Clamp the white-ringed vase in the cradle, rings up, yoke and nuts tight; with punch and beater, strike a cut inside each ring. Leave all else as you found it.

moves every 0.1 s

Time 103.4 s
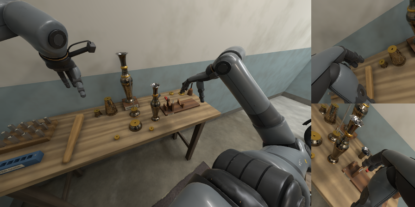C536 R552570363499600500437500577096t517487622i529606624m506607625r482607621e608580291 L427550341501600499564499423096t517513622i529394623m506393625r482393621e407519242 E461536

hold
hold
L503501501501500498500
L507503502502499494500
L511505502503498491500
L515506503505497487500e495505498
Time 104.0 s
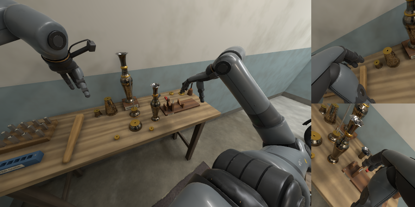C536 R552570363499600500437500577096t517487622i529606624m506607625r482607621e608580291 L431551342511599503565495424096t517513622i529394623m506393625r482393621e406521243 E461536

L520506504506495483500e495505497
L523505504506494479500e494508498
L527504504506493475500e492511498
L530502503505491471500e491513497
L532499503504489467500e491514496
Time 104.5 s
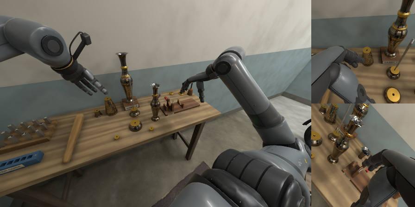C536 R552570363499600500437500577096t517487622i529606624m506607625r482607621e608580291 L447553345551584517568472433096t517513622i529394623m506393625r482393621e402525241 E461536

L533494502503487463500e490516495
L532489501501484458500e489518495
L528485500499483455500e488519493
L524480499496481451500e488520492
L518476499491480448500e489521492
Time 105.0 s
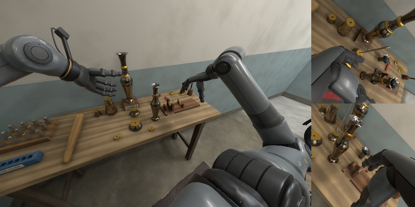C536 R552570363499600500437500577096t517487622i529606624m506607625r482607621e608580291 L462544347587532538548427451096t517513622i529394623m506393625r482393621e397534238 E461536

L511474499487480445500e489522491
L502473499484480443500e489522489
L493474500480480441500e490524489
L484476500477481440500e490524487
L477481501474482438500e491523486
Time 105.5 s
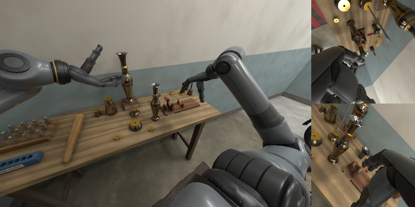C536 R552570363499600500437500577096t517487622i529606624m506607625r482607621e608580291 L459527348553462576453412488096t517513622i529394623m506393625r482393621e391546232 E461536

L470487501472484436500
L466495501470486436500
L463503501469487436500
L462511500469489436500
L462517499469490435500
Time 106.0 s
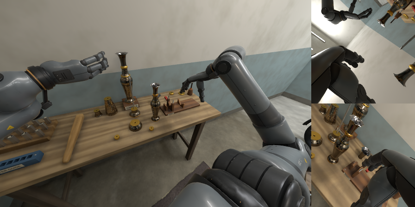C536 R552570363499600500437500577096t517487622i529606624m506607625r482607621e608580291 L438528349493492599401510494096t517513622i529394623m506393625r482393621e387557224 E461536

L464523498470490436500
L467528496471491438500
L470533494473491440500
L474535493474491443500e499517483
L478537492475490445500e499513483
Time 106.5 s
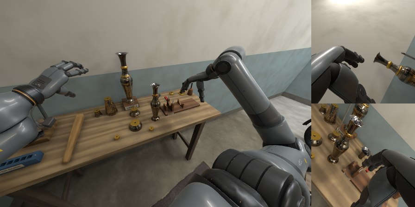C536 R552570363499600500437500577096t517487622i529606624m506607625r482607621e608580291 L422548346502551586465581453096t517513622i529394623m506393625r482393621e386568214 E461536

L482537490477489448500e500513484
L486537489479489452500e500512484
L488536489480489456500
L490535488481489460500
L493532487483490464500e501508487
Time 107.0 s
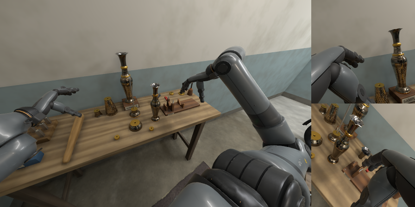C536 R552570363499600500437500577096t517487622i529606624m506607625r482607621e608580291 L417568339538564567541553426096t517513622i529394623m506393625r482393621e386575206 E461536

L495529488484490468500e500505488
L497527489486491473500e501505491
L499523490488492478500e501504492
L499519491490493482500e501504493
L499515492492494486500e500502494
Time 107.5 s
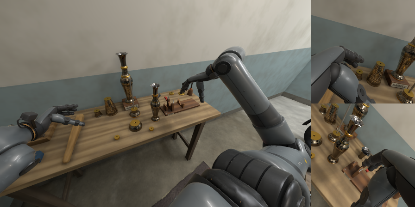C536 R552570363499600500437500577096t517487622i529606624m506607625r482607621e608580291 L416580333556557560567511427096t517513622i529394623m506393625r482393621e387578201 E461536

L499511494494496490500
L500506497496498494500
hold
hold
hold
R494506510500499500500 L493510501503494499500
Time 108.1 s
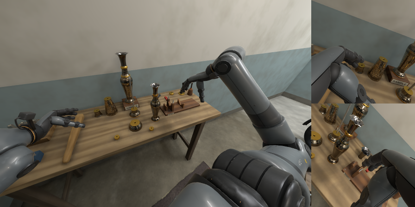C536 R552570363499600500437500577096t517487622i529606624m506607625r482607621e608580291 L416582332559555559570502429096t517513622i529394623m506393625r482393621e387578200 E461536

R488513521500498500500 L486519501506488498500
R482518532500495500500 L479521494508485498500
R477520539500492500500 L475514485509484498500
R475518542501490500500 L476509479509484497500
R473516543501489500500 L477506478509484497500
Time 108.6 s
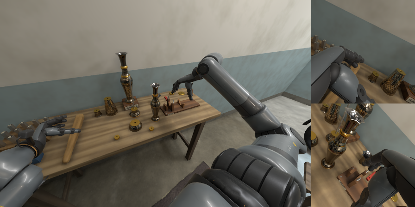C536 R541579380500600499428501570096t517487622i529606623m506607625r482607621e605574301 L405590328542544579586507450096t517513622i529394623m506393625r482393621e396597192 E461536

R471513545501489500500 L479504479509483497500
R472510545501489501500 L481503480509483497500e530531486
R475505541501490501500 L483502481508485498500
R477501536501491501500 L485502482507487498500
R479497534501492501500 L486501484507488498500
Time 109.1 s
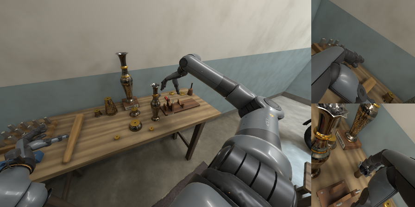C536 R527584402500600499416501554096t517487622i529606623m506607625r482607621e593559318 L394591317519530594597509478096t517513622i529394623m506393625r482393621e411612184 E461536

R479493534501493501500e463506530 L486501484507487498500
R477491533501493501500e455513532 L486501483508487498500
R477490528501494500500e457507526 L484501481508486498500
R480488522501496500500 L482500479508485498500
R488490512 L480499476509484497500e530515500
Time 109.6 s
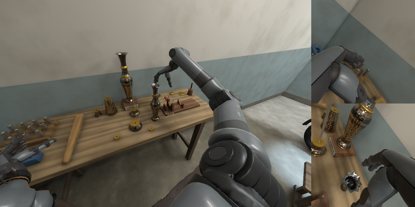C536 R515579418500600499410500544096t517487622i529606623m506607625r482607621e572561333 L385591307495516599600507504096t517513622i529394623m506393625r482393621e427622182 E461536

L479498474510483497500e528512500
R500499500501500500500 L480498474508485498500
R501499500 L481498476507488498500
R500500500 L487499485505492499500
L495499495
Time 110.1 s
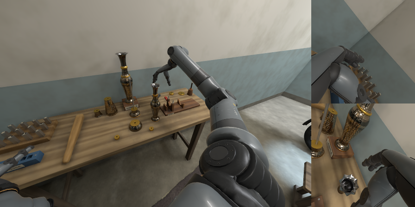C536 R514578419499600500410500543096t517487622i529606623m506607625r482607621e570561334 L374589295472503596596500528096t517513622i529394623m506393625r482393621e439626182 E461536

hold
hold
L500500500
hold
B497500499
B487500494
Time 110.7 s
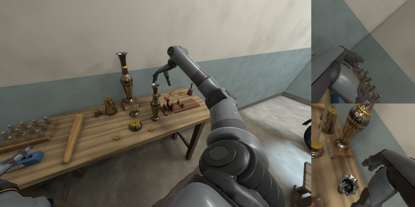C536 R514578419499600500410500543096t517487622i529606623m506607625r482607621e570561334 L374589295471503596596500529096t517513622i529394623m506393625r482393621e439626182 E461536

B472500486
L503497497500500500500 B463501481
B466501482
B479500489
B493500496
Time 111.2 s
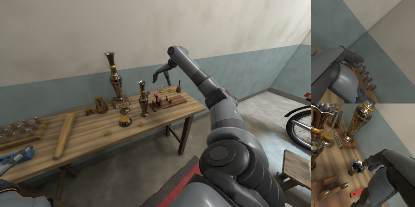C535 R514577419499600500410499543096t517487622i529606623m506607625r482607621e568561336 L373588296471503596596501529096t517513622i529394623m506393625r482393621e437626184 E460536

B501500492
B502500481
R503498499 B500500466
R506497498 L504497499 B499500454
B500500445
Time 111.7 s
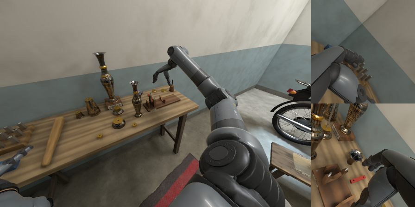C536 R514578419499600500410500543096t517487622i529606623m506607625r482607621e570561335 L374589295471503596596500529096t517513622i529394623m506393625r482393621e439626183 E461536

B500500438
R499501501 L499501501 B500500432
L501499500 B500500427
R503499499 B500500423
B500500420
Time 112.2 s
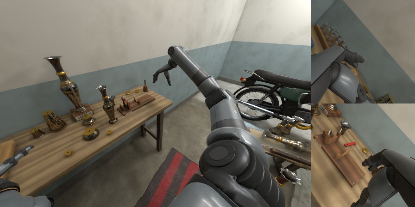C536 R515578419499600500410500543096t517487622i529606623m506607625r482607621e570560334 L374589296471503596596500529096t517513622i529394623m506393625r482393621e439626183 E461536

L500500500 B500500420
L500500500 B500500421
B500500424
B500500428
B500500436
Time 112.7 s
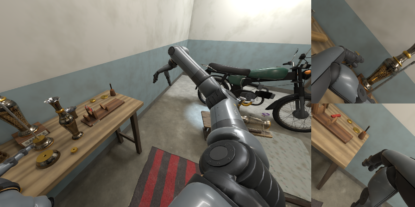C536 R515578419499600500410499543096t517487622i529606623m506607625r482607621e570560334 L374589296471503596596500529096t517513622i529394623m506393625r482393621e439626183 E461536

B500500444
R498500499 L499500499 B500500453
B500500462
L499500499 B500500473
R499499500 B500500484
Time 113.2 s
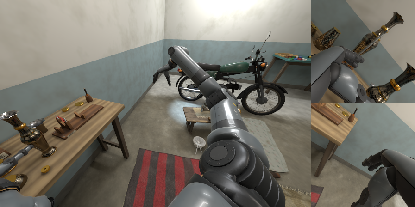C536 R515578419499600500410499543096t517487622i529606623m506607625r482607621e570561334 L374589296471503596596500529096t517513622i529394623m506393625r482393621e439626183 E461536

R497499500 L499500498
hold
hold
hold
hold
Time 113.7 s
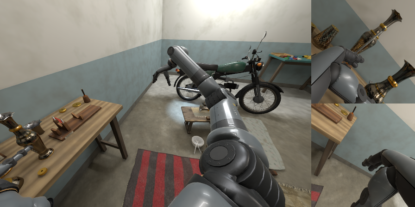C536 R514578419499600500410500543096t517487622i529606623m506607625r482607621e570561334 L374589295471503596596500529096t517513622i529394623m506393625r482393621e439626182 E461536

hold
E511499
E534498
E567496
E600494
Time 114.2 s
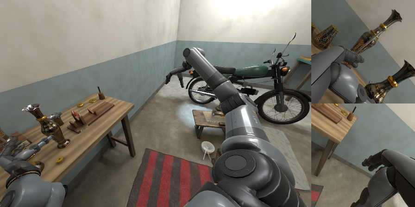C535 R546578414499600500419500558096t517487622i529606623m506607625r482607621e587561322 L387589316487503599599500513096t517513622i529394623m506393625r482393621e432626194 E470535

E625492
E639491
E639491
E626492
E600494
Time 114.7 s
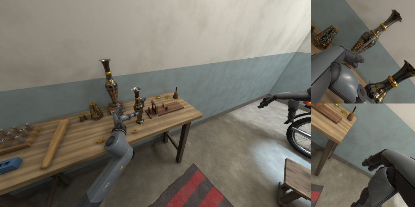C533 R659579341499600500476500597096t517487622i529606623m506607625r482607621e629562244 L474590370555503584584500445096t517513622i529394623m506393625r482393621e429627248 E511533

E565496
hold
hold
hold
hold
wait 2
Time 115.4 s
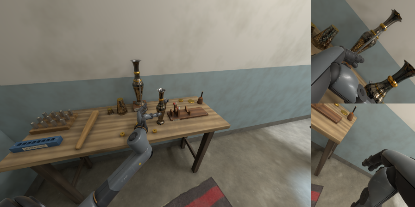C532 R676580314499600500492500600096t517487622i529606623m506607625r482607621e631562223 L498591373568503573573500432096t517513622i529394623m506393625r482393621e434628260 E520532

L498509497t500499500i500501500m500501500r500501500
L496519496t500496501i500504501m500505500r500505500e504503481
L497524498i500505501e512505478
L501523502500501500500t500494501i499505501m500505500r500505500e513504485
L507515508t500494501m500500501r500504500
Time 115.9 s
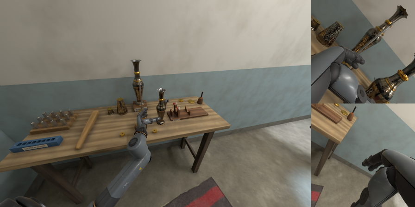C532 R676580314499600500492500600096t517487622i529606623m506607625r482607621e631562223 L497599372568503573573500432094t517509623i529399625m506398625r482398621e437629252 E520532

L510505511t500491502i500504501m500501500
L508500508t500499500i500501500
Lt500502500m500503500
Lm500502500
hold
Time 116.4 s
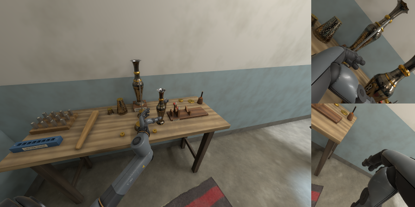C532 R676580314499600500492500600096t517487622i529606623m506607625r482607621e631562223 L501601375569503573573500431088t517505624i528402625m506400625r483401621e440630255 E520532

hold
hold
L506497510t500496500i500505500m500505500r500505500
L513495519
L517496523t500496500i500504500m500505500r500505500e514499526
L518499521t500497500i500504500m500505500r500505500e513498524
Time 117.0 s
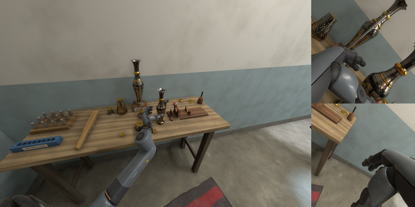C532 R676580314499600500492500600096t517487622i529606623m506607625r482607621e631562223 L505600382569503573573500431079t517502624i528406625m506405625r483406621e444630262 E520532

L516500517t500496500i500504500m500505500r500505500e513497519
L512500513i500504500m500505500r500505500e511497514
L506500507t500497500i500504500m500505500r500505500
L502500502t500497500i500504500m500505500r500505500
Lt500497500i500504500m500505500r500505500
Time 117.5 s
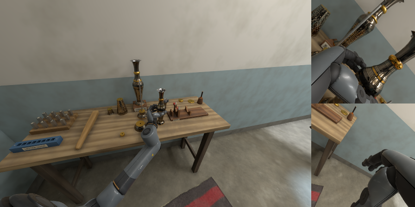C532 R676580314499600500492500600096t517487622i529606623m506607625r482607621e631562223 L510600387569503573573500431067t517497624i527413625m506413625r484414621e449629268 E520532

Lt499502500i500504500m500505500r500505500
Li500504500m500505500r500505500
Li500504500m500505500r500505500
Lt500502500i500505500m500505500r500505500
Li500505500m500505500r500505500
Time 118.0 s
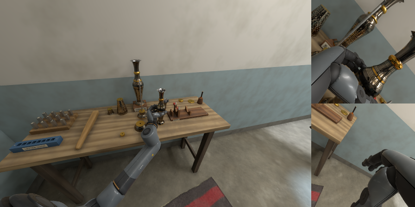C532 R676580314499600500492500600096t517487622i529606623m506607625r482607621e631562223 L510600387569503573573500431062t516499624i527419625m506421625r485421621e449629268 E520532

Lt500502500i500505500m500505500r500505500
Lt500499500i500501500m500501500
Lt501489500i500505499m500502499
Lt501477500i499510498m500504498
Lt501471498i499515497m500508497
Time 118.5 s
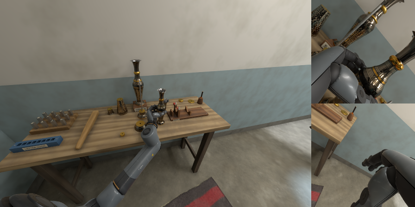C532 R676580314499600500492500600096t517487622i529606623m506607625r482607621e631562223 L510600387569503573573500431056t517496624i526422625m506424624r485426621e449629268 E520532

Lt501474499m500508498
Lt501479499i499514498r500501500
Lt501493500i500505500m500503500
Lt501501500i500499500m500499500r500499500
Lt500502500i500499500m500498500r500498500
Lt500502500i500498500m500498500r500497500
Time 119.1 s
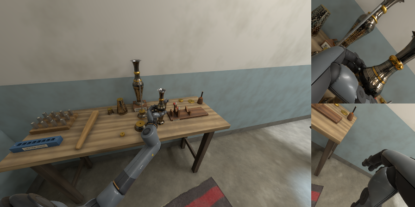C532 R676580314499600500492500600096t517487622i529606623m506607625r482607621e631562223 L510600387569503573573500431059t516497624i527420625m506422624r485425621e449629268 E520532

Lt500502500i500498500m500498500r500497500
Lt500503500i500497500m500497500r500497500
Lt500501500
Lt500499500i501495500m500495500r500495500
Lt501497500i501494500m500492500r499490500
L500501500t501497500r499490500
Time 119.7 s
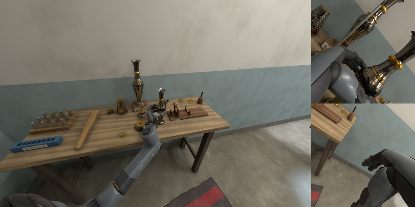C532 R676580314499600500492500600096t517487622i529606623m506607625r482607621e631562223 L510600387569503573573500431068t517498624i527413625m506414625r484415621e449629268 E520532

L500503499500498500500t500497500
L500505499500497500500
L500506499500497500500
L500506499500497500500
L500504499
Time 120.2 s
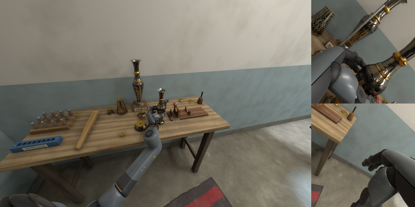C532 R676580314499600500492500600096t517487622i529606623m506607625r482607621e631562223 L510603387565503576576500435067t516496624i527411625m506411624r484411621e451629267 E520532

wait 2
Lt500499500i500503500m500503500r500503500
Lt500497500i500505500m500505500r500505500
Lm500505500
Lt500497500i500505500m500505500r500505500
Lt500502500i500505500m500505500r500505500
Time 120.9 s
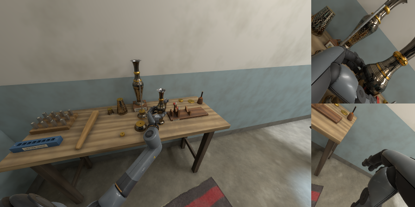C532 R676580314499600500492500600096t517487622i529606623m506607625r482607621e631562223 L510603387565503576576500435059t516493624i527418625m506418625r484417621e451629267 E520532

Li500505500m500505500r500505500
Li500505500m500505500r500505500
Li500499500m500505500r500505500
L500500499t500501500i500499500m500505500r500505500
Lm500505500r500505500
Lt501496500i500503500m500501500
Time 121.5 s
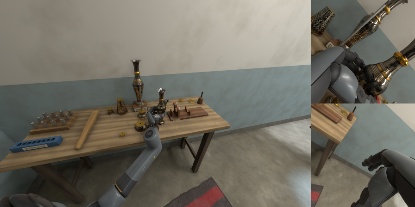C532 R676580314499600500492500600096t517487622i529606623m506607625r482607621e631562223 L510603387565503576576500435057t516496624i527419625m506425625r485426621e451629267 E520532

Lt501484500i499509499m500503499
Lt502473498i499515498m500506498
Lt502472496i499515497m500508497
Lt502471496i499517497m500511497r500501500
Li499518497m500512497r500503500
Lt502472496
Lr500504499
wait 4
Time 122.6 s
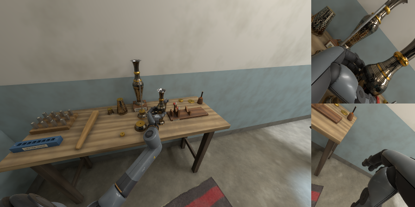C532 R676580314499600500492500600096t517487622i529606623m506607625r482607621e631562223 L510603387565503576576500435051t516492624i526423625m506426624r485430621e451629267 E520532

R500498500 L500498500
R500493500e500493500 L500493500e500493501
R500486500e500486500 L500485500e500485501
R499479499e500480500 L500477499t504470496e500480501
R499474499e500478501 L499472499e502479501
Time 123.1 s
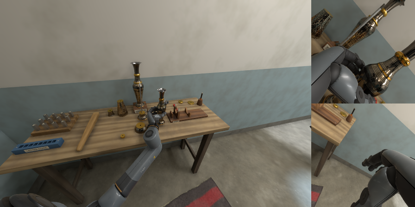C532 R676579314499600500492500600096t517487622i529606623m506607625r482607621e631562223 L510602387565504576576500435050t514492624i526424625m506427624r485430621e451629267 E520532

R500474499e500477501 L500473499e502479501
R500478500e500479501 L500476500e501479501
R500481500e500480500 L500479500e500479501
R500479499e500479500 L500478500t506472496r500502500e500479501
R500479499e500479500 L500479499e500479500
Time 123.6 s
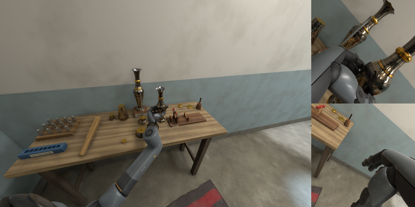C532 R676578314499600500492500600096t517487622i529606623m506607625r482607621e631561223 L510601387565504576576500435048t515491624i526424625m506427624r485431621e451629267 E520532

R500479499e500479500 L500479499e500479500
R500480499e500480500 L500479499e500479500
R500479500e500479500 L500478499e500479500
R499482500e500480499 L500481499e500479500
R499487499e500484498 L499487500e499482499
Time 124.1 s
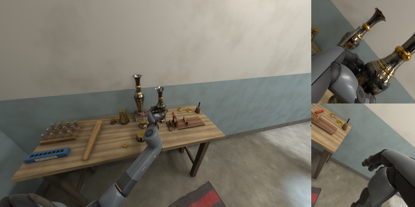C532 R676579314499600500492500600096t517487622i529606623m506607625r482607621e631562223 L510602387565503576576500435048t516491624i526424625m506428624r485432621e451629267 E520532

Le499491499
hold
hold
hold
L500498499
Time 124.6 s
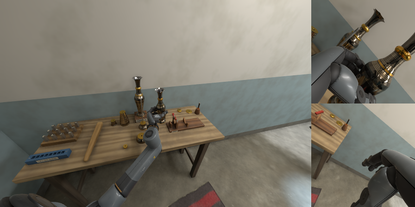C532 R676580314499600500492500600096t517487622i529606623m506607625r482607621e631562223 L510603387565504576576501435048t516491624i526424625m506428624r485432621e451629267 E520532

R500499499 L502496497499500500500
L511490491498501504500e498498505
L520483485497503509500e491496513
L524478482495505513500e495495517
L526477481494506515500e503495516
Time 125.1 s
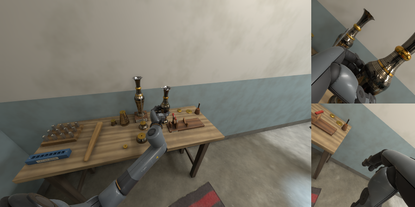C532 R676580314499600500492500600096t517487622i529606623m506607625r482607621e631562223 L517598382567515573573506432048t516491624i526424625m506428624r485432621e449628271 E520532

L526477481494506516500e508495517
L525478481494506516500e510494519
L524479482494506516500e512493521
L524480483494506515500e511489527
L524479483494507515500e511484532
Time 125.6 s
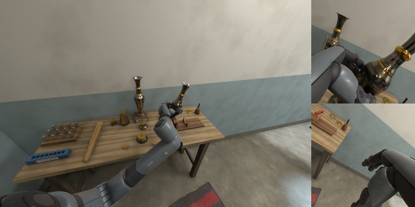C532 R676580314499600500492500600096t517487622i529606623m506607625r482607621e631562223 L531588372566542562561517423048t517491624i526424625m506428624r485432621e454624282 E520532

L524479483494506516500e516482532
L526478482494506516500e524481528
L528478481494506515500e525476531
L527479483495505513500e521474530
L521483486496504510500e520479521
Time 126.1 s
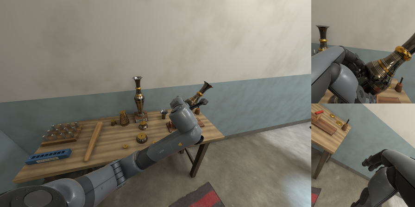C532 R676580314499600500492500600096t517487622i529606623m506607625r482607621e631562223 L544579363557564551548524416048t517491624i526424625m506428624r486432621e465612299 E520532

L511490492e513489509
L502496497499501501500
hold
hold
hold
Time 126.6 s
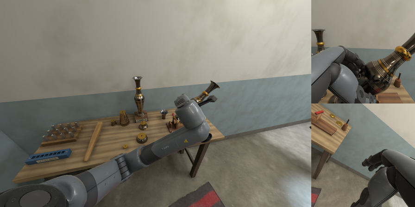C532 R676580314499600500492500600096t517487622i529606623m506607625r482607621e631562223 L548576360554570547544524413048t517491624i526424625m506428624r486432621e469610301 E520532

hold
B504500502
B514500509
B528500518
B541501527
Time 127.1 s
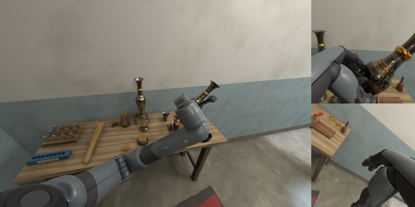C532 R676579314499600501492499600096t517487622i529606623m506607625r482607621e630563221 L548575360554569548544525414048t517491624i526424625m506428624r486432621e469610301 E520532

R500503508 B551502533
B557502536
L498500502t503472496m500508498 B558502534
B556502532
B550501530
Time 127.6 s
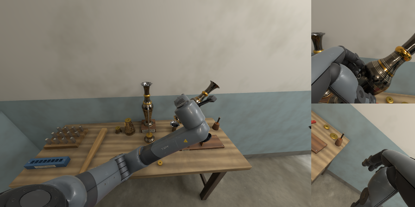C532 R676580314499600500492500600096t517487622i529606623m506607625r482607621e629562219 L548576360554570547544524413048t516491624i526424625m506428625r486432621e468610298 E520532

B542501525
B530501518
R500498495 L500497496 B517500511
R499497494
hold
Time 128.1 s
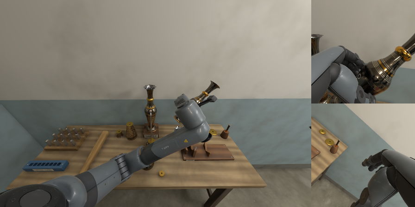C532 R676580314499600500492500600096t517487622i529606623m506607625r482607621e631562223 L548576360554570547544524413048t516491624i526424625m506428625r486432621e468610300 E520532

hold
hold
hold
hold
L499498499
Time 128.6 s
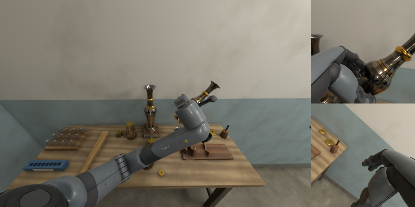C532 R676580314499600500492500600096t517487622i529606623m506607625r482607621e630562222 L548576360554570547544524413048t516491624i526424625m506428625r486432621e468610300 E520532

hold
hold
hold
L509510497498502504500e497493508
L519521494497504509500e500490511
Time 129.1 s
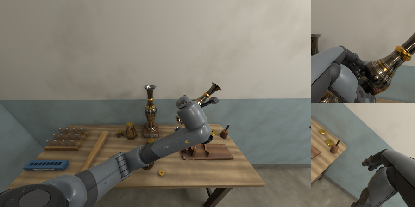C532 R676580314499600500492500600096t517487622i529606623m506607625r482607621e631562223 L550577359553571546542524413048t516491624i526424625m506428625r485432621e468609302 E520532

L524526493495505513500e508491507
L527528492494506515500e512487508
L527527491494506516500e512483511
L524526492494506516500e514484510
L524525492494506516500i499515497r499500500e515482510
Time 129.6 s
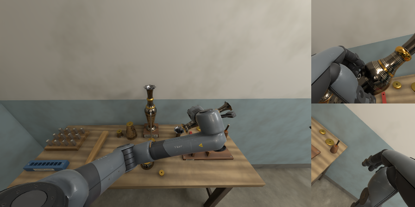C532 R676580314499600500492500600096t517487622i529606623m506607625r482607621e631562223 L564595355533589532524524406048t516491624i526424625m506428625r485432621e474601307 E520532

L524525492494506516500e515476513
L523525493494506515500e515473513
L523526493493506515500e518474509
L524529492493507516500e524480501
L524532492494507515500e528488493
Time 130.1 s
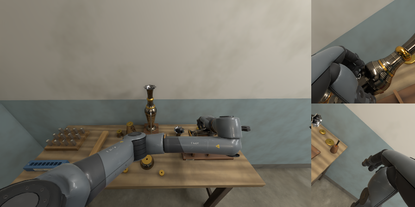C532 R676580314499600500492500600096t517487622i529606623m506607625r482607621e631562223 L576611350507598518507517402048t516491624i526424625m506428625r485431621e484589311 E520532

L520536493495505512500e524496489
L514539495496504509500e518501488
L507534497498502505500e509505491
L501526499
L499514500
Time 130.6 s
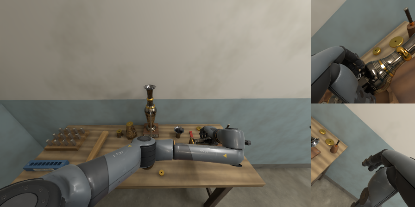C532 R676580314499600500492500600096t517487622i529606623m506607625r482607621e630562223 L581629349496599513501513401048t517491624i526424625m506428625r485431621e492589306 E520532

hold
hold
hold
hold
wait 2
L494507502501500504500
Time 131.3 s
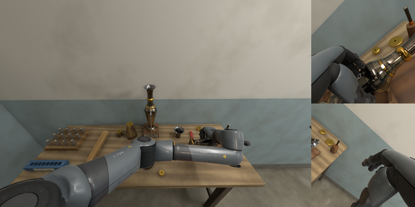C532 R676580314499600500492500600096t517487622i529606623m506607625r482607621e631562223 L581629349496599513501513401048t517491624i526424625m506428625r485431621e492590306 E520532

L490515503502500508500
L492519503502500507500t503472496i500515497r500503499
L496518501501500504500
L498514500
L499510500
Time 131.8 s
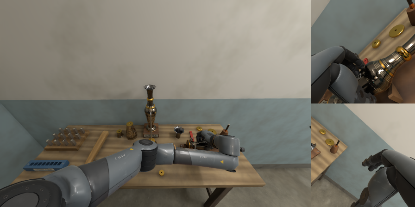C532 R676580314499600500492500600096t517487622i529606623m506607625r482607621e630562223 L577639350487598516499516401048t517491624i526424625m506428625r486432620e493592304 E520532

L499508500
L499506500
L499504500
hold
hold
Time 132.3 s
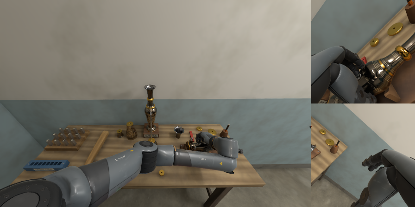C532 R676580314499600500492500600096t517487622i529606623m506607625r482607621e631562223 L578641350487598516499516401048t517491624i526424625m506428625r486432620e494593304 E520532

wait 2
Rr501492501
Rr503463497
Rr505438472 Lt501472496i500515497r500501500
Rr504447451
Rr501473456
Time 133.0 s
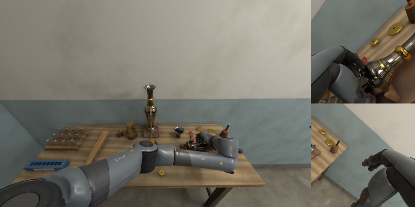C532 R676580314499600500492500600096t517487622i529606623m506607625r487545595e631562223 L577641350487598516499516401048t516491624i526424625m506428625r486432620e494593304 E520532

Rr500494476
hold
Rr500500495
Rr500501496 L500499500
hold
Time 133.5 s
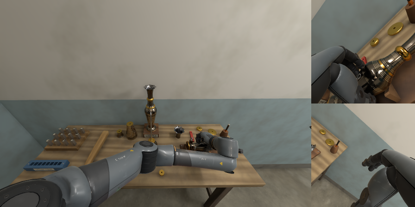C532 R676580314499600500492500600096t517487622i529606623m506607625r487540568e631562223 L577641350487598515500515401048t516491624i526424625m506428625r486432620e494592303 E520532

hold
hold
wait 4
R491504507 Lt502480498i500511498m500506498
R481510516 Lt500494500i500503500m500502500r500501500
R472515523 Lt500501500i500499500m500499500r500499500
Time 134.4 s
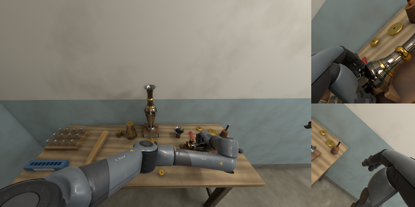C532 R672582317499600500492500600096t517487622i529606623m506607625r487540567e630564224 L577641350487598516500516401049t516491624i526424625m506428625r486432620e493592304 E520532

R467516527500501500500 Lt500501500i500499500m500499500r500498500
R463517529 Lt500501500i500498500m500498500r500497500
R460518530 Lt500502500i500498500m500497500r500497500
R460518529501501500500 Lt500505500i501493500m500492500r499492500
R460518529 L500498500t500509500i501488500m500484500r499486501
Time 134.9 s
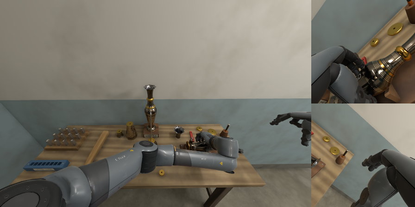C532 R652591332500600500494500600096t517487622i529606623m506607625r487540567e629571228 L577641350487598516499516401057t516495624i527420625m506423625r485427621e494592303 E520532

R460518528 L500488499t501509500i501487500m500483500r498480501
R460518528501501500500 L500476499t501504500i501491500
R459518527 L495465501499503500500t501499500r499491499
R459517527500501500500 L488459504499507501500
R459517526500501500500e491508519 L477462509499512501500
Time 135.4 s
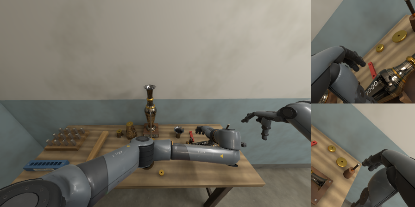C532 R630601348500600501496499600096t517487622i529606623m506607625r487540567e624578238 L575627351488598515494515401078t517501624i528406625m506406625r483407621e489590308 E520532

R458517526501501500500 L468469514498516501500r500499500e454495525
R457518526501501500500 L464474516497518501500
R457518526 L465477515497518501500
R458520524501501500500 L467479513498518501500
R459520523 L469480513498518501500
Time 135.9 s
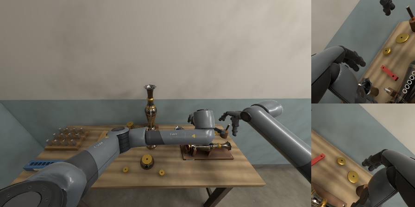C532 R608611361500600501498499600096t517487622i529606623m506607625r487540567e617583249 L558613358491598515463511408078t517501624i528406625m506406625r483406621e465588318 E520532

R459521522500501500500 L469481513497518501500
R459521523 L468481513497518500500e457490504
R459523522501501499500 L467481513498518500500
R460525520 L465481512498518501500
R462528518501501500500 L463479512497519501500
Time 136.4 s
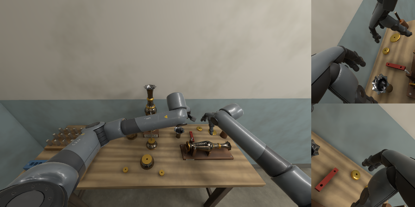C532 R586623373501600501499499600096t517487622i529606623m506607625r487540567e605588261 L541602365496599514433507426078t517501624i528406625m506406625r483406621e442583319 E520532

R465532516 L462478512497518501500
R472536513 L466480510498514501500
R481538509 L472484506499511501500
R491534504501501500500 L484491503499506500500
R498526500e495506499
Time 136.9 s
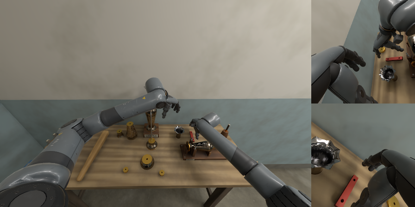C532 R573641379501600502500498600096t517487622i529606623m506607625r487540567e594594266 L525593369498599512417505444078t517501624i528406625m506406625r483406621e428577317 E520532

R501515499 L501500500
hold
hold
hold
hold
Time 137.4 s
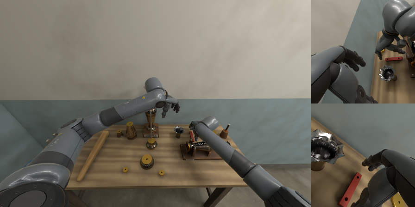C532 R572645379500600502501498600096t517487622i529606623m506607625r487540567e593595266 L525593369498599511418505444078t517501624i528406625m506406625r483406621e428577317 E520532

hold
R497508501500499500500
R494516502
R494518502500499500500
R497515501
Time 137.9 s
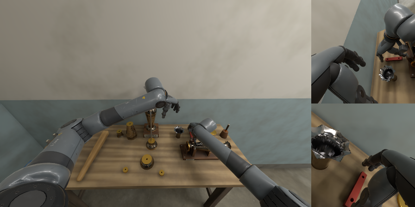C532 R571651380500600502499498600096t517487622i529606623m506607625r487540567e591596267 L525593369498599511418504443078t517501624i528406625m506406625r483406621e428577317 E520532

R499512500
R500510500
R500506500
hold
hold
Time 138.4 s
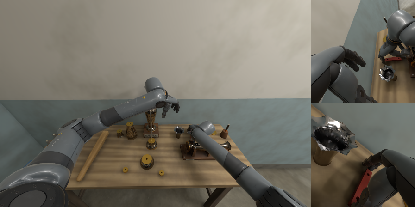C532 R570655380500600502499498600096t517487622i529606623m506607625r487540567e589597267 L525593369498599511418504443078t517501624i528406625m506406625r483406621e428577317 E520532

hold
Rt500503501i500498501m500497500
Rt500508502i499492501m500492500
Rt500512502i499489501m500488500
Ri499494500m500490500
Rt500501500i500496500m500501500
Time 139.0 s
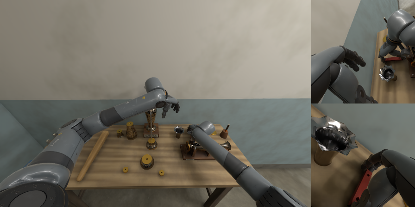C532 R570655380500600502499498600088t517493623i528596625m506600624r487540567e589597267 L525593369498599511418505443078t517501624i528406625m506406625r483406621e428577317 E520532

Rt500511503i500497501m500495501r500500498
Rt500523503i499491502m500489501r500500497
Rt501533502i499487502m500483500r500500497
Rm500481500r500500497
Ri500495500m500478500r500500497 L500500500
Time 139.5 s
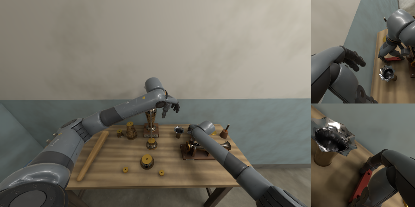C532 R570655380500600502499498600078t517500625i527584627m506604624r487540563e589597267 L525593369498599511418505444078t517501624i528406625m506406625r483406621e428577317 E520532

Rt500526500m500476499r500500497
Ri500500499r500500497
Rm500475499r500500497
R500501500t500524501i500498500m500477500
R500496500r500501497
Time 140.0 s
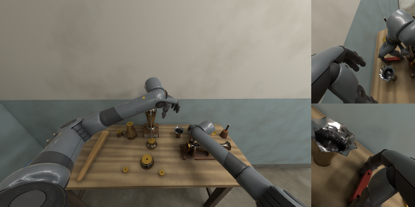C532 R570654380500600502499498600077t517500625i527582626m506604624r487541559e589597267 L525593369498599511418505443078t517501624i528406625m506406625r483406621e428577317 E520532

R501488500
R502479501500499500500
R503472500r500501499
R503465497500499500500
R503460492500498500500
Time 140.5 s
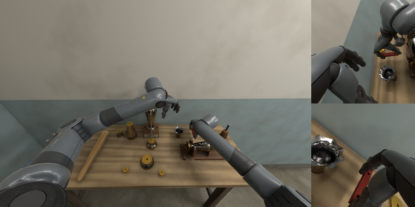C532 R571640379500600502498498600076t517500625i527581626m506604624r486542557e593594266 L525593369498599511418504443078t517501624i528406625m506406625r483406621e428577317 E520532

R499459483500497500500
R494461474500497500500e524494485
R489466466499497500500
R485471462499497500500
R482479459499497500500
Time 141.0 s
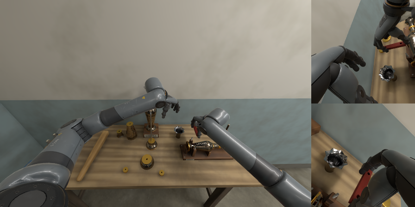C532 R567622363501600503492497600076t517500625i527581626m506604624r486542556e605593258 L525593369498599511418504444078t517501624i528406625m506406625r483406621e428577317 E520532

R480484458499497500500
R480495460499497500500
R482505466
R489515479499499500500
R496520493
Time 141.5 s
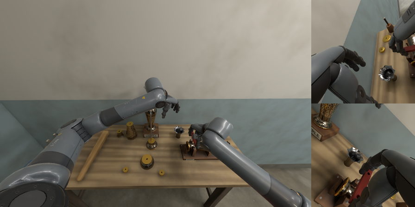C532 R559623347501600503489498599076t517500625i527581626m506604624r486542556e609597248 L525593369498599511418505444078t517501624i528406625m506406625r483406621e428577317 E520532

R499515500
hold
R500500500
hold
hold
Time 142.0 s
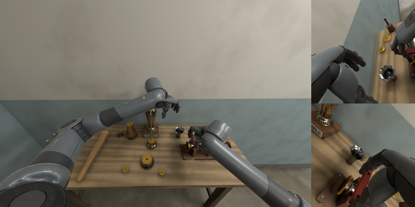C532 R559625347501600502489498599076t517500625i527581626m506604624r486542556e609599247 L525593369498599511418505443078t517501624i528406625m506406625r483406621e428577317 E520532

hold
R503502501500499500500
R505503501
R504502501500499500500
Rt499523501m500476500r500501500
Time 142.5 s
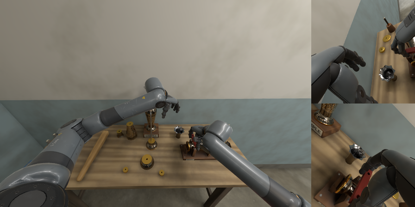C532 R560626348501600502487498599076t517500625i527581626m506604624r486542556e609598246 L525593369498599511418504443078t517501624i528406625m506406625r483406621e428577317 E520532

hold
hold
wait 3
R499501500
R499502500
R500502500
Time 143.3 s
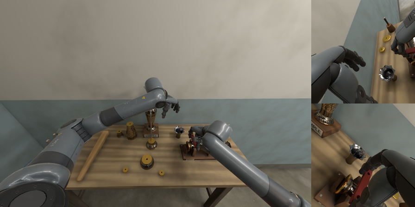C532 R560627348501600502487498599076t516499625i527581626m506604624r486543556e609599246 L525593369498599511418504443078t517501624i528406625m506406625r483406621e428577317 E520532

R500502500
R500502500
R500502500
hold
hold
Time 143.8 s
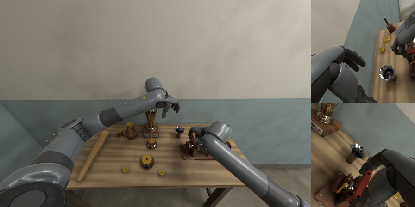C532 R560628348501600502487498599076t516499625i527581626m506604624r486543556e609599246 L525593369498599511418504443078t517501624i528406625m506406625r483406621e428577317 E520532

R500500500501500500500
hold
hold
hold
R500503500
R500506499
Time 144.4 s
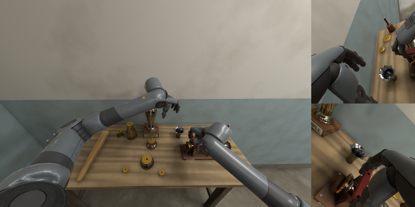C532 R560629348501600503487497599076t516499625i527581626m506604624r486543556e609599246 L525593369498599511418504443078t517501624i528406625m506406625r483406621e428577317 E520532

R500509499
R500509500
R499509500
R499507500
R500505500
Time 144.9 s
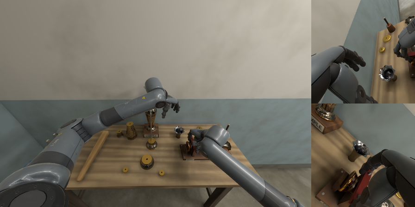C532 R560633348501600503487497599076t516499625i527581626m506604624r486543556e608601245 L525593369498599511418504443078t517501624i528406625m506406625r483406621e428577317 E520532

R500504499t501523501
hold
R500500500
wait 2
Rt500511501m500488501
Rt499500500m500499500
Rt500499500i500501500m500501500
Rt500499500i500502500m500501500
Rt500499500i500503500m500502500
Rt500498500i500504500
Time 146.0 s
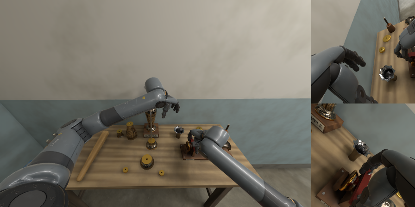C532 R560634348501600503487497599081t516497624i527583626m506606624r486543556e608601244 L525593369498599511418504443078t517501624i528406625m506406625r483406621e428577317 E520532

Rt501493498i501514500r500498504
Rt501493498i502518498r500497506
Rt500494498i502515497r500498507
Rt500496499i501508497r500499506
Ri501507498
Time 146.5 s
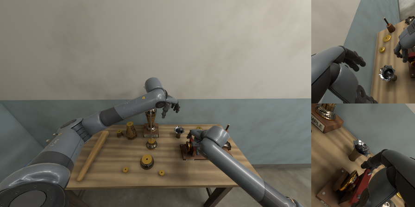C532 R560634348501600503487497599096t517488622i528599626m506607624r487540564e608601245 L525593369498599511418504443078t517501624i528406625m506406625r483406621e428577317 E520532

hold
Rr500500501
Ri500502499r500500501
R500495500
R500486500
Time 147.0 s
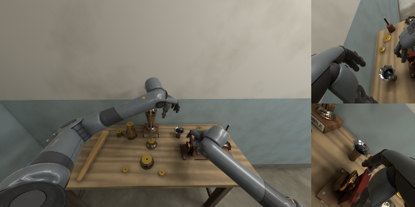C532 R560633348501600503487497599096t517487622i529603624m506607624r487540566e608601245 L525593369498599511418504443078t517501624i528406625m506406625r483406621e428577317 E520532

R500480500
R500480500
R500485500
R500493500
hold
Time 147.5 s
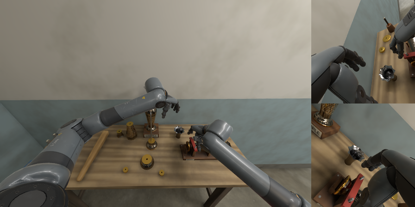C532 R560625348501600503487497599096t517487622i529602625m506607624r487540567e609598246 L525593369498599511418504443078t517501624i528406625m506406625r483406621e428577317 E520532

hold
R494493498t500505502i500497500m500493501
R486487495t500511502i499491500m500488501e500495507
R471493491500497500500t500511501i499490499m500488500
R459504488499493500500t500511500m500489499
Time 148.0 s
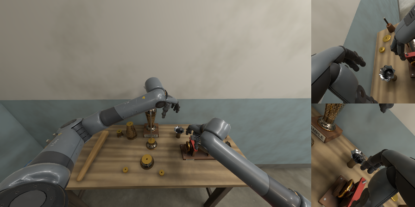C532 R554622346501600503486497599081t517497624i528592626m506596625r487540567e608598249 L525593369498599511418504444078t517501624i528406625m506406625r483406621e428577317 E520532

R452510486499489500500t500510500i499494499m500489500
R451512486500488500500t500512500i499490500m500488500
R451512486500487500500t500513500i499489500m500488500
R450512485499485500500t500507500i500497500m500498500r500500499
R451512486499484500500t500499500i500499500m500499500r500500501
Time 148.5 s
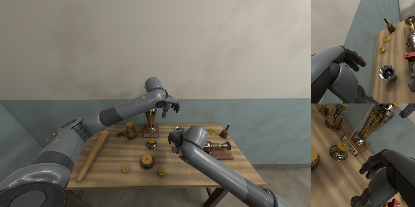C532 R527628338501600502463499593050t517513624i527580625m506580625r487540566e600602254 L525593369498599511418504443078t517501624i528406625m506406625r483406621e428577317 E520532

R451513486500484501500t500502500i500498500m500498500r500500501
R451512486500484501500t500508499i500495500m500494499r500500499
R451512486499484500500t500501500i500498500m500498500r500500499
R450511486499484500500t500504500i500497500m500498500
R450510487500484501500t500498500i500501500m500501500r500500501
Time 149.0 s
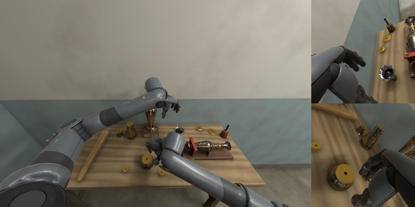C532 R500635330501600501437500578045t517516624i526578625m506578624r487540566e589604261 L525593369498599511418504443078t517501624i528406625m506406625r483406621e428577317 E520532

R450509487500485501500i500501500
R450508487500485500500i500501500e473496517
R449507487499486500500e470494517
R450506488499487501500
R452506489500488501500
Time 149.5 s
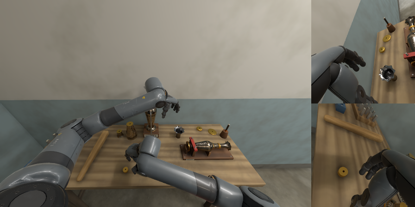C532 R473639323500600500418501558046t517515623i526578625m506578624r487540567e573602269 L525593369498599511418504443078t517501624i528406625m506406625r483406621e428577317 E520532

R458508491500490500500
R474515495500494501500
R492520499
R501515500
hold
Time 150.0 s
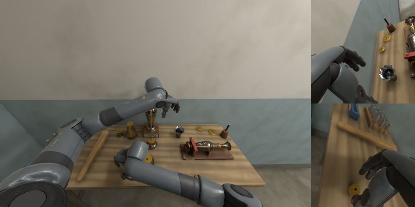C532 R461646321500600500413500549046t517515623i526578625m506578624r487540567e564603271 L525593369498599511418504444078t517501624i528406625m506406625r483406621e428577317 E520532

hold
hold
R501510500t500503500i500497500m500498500
R502519500i500498500m500499500
R502519500t500510499i500495500m500496500r500500498
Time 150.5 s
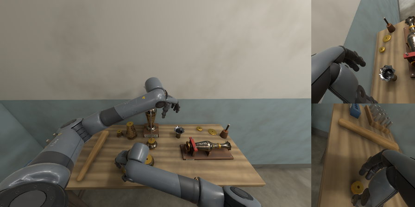C532 R461651321500600500413500550043t517517623i526576625m506577624r487540567e564604269 L525593369498599511418505443078t517501624i528406625m506406625r483406621e428577317 E520532

R501514500t500501500i500499500m500500501r500500499
R500508500t500506499i500496499m500497499r500500499
Rt500497500i500501500m500499500r500500501
hold
Rt500496501
R500501500t500500501i500498500m500498500
Rt500504500i500496500m500496500
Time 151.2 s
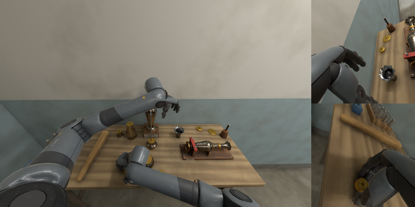C532 R461654321500600500413500549038t517520623i526574625m506574624r487540567e563605269 L525593369498599511418504443078t517501624i528406625m506406625r483406621e428577317 E520532

Rm500496500
Rt500505500i500496500m500496500
Ri500496500m500496500
Ri500496500m500496500
Rt500505500i500496500m500496500
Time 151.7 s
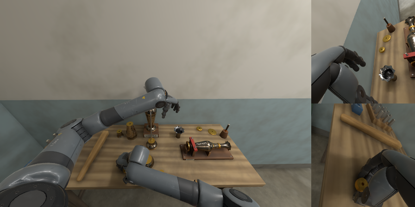C532 R461654321500600500413500549029t517522624i525567624m506568624r487540567e563605269 L525593369498599511418504443078t517501624i528406625m506406625r483406621e428577317 E520532

Rt500506500i500496500m500496500
Rt500506500i500496500m500496500
Rt500507499i500495500m500496500
Rt500502499i500501500m500495500
Rt501507498i500499499m500499499
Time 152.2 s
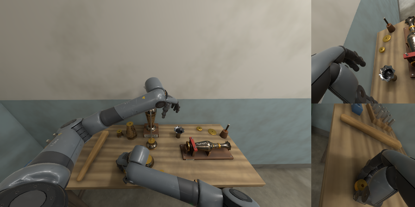C532 R461654321500600500413500549023t516524624i525563625m506563625r487540567e563605269 L525593369498599511418504443078t517501624i528406625m506406625r483406621e428577317 E520532

Rt501513497i500496498m500497498r500500498
Rt502519495i499492498m500495497r500500497
hold
Rt501517496m500494497r500500497
Rr500500497
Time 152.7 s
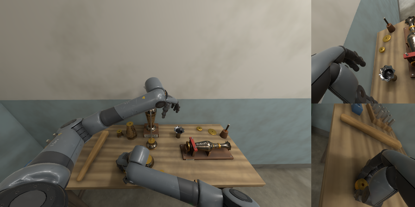C532 R461654321500600500413500549020t517527623i525563624m506563624r487540563e563605269 L525593369498599511418504443078t517501624i528406625m506406625r483406621e428577317 E520532

Rr500500497
Rt501516496r500500497
R500501500
R500496500m500493498r500501497e500493501 L500495500e499492500
R500488500e500485501 L500487500e499484500
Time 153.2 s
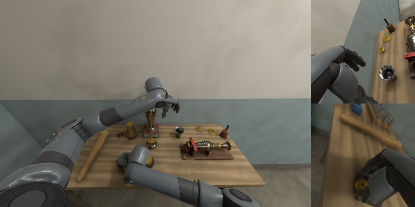C532 R461654321500600500413500550020t517527623i525564625m506563624r487541559e563605269 L525593369498599511418504443078t517501624i528406625m506406625r483406621e428577317 E520532

R500480500e500479501 L500479500e500479500
R500478499i499491497r500501499e500479500 L500478499e500479500
R500481500e499481500 L500481499e500481500
R500489500e499489500 L500490500e500489500
hold
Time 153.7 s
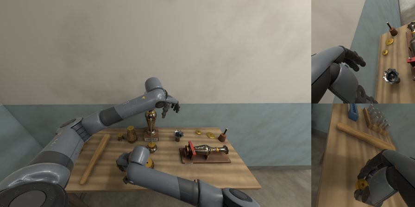C532 R461655321500600500413500550020t516527623i525563624m506563624r487542557e563605269 L525593369498599511418505443078t517501624i528406625m506406625r483406621e428576317 E520532

hold
hold
hold
R502499500
R513496504500502500500
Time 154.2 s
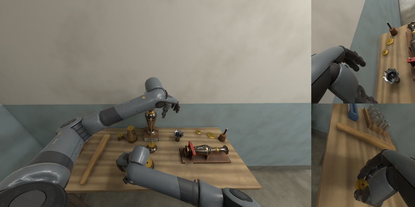C532 R462654321500600500413500549020t516527623i525563624m506563624r487542557e564605269 L525593369498599511418504443078t517501624i528406625m506406625r483406621e428576317 E520532

R525492510500506500500
R537489514500509500500
R544487516500511500500
R547486517500513499500
R547486517500514499500
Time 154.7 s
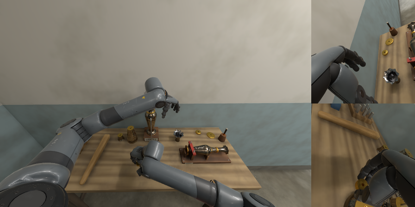C532 R481649329500600500423500564020t516527623i525563624m506563624r487542557e577605266 L525593369498599511418505444078t517501624i528406625m506406625r483406621e427577317 E520532

R546486518500515500500
R546486518500515500500
R547486517500516499500
R547486517500517499500
R546486517500517500500
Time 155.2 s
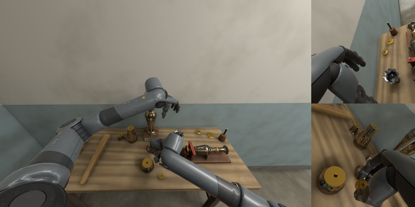C532 R507641338500600500445500584020t516527623i525563624m506563624r487542557e589605260 L525593369498599511418505443078t517501624i528406625m506406625r483406621e428577317 E520532

R547486517500516500500
R547486517500516499500
R547487517500516499500e516492495
R547487517500516500500
R547487517500516500500
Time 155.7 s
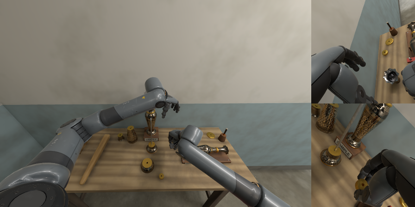C532 R532634348500600500473500596020t516527623i525563624m506563624r487542557e598602256 L525593369498599511418505443078t517501624i528406625m506406625r483406621e428576317 E520532

R548488517500515499500
R547489516500513499500
R546492516500511500500
R543497515501510500500
R528508510501507499500
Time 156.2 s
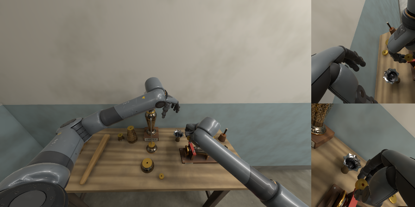C532 R557629356499600500496500600020t516527623i525563624m506563624r487542557e603598254 L525593369498599511418505443078t517501624i528406625m506406625r483406621e428577317 E520532

R513517504500503499500
R503513501
hold
R499500499
hold
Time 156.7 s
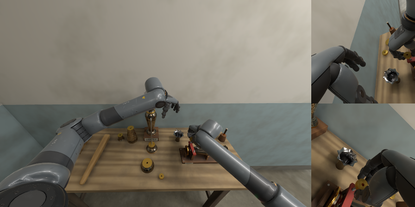C532 R561634357500600500499500600020t516527623i525563624m506563624r487542557e603599253 L525593369498599511418504443078t517501624i528406625m506406625r483406621e428576317 E520532

hold
hold
R499500500500500501500
R499502499t502515497m500492497r500501499
R499506499500500501500
R499508499
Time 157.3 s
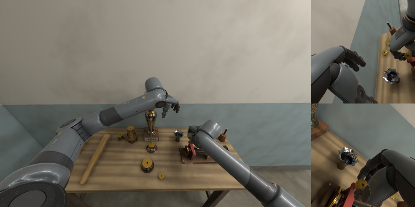C532 R560636357499600500499500600020t517527624i525563624m506563624r486543556e603600252 L525593369498599511418504443078t517501624i528406625m506406625r483406621e428577317 E520532

R500507500
R500504500
hold
hold
hold
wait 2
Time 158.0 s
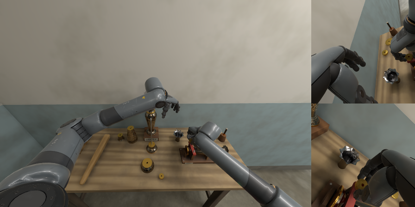C532 R560637357499600500499500600020t517526624i525563624m506562624r486543556e603601252 L525593369498599511418505443078t517501624i528406625m506406625r483406621e428577317 E520532

R500500500
R500499499
hold
R500499501
R500498502
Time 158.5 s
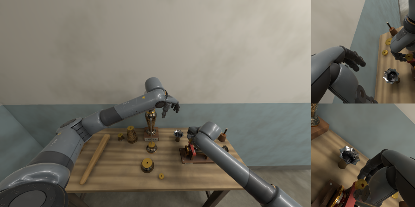C532 R560637357499600500499500600020t517526624i525563624m506562624r486543556e603601252 L525593369498599511418504443078t517501624i528406625m506406625r483406621e428576317 E520532

hold
R500500501
hold
R500501500
Rt500516495m500494497
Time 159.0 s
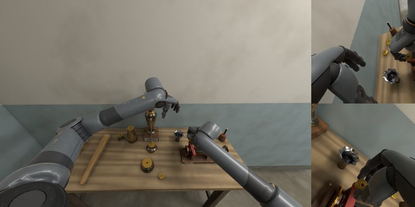C532 R560637358499600500499500600020t517526624i525563624m506562624r486543556e603601253 L525593369498599511418504443078t517501624i528406625m506406625r483406621e428576317 E520532

R499501499
R499502500
R500502500
hold
R500501499
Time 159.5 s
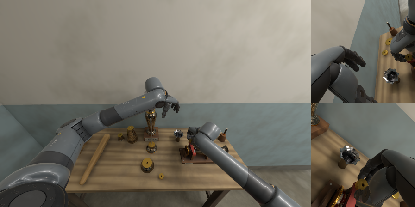C532 R560638358499600500499500600020t516527623i525563624m506563624r486543556e602601252 L525593369498599511418504443078t517501624i528406625m506406625r483406621e428576317 E520532

hold
R500501500t502515496
R500501500
R500501500
R500501500
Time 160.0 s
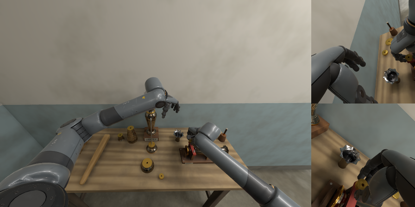C532 R560639358499600500499500600020t516527623i525563624m506563624r486543556e602601252 L525593369498599511418504443078t517501624i528406625m506406625r483406621e428576317 E520532

R500501499
R500501499
R500501500499500500500
R500502500
hold
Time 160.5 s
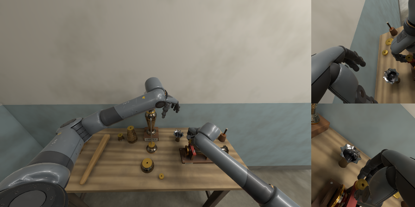C532 R560640357499600499499501600020t516527623i525563624m506563624r486543556e602601252 L525593369498599511418504443078t517501624i528406625m506406625r483406621e428576317 E520532

hold
R499501499
hold
R500502500
hold
R500503500t503515497
R500502500
hold
hold
L500500500
R500500500
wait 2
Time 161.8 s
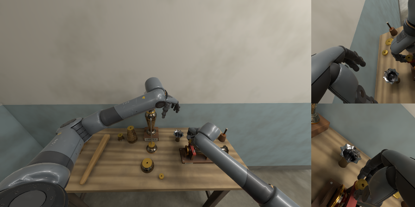C532 R560640358499600499499501600020t516526624i525563624m506563623r486543556e602601252 L525593369498599511418505443078t517501624i528406625m506406625r483406621e428577317 E520532

hold
hold
R500501500
R500502500
hold
R500503500
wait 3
R500502500500500499500t501508498i500496499m500497499
R500501499501500499500t500501500i500500501m500499500
Rt500499500i500501500m500501500
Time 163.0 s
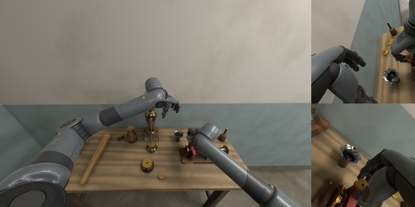C532 R560640358500600500499500600022t516525624i525564625m506563624r486543556e602601252 L525593369498599511418504443078t517501624i528406625m506406625r483406621e428577317 E520532

Rt500498500i500501500m500502500
R500501494t500498500i500502500m500502500
R502500489t500497500i500503500m500503500
R513500488i500503499m500502499
R524501492
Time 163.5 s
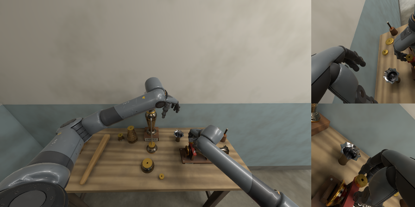C532 R562640355500600501498499600033t516522624i526574626m506570624r486543556e604602248 L525593369498599511418504443078t517501624i528406625m506406625r483406621e428576317 E520532

R525501501i499494498
R517500512i499490498
R501498519i500496500m500500501r500499502 L501500500
R486500520t501501500i500501501m500501501r500498506
R478500511500500499500r500498507 L498501501
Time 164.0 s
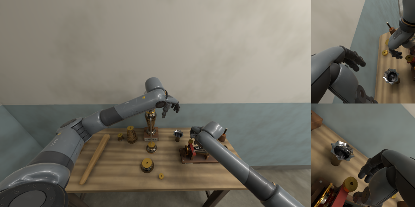C532 R565640361500600500499500600031t516522624i525568624m506569624r487541560e603600253 L525593369498599511418504443078t517501624i528406625m506406625r483406621e428576317 E520532

R477499500t501502499r500498506
R475499498i500501500m500501500r500499504
R473499501t506506500
R473499497t507511500 L497500501
R478500488t505512499
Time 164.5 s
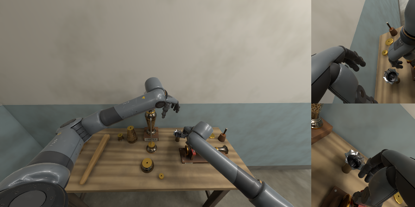C532 R553640360500600500498500600030t518523624i526570625m506570624r487540565e598602256 L525593369498599511418505443078t517501624i528406625m506406625r483406621e428576317 E520532

R494501480t501504499r500500501e508504488
R511500479t499499500 L503499498
R522500489
R527500499r500500501
R535501501t499499500 L500501501
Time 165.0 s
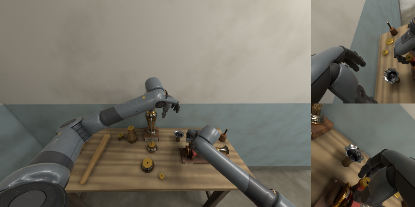C532 R561640354500600501498499600033t517524624i526571625m506576625r487540566e603603250 L525593369498599511418505443078t517501624i528406625m506406625r483406621e428576317 E520532

R533502497m500491498
R529501502m500493499 L503499498
R518500511i499492499m500499500
R500498520i500497500
R484500521 L496501502
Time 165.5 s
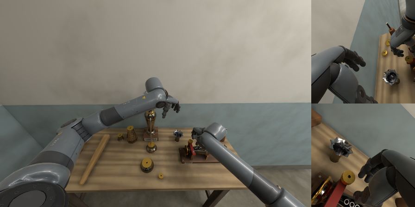C532 R568640359500600500499500600029t517524623i526569625m506569624r487540567e604600251 L525593369498599511418504443078t517501624i528406625m506406625r483406621e427577318 E520532

R477500511i500501500
R476500500
R475500498m500501500
R472499501t507504500
R472499497t509509500 L497500501
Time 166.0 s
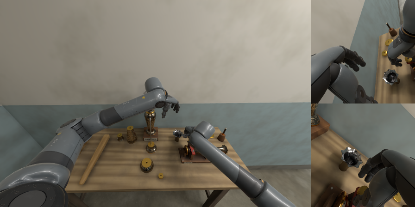C532 R555640362500600500498500600035t515518624i526570625m506570624r487540567e598602257 L524593369498599511418504444078t517501624i528406625m506406625r483406621e427577318 E520532

R478500488t507512499e500504496 L496501503
R494502481t501504500
R511500480t499500500 L503499498
R522499488t498498500
R528500498 L502500499
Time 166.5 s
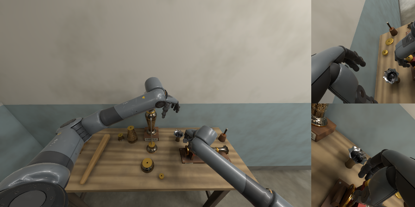C532 R557640354500600501498499600033t518524623i526570625m506577626r487540567e602603251 L525593369498599511418505443078t517501624i528406625m506406625r483406621e428577318 E520532

R534502501t499499500m500495499
R533502498m500490498 L502500500
R528501502
R517500511i499492499m500499500
R500498520i500497500
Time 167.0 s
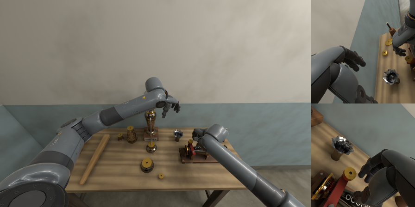C532 R569640357500600500499500600030t517523623i526570625m506568624r487540567e605601249 L525593369498599511418504444078t517501624i528406625m506406625r483406621e427577318 E520532

R484500521 L496501502
R477500511i500501500m500501500
R478500499
R484499495
Rt507505500
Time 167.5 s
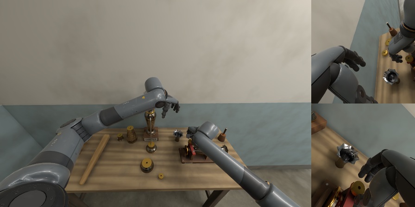C532 R561640361500600500499500600035t513518624i526570625m506570624r487540567e600601255 L524593369498599511418504444078t517501624i528406625m506406625r483406621e427577318 E520532

Rt507507500 L497500501
Rt506508499
R497500502t506510499
Rt506512499
R492500504t505514498 L501500501
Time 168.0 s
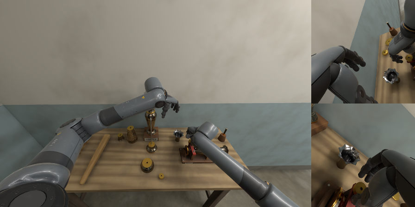C532 R560640361500600500499500600037t517516624i526570625m506570624r487540567e600601255 L524593369498599511418505444078t517501624i528406625m506406625r483406621e427577318 E520532

R483500506t504515498 L501501501
R479500501t503516498
R481500490t501513498e499503497
R490500480t497499500
R505499478t496493501 L502499498
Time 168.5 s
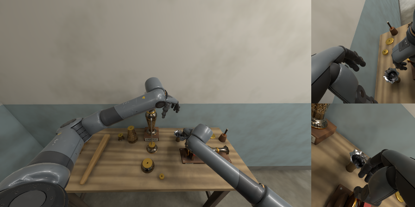C532 R553640356500600500499500600023t519530622i526570625m506570624r487540567e599603254 L525593369498599511418504443078t517501624i528406625m506406625r483406621e428577317 E520532

R518500486
R526501498t498495501
R533502502
R535502497m500492498
R530500500m500493499
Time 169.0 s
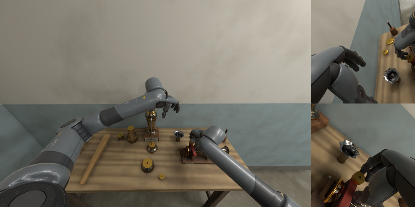C532 R566640354500600500498500600033t517524624i526576625m506570624r487540567e605602247 L525594369498599511418504443078t517501624i528406625m506406625r483406621e428577317 E520532

R521501509i499492499m500498500 L502498497
R504499518 L500499499
R488499522i500499500m500501500 L497501502
R479500515 L497501502
R476500502 L498500500
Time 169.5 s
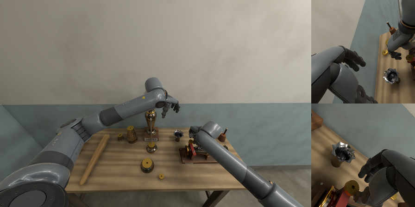C532 R564641361501600500499500600031t513522624i526569625m506570624r487540567e602600253 L525594369498599511418504443078t517501624i528406625m506406625r483406621e428577317 E520532

R476500497
R472500500t506503500
R471499499t509507500e492502506
R475500491t508511499 L496501503
R489501483t503505499
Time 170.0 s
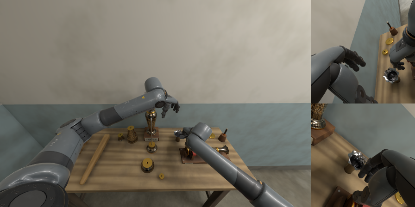C532 R552640358500600500498500600029t519524623i526570625m506570624r487540567e599602255 L524593369498599511418505443078t517501624i528406625m506406625r483406621e428576316 E520532

R506500479t499501500 L502499499
R520499485t498499500 L504498497
R527500496 L503499498
R533501501 L501501501
R534502497m500491498
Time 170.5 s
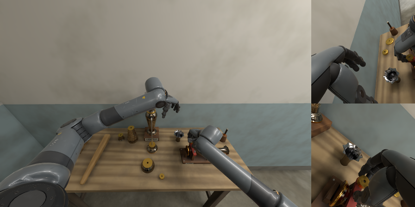C532 R563640354500600501498499600033t517524623i526575625m506573625r487540567e604602248 L525593369498599511418505443078t517501624i528406625m506406625r483406621e429576317 E520532

R530501500m500492498
R522501509i499492499m500498500 L503498497
R505499518m500501500 L501499498
R488500522i500499500
R478500514i500501500m500501500 L496501502
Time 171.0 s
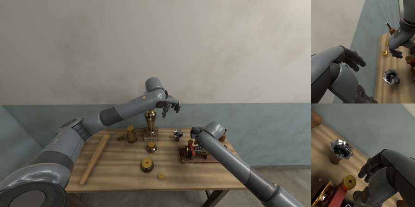C532 R566641361500600500499500600029t517524623i526569625m506570624r487540567e603600252 L525593369498599511418504443078t517501624i528406625m506406625r483406621e428577317 E520532

R476500502 L497500501
R476499498e493501506
R472499501 L500499498
R471499499t508507500
R474500491t508512500 L496501503
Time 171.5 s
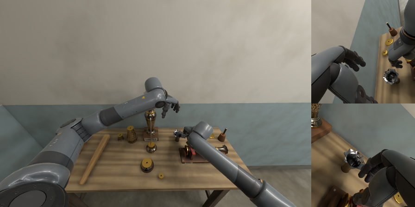C532 R554640360500600500499500600032t517522624i526570625m506570624r487540567e598601256 L524593369498599511418505443078t517501624i528406625m506406625r483406621e428577317 E520532

R489501482t503506500
R506500478t499501500
R520499485t498498500 L504499497
R527500497t498498500
R533502502 L501501501
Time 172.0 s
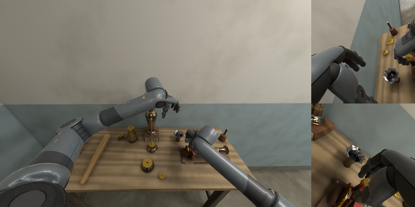C532 R560640355500600501498499600033t517524624i526570625m506577626r487540567e603603250 L525593369498599511418505443078t517501624i528406625m506406625r483406621e428577317 E520532

R535503498m500491498
R530501500m500493499 L503499498
R522500508i499493499m500498500
R504498518m500501501
R488500522i500499500m500501500 L497500501
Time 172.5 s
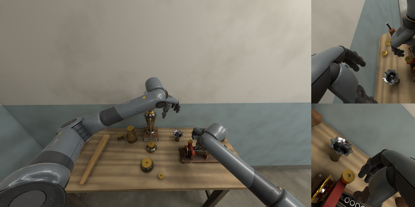C532 R569640359500600500499500600029t517523624i526570624m506569625r487540567e604600251 L525593369498599511418504443078t517501624i528406625m506406625r483406621e427577318 E520532

R479501515m500501500
R476500502 L497501501
R483499495
R489499496t506503500
Rt507506500
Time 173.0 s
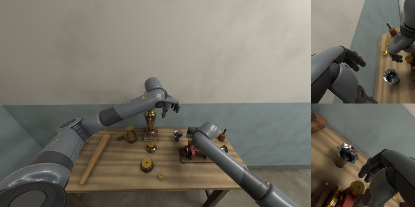C532 R561641361501600500499500600034t512519624i526570625m506570625r487540567e600601255 L524593369498599511418504444078t517501624i528406625m506406625r483406621e427577318 E520532

R494500502t508506500
Rt509507499
R487499503t510509499e497498505
R478499505t511510499
R471499499t514512499 L498500501
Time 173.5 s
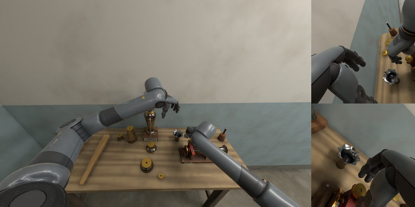C532 R558641362502600500498500600037t505516623i526570625m506570625r487540567e598600256 L524593369497599511418504443078t517501624i528406625m506406625r483406621e426577318 E520532

R467499489t516515499
R472498482t523515500
R481498479t529513500 L493499500
R511500487t506502500
R528501496t494494501 L503500499
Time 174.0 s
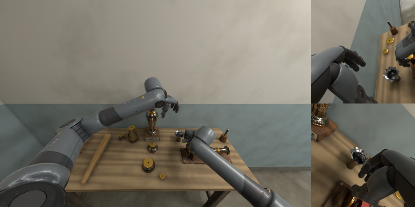C532 R557640354500600501498499600023t525531622i526570625m506571625r487540567e603603251 L525593369498599511418505444078t517501624i528406625m506406625r483406621e429577317 E520532

R536501500t491492501 L509500499
R540502497t493494501 L507500500
R530501499m500494499 L503500499
R519500508i499493499m500498499
R503498518 L499499499
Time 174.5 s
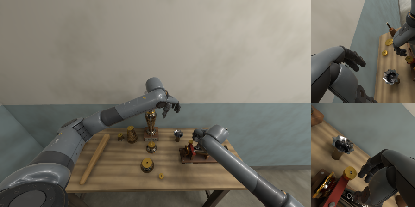C532 R570641357500600500499500600030t517523624i526570624m506569624r487540567e606601249 L525593369498599511418504443078t517501624i528406625m506406625r483406621e428577318 E520532

R488500522m500501500 L497500501
R478501515i500500501 L496501502
R476500502i500501501
R476499498t501501500e493501506 L499499499
R472499501t506503500i500500499
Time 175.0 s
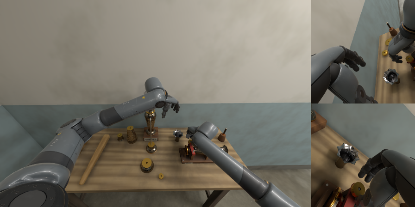C532 R560641361501600500499500600037t508517624i526570625m506570624r487540567e600601255 L524593369498599511418504444078t517501624i528406625m506406625r483406621e427577318 E520532

R471499498t509508499
R468499489t512510500 L496501502
R474498482t517511500 L494500501
R484497478t523509502
R495497483t527504502 L493498497
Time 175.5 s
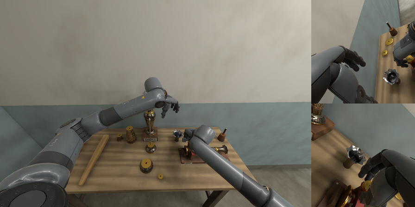C532 R553641354500600501497499600026t514528622i526570624m506573625r487540567e600603252 L524594369497599511418504444078t517501624i528406625m506406625r483406621e426577317 E520532

R512499494t520502501m500499500 L494498498
R529500500t502496501m500496499 L500500500
R539502497t495495501m500494498 L508501501
R536502499t493495501m500493498 L510500499
R526500507m500497500
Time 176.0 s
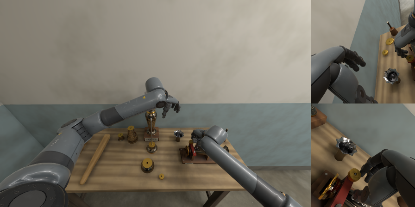C532 R567641354500600500498500600029t519525623i526573625m506569624r487540567e605601247 L525594369498599511418504443078t517501624i528406625m506406625r483406621e428577317 E520532

R506499516500501500500i500496500m500501500
R488499521t499499500i500499500 L496500500
R477500515m500501500e488498517 L496501502
R476500503 L497501502
R476500498 L500499499
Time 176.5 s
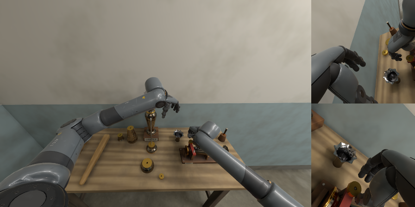C532 R562641361501600499499501600034t510520623i526570624m506570624r487540567e601600254 L525593369498599511418504443078t517501624i528406625m506406625r483406621e427577317 E520532

R472500500501499501500t506503500
R470499498t509507500 L497500500
R468499489t511510500
R474498482t518510501 L494500502
R483497478t524509502 L494498499
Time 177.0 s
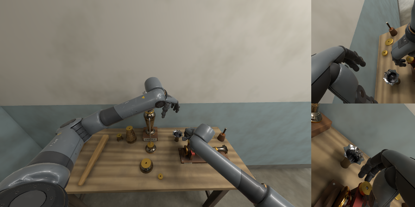C532 R556641357502600501498499600025t497528620i526570624m506570624r487540567e598602253 L524594369497599511418504444078t517501624i528406625m506406625r483406621e426577316 E520532

R495497483t528504502 L493498497
R504497492t528499503
R515500503499496500500t511497501 L496499499
R513502509499488500500t497495501m500493498 L504500500
R511502508500484501500t492495501 L509500500
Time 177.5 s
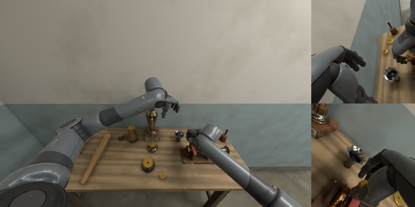C532 R560641357500600500485500599027t526526623i526570624m506570624r487540567e604601251 L525593369498599511418505444078t517501624i528406625m506406625r483406621e428577317 E520532

R507501502500482501500m500498500 L507500499
R508501500500481499500t489498500m500501501
R509501501500481498500t487497500
R511501501500486499500t485495500
R503501500 L502501501
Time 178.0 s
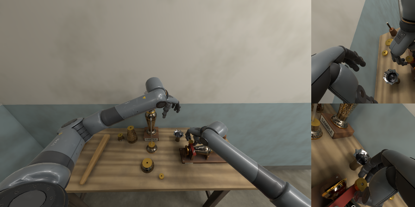C532 R561641357500600500457500590030t514523623i526570624m506570625r487540567e606596253 L525593369498599511418504444078t517501624i528406625m506406625r483406621e428577317 E520532

R500501500t497498500
R496499500t503500500 L495499500
R496499500t504501500 L495499500
R498500500500499500500
hold
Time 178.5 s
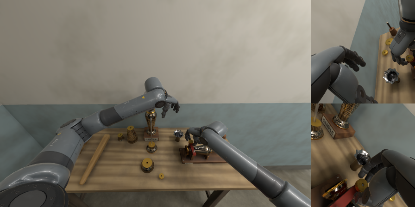C532 R561641358500600500457500590031t515522623i526570624m506570625r487540567e607596253 L524593369498599511418505444078t517501624i528406625m506406625r483406621e428577317 E520532

Rt502501500
R500500500m500498500
Rt501505500i500496500m500495500 L500500500
R500500500m500495500
Ri500496500m500494500
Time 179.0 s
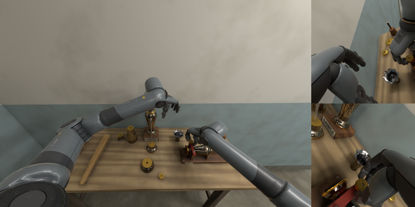C532 R561641358500600500456500590025t516524624i525566624m506565625r487540567e607595253 L525593369498599511418504443078t517501624i528406625m506406625r483406621e428577317 E520532

Rt501506500i500496500m500494500
Rt501506500i500496500m500494500
Rt501503499i500499500m500498499
Rt502515496i500495498m500494496r500500498
Rt504526491i499490496m500489494r500500497
Rt505531489i499487496m500486494r500500497
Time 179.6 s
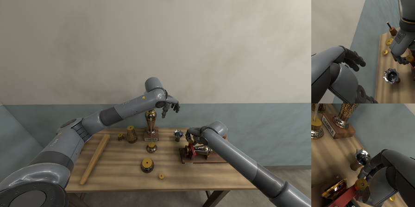C532 R561641358500600500456500590019t515527623i525564624m506561624r487540564e606595253 L525593369498599511418504443078t517501624i528406625m506406625r483406621e428577317 E520532

R499499500m500487494r500500497
Ri499487496m500486494r500500497
Rr500500497
Rr500500497
hold
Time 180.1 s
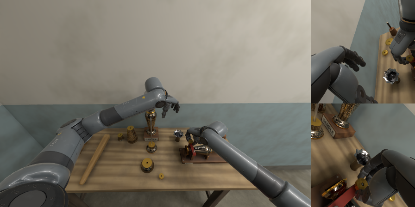C532 R561641358500600500456500590018t515527623i525564624m506561624r487540560e607596253 L525593369498599511418504443078t517501624i528406625m506406625r483406621e428577317 E520532

Rr500501497
hold
hold
Rr500501499
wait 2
R499499500500504500500
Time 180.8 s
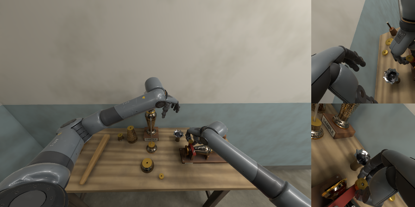C532 R561641358500600500457500590018t515527623i525564624m506561624r487542557e607596253 L525593369498599511418504443078t517501624i528406625m506406625r483406621e428577317 E520532

R499499500500509500500e500501499
R499499500500513500500
R499499500500515500500t508529489i499487495r500501499
R499499501500517500500
R499499501500517500500
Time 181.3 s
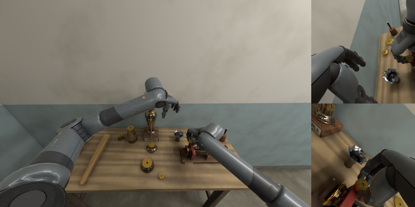C532 R561641358500600500481500598018t510528623i525562624m506561625r486543556e605598252 L525593369498599511418504443078t517501624i528406625m506406625r483406621e428577317 E520532

R499500499500493500500t513530489i499488496
R500500499500487500500
hold
hold
hold
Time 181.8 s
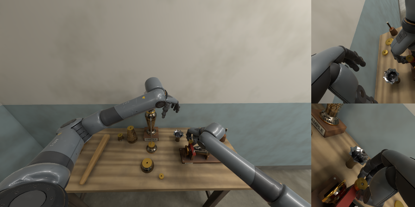C532 R561641358500600500472500596018t513528623i525564624m506561625r486543556e606597252 L525593369498599511418504443078t517501624i528406625m506406625r483406621e428577317 E520532

R497498500499494500500
R497497500499488500500t512529489i499486495
R497497500500491501500
hold
R496497499500500500500
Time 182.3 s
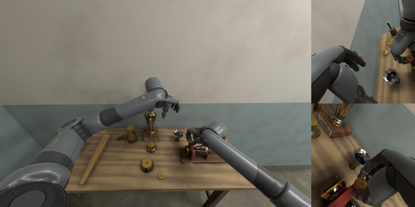C532 R561641358500600500460500592018t516528623i525564624m506560625r486543556e607595253 L525593369498599511418504443078t517501624i528406625m506406625r483406621e427577317 E520532

hold
R499499499500500500500
hold
hold
hold
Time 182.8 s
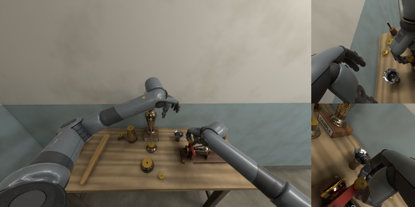C532 R561641358500600500460500592018t516528623i525564624m506560625r486543556e607595253 L525593369498599511418504443078t517501624i528406625m506406625r483406621e428577317 E520532

R500500500500500500500
hold
Rt507529489
hold
R500500500500500500500
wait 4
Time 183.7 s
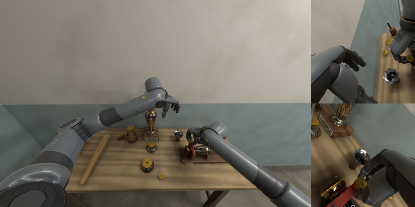C532 R561641358500600500459500591019t517527623i525565624m506560625r486543556e607595253 L525593369498599511418504443078t517501624i528406625m506406625r483406621e428577317 E520532

Rt503517496i499492498m500493497
Rt500502500i500499500m500499500
Rt500499500i500501500m500501500
Rt500499500i500501500m500502500
Rt501498500i500502500m500503500
Rt501498500i500502500m500503500
Rt500496500i501505500m500508500r500499503
Rr500498506
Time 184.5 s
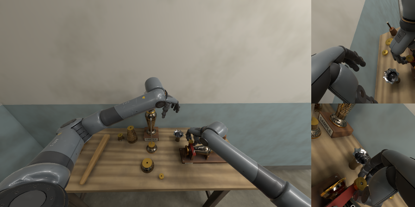C532 R561641358500600500459500591027t517524624i525569625m506565625r486542557e607595253 L525593369498599511418504443078t517501624i528406625m506406625r483406621e428577317 E520532

Rt500499500i500502500r500497507
Rt500501500i500499500r500499506
R499499500r500500505
R497498499500498500500
R496497499
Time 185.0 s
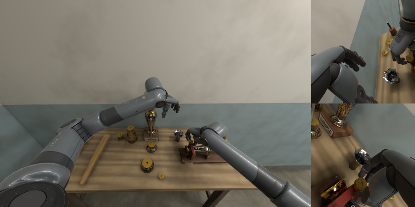C532 R561641358500600500458500591031t517523624i526570625m506570625r487540566e607595253 L525593369498599511418504443078t517501624i528406625m506406625r483406621e428577317 E520532

R498498499499499500500
hold
hold
R500500500t500503500i500498500m500497500
Rt500505500i500495500m500495500
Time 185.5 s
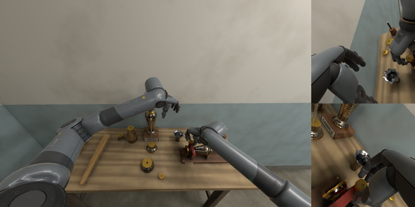C532 R560640358500600499457501590029t517524624i526569625m506570625r487541566e607595253 L525593369498599511418504443078t517501624i528406625m506406625r483406621e428577317 E520532

R499500500t500505500m500495500
Rt500499500i500495500m500494500
Rt500499500i500495500m500494500
Ri500495500m500499500
Rt501506499i500498500m500497499
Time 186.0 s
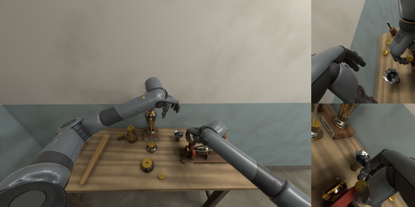C532 R560640358500600499457501590023t516523624i525562625m506563625r487541566e607595253 L525593369498599511418504443078t517501624i528406625m506406625r483406621e428577317 E520532

Rt502518496i500494498m500493497r500500498
Rt503525493i499491497m500489496r500500497
Rt502523493i499491496m500490495
Ri499490496m500488495r500500497
Rr500500497
Ri499490497
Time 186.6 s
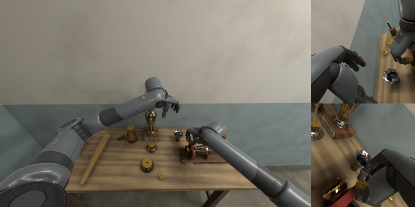C532 R560641357500600499457501590019t517526624i525562624m506563625r487541562e607595253 L525593369498599511418504443078t517501624i528406625m506406625r483406621e428577317 E520532

Rt502522493r500500497
hold
hold
Rr500501498
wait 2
Rr500501499
hold
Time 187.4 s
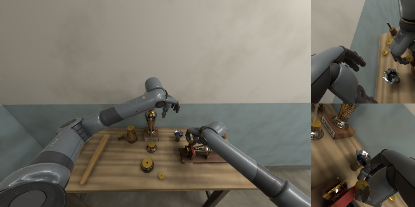C532 R560640358500600499457501590019t517527624i525562624m506563625r487542557e607595254 L525593369498599511418505443078t517501624i528406625m506406625r483406621e428577317 E520532

hold
R500499500500504500500
R500499500500508500500
R500500500500512500500t501522494
R500500500501515500500
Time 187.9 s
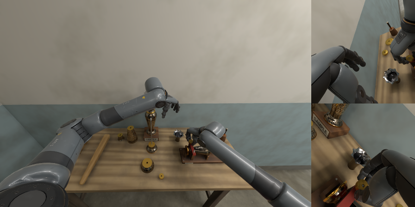C532 R560640358500600500470500595019t515527624i525562624m506563625r486542557e606596253 L525593369498599511418504443078t517501624i528406625m506406625r483406621e428577317 E520532

R500499500501517500500
R500499500500517500500t504523493m500487495
R501500500500516500500
R500500500500517500500t507525492i499489497m500486494
R500499500500517500500t507528490i499488496m500485493
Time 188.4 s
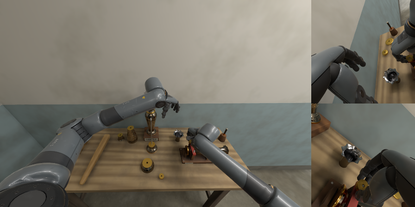C532 R560640358500600500501500600019t513527623i525561625m506563625r486542557e602601252 L525593369498599511418504443078t517501624i528406625m506406625r483406621e428577317 E520532

R500500500500516500500t508530489i499487495m500483492
R500500500500512500500
R500499500500508499500i499487495
R500499500500506499500t508530489
R500499500500505500500
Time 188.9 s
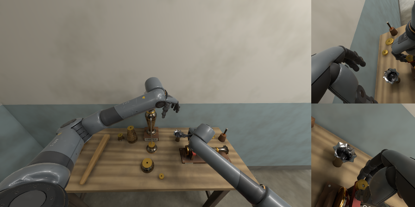C532 R560640358500600500519500598018t514527623i525561624m506563625r486542557e599603253 L525593369498599511418504443078t517501624i528406625m506406625r483406621e428577317 E520532

R500499500500506500500
R500499500500506500500
R500500500500506500500
R500499500500506500500
R500499499500506500500t509530489e499498503
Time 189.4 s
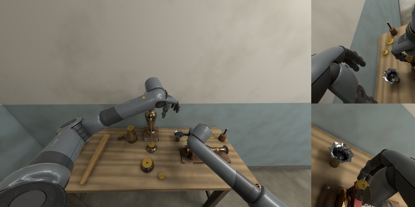C532 R560640358500600500529500596018t514527623i525561624m506563625r486542557e597604254 L525593369498599511418504443078t517501624i528406625m506406625r483406621e428577317 E520532

R500500500500498500500e501499499
hold
hold
hold
hold
R501499500500504500500
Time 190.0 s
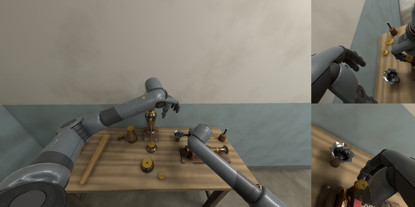C532 R560641358500600500526500597018t515527623i525561624m506563625r486542557e597604254 L525594369498599511418504443078t517501624i528406625m506406625r483406621e428577317 E520532

R501499500500507500500t509530488
R501499500500508500500
R501499500500508500500
R501499500500509500500
R500500500500500500500
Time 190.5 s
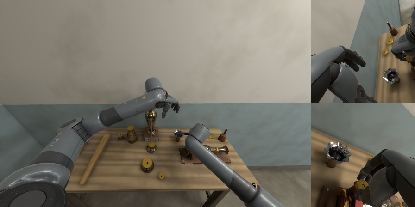C532 R560641358500600500539500592018t516527623i525561624m506563625r486542557e595605255 L525594369498599511418504443078t517501624i528406625m506406625r483406621e428577317 E520532

hold
hold
hold
hold
R501499500500494500500
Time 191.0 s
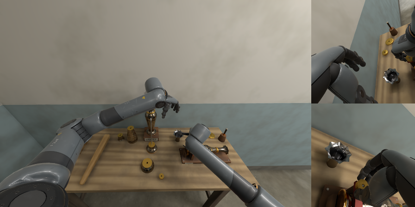C532 R560641358500600500534500594018t517527623i525561624m506563625r486542557e595605255 L525594369498599511418505443078t517501624i528406625m506406625r483406621e428577317 E520532

R501499499500489500500
R501499499500492500500
Rt504530489
hold
hold
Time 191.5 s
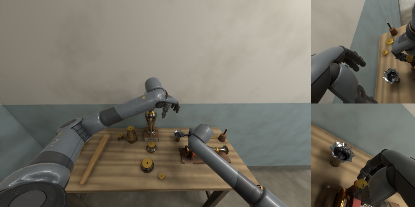C532 R560641358500600500525500597018t519528623i525562624m506562625r486542557e597605253 L525594369498599511418504443078t517501624i528406625m506406625r483406621e428577317 E520532

hold
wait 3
R500499500500504500500t503529490i499485495
R501499500500508500500
R501499500500510500500
R501499500500511500500
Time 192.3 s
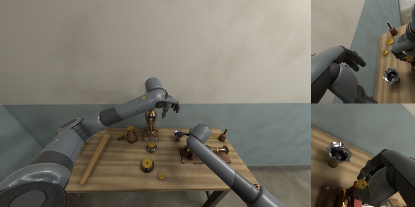C532 R561641358500600500533500594018t517527624i525561624m506562625r486542557e596605254 L525594369498599511418504443078t517501624i528406625m506406625r483406621e428577317 E520532

R501499499500511500500
R501499499500510500500t505530489i499487495
R501499499500510500500
R501499499500510500500
R501499499500507500500
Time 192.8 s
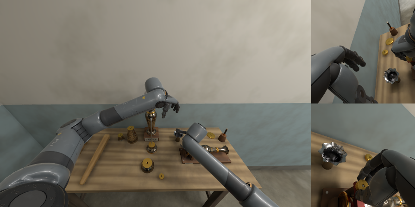C532 R560641358499600500548500587018t514527623i525561624m506563625r486542557e592607256 L525594369498599511418504443078t517501624i528406625m506406625r483406621e428577317 E520532

Rt509530489
hold
hold
R502499499500496499500
R501499499500490499500
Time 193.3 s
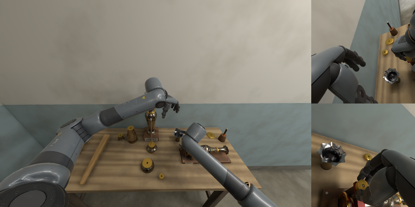C532 R560641358500600500549500587018t514527623i525560624m506563625r486542557e592607256 L525594369498599511418504443078t517501624i528406625m506406625r483406621e428577317 E520532

R501499499500488500500
R501499499500489501500e511495496
R501499499500493500500
hold
hold
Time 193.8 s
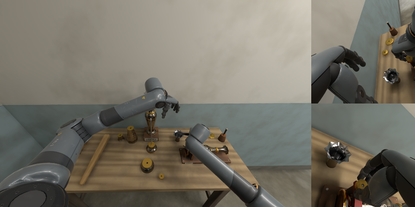C532 R560641358500600500535500594018t517527624i525561624m506562625r486542557e595605254 L525594369498599511418504443078t517501624i528406625m506406625r483406621e428577317 E520532

Rt504523493i499489497m500488495
Rt501508498i500496499m500496498
Rt500499500i500501500m500501500
Rt500499500m500501500
Rt500499500i500502500m500501500
Rt500498500i500502500m500502500
Rt500495499i501506499m500507499r500499501
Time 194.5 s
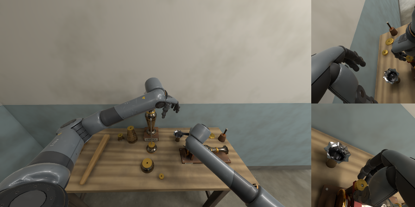C532 R561641358500600500536500593025t517524624i525565625m506565625r486542557e595605255 L525594369498599511418504443078t517501624i528406625m506406625r483406621e428577317 E520532

Rt500491499i501511499m500511499r500499505
Rt500495500i501509500r500498506
Rm500505500r500499506
R500498500r500499505
R500487500t500501500
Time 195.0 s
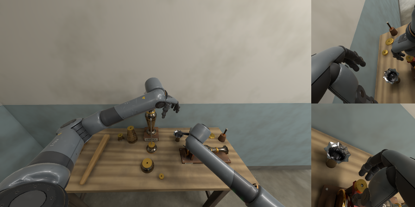C532 R561640358500600500535500593041t517518624i526575625m506575624r487540564e595605255 L525594369498599511418504443078t517501624i528406625m506406625r483406621e428577317 E520532

R498477498r500500502
R485482488
R470494477499498500500
R462506471499495500500
R460512470500492500500
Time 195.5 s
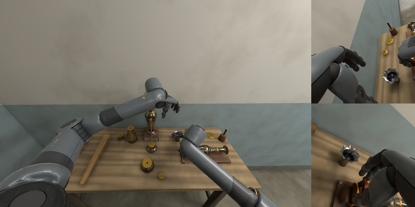C532 R548636348500600500531500595040t517518623i526575625m506575624r487540566e594607253 L525594369498599511418504443078t517501624i528406625m506406625r483406621e428577317 E520532

R459516469500489500500e497511488
R459516468499488501500e498510489
R460516468499488501500e496510490
R459515467500488500500e494510490
R460513467500489500500e493509491
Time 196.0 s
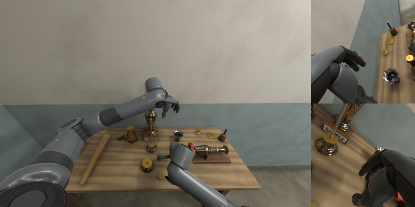C532 R526644331500600501509499600040t517518623i526575625m506575624r487540566e592613247 L525593369498599511418504443078t517501624i528406625m506406625r483406621e428577317 E520532

R461514467499490500500e492509492
R465515469499493500500e490509493
R470518472500495501500e491509492
R483522483
R494523494
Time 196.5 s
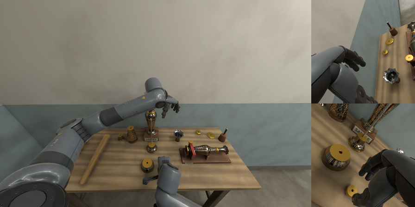C532 R511654318500600500500500600040t517518623i526575625m506575624r487540566e588618243 L525594369498599511418505443078t517501624i528406625m506406625r483406621e428577317 E520532

R500515499
hold
hold
R500500500
hold
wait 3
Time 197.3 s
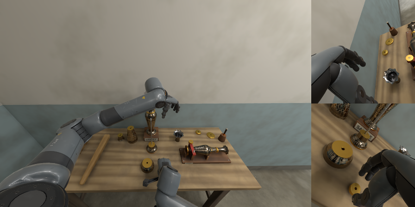C532 R511656318500600500500500600040t517518623i526575625m506575624r487540566e587618242 L525594369498599511418504443078t517501624i528406625m506406625r483406621e428577317 E520532

R501509500
R501518501
R501520501
R500515500
R501508500
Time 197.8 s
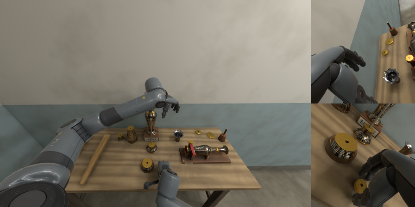C532 R512664318500600500500500600040t517518623i526575625m506575624r487540566e587619240 L525594369498599511418504443078t517501624i528406625m506406625r483406621e428577317 E520532

R500502500
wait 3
Rt500503500i500498500m500497500
Rt500505500i500495500m500495500
hold
Rt500504500i500495500m500495500
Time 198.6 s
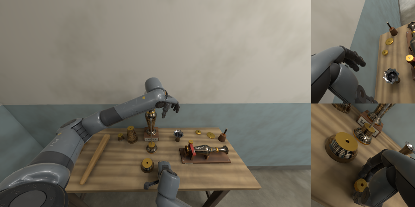C532 R512664318500600500500500600032t517522623i526570625m506571624r487540566e587619240 L525594369498599511418504443078t517501624i528406625m506406625r483406621e428577317 E520532

Rt500503500i500495500m500495500
Rt500503500i500495500m500495500
Rt500504500i500495500m500495500
Rt500504500i500495500m500495500
Rt500499500i500499500m500495500
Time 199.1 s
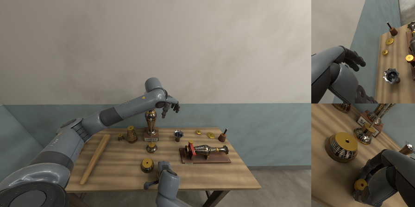C532 R512664318500600500500500600022t517526624i525565625m506564625r487540566e587619240 L525594369498599511418504443078t517501624i528406625m506406625r483406621e428577317 E520532

Rt500503499i500498499m500499499
Rt501510498i500496499m500498499r500500498
Rt501516496i500494498m500496497r500500497
Rt501514497m500495498
Rt501514497i499492498m500493498r500500497
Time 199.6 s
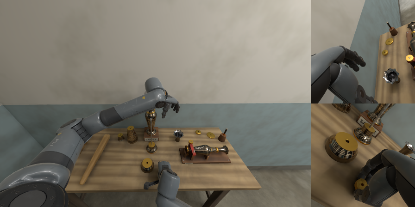C532 R512664318500600500500500600020t517528623i525564624m506563624r487540564e587619240 L525594369498599511418504443078t517501624i528406625m506406625r483406621e428577317 E520532

Rm500493498r500500497
hold
Rt501514496r500500497
Rt501515496
Rm500493497r500501497
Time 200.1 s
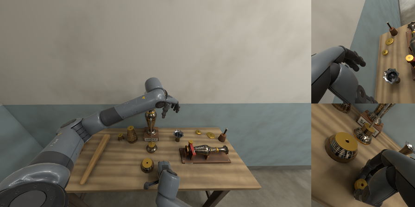C532 R512664318500600500500500600019t517527623i525564625m506563625r487540559e587619240 L525594369498599511418504443078t517501624i528406625m506406625r483406621e428577317 E520532

R500501500
hold
Ri499492498r500501499
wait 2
R500493500
R500485500
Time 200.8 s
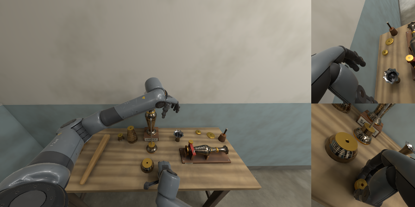C532 R512663318500600500500500600019t517527623i525564625m506563624r487542557e587619240 L525594369498599511418504443078t517501624i528406625m506406625r483406621e428577317 E520532

R502476502e504495508
R507470505
R518469511
R531471517
R539475520
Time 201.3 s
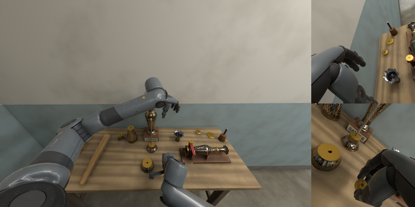C532 R520649322500600500500500600019t517527623i525564625m506563624r487542557e592615243 L525593369498599511418505443078t517501624i528406625m506406625r483406621e428577317 E520532

R544478521
R546478522
R545477522e524481500
R545478521e522480500
R545478520e520481499
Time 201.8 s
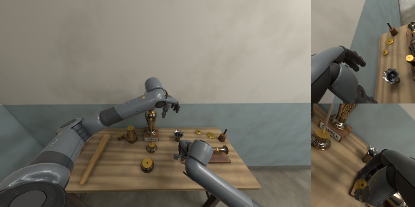C532 R544637334499600500499500600019t517527623i525564625m506563624r487542557e604606242 L525593369498599511418505443078t517501624i528406625m506406625r483406621e428577317 E520532

R544480519
R541485517
R527499512
R513513506
R504513501
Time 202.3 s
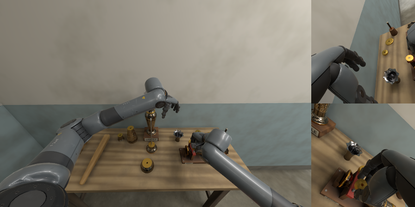C532 R561634341499600500499500600019t517527623i525564625m506563624r487542557e610601241 L525594369498599511418504443078t517501624i528406625m506406625r483406621e428577317 E520532

hold
hold
hold
hold
R499500500
R499501500501499501500
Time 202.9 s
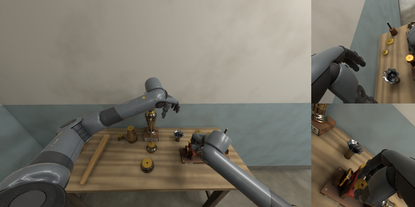C532 R561635341499600500499500600019t517527623i525564625m506563624r487542557e610601241 L525594369498599511418504443078t517501624i528406625m506406625r483406621e428577317 E520532

R500503500
R500505499
R500505499
R500503500
Rt502515495r500501499
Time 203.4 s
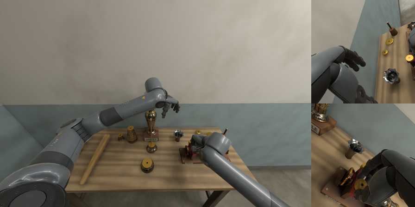C532 R561637341498600501499499600019t517527623i525564625m506563624r487542557e610602240 L525594369498599511418504443078t517501624i528406625m506406625r483406621e428577317 E520532

hold
hold
R500503500
R500505500
R500506499
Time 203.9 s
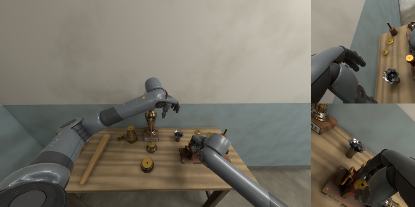C532 R561639341498600501499499600019t517528623i525564625m506563624r486543556e610603239 L525594369498599511418504443078t517501624i528406625m506406625r483406621e428577317 E520532

R500504499
hold
hold
hold
R499499499499500499500t501507499i500495499m500496499
R499498499t500499500i500499500m500499500
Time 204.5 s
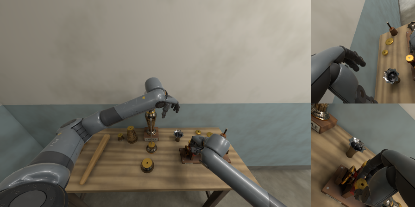C532 R561639341499600501499499600020t517528623i525564625m506563625r486543556e609603239 L525594369498599511418504443078t517501624i528406625m506406625r483406621e428577317 E520532

R500498499499500499500i500501500m500501500
R500498498t500499500i500502500m500502500
R500499493t500498500i500502500
R502499488t500497500i500502500m500502500
R512500488t500498500i500501499m500501499
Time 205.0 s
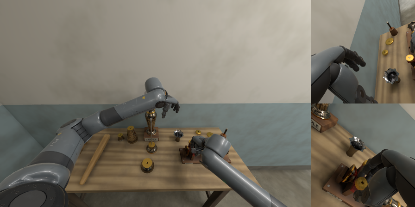C532 R561639339500600500499500600030t517525623i526572626m506571626r486543556e610603238 L525594369498599511418504443078t517501624i528406625m506406625r483406621e428577317 E520532

R523501492t500500499m500497498
R524501501t500501500i499492498m500496498
R516500511i499489498m500499499
R501499519i500495499m500501500r500500501
R487500520t500499500i500501500m500502500r500499505
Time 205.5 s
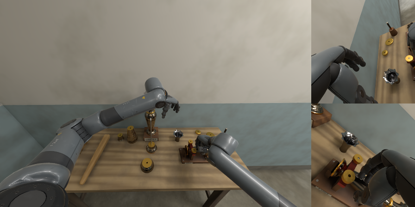C532 R568639343499600500499500600027t517525623i525568624m506568624r486543556e611601239 L524593369498599511418504443078t517501624i528406625m506406625r483406621e427577318 E520532

R479501510r500497506
R477500499r500498507
R474499498t502501501r500499505e492503509 L500499498
R472499502t506504501 L499499499
R475499497t506508500
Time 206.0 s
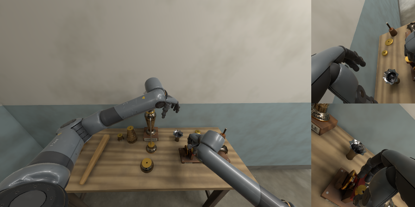C532 R556639345500600500498500600035t515518624i526570624m506570624r487540565e606603245 L524593369498599511418504444078t517501624i528406625m506406625r483406621e427577318 E520532

R480500487t504508499
R495501480t500502499r500500501
R510500479t499499500 L503499498
R521500489r500500501
R527500500
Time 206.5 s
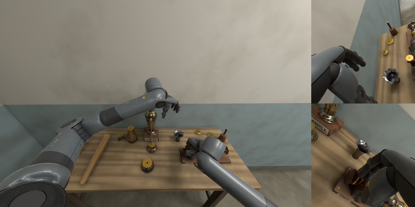C532 R554639337499600500498500600030t518524623i526570624m506573625r487540566e608604239 L525593369498599511418505444078t517501624i528406625m506406625r483406621e428577317 E520532

R536502501 L500501501
R535502497m500490498
R529501501m500491499 L504499497
R517500510500501500500i499491499m500498500
R499499519m500501500 L499499499
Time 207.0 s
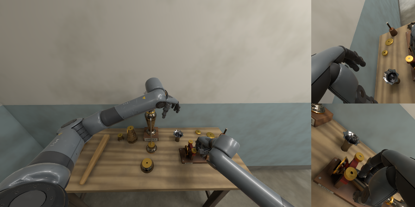C532 R569639340499600500499500600029t517523624i526570624m506568624r487540566e612601236 L525593369498599511418504444078t517501624i528406625m506406625r483406621e427577318 E520532

R484500522i500499500e490499522 L496500502
R477501512i500501500 L496501502
R477500500 L498500500
R475499497
R473499501t506506500
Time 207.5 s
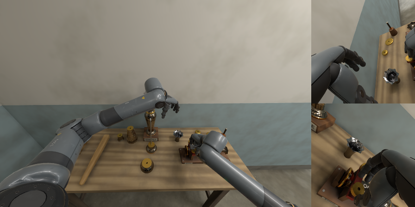C532 R559639345500600500499500600037t513517624i526570624m506570624r487540566e607602244 L524594369498599511418504444078t517501624i528406625m506406625r483406621e427577318 E520532

R474500497t506509499
R481501488t503507499
R495501480t500501500
R510500479 L503499498
R522499489
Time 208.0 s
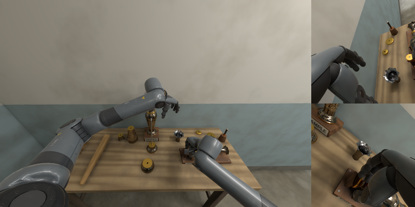C532 R554639338500600500499500600029t518524623i526570624m506570624r487540566e607605240 L524594369498599511418504444078t517501624i528406625m506406625r483406621e428577317 E520532

R527500500t499499500
R535502501m500494499 L501501501
R534502496m500490498
R529501501m500492498
R517500511i499491499m500498500e503493507 L502498497
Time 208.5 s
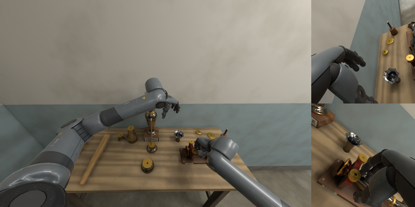C532 R567639337500600500499500600033t517524623i526576625m506570624r487540566e613601234 L525594369498599511418504443078t517501624i528406625m506406625r483406621e428577317 E520532

R499499519m500501500
R484500521i500499500 L497501502
R478500512 L496501502
R478500500
R485499495
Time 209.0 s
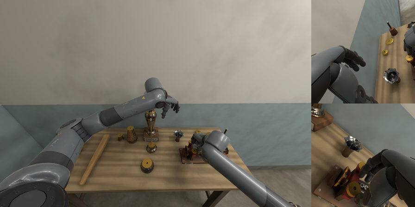C532 R563639344500600499499501600034t512519623i526569624m506570624r487540566e609602242 L524594369498599511418504443078t517501624i528406625m506406625r483406621e427577317 E520532

R491499497t506505500
Rt506507500 L498500501
hold
Rt505509499
R500500501t504511499
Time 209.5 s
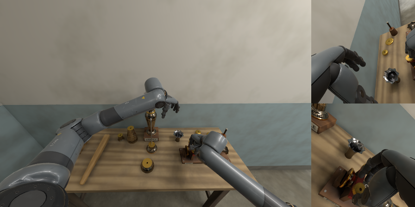C532 R561639344500600500499500600035t517518624i526569624m506570624r487540566e609602242 L524594369498599511418505444078t517501624i528406625m506406625r483406621e428577317 E520532

R495500503t504512498
R486500506t503512498 L501501501
R479500502t502513498
R480500491t501512498
R488500482t498500500
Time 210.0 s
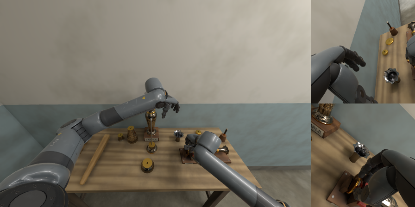C532 R554639343500600500499500600023t520530622i526569624m506570624r487540566e606604243 L525594369498599511418504443078t517501624i528406625m506406625r483406621e428577317 E520532

R502500478t497494501
R514500484
R524500496
R532501502t499498500e514490490
R538502498m500492498e516489486 L502500500
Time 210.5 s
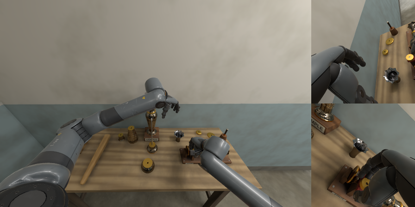C532 R559639338500600501498499600033t517525623i526569624m506578626r487540566e612603237 L525594369498599511418505443078t517501624i528406625m506406625r483406621e429577317 E520532

R532501498m500490498e511492490 L504499498
R524501506i499492499m500496499e505494500
R507499515i499493499m500500501
R490499522i500498500 L497500501
R480501517i500501500
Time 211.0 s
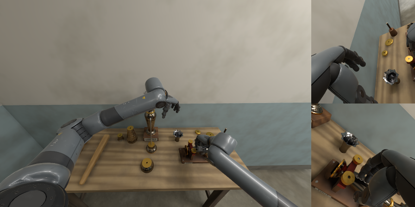C532 R567639344499600500499500600029t517524623i526569624m506569625r487540566e611600240 L525593369498599511418505443078t517501624i528406625m506406625r483406621e428577318 E520532

R477500505i500501500 L497501501
R477499498
R474499500t505503500
R473499500t507507500
R476500492t506509500
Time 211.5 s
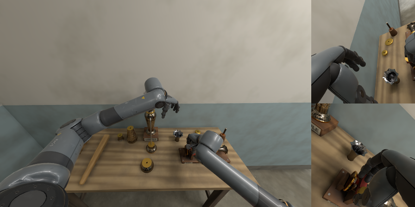C532 R555639345500600500499500600032t516521624i526570624m506570625r487540566e606603245 L524593369498599511418505444078t517501624i528406625m506406625r483406621e427577318 E520532

R487501483t502504500
R503501478t499500500 L502499499
R517499484
R524499495 L502499499
R531501502m500498499
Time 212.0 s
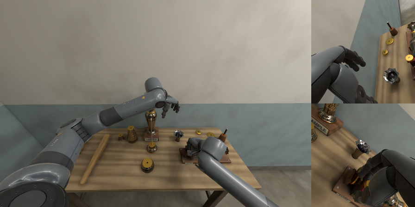C532 R557639338499600501498499600034t517524624i526570624m506578627r487540566e609604239 L525593369498599511418505444078t517501624i528406625m506406625r483406621e428577317 E520532

R536502498m500491497e516489486 L502501501
R532501498m500490497
R525501506i499492499
R508500515i499492499m500499500
R490499522i500498500m500502501 L497500501
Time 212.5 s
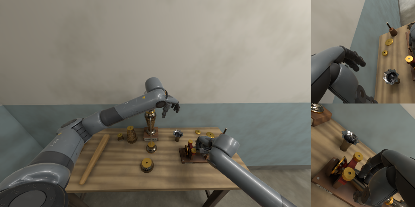C532 R569639342499600500499500600029t517524623i526570624m506568624r487540566e612600237 L525593369498599511418504444078t517501624i528406625m506406625r483406621e427577318 E520532

R480500517 L497501502
R477500505i500501500 L498501501
R477500498i500501500
R474499500t505503500 L500499498
R473499500t507507500
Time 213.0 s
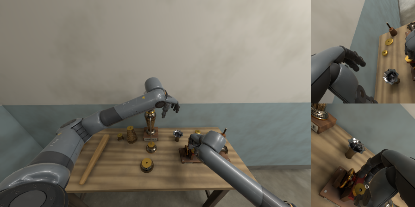C532 R558639345500600500499500600037t514517624i526570624m506570625r487540566e606602245 L524593369498599511418504444078t517501624i528406625m506406625r483406621e427577318 E520532

R476500493t506509499
R487501484t501504500
R503500478t499500500
R517500483 L503498497
R524500495e513492488
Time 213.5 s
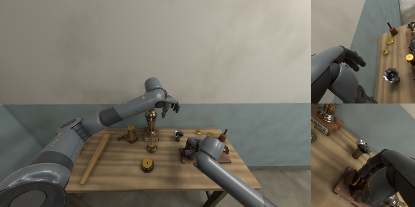C532 R555639338499600501499499600031t517524624i526570624m506573625r487540566e608604239 L524593369498599511418505444078t517501624i528406625m506406625r483406621e428577317 E520532

R530501501m500497499
R536502498m500491498 L502501501
R532501498m500489497
R525501506i499492499m500495498
R508500515i499492499m500499500
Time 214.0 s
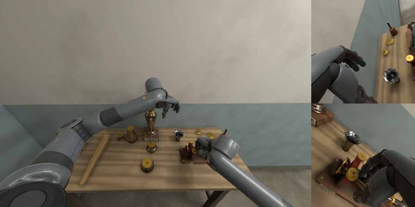C532 R569640339500600500499500600029t517524624i526571625m506568624r487540566e613600235 L525593369498599511418504443078t517501624i528406625m506406625r483406621e427577318 E520532

R491499522i500498500m500502501 L497500501
R480500517
R477500505i500501500
R482500497 L500499499
R488499496
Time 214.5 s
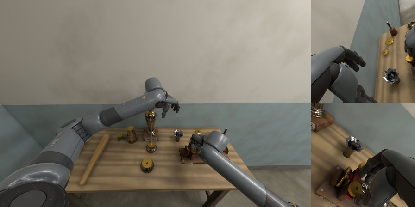C532 R562639344500600500499500600034t512519624i526570624m506570625r487540566e609602242 L524593369498599511418504444078t517501624i528406625m506406625r483406621e427577317 E520532

Rt506506500 L498500500
Rt505507499
Rt505508499
Rt504510499
R496500502t504511499 L501500500
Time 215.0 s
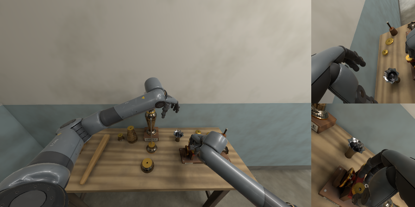C532 R561639344500600500499500600035t517518624i526570624m506570625r487540566e609602242 L524593369498599511418505444078t517501624i528406625m506406625r483406621e427577317 E520532

R487500505t503512499 L501500500
R480500503t503513498
R479500494t501513498
R485500484t499503499
R499500479t498495501e508500486
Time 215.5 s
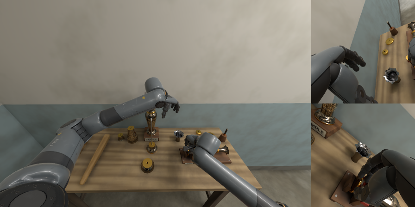C532 R553639341500600500499500600023t519531622i526570624m506570625r487540566e606604242 L525594369498599511418504443078t517501624i528406625m506406625r483406621e428577317 E520532

R512500482t498493501
R522500493t498495501 L502500499
R529501501
R537502499t499499500m500493498
R533501497m500489497 L503499499
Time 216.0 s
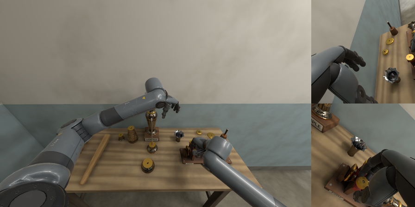C532 R563639337499600501498499600035t517524624i526577625m506574625r487540566e613601235 L525594369498599511418505443078t517501624i528406625m506406625r483406621e429577316 E520532

R527501504
R512500514i499491499m500499500
R494499521i500497500m500502501
R482501519i500499500 L497501502
R477500508i500501500 L497501502
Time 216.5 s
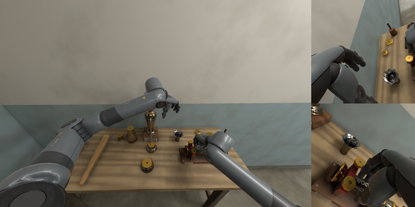C532 R566640345500600500499500600029t517524623i526569624m506570624r487540566e611601240 L525594369498599511418504443078t517501624i528406625m506406625r483406621e428577317 E520532

R476500499
R474499499t504502500 L500499498
R473499500t507506500
R475500494t507509500
R484501485e501503494
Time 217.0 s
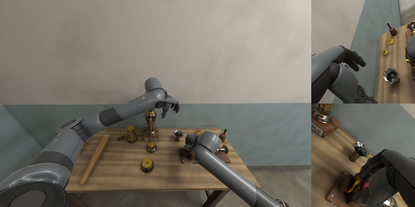C532 R555639345500600500499500600032t517522624i526570624m506570625r487540566e605604245 L524593369498599511418505444078t517501624i528406625m506406625r483406621e427577317 E520532

R499500479t500501500
R514499481t498499500 L503498498
R524499492
R529501501 L501500500
R538502501m500493498
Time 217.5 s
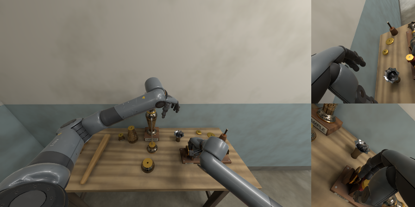C532 R560639338500600501498499600034t517524624i526570624m506578626r487540566e612602237 L525593369498599511418505443078t517501624i528406625m506406625r483406621e429577317 E520532

R536502498m500489498 L505500499
R529502504m500492498 L505499497
R512502513i499492499m500499500
R494499521i500498500m500502500 L498500500
R481500519 L495501502
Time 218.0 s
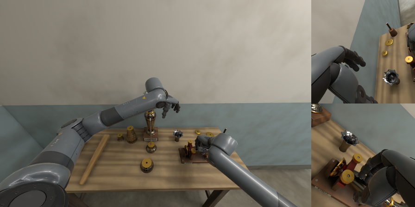C532 R568640343499600500499500600029t517523624i526569624m506569624r487540566e611600239 L525593369498599511418504444078t517501624i528406625m506406625r483406621e428577318 E520532

R476500508 L495501502
R476500498
R474499499
R471499499t509504500
R473499493t509509499e495503503
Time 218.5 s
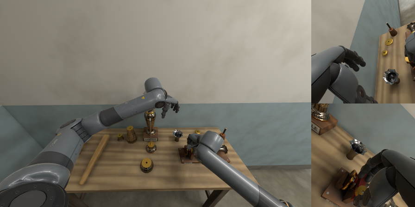C532 R556640345500600500499500600034t515519624i526570625m506570624r487540566e605603245 L524593369498599511418504444078t517501624i528406625m506406625r483406621e427577318 E520532

R483500485t505507499
R500501480t500501500 L501500500
R515501482 L505499498
R524499492
R524500503500497500500t499499500m500499500 L501500500
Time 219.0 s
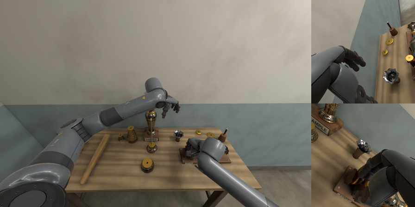C532 R555639337498600501497499600032t518524623i526570625m506574625r487540566e609603239 L525593369498599511418505444078t517501624i528406625m506406625r483406621e428577318 E520532

R524502511499492498500m500495499
R517502511499486499500m500493499 L505500500
R507500505500482500500m500494499 L506500498
R501499501501481500500m500498500
R496499501500480500500m500501500 L495499500
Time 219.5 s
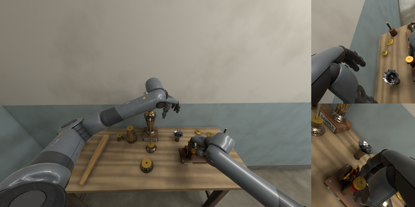C532 R561640341500600500471500596030t517523623i526571625m506568624r487540566e613597239 L525594369498599511418504443078t517501624i528406625m506406625r483406621e427577317 E520532

R496499501500484500500
R499499501500491500500 L498500501
hold
hold
hold
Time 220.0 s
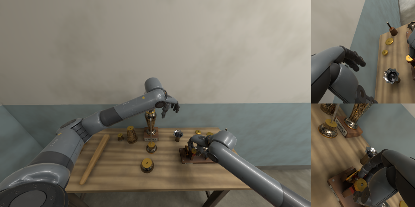C532 R561640341500600500456500590030t517523623i526570625m506570625r487540566e615594240 L524594369498599511418504444078t517501624i528406625m506406625r483406621e427577317 E520532

Rt500504500i500496500m500496500
R500500500i500495500m500495500 L500500500
R501501499t500504500i500495500m500495500 L502500499
Rt500501500i500495500m500495500
R501500500t500501500i500499500m500498500
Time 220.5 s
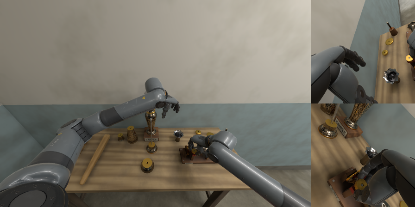C532 R561640341500600500456500590023t517527624i525565625m506566625r487540566e615594240 L525594369498599511418504443078t517501624i528406625m506406625r483406621e428577317 E520532

Rt501513497i499493498m500493497r500500499
Rt502524492i499489496m500489495r500500497
Rt503528489i499486495m500487494 L500500500
Rt503527490m500487494r500500497
Rt503527490i499485495m500485494r500500497
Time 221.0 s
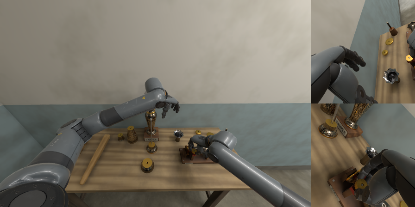C532 R561640341500600500456500590019t517529623i525564624m506565624r487541563e615594240 L525594369498599511418505444078t517501624i528406625m506406625r483406621e428577317 E520532

hold
Rt504527490r500500497
hold
Rr500501497
hold
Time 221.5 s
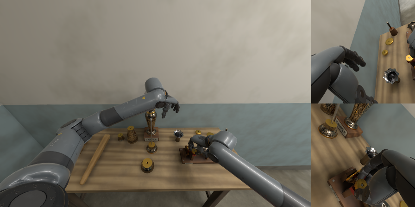C532 R561640341500600500456500590019t517529623i525564624m506564624r487541559e616594240 L525594369498599511418505443078t517501624i528406625m506406625r483406621e428577317 E520532

hold
Rr500501498
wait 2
R501500500500504500500
R501500500500509500500
R501500500500513500500
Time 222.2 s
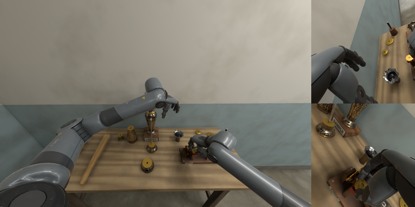C532 R561640341500600500462500592019t516529623i525564624m506565625r486542556e615595240 L525594369498599511418505443078t517501624i528406625m506406625r483406621e428577317 E520532

R501500500500516500500
R501500500500517500500
R502500500500517500500
R503500500500517500500
R503500500500517499500t506528490i499489496m500484493r500501500
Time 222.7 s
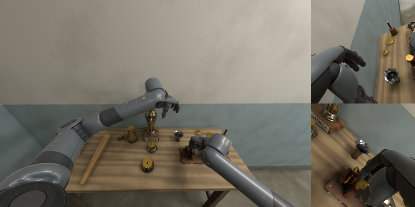C532 R560640341499600500490500599018t515529623i525561624m506566625r486542556e611601239 L525594369498599511418505443078t517501624i528406625m506406625r483406621e428577317 E520532

R503500499500513499500
R504500499500509500500
R501500500500499500500
hold
hold
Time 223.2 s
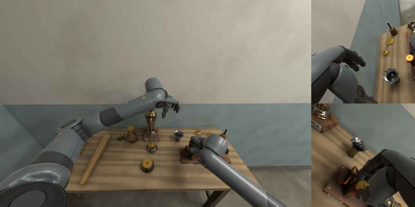C532 R560640341500600500498500600018t515529623i525561624m506566625r486543556e610602240 L525594369498599511418505444078t517501624i528406625m506406625r483406621e428577317 E520532

hold
Rt507527489m500482492
hold
R504500499500504500500 L500500500
R506500499500507500500
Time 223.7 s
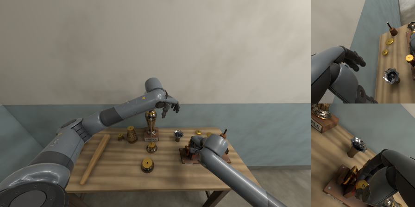C532 R560640341500600500499500600018t516530623i525561624m506566625r486543556e609603240 L525594369498599511418505444078t517501624i528406625m506406625r483406621e428577317 E520532

R506500499500508500500
R505500499500508500500
R506500499500507499500 L503499499
R505500499500505499500
R504500499500504500500
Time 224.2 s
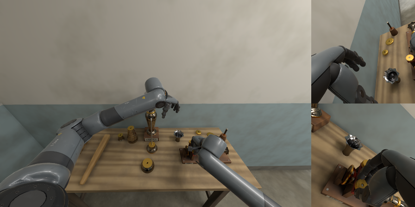C532 R561640341500600500510500600018t517529623i525564624m506565625r486543556e608604240 L525594369498599511418505443078t517501624i528406625m506406625r483406621e428577317 E520532

R503500499500503500500
R503500499499503500500
R503500499499504500500
L501500499
hold
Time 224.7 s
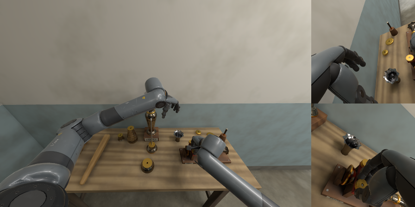C532 R561640341499600500514500599018t517530623i525564624m506565625r486543556e607605240 L525594369498599511418505444078t517501624i528406625m506406625r483406621e428577317 E520532

R503500499500501499500
hold
hold
R503500499500493500500
R504500499500486500500
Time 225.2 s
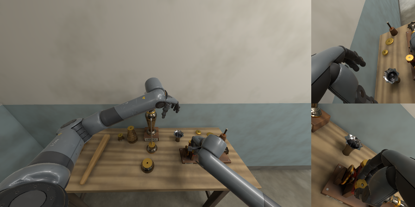C532 R561640341500600500506500600018t518530623i525564624m506564624r486543556e608604240 L525594369498599511418505443078t517501624i528406625m506406625r483406621e428577317 E520532

R503500499500490500500
Rt504526490i499485495m500485493
L500500500
hold
hold
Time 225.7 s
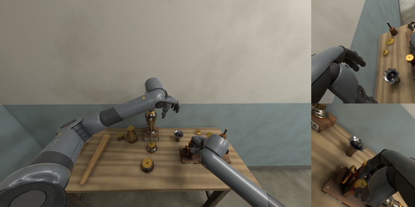C532 R561640341500600500500500600018t519530623i525564624m506564624r486543556e610603239 L525594369498599511418505444078t517501624i528406625m506406625r483406621e428577317 E520532

R501500500500504500500
R501500500500509500500
R501500500500511500500t502527490
R501500500499511500500
R502500500499511500500
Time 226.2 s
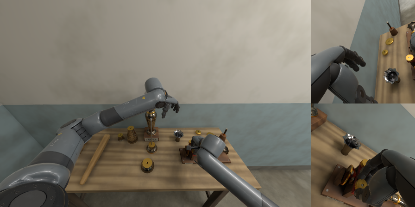C532 R561640341499600500515500599018t516529623i525563624m506564624r486543556e607605240 L525594369498599511418505443078t517501624i528406625m506406625r483406621e428577317 E520532

R502500499500511499500
R502500499500509499500
R503500499500506500500
R503500499500505500500
R503500499500505500500t508528490i499487496
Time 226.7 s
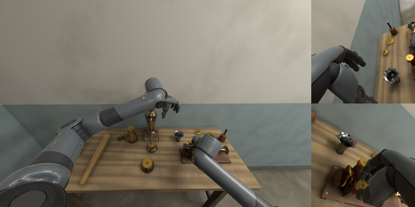C532 R561640341499600500527500596018t514529623i525563624m506565624r486543556e605607241 L525594369498599511418505443078t517501624i528406625m506406625r483406621e428577317 E520532

R503500499500505499500
R503500499500504499500
hold
hold
R504501499499497500500t509528490e506495499
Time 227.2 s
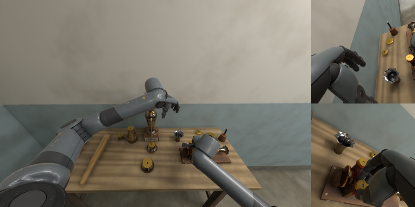C532 R561640341500600500529500596018t515529623i525562624m506565624r486543556e604607242 L525594369498599511418505443078t517501624i528406625m506406625r483406621e428577317 E520532

R504501499499492500500
R503500498500490500500
R503500499500490500500
R503501499500494500500
L501499499
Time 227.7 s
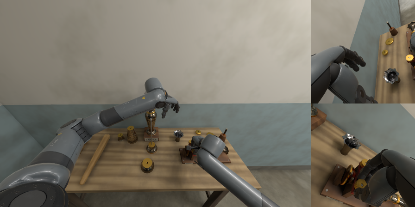C532 R561640341500600500514500599018t518529623i525564625m506564624r486543556e607605241 L525594369498599511418505443078t517501624i528406625m506406625r483406621e428577317 E520532

hold
R502501499
R501501499500499500500 L500500500
R501501499500494500500
R502500499499490500500
R501500499499493500500
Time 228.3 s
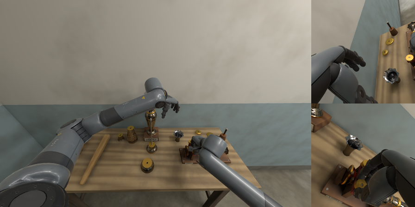C532 R561640341500600500505500600018t520529623i525564625m506564624r486543556e609603240 L524594369498599511418505444078t517501624i528406625m506406625r483406621e428577317 E520532

Rt503527490i499485495
hold
hold
Rt501514496i499492498m500493497 L496504489500501500500
Rt501500500i500499500m500499500 L490509478500503500500
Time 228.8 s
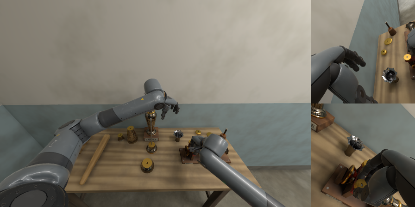C532 R561640341500600500503500600019t520529624i525564625m506564624r486543556e609603240 L523595366498599511417504444078t517501624i528406625m506406625r483406621e426577316 E520532

Rt500499500i500501500m500501500 L483514469499506500500
Rt500499500i500502500m500501500 L477517466499509500500
Rt500499500i500502500m500502500 L472521466499512501500
R500499499t500498500i500502500m500502500 L468523469498513501500
R500488500t499492500i501508500m500509500r500498504 L464524474497514501500
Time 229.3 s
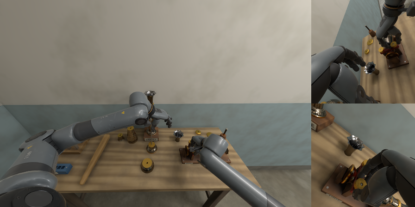C532 R561639341500600499504501600026t520526624i525568625m506567625r486543556e609603240 L509606349499600509408503462078t517501624i528406625m506406625r483406621e409579304 E520532

R502475500501500500500t498492500i501510499m500510500r500497506 L461524478498516501500
R513467499503502503500i501507499m500506500r500497507 L458524483498516501500
R526465497504504507500t498497500i500502500r500499506 L457524488497516501500
R538467495506506510500i500499500r500500504 L456523494497517501500
R544469494507507512500 L456523498498517501500
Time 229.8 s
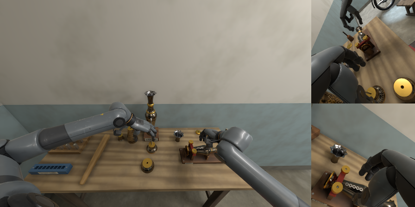C532 R573622340489599508511493599041t517518624i526576625m506575625r487540565e615599234 L486618342501600506400502491078t517501624i528406625m506406625r483406621e392571287 E520532

R545472493508507513500r500500502 L456523503498517501500
R545473493508508513500r500500501 L454522506497517502500
R543474493508508513500e511491467 L454521510497516502500
R543475493509508514500 L455521513498515501500
R542475493509508514500 L455520516498514501500
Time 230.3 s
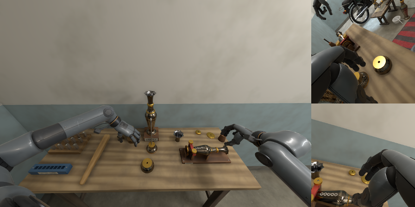C532 R597607337467590527528483594041t517518624i526575625m506575625r487540567e621595216 L462630346501600502402501521078t517501624i528406625m506406625r483406621e389572281 E520532

R543475493508509514500 L456519518498513501500
R543475492508509513500 L459517519498511501500
R544474491508508513500 L462516520499509501500
R543473490508507512500 L470512518500506502500
R542474490507507511500 L480509513
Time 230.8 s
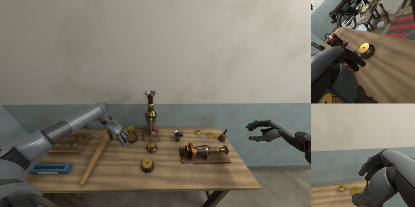C532 R620592332452575545546478586041t517518624i526575625m506575625r487540567e622593205 L443638356500600500407500537078t517501624i528406625m506406625r483406621e393578286 E520532

R535479491505506508500 L489504508500500501500
R526483493504504505500
R514490496502502503500
hold
hold
hold
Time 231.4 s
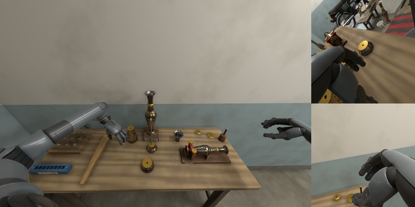C532 R629586330449569551552478582041t517518624i526575625m506575625r487540567e622592203 L441639357500600500407500537078t517501624i528406625m506406625r483406621e394579287 E520532

hold
B501500502
B506500510
L500500500 B517500526
R500501503 L499501501 B529501546
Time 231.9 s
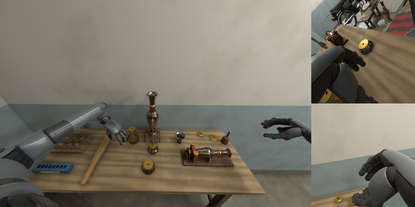C532 R629586330449569552552477582041t517518624i526575625m506575625r487540567e621593201 L441638358500600501407500536078t517501624i528406625m506406625r483406621e395579289 E520532

R499503506 B538502563
R498503507 B542503570
L498502502 B543503569
B539503562
B532502551
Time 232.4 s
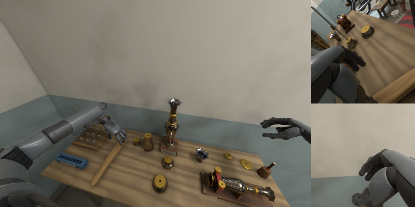C532 R628587330449569551552478582041t517518624i526575625m506575625r487540567e621592198 L440639357500600500407500536078t517501624i528406625m506406625r483406621e395578286 E520532

B522502534
R501498496 L501498498 B510501515
R502498495 L502498498
hold
hold
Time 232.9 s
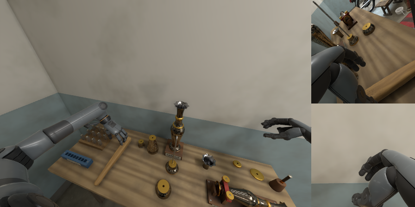C532 R629586330449569551552478582041t517518624i526575625m506575625r487540567e622592204 L441638358500600500407500536078t517501624i528406625m506406625r483406621e394579288 E520532

hold
hold
hold
hold
hold
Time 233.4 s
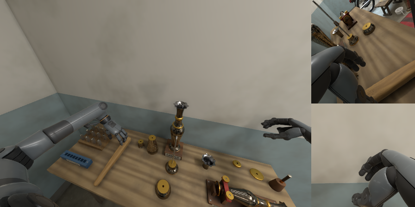C532 R629586330449569551552478582041t517518624i526575625m506575625r487540567e622592203 L441638357500600500407500536078t517501624i528406625m506406625r483406621e394579287 E520532

hold
R508505494t500502500i500498500m500498500 L499507491t500499500i500501500m500502500r500503500 B500500500
R517510486t500504500i500499500 L497515482t500496500i500504500m500504500r500505500
R525515477502502504500t500508499i500497500m500496499r500500498 L494521475m500504500r500505500
R529520473505504507500t500501500i500499500m500499500r500501500 L493523476t500497500i500504500m500505500r500505500
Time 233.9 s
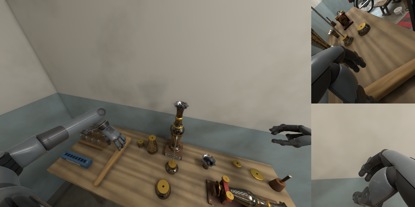C532 R637591323447566554555478581033t517523623i526573625m506572624r487540566e620594198 L439645349500600500407500536071t517497624i528410625m506410625r484411621e391578282 E520532

R531526472506506510500r500500501 L495524485t500497500i500504500m500505500r500504500
R531530472507506511500r500500501 L498523495t500497500i500504500
R530532473507507512500 L500515500t500497500
R528533474508508512500 Lt500499500i500501500
R527533474508508513500 Lt500493500i500503500m500502499
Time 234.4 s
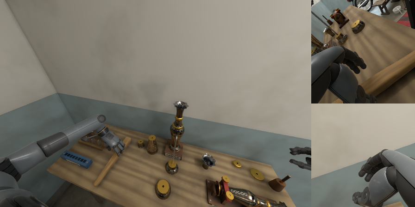C532 R653608308444545569569481570035t517521624i526573625m506572625r487540567e609605189 L438653347500600500407500536063t517494624i527414625m506414625r484414621e391581279 E520532

R526534474508508513500 Lt499501500i500499500m500500499
R524534475508507513500 Lt500496500i500503500m500501500
R523536476508507513500 Lt500502500i500499500m500499501
R522537477508508513500
R522538477508508513500 Lm500499500
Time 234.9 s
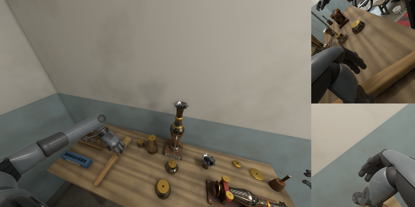C532 R665626296446520582582490556035t517521624i526573625m506572625r487540567e599615191 L438653347500600500407500536061t517492624i527415625m506414625r484414621e391581279 E520532

R522540478507507512500 L500500500
R521541480507507511500
R517542485506506510500
R512538492505505508500
R502523505503503505500
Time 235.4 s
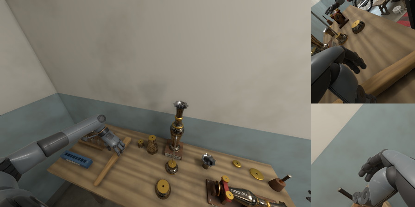C532 R674647288453500588588500547035t517521624i526573625m506572625r487540567e597619202 L438653347500600500407500536062t517493624i527414625m506414625r484414621e391581279 E520532

R493508514
R493501512
hold
hold
hold
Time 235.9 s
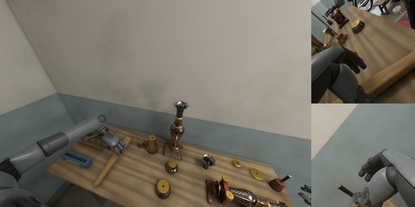C532 R672647292454500589589500546035t517521624i526573625m506572625r487540567e596620204 L438653347500600500407500536062t517493624i527414625m506414625r484414621e391581279 E520532

hold
R500499500
R496499505t500505500i500495500m500495500 L500504497503500498500t500497500i500504500m500505500r500505500
R490500513 L499510492510500496500
R486500519i500495500 L499516491514500495500i500504500m500505500r500505500
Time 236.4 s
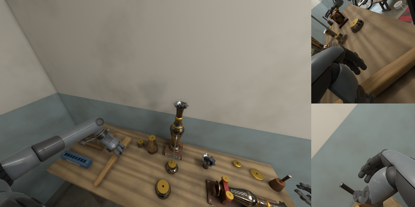C532 R669647296454500589589500546027t517525624i526569625m506568625r487540567e595621204 L438656345503599509407500536056t517490624i527418625m506418625r484418621e389581275 E520532

R486500521t500503500i500499500 L500521493512500495500t500497500i500503500e494504480
R488500520t500508498i500497499m500497498r500500498e496502503 L501522497508500497500t500497500
R491500517t500501500i500499500m500499500r500499500 L501520501t500497500
R495501511r500500501 L501513503t500497500i500502500m500502500
Rm500501501r500500501 Lt500499500i500500499m500501500
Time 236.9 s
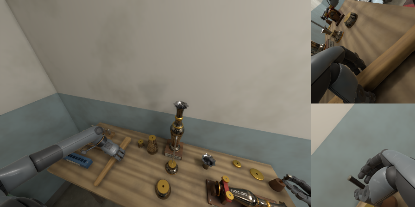C532 R664647304454500589589500546022t517528623i525567624m506567625r487540567e592622206 L439665345507598519407500536049t517487624i527421625m506420625r484420621e389585270 E520532

Rt500498500 L500501500
Li500499500m500499500
hold
hold
R500500501t500505500i500495500m500495500 Lt500495500i500505501m500505500r500505500
R499500501 Li500505500
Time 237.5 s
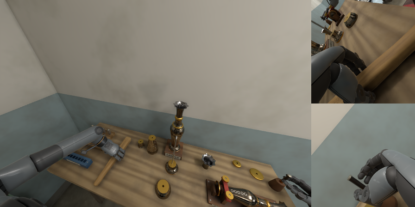C532 R664647305454500589589500546019t517529623i525565625m506564625r487540567e592622207 L439665345507598519407500536046t517484624i526422625m506422625r485422621e389585271 E520532

Ri500495500m500495500 Lm500506500r500505500
Rt500504500i500495500m500495500 Lt500500499i499506500m500506500r500505500
Ri500495500m500495500 Lm500506500r500505500
Rt500504500i500495500m500495500 Li500505500m500506500r500505500
Rt500502500i500495500m500494500 Li499507499m500506499r500505500
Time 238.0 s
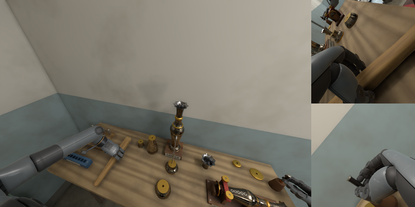C532 R664648305454500589589500546008t517533624i524558625m506558625r487540567e592622207 L439665345507598519407500536038t517484623i526427625m506431625r485430621e389585271 E520532

Rt500501500i500499500m500499500 Li499507500m500506500r500505500
Rt501508498i500497499m500497498r500500499 Lm500500499r500505500
Rt501515495i500494497m500494496r500500497 Li500505500m500499500r500505500
Rt502519493i499492496m500491495 Li499507499r500502500
Rr500500497 Li499507499r500499500
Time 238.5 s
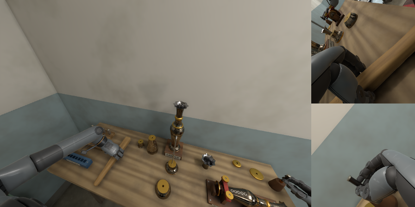C532 R664647305454500589589500546005t517535623i524557624m506557625r487540564e592622207 L439665345507598519407500536035t517485623i525435625m506432625r486435621e389585271 E520532

Ri499490497m500490496r500500497 Li500504500r500499500
Rr500500497 Lt500491500i500503499m500502499r500502499
Rr500500497 Lt501483498i499507497m500504498
Lt501479496i499510496m500505498r500503499
Rr500501497 Li499511497
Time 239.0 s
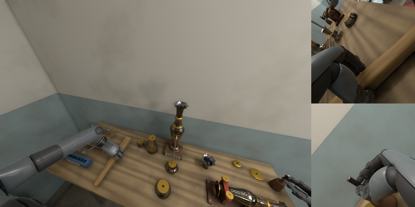C532 R664647305454500589589500546004t517536623i524556625m506557625r487540560e592622207 L439665345507598519407500536032t517482623i525435624m506433624r486434621e389585271 E520532

Lt501481497i499513497m500506499
Rt502512496i499493497m500493496
Rt501504499i500498499m500497499r500499501
Rt500499500i500501500m500501500r500499502
Rt500499500i500501500m500501500
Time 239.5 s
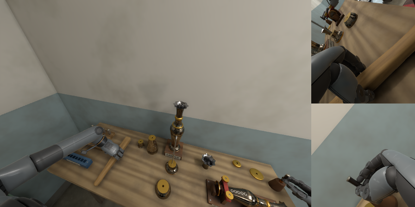C532 R664647305454500589589500546007t517534623i524558625m506558625r487540559e592622207 L439665345507598519407500536032t517483624i525435625m506434624r486434621e389585271 E520532

Rt500499500i500502500m500502500
Rt500498500i500502500m500502500
Rt500494500i501507500m500507500r500500501
Rt500494500m500506499r500500504
Rt500497500r500500505
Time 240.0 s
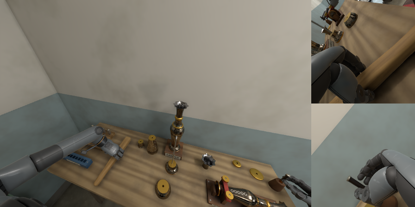C532 R664647305454500589589500546019t517529623i525564625m506565625r487540562e592622207 L439665345507598519407500536032t517483624i525435625m506434624r486434621e389585271 E520532

Rr500500505
hold
hold
Rr500500501
R499500502 Lt502480496i499512496m500504498
R499500503
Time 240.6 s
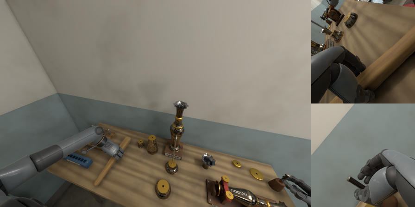C532 R664648305454500589589500546020t517529623i525565625m506565624r487540567e592622207 L439665345507598519407500536032t517483624i525435625m506434624r486434621e389585271 E520532

hold
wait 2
Rt500504500i499494500m500495500
hold
Ri499494499m500495500
Rt500503500i499494499m500495500
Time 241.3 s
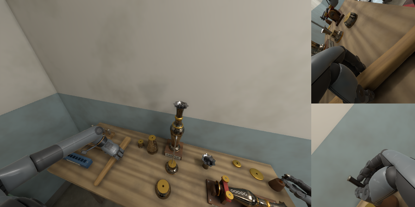C532 R664648305454500589589500546011t517532623i525559625m506561624r487540567e592622207 L439665345507598519407500536032t517483624i525435625m506434624r486434621e389585271 E520532

Rt500503500i499495500m500495500
Rt500499500i500501500m500495500
Rt501503499i500499499m500499499
Rt501510497i500496498m500496497r500500498
Rt502517494i499492497m500493496r500500497
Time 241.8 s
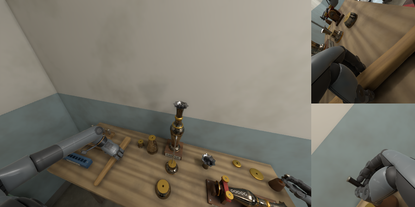C532 R664648305454500589589500546008t517533623i524557624m506558624r487540566e592622207 L439665345507598519407500536032t517483624i525435625m506434624r486434621e389585271 E520532

Rt502518494i499492497m500492496
Ri499492497r500500497
Rt502515495r500500497
Ri499491497r500500497
Rr500500497
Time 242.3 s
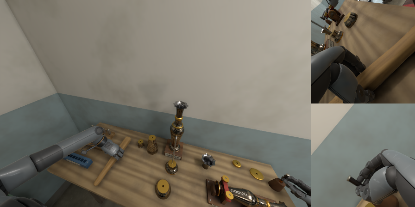C532 R664648305454500589589500546005t517535623i524557624m506557624r487540561e592622207 L439665345507598519407500536032t517483624i525435625m506434624r486434621e389585271 E520532

hold
Rr500501497
hold
hold
Rr500501499
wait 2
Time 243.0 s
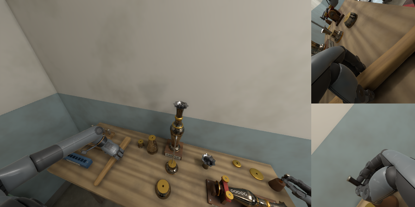C532 R664648305454500589589500546005t517535623i524556624m506557624r487542557e592622207 L439665345507598519407500536032t517483624i525435625m506434624r486434621e389585271 E520532

Rt501508498i500496499m500496499
Rt500501500i500499500m500499500
Rt500499500i500501500m500501500
Rt500499500i500502500m500502500
Rt500498500i500502500m500502500
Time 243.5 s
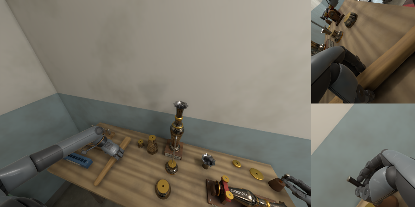C532 R664648305454500589589500546009t517533623i525559625m506559625r487542557e592622207 L439665345507598519407500536032t517483624i525435625m506434624r486434621e389585271 E520532

Rt500498500i500503500m500503500
Rt500496500i500504500m500504500
Ri500505500m500504500r500499503
Rt500498500m500503500r500499505
Rm500502500r500499505
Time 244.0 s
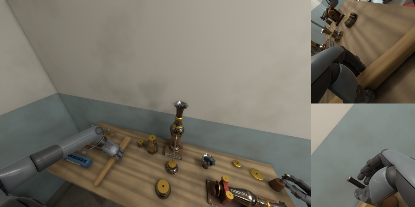C532 R664648305454500589589500546018t516529623i525564625m506564625r487541561e592622207 L439665345507598519407500536032t517483624i525435625m506434624r486434621e389585271 E520532

Ri500501500r500499506
hold
R499500501r500500503 Lt503480496i499511497m500504499r500502500
R499500503r500500502
R499500503
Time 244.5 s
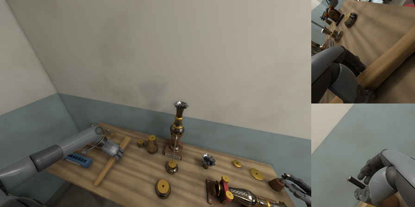C532 R664648306454500589589500546019t516529623i525565625m506565625r487540566e592623208 L439665345507598519407500536032t517483624i525435625m506434624r486434621e389585271 E520532

hold
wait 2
Rt500504501i500495500m500495500
hold
Rt500504500i499495500m500495500
Rt500506500i499494500m500495500
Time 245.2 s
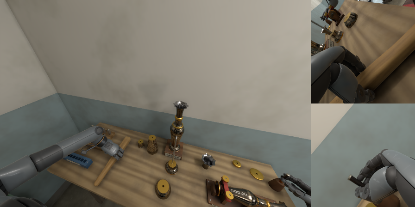C532 R664648306454500589589500546011t516533624i525560625m506560625r487540567e592623208 L439665345507598519407500536032t518483624i525435625m506434624r486434621e389585271 E520532

Rt500506500i499494500m500495500
Rt501500500i500499500m500497500
Rt501508497i500496498m500497498r500500499
Rt502515495i499493497m500495497r500500497
Rt502520492i499491496m500492495
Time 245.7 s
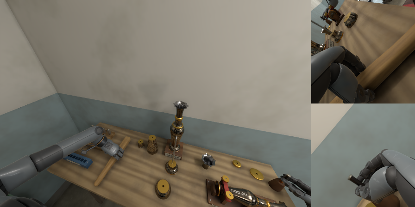C532 R664648306454500589589500546006t516535624i524557625m506557625r487540566e592623208 L439665345507598519407500536032t518483624i525435625m506434624r486434621e389585271 E520532

Rt502518493m500492496r500500497
Ri499490496m500492496r500500497
Rt502517494r500500497
Rr500500497
hold
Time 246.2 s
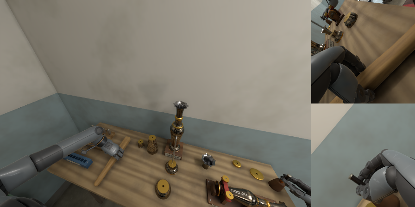C532 R664648306454500589589500546004t516536623i524557624m506557624r487540561e592623208 L439665345507598519407500536032t518483624i525435625m506434624r486434621e389585271 E520532

Ri499490497r500501497 Lt501480496r500503499
hold
hold
Rr500501499
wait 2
Rt501509497i500495498m500496498
Rt501500500i500499500m500499500
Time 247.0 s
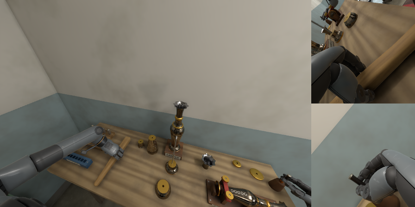C532 R664648306454500589589500546005t516536623i524557625m506557624r487542557e592623208 L439665345507598519407500536032t517483624i525435625m506434624r486434621e389585271 E520532

Rt500499500i500501500m500501500
Rt500499500i500502500m500502500
Rt500499500i500502500m500502500
Rt500498500i500503500m500503500
Rt500494500i501507500m500505500r500499504
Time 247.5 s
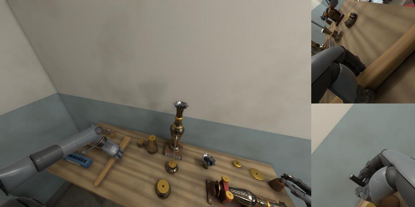C532 R664648306454500589589500546011t516533623i525560625m506560624r487542557e592623208 L439665345507598519407500536032t517483624i525435625m506434624r486434621e389585271 E520532

Rt500496500i501506500m500505500r500499505
Rt500497500r500499505
Ri500501500r500499505
Rr500500504
Rr500500503
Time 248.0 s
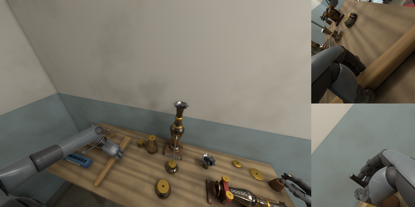C532 R664648306454500589589500546019t516529623i525565625m506565624r487540565e592623208 L439665345507598519407500536032t517483624i525435625m506434624r486434621e389585271 E520532

R500500500500496500500
R502500501500489500500r500500501
R505500501499485500500
R505500501499483500500
R503500500500486500500
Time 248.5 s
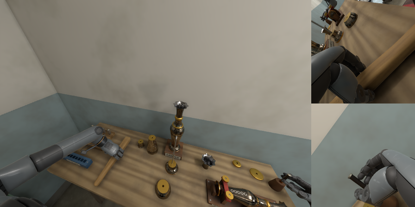C532 R664648306435500576576500565020t516529623i525565625m506565624r487540567e603616215 L439665345507598519407500536032t517483624i525435625m506434624r486434621e389585271 E520532

hold
R500499499
hold
R500500500
hold
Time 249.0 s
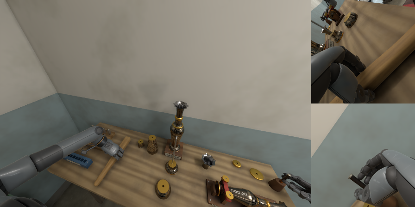C532 R664647306433500574574500567020t516529623i525565625m506565624r487540567e607612218 L439665345507598519407500536032t517483624i525435625m506434624r486434621e389585271 E520532

hold
Rt501504500i499494499m500495500
hold
Rt500504500i499494500m500495500
Rt500503500i500496500m500495500
Rt500503500i500496500m500495500
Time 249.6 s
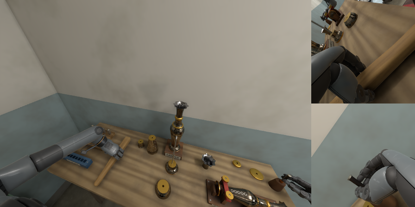C532 R664647306433500574574500567009t517533623i525559625m506559625r487540567e607612218 L439665345507598519407500536032t517483624i525435625m506434624r486434621e389585271 E520532

Rt500499500m500495500
Rt500504499m500499499
Rt501512496i500496498m500497497r500500498
Rt502519494i499493497m500494496r500500497
Rt502518494m500493496
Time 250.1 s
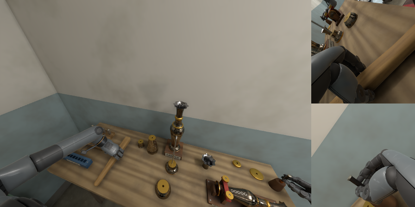C532 R664647306433500574574500567006t517534623i524557624m506557624r487540565e607612218 L439665345507598519407500536032t517483624i525435625m506434624r486434621e389585271 E520532

Ri499492497m500492496r500500497
Ri499491497r500500497
Rm500492497r500500497
Rr500500497
hold
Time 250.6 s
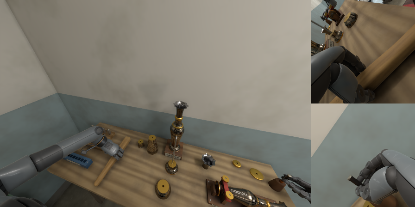C532 R664647306433500574574500567006t517535623i524557624m506557624r487540560e607612218 L439665345507598519407500536032t517483624i525435625m506434624r486434621e389585271 E520532

Rr500501497
hold
hold
Rr500501499
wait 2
E493503
E471509
E438518
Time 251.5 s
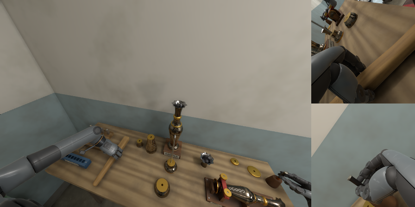C532 R663647308432500573573500568006t517535623i524557624m506557624r487542557e607612220 L437665344507598519406500535032t517483624i525435625m506434624r486434621e388585269 E519533

E405527
E379535
E366539
E368538
E386533
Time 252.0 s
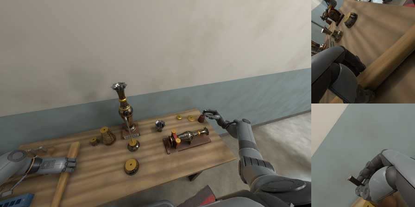C543 R585643387402500519519500598006t517535623i524557624m506557624r487542557e590608283 L380660284494598519404500474032t517483624i525435625m506434624r486434621e385581195 E484543

E415524
hold
hold
hold
hold
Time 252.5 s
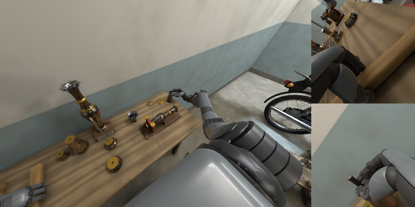C547 R535641405401500490490500599006t517535623i524557624m506557624r487542557e571606306 L369659247489598517415500447032t517483624i525435625m506434624r486434621e399579163 E467548

hold
hold
hold
R499494500 L500494500t500480495m500504499r500502500
R499485500 L500486500
R500475500 L500475502501500500500
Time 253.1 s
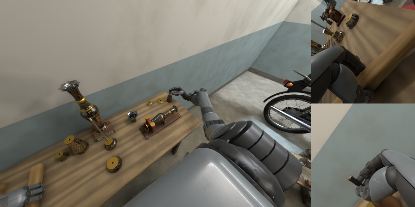C548 R535637405401500490490500599006t517535623i524557624m506557624r487542557e572607304 L369655247489598517415500447032t516482623i525435625m506433625r486433622e400577162 E467548

R499469498 L502468504t501480496r500504499
R494465493500499500500 L505460509
R486465485 L507455513
R476473474500496500500e514508472 L509451516e494478499
R469484464501492500500 L511450517e494478500
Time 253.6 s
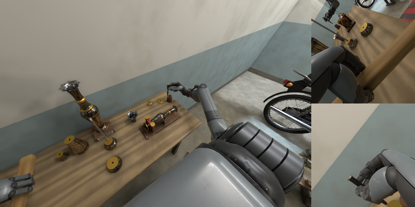C547 R527621397401501485485500599005t516535623i524557624m506557624r487542557e579611292 L372632253489598517415500447032t516482623i525435625m506433625r486434622e397568160 E467548

R468490458501489500500 L512450517e494481502
R469492456501488500500 L513451518e494483504
R471492456501488499500 L514451519e493484507
R473492455501487499500 L514451519e493483507
R475492453501486499500 L516451519
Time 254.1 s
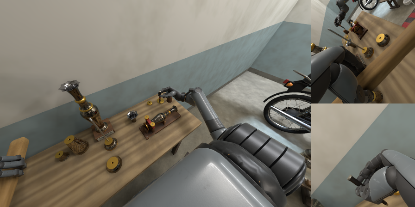C547 R511616372407503464464499593005t516535623i524557624m506557624r487542557e583614280 L380606263489598517415500447032t516482623i525435625m506433625r486434622e394558162 E467548

R477492452501486500500 L517451519
R479492452501487500500 L519453519
R481492451501488499500 L520454520e492478514
R483495451501489499500 L521454520t503480496e493475514
R487500455501490499500 L522454520
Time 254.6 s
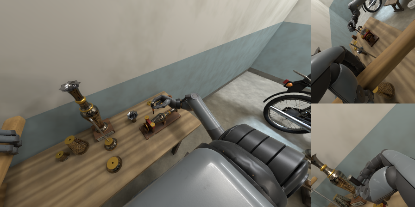C547 R501613345417506445445498583005t516535623i524557624m506556624r487542557e586613269 L390581274489598517415500447032t517482623i525435625m506433625r486434622e390547169 E467548

R493510470501493500500 L524456520
R498517486 L525456522
R500514497 L528458523
R500505500 L530459522
L532460521
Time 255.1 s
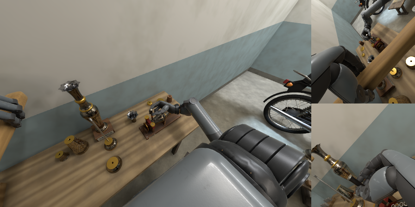C548 R500618339419506442441497581005t516535623i524557624m506556624r487542557e586614264 L405559285489598517416500447032t518482623i525435625m506434625r486434622e384544183 E467548

L534462521
L536465521
L536469520
L524481513
L508493504
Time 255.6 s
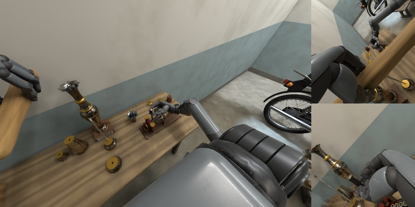C548 R499618339419506442441497581005t516535623i524557624m506556624r487542557e586614264 L420545294489598517415500447032t518482623i525435625m506434625r486434622e380543203 E467548

L500498499501500500500
hold
hold
hold
R501500501
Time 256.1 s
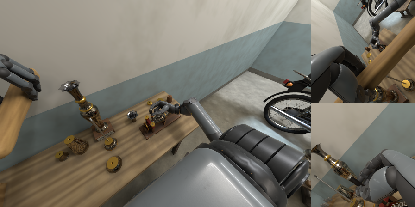C547 R500618339419506442441497581005t516535623i524557624m506556624r487542557e586614264 L420545295489598517415500447032t518482623i525435625m506434625r486434622e380543204 E467548

R501500501
hold
Lt500480496m500505498r500504499
hold
R501500500
L511494505
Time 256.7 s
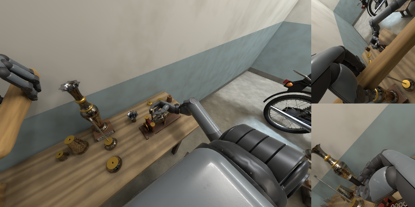C547 R500618339419506442441497581005t516535623i524557624m506556624r487542557e586614265 L420545295489598517415500447032t517482623i525435625m506434625r486434622e380543204 E467548

L528485513
L542480519
L549482520
L551488519e508486537
L551493516
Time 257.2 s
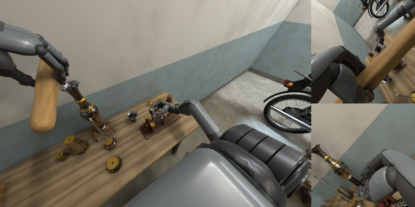C548 R500618339419506442441497581005t516535623i524557624m506556624r487542557e586614264 L441537303489598517415500447032t517482623i525435625m506434625r486434622e383538223 E467548

L550499514
L551505513
L551510512
L551514511
L549519509501499500500
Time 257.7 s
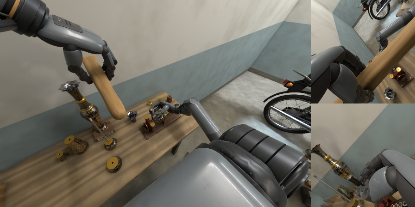C547 R500619339419506442441497581005t516535623i524557624m506556624r487542557e586614264 L468541311489598517415499447032t517482623i525435625m506434625r486434622e391534241 E467548

L548523507
L546526506501499500500e517499524
L544529505500499499500e518500523
L543532503500498499500
L541534502
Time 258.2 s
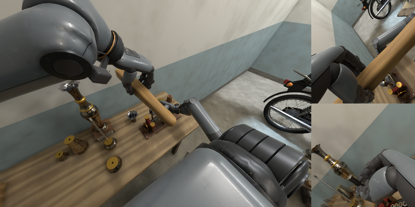C547 R500618339419506442441497581005t516535623i524557624m506556624r487542557e586614265 L491554314488598516417499445032t517482623i525435625m506434625r486434622e401533256 E467548

L539535501501499500500
L538537501501499500500
L535538500
L531538499500499499500
L524535498
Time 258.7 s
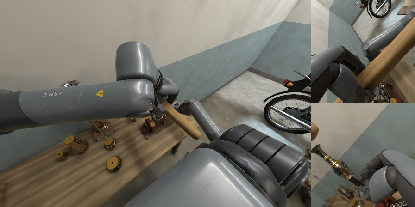C547 R500618339419506442441497581005t516535623i524557624m506556624r487542557e586614265 L513576314487598516418499443032t517482623i525435625m506434625r486434622e413539267 E467548

L516529499501499499500
L508519499
L502508499
Rt503517494r500501499 L500501499
hold
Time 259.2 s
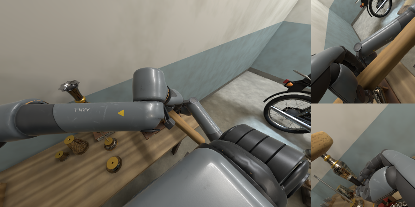C547 R500618339419506442441497581005t517535623i524557624m506556624r486543557e586614265 L518585314488598516419500442032t517482623i525435625m506434625r486434622e416543269 E467548

hold
Lt502480496
hold
hold
hold
hold
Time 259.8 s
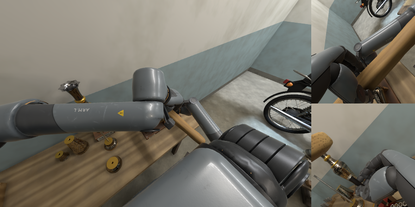C547 R500618339419506442441497581005t517535623i524557624m506556624r486543556e586614265 L518585314488598516419500442032t518482623i525435625m506434625r486435622e416543269 E467548

R499499499 L499499499
R499499498
hold
hold
hold
R502503502501499501500
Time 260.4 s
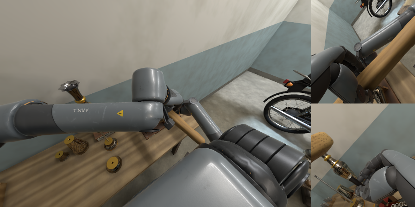C547 R500618339419506442441497581005t517535623i524557624m506556624r486543556e586614264 L517585314488598516419500442032t518482623i525435625m506434625r486435622e416543269 E467548

R504506504501499503500
R504506503501500503500
R502505501
R500504499
R499503499
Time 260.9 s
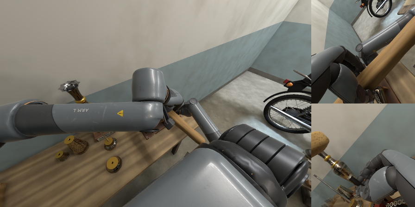C547 R501621340419504441441494581005t517535623i524557624m506556624r486543556e584615265 L517585314488598516419500442032t518482623i525435625m506434625r486435622e416543269 E467548

R500502500
R500503500500500499500
hold
hold
hold
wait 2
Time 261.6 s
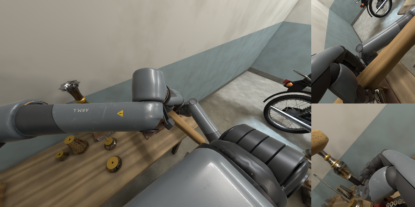C547 R501621340419505441441494580005t518535623i524557625m506556624r486543556e584615265 L517585314488598516419500442032t518482623i525435625m506434625r486435622e416543269 E467548

L499500500501502501500t501472493i499516495m500507497r500506498
L497501500503503503500t502469492i499517494m500508497
L496502499504504503500t502468491i499519494m500510497
L497502499504504503500t502468491
Rt501516495m500493497
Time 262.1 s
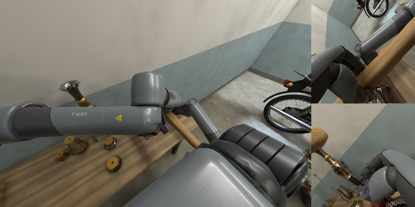C547 R501621340419505441441494580005t518535623i524557625m506556624r486543556e584615265 L516586314485596522415499447031t517482623i525435625m506434625r486435621e415543269 E467548

hold
hold
hold
L499569502
L499617501
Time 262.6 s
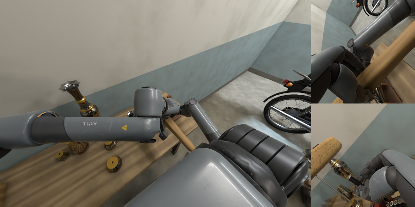C547 R500621340419505441441494580005t518535623i524557625m506557624r486543556e584615266 L515606315484596522416498446031t517482623i525435625m506435625r486435621e414549269 E467548

L500530498e501514500
Rt500516494e501500500 L500414499e497448501
L502408496i498520493e498446500
L503463494
hold
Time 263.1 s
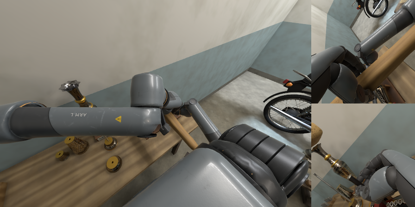C547 R500621340419505441441494580005t517535623i524557625m506557625r486543556e584615266 L516586314485596523415499447031t517483624i525435625m506435625r486436621e414542269 E467548

L499499503
hold
hold
hold
hold
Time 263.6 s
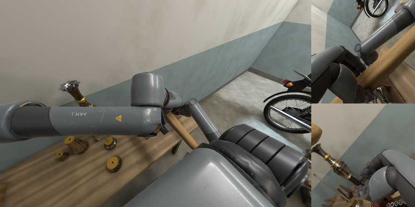C547 R501622340419505441441494580005t517535623i524557625m506556624r486543556e584615266 L516586314485596522415499447031t517483624i525435625m506435625r486436621e414542269 E467548

L500501501498500499500
L500502501496500497500
L500502501495500496500
L500502500495500496500
hold
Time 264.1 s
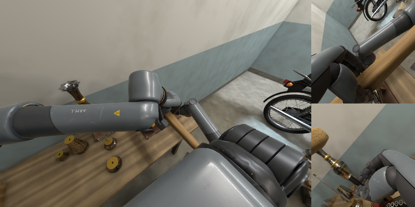C547 R501622340419505441441494581005t517535623i524557625m506556624r486543556e584615265 L516588314491598515415500447031t517483624i525435625m506435625r486436621e414544268 E467548

hold
hold
L500569502
L500617502
L500532498
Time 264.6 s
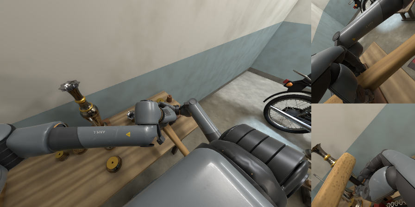C547 R501621340419505441441494581005t517535623i524557625m506556624r486543556e584615265 L516616314490599514416499446031t517483624i525435626m506435625r486436621e414559267 E467548

Re500500499 L500415499e497450502
Rt499516494 L502408496
L503462494
L500494499
hold
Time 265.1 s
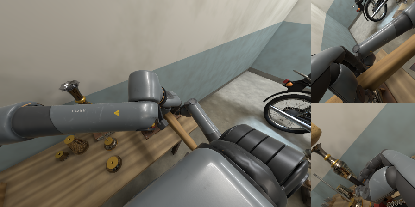C547 R500621340419505441441494580005t517535623i524557625m506556624r486543556e584615265 L516588314491598515415500447031t517483624i525435625m506435625r486436621e413544268 E467548

hold
hold
R501497499 L504499501498500499500
R502493501 L506499504496500497500
R506492505 L506500506495500496500
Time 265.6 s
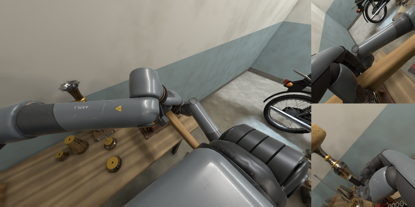C547 R501620340419505441441495581005t516535623i524557625m506557625r486543556e585615265 L518588315494599511415500447031t517483624i525435625m506435625r486436621e414545268 E467548

R509495508 L505500506495500496500
R507499505 L506500504496501496500
R503503501 L506499503496501496500
R500505500 L503499502
R499505500 L501499501
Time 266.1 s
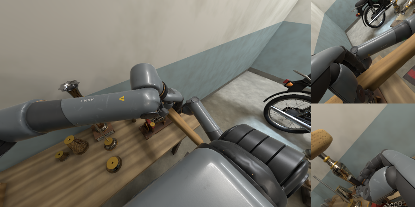C547 R503621342419505441441495581005t516535623i524557625m506557625r486543556e585615266 L520588317499600504415502447031t517483624i525435625m506435625r486436621e416547269 E467548

hold
hold
hold
hold
hold
R500499500
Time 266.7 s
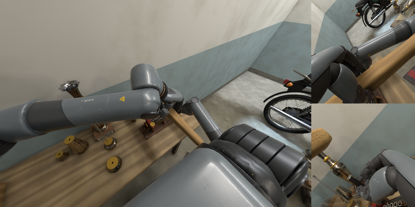C547 R503621342419505441441494581005t516535623i524557625m506557625r486543556e585615267 L521588317499600504415502447031t517483624i525435625m506435625r486436621e416547270 E467548

R501496499
R501496498
R501497498
R501498498
hold
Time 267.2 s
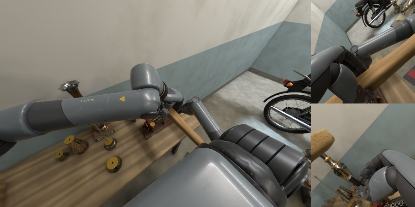C547 R504619342419505441441495581005t516535623i524557625m506557625r486543556e585614266 L521588317499600504415502447031t517483624i525435625m506435625r486436621e416547269 E467548

hold
R500500500t502516495m500492496
hold
R501500498
R502500497 Lt504467491i498519493m500509496
R501501498
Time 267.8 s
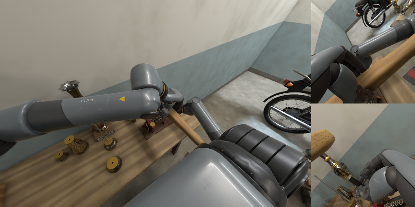C547 R505620341419505441441495581005t516535623i524557625m506557625r486543556e586614265 L521588317499600504415502447031t517483624i525435625m506435625r486436621e416547269 E467548

R500503499
R500503500
R500503500
hold
hold
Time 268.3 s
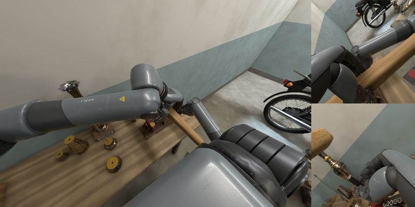C547 R504621341419505441441494581005t516535623i524557625m506557624r486543556e585615265 L521588317499600504415502447031t517483624i525435625m506435625r486436621e416547270 E467548

hold
hold
L499567502
L499614501
L500531498499500500500e501515499
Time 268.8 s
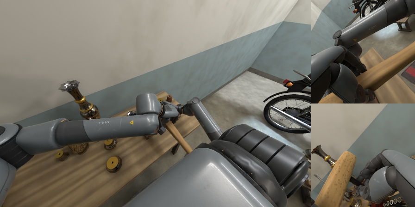C547 R504621341419505441441494581005t517535623i524557625m506557624r486543556e585615265 L520616317499600503415501447031t518483624i525435625m506436624r486437621e417560268 E467548

L500416499e499452505
L501410497e498451503
L502463495e500481501
Le500498501
hold
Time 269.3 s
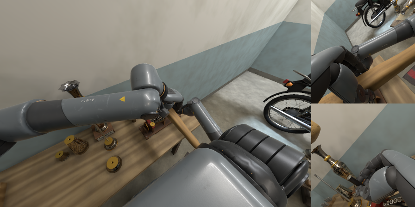C547 R504621341419505441441494581005t516535623i524557625m506557624r486543556e585615265 L521588317499600504415502447031t518483624i525435625m506436624r486436621e416547270 E467548

hold
hold
R501497499 L502498500497501498500
R501494500 L503497503494501496500
R504493505 L503497505493501494500
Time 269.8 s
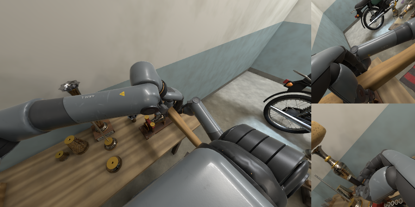C547 R505620341419505441441495581005t516535623i524557624m506557624r486543556e585614265 L522588317504600498415502448031t518483624i525435625m506436624r486436621e417548270 E467548

R507495508 L503498505493501494500
R506499505 L503497504493500495500
R502502501 L504497503493500495500
R500504500
R500505500 L500499500499500499500
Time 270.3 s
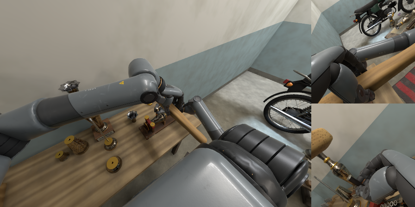C547 R507620343419505441441495581005t516535623i524557624m506557624r486543556e586614267 L523587319512599488415504448031t518483624i525435625m506436624r486436621e418552270 E467548

R500503499
hold
L500499500
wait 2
R500499500
R500497500
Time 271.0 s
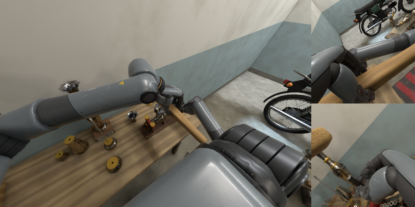C547 R507620343419505441441494581005t516535623i524557624m506557624r486543556e585614267 L523587319512598487415504448031t518483624i525435625m506436624r486436621e418552270 E467548

R500497499
R500499498
R500502498t503516494
R500503499
R500503500
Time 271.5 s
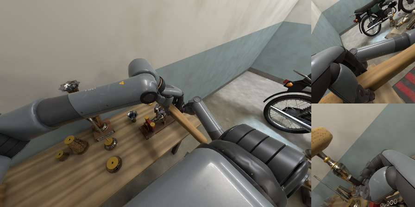C547 R507621343419505441441494581005t517535623i524557625m506557624r486543556e586614266 L523587319512598487415504448031t518483624i525435625m506436624r486436621e418552270 E467548

R500503500
hold
hold
hold
L500569502e501530497
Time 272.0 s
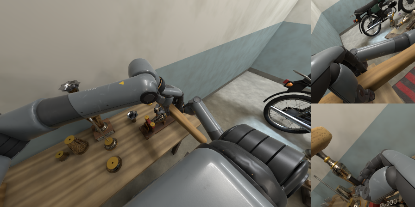C547 R507621343419505441441494581005t518535623i524557625m506557624r486543556e585615267 L524589319512599488415505448031t518483624i525435625m506436624r486436621e418552271 E467548

L500616502e503552493
L500529499e500513498
L499414499e497458505
Rt500516494 L501409497
L502461495500501500500
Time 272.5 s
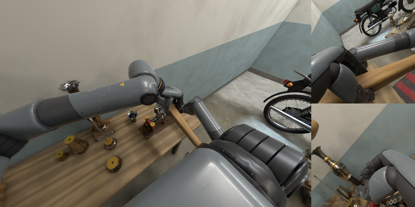C547 R507621343419505441441494581005t517535623i524557625m506556624r486543556e585614267 L523587319512599488415504448031t518483624i525436625m506436624r486437621e418551271 E467548

hold
hold
hold
hold
R500497499 L502499502497500498500
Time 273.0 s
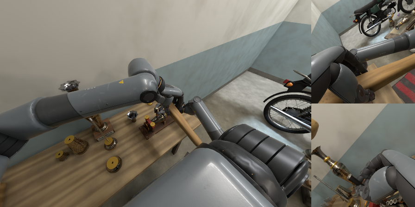C547 R507621343419505441441494581005t517535623i524557625m506557624r486543556e586614267 L523587319512598487414504448031t518483624i525436625m506436624r486437621e418551271 E467548

R501493500 L502499506493500495500
R503493505 L502500508492500494500
R504496508 L502500507492500494500
R504498507 L502500506492500494500
R503500504 L502500506493499495500
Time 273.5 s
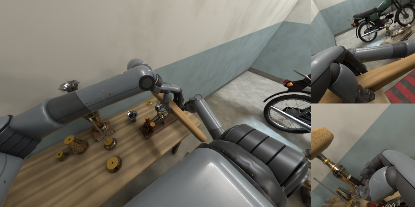C547 R509618346419505441441495581005t517535623i524557625m506557624r486543556e586614268 L525587322523593472415505448031t518483624i525436625m506436624r486437621e421556271 E467548

L501499504496499497500
L500499501
R500500499
L500499499500500500500
hold
hold
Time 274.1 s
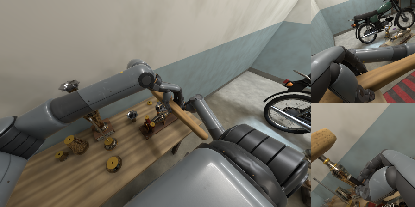C547 R509619346419505441441494581005t517535623i524557625m506557624r486543556e586614269 L525587323525592470416506447031t518483624i525436625m506436624r486437621e422557272 E467548

R500501499
R501502498
R501503498
R500503499
hold
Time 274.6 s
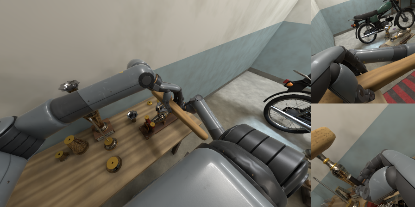C547 R509620345419505441441494581005t517535623i524557625m506557624r486543556e586614268 L525587323525592470416506447031t518483624i525436625m506436624r486437621e422557272 E467548

R500503499t500516495m500493497
hold
hold
hold
L497498496501500501500
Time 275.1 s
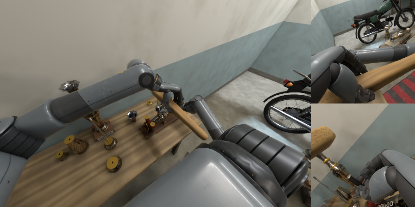C547 R509620345419505441441494580005t517535623i524557625m506557624r486543556e586614268 L525587323525592470416506447031t518483624i525436625m506436624r486437621e422557272 E467548

L495497493502499501500
L496497494501499501500
hold
hold
hold
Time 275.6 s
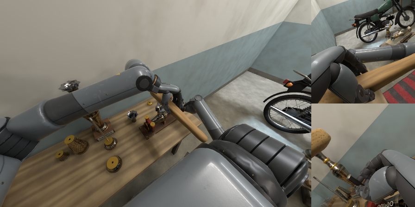C547 R509620345419505441441494580005t517535623i524557625m506557624r486543556e586614268 L524587321524593471416505446031t518483624i525436625m506436624r486437621e419557271 E467548

hold
L499568502e500529494
L499615501e504550490
L500530499e500513497
L500415500e495462506
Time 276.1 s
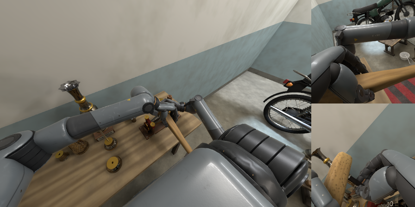C548 R509620345419504441441494581005t517535623i524557625m506557624r486543556e586614268 L524610321525592471416505446030t517483624i525436625m506436624r486438621e420567268 E467548

L501409498e497459507
L501463496
L500495500
hold
hold
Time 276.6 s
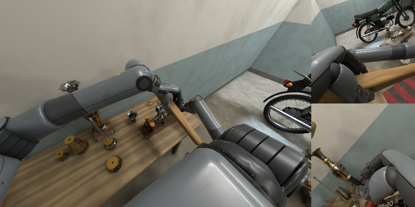C547 R509620345419505441441494580005t517535623i524557625m506557624r486543556e586614268 L524587321524593471416505446031t517483624i525436625m506435624r486438621e419557271 E467548

hold
R501498500 L501499501497500497500
R501494501 L501499503493500494500
R502493503 L501499504490500493500
R504495504 L501499504490499493500
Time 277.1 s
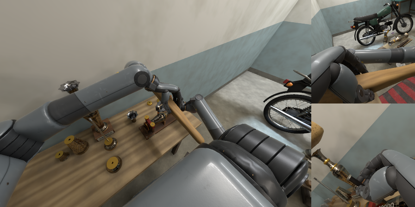C548 R509618345419505441441495581005t516535623i524557625m506557625r486543556e586614268 L525587321531588463416506446031t517483624i525436625m506435624r486438621e421560270 E467548

R505498503 L501499503491499494500
R504500502 L502499502492500494500
L501499501495500496500
hold
R500500500
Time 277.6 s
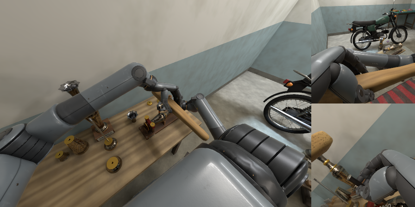C548 R511618347419505441441495581005t516535623i524557625m506557625r486543556e586613269 L525586322538580453417507444031t517483624i525436625m506435624r486438621e423564271 E467548

L500499499500500500500
hold
R501501499
R501502498
R501502498
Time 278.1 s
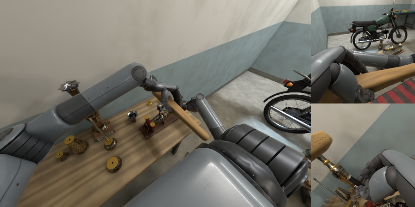C547 R511619347419505441441495581005t516535623i524557625m506557625r486543556e586614269 L526586322538580453417507444031t517483624i525436625m506435624r486438621e423564271 E467548

R500502499
R500502500
R500502500
hold
hold
hold
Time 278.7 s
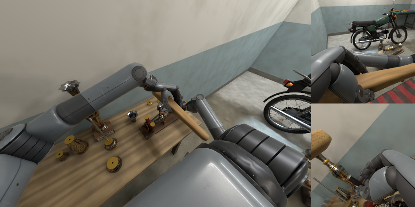C547 R511619347419505441441494581005t516535623i524557625m506557625r486543556e586614269 L526586322538580453417507444031t517483624i525436625m506435624r486438621e423564271 E467548

L499564502e503528493
L499609501e508547488
L500529499e502513497
L500419500e493463509
L500414498
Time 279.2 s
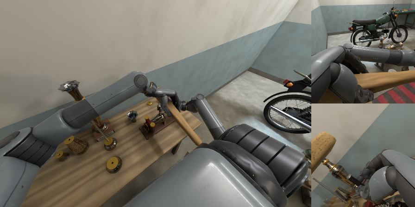C548 R512619347419504441441494581005t517535623i524557625m506557625r486543556e586614269 L526589322539580454417508444030t516482624i525436625m506435625r486440620e423568270 E467548

L501466496t504467491r500503499
L500496500
hold
hold
hold
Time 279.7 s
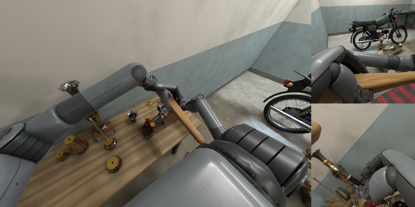C547 R511619347419505441441494581005t517535623i524557625m506557625r486543556e586614269 L525586322538580453417507444030t515482623i525436625m506435625r486440620e423564271 E467548

R501489499e506496500 L498487498
R501478502500501500500e509494501 L493477496
R506483518500506501500 L477482488501500501500
R511496534499512501500 L460493479502500501500
R515504542499516502500 L451501475503501502500
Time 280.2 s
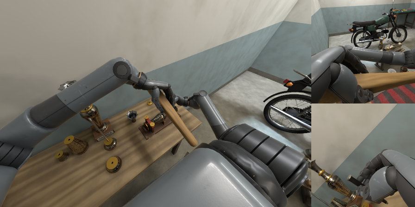C547 R515614357413503451451495587005t516535623i524557625m506557625r486543556e587613271 L514580316537581455417507444030t515482623i525436625m506435625r486440620e414562266 E467548

R516508543499518502500 L450504475504501503500e460502468
R518508542499519502500 L451506474504501503500
R519506540500519502500 L452507474504501504500
R519505539500519502500 L452509474505502504500
R518504539499519502500 L451509474506502504500t506467491
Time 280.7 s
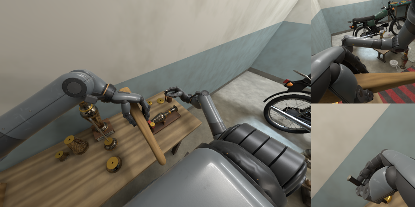C547 R524618380401499483483495598005t516535623i524557625m506557625r486543556e582615275 L487584302532587462416507446030t515482623i525436625m506435625r486440620e394565247 E467548

R519503540499519502500 L451510474505502504500e474501454
R521503541499519502500 L452510474505501504500e477497452
R522506542499518502500 L453511474505501504500e481496451
R521510539500515501500 L452511474505502504500e485496450
R513516525500510500500 L452512474504502503500e489493450
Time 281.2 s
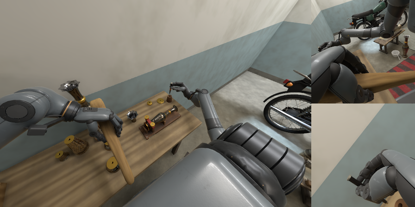C547 R535622402401496513513496599005t516535623i524557625m506557625r486543556e577616283 L462590289525592471415507448030t516482624i525436625m506435625r486441620e383564220 E467548

R505520511500505500500 L452513474503501503500
R501514502 L452513474502501502500
L451513475501501502500
R500500499 L451513475
Rt502516494 L452514475
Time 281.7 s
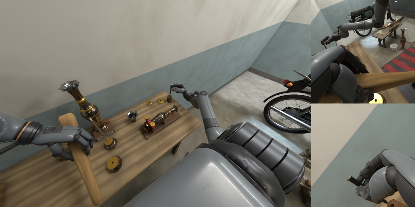C547 R536626404401496515515496599005t516535623i524557625m506557625r486543556e574616285 L438597277522594474414506449030t516482624i525436625m506435625r486441620e381559195 E467548

L452515475
L452515476500500500500e506483471
L452515476e506484476
L453516476e505487482
L453517476e506489485
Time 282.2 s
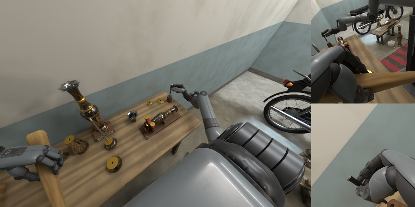C547 R536626404401496515515496599005t516535623i524557625m506557625r486543556e574616285 L410607262523594474414507449030t516482624i525436625m506435625r486441620e385551180 E467548

L454517476e504491490
L454518476
L454519476
L455521476
L456522477
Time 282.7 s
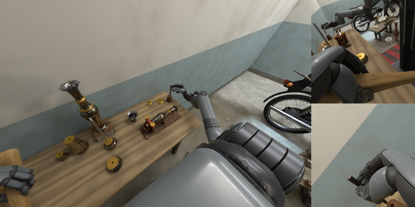C547 R536626404401496515515496599005t516535623i524557625m506557625r486543556e574616285 L386618249523594474414507449030t516482624i525436625m506435625r486441620e386550176 E467548

L460524479
L466527482
L478527489
L491524496
L499514500
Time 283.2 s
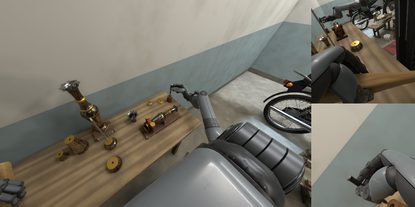C547 R536626404401496515515496599005t516535623i524557625m506557625r486543556e574616285 L373631243523594474414507449030t516482624i525436625m506435625r486441620e386559178 E467548

L501504500
hold
hold
hold
R500503501497500499500 L499506501
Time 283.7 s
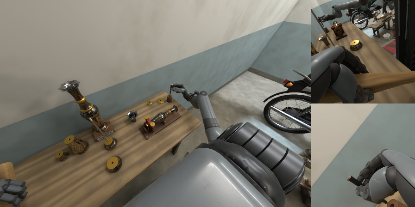C547 R536627404401496515515497599005t516535623i524557625m506557625r486543556e574616285 L373632243522594474414506449030t516482624i525436625m506435625r486441620e386560179 E467548

R500507502495501498500 L499512502
R500510502497501498500 L500515502
R500512501499500499500t503516494m500492496 L500515502
R500515500 L498515504
R501517500 L496515507e498511512
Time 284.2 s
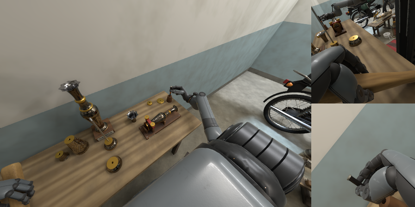C547 R535633404401499516516500599005t517535623i524557625m506557624r486543556e574616286 L372641245523594474414506449030t516482624i525436625m506435625r486441620e386565181 E467548

R501518501 L496515508e498511513
R500517501 L496515507e499512512
R500514500 L497516505500501501500e500512510
R500509499 L497516504e501512509
R501506499 L498516503e501510508
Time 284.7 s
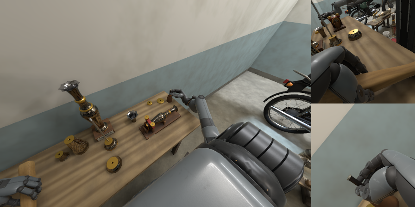C547 R535641404401499516516500599005t517535623i524557625m506557624r486543556e571616288 L370650248522593472414506450030t517483624i525436625m506435625r486437621e386572188 E467548

R501503500 L498515503e501508507
L498515502e501508507
L499515502e502507505
L500512501
L500508500
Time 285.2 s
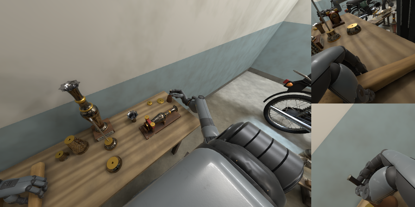C547 R535641404401499516516500599005t517535623i524557625m506557624r486543556e570616289 L369657248522594473414506450031t518483624i525436625m506435625r486436621e386577192 E467548

L500504500
L500504500
hold
Lt502467491i499518494
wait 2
Lt501467491
hold
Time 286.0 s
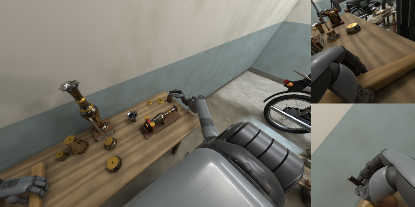C547 R535642405401499516516500599005t517535623i524557625m506557624r486543556e570616289 L369658249522594473413506450031t518483624i525436625m506436624r486437621e386577193 E467548

R499501500
hold
Lt500467491
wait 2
Rt500508497i500495498m500496498 L500504500500499500500t500483497i499509497m500504498r500503499
Rt499500500i500499500m500499500 L500503500t501500500i500500501m500501500r500501500
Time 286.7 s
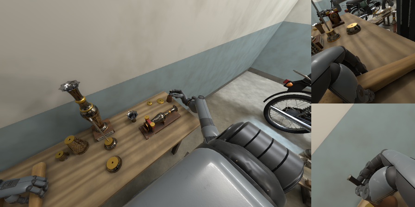C547 R535642405401499516516500599006t517535623i524557624m506557624r486543556e570616289 L369658249522594474414506450031t517484624i525436625m506436624r486437621e386577193 E467548

Rt500499500i500501500m500501500 Lt501501500i500499500m500499500r500499500
Rt500499500i500502500m500502500 Lt501501500i500498500m500498500r500498500
Rt500499500i500503500m500502500 Lt500501500i500498500m500497500r500497500
R501500501t500498500i500503500m500503500 Lt500501500i500497500m500497500r500496501
R509500499t500492500i501509500m500509500r500498504 Lt499505499i501489499m500490500r499487501
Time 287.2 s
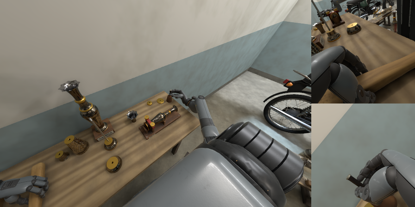C547 R535642404401499516516500599011t517532623i525560625m506560625r486543556e570616289 L369658249522594474414506450037t518487624i525433626m506433625r486436620e386577192 E467548

R518499498t500490500i501511500m500511500r500499505 L500500500t499508499i501485499m500486500r498479501
R526496496t500493500r500499505 L501492500t499505500i501487500m500487500r498478501
R530491495r500499506 L501482499t500501500i501493500r498482499
R529485495t500499500 L500471499t500497500r500496500
R524480496r500499504 L500465499t500497500r500503500
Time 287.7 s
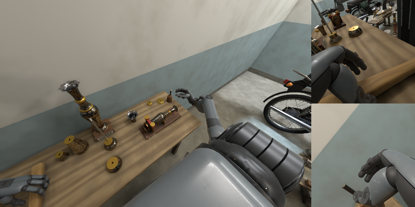C547 R549638402401499516516500599031t517523623i526571625m506571625r487541564e576615287 L369651249522594474414506449058t517492623i527417625m506417625r484411620e386574189 E467548

R519481497e516494494 L500465499r501506501
R514486498 L500467500
R507492499r500500501 L500472500
L500479501
L500489500
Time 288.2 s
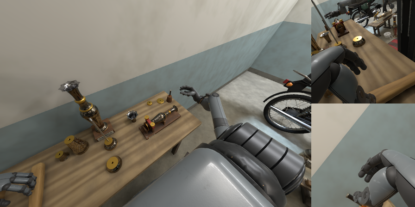C547 R555632401401499516516500599032t517523623i526571625m506571625r487540567e581613285 L369635249522594474414506449056t517490623i527417625m506417625r484417621e384565185 E467548

hold
R500500500
hold
hold
hold
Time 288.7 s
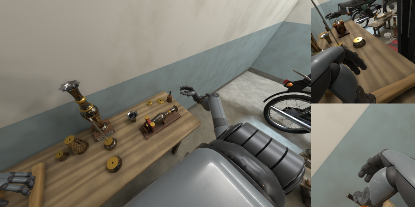C547 R555632401401499516516500599032t517523623i526571625m506571625r487540567e581613285 L369634249522594474414506449056t517490623i527417625m506417625r484417621e385565185 E467548

hold
hold
hold
hold
hold
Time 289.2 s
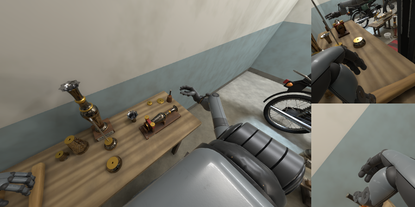C547 R555632401401499516516500599032t517523623i526571625m506571625r487540567e581613285 L369634249522594474414506449056t517490623i527417625m506417625r484417621e385565185 E467548

hold
hold
hold
hold
hold
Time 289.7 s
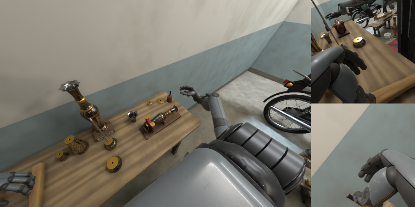C547 R555632401401499516516500599032t517523623i526571625m506571625r487540567e581613285 L369634249522594474414506449056t517490623i527417625m506417625r484417621e385565185 E467548

done
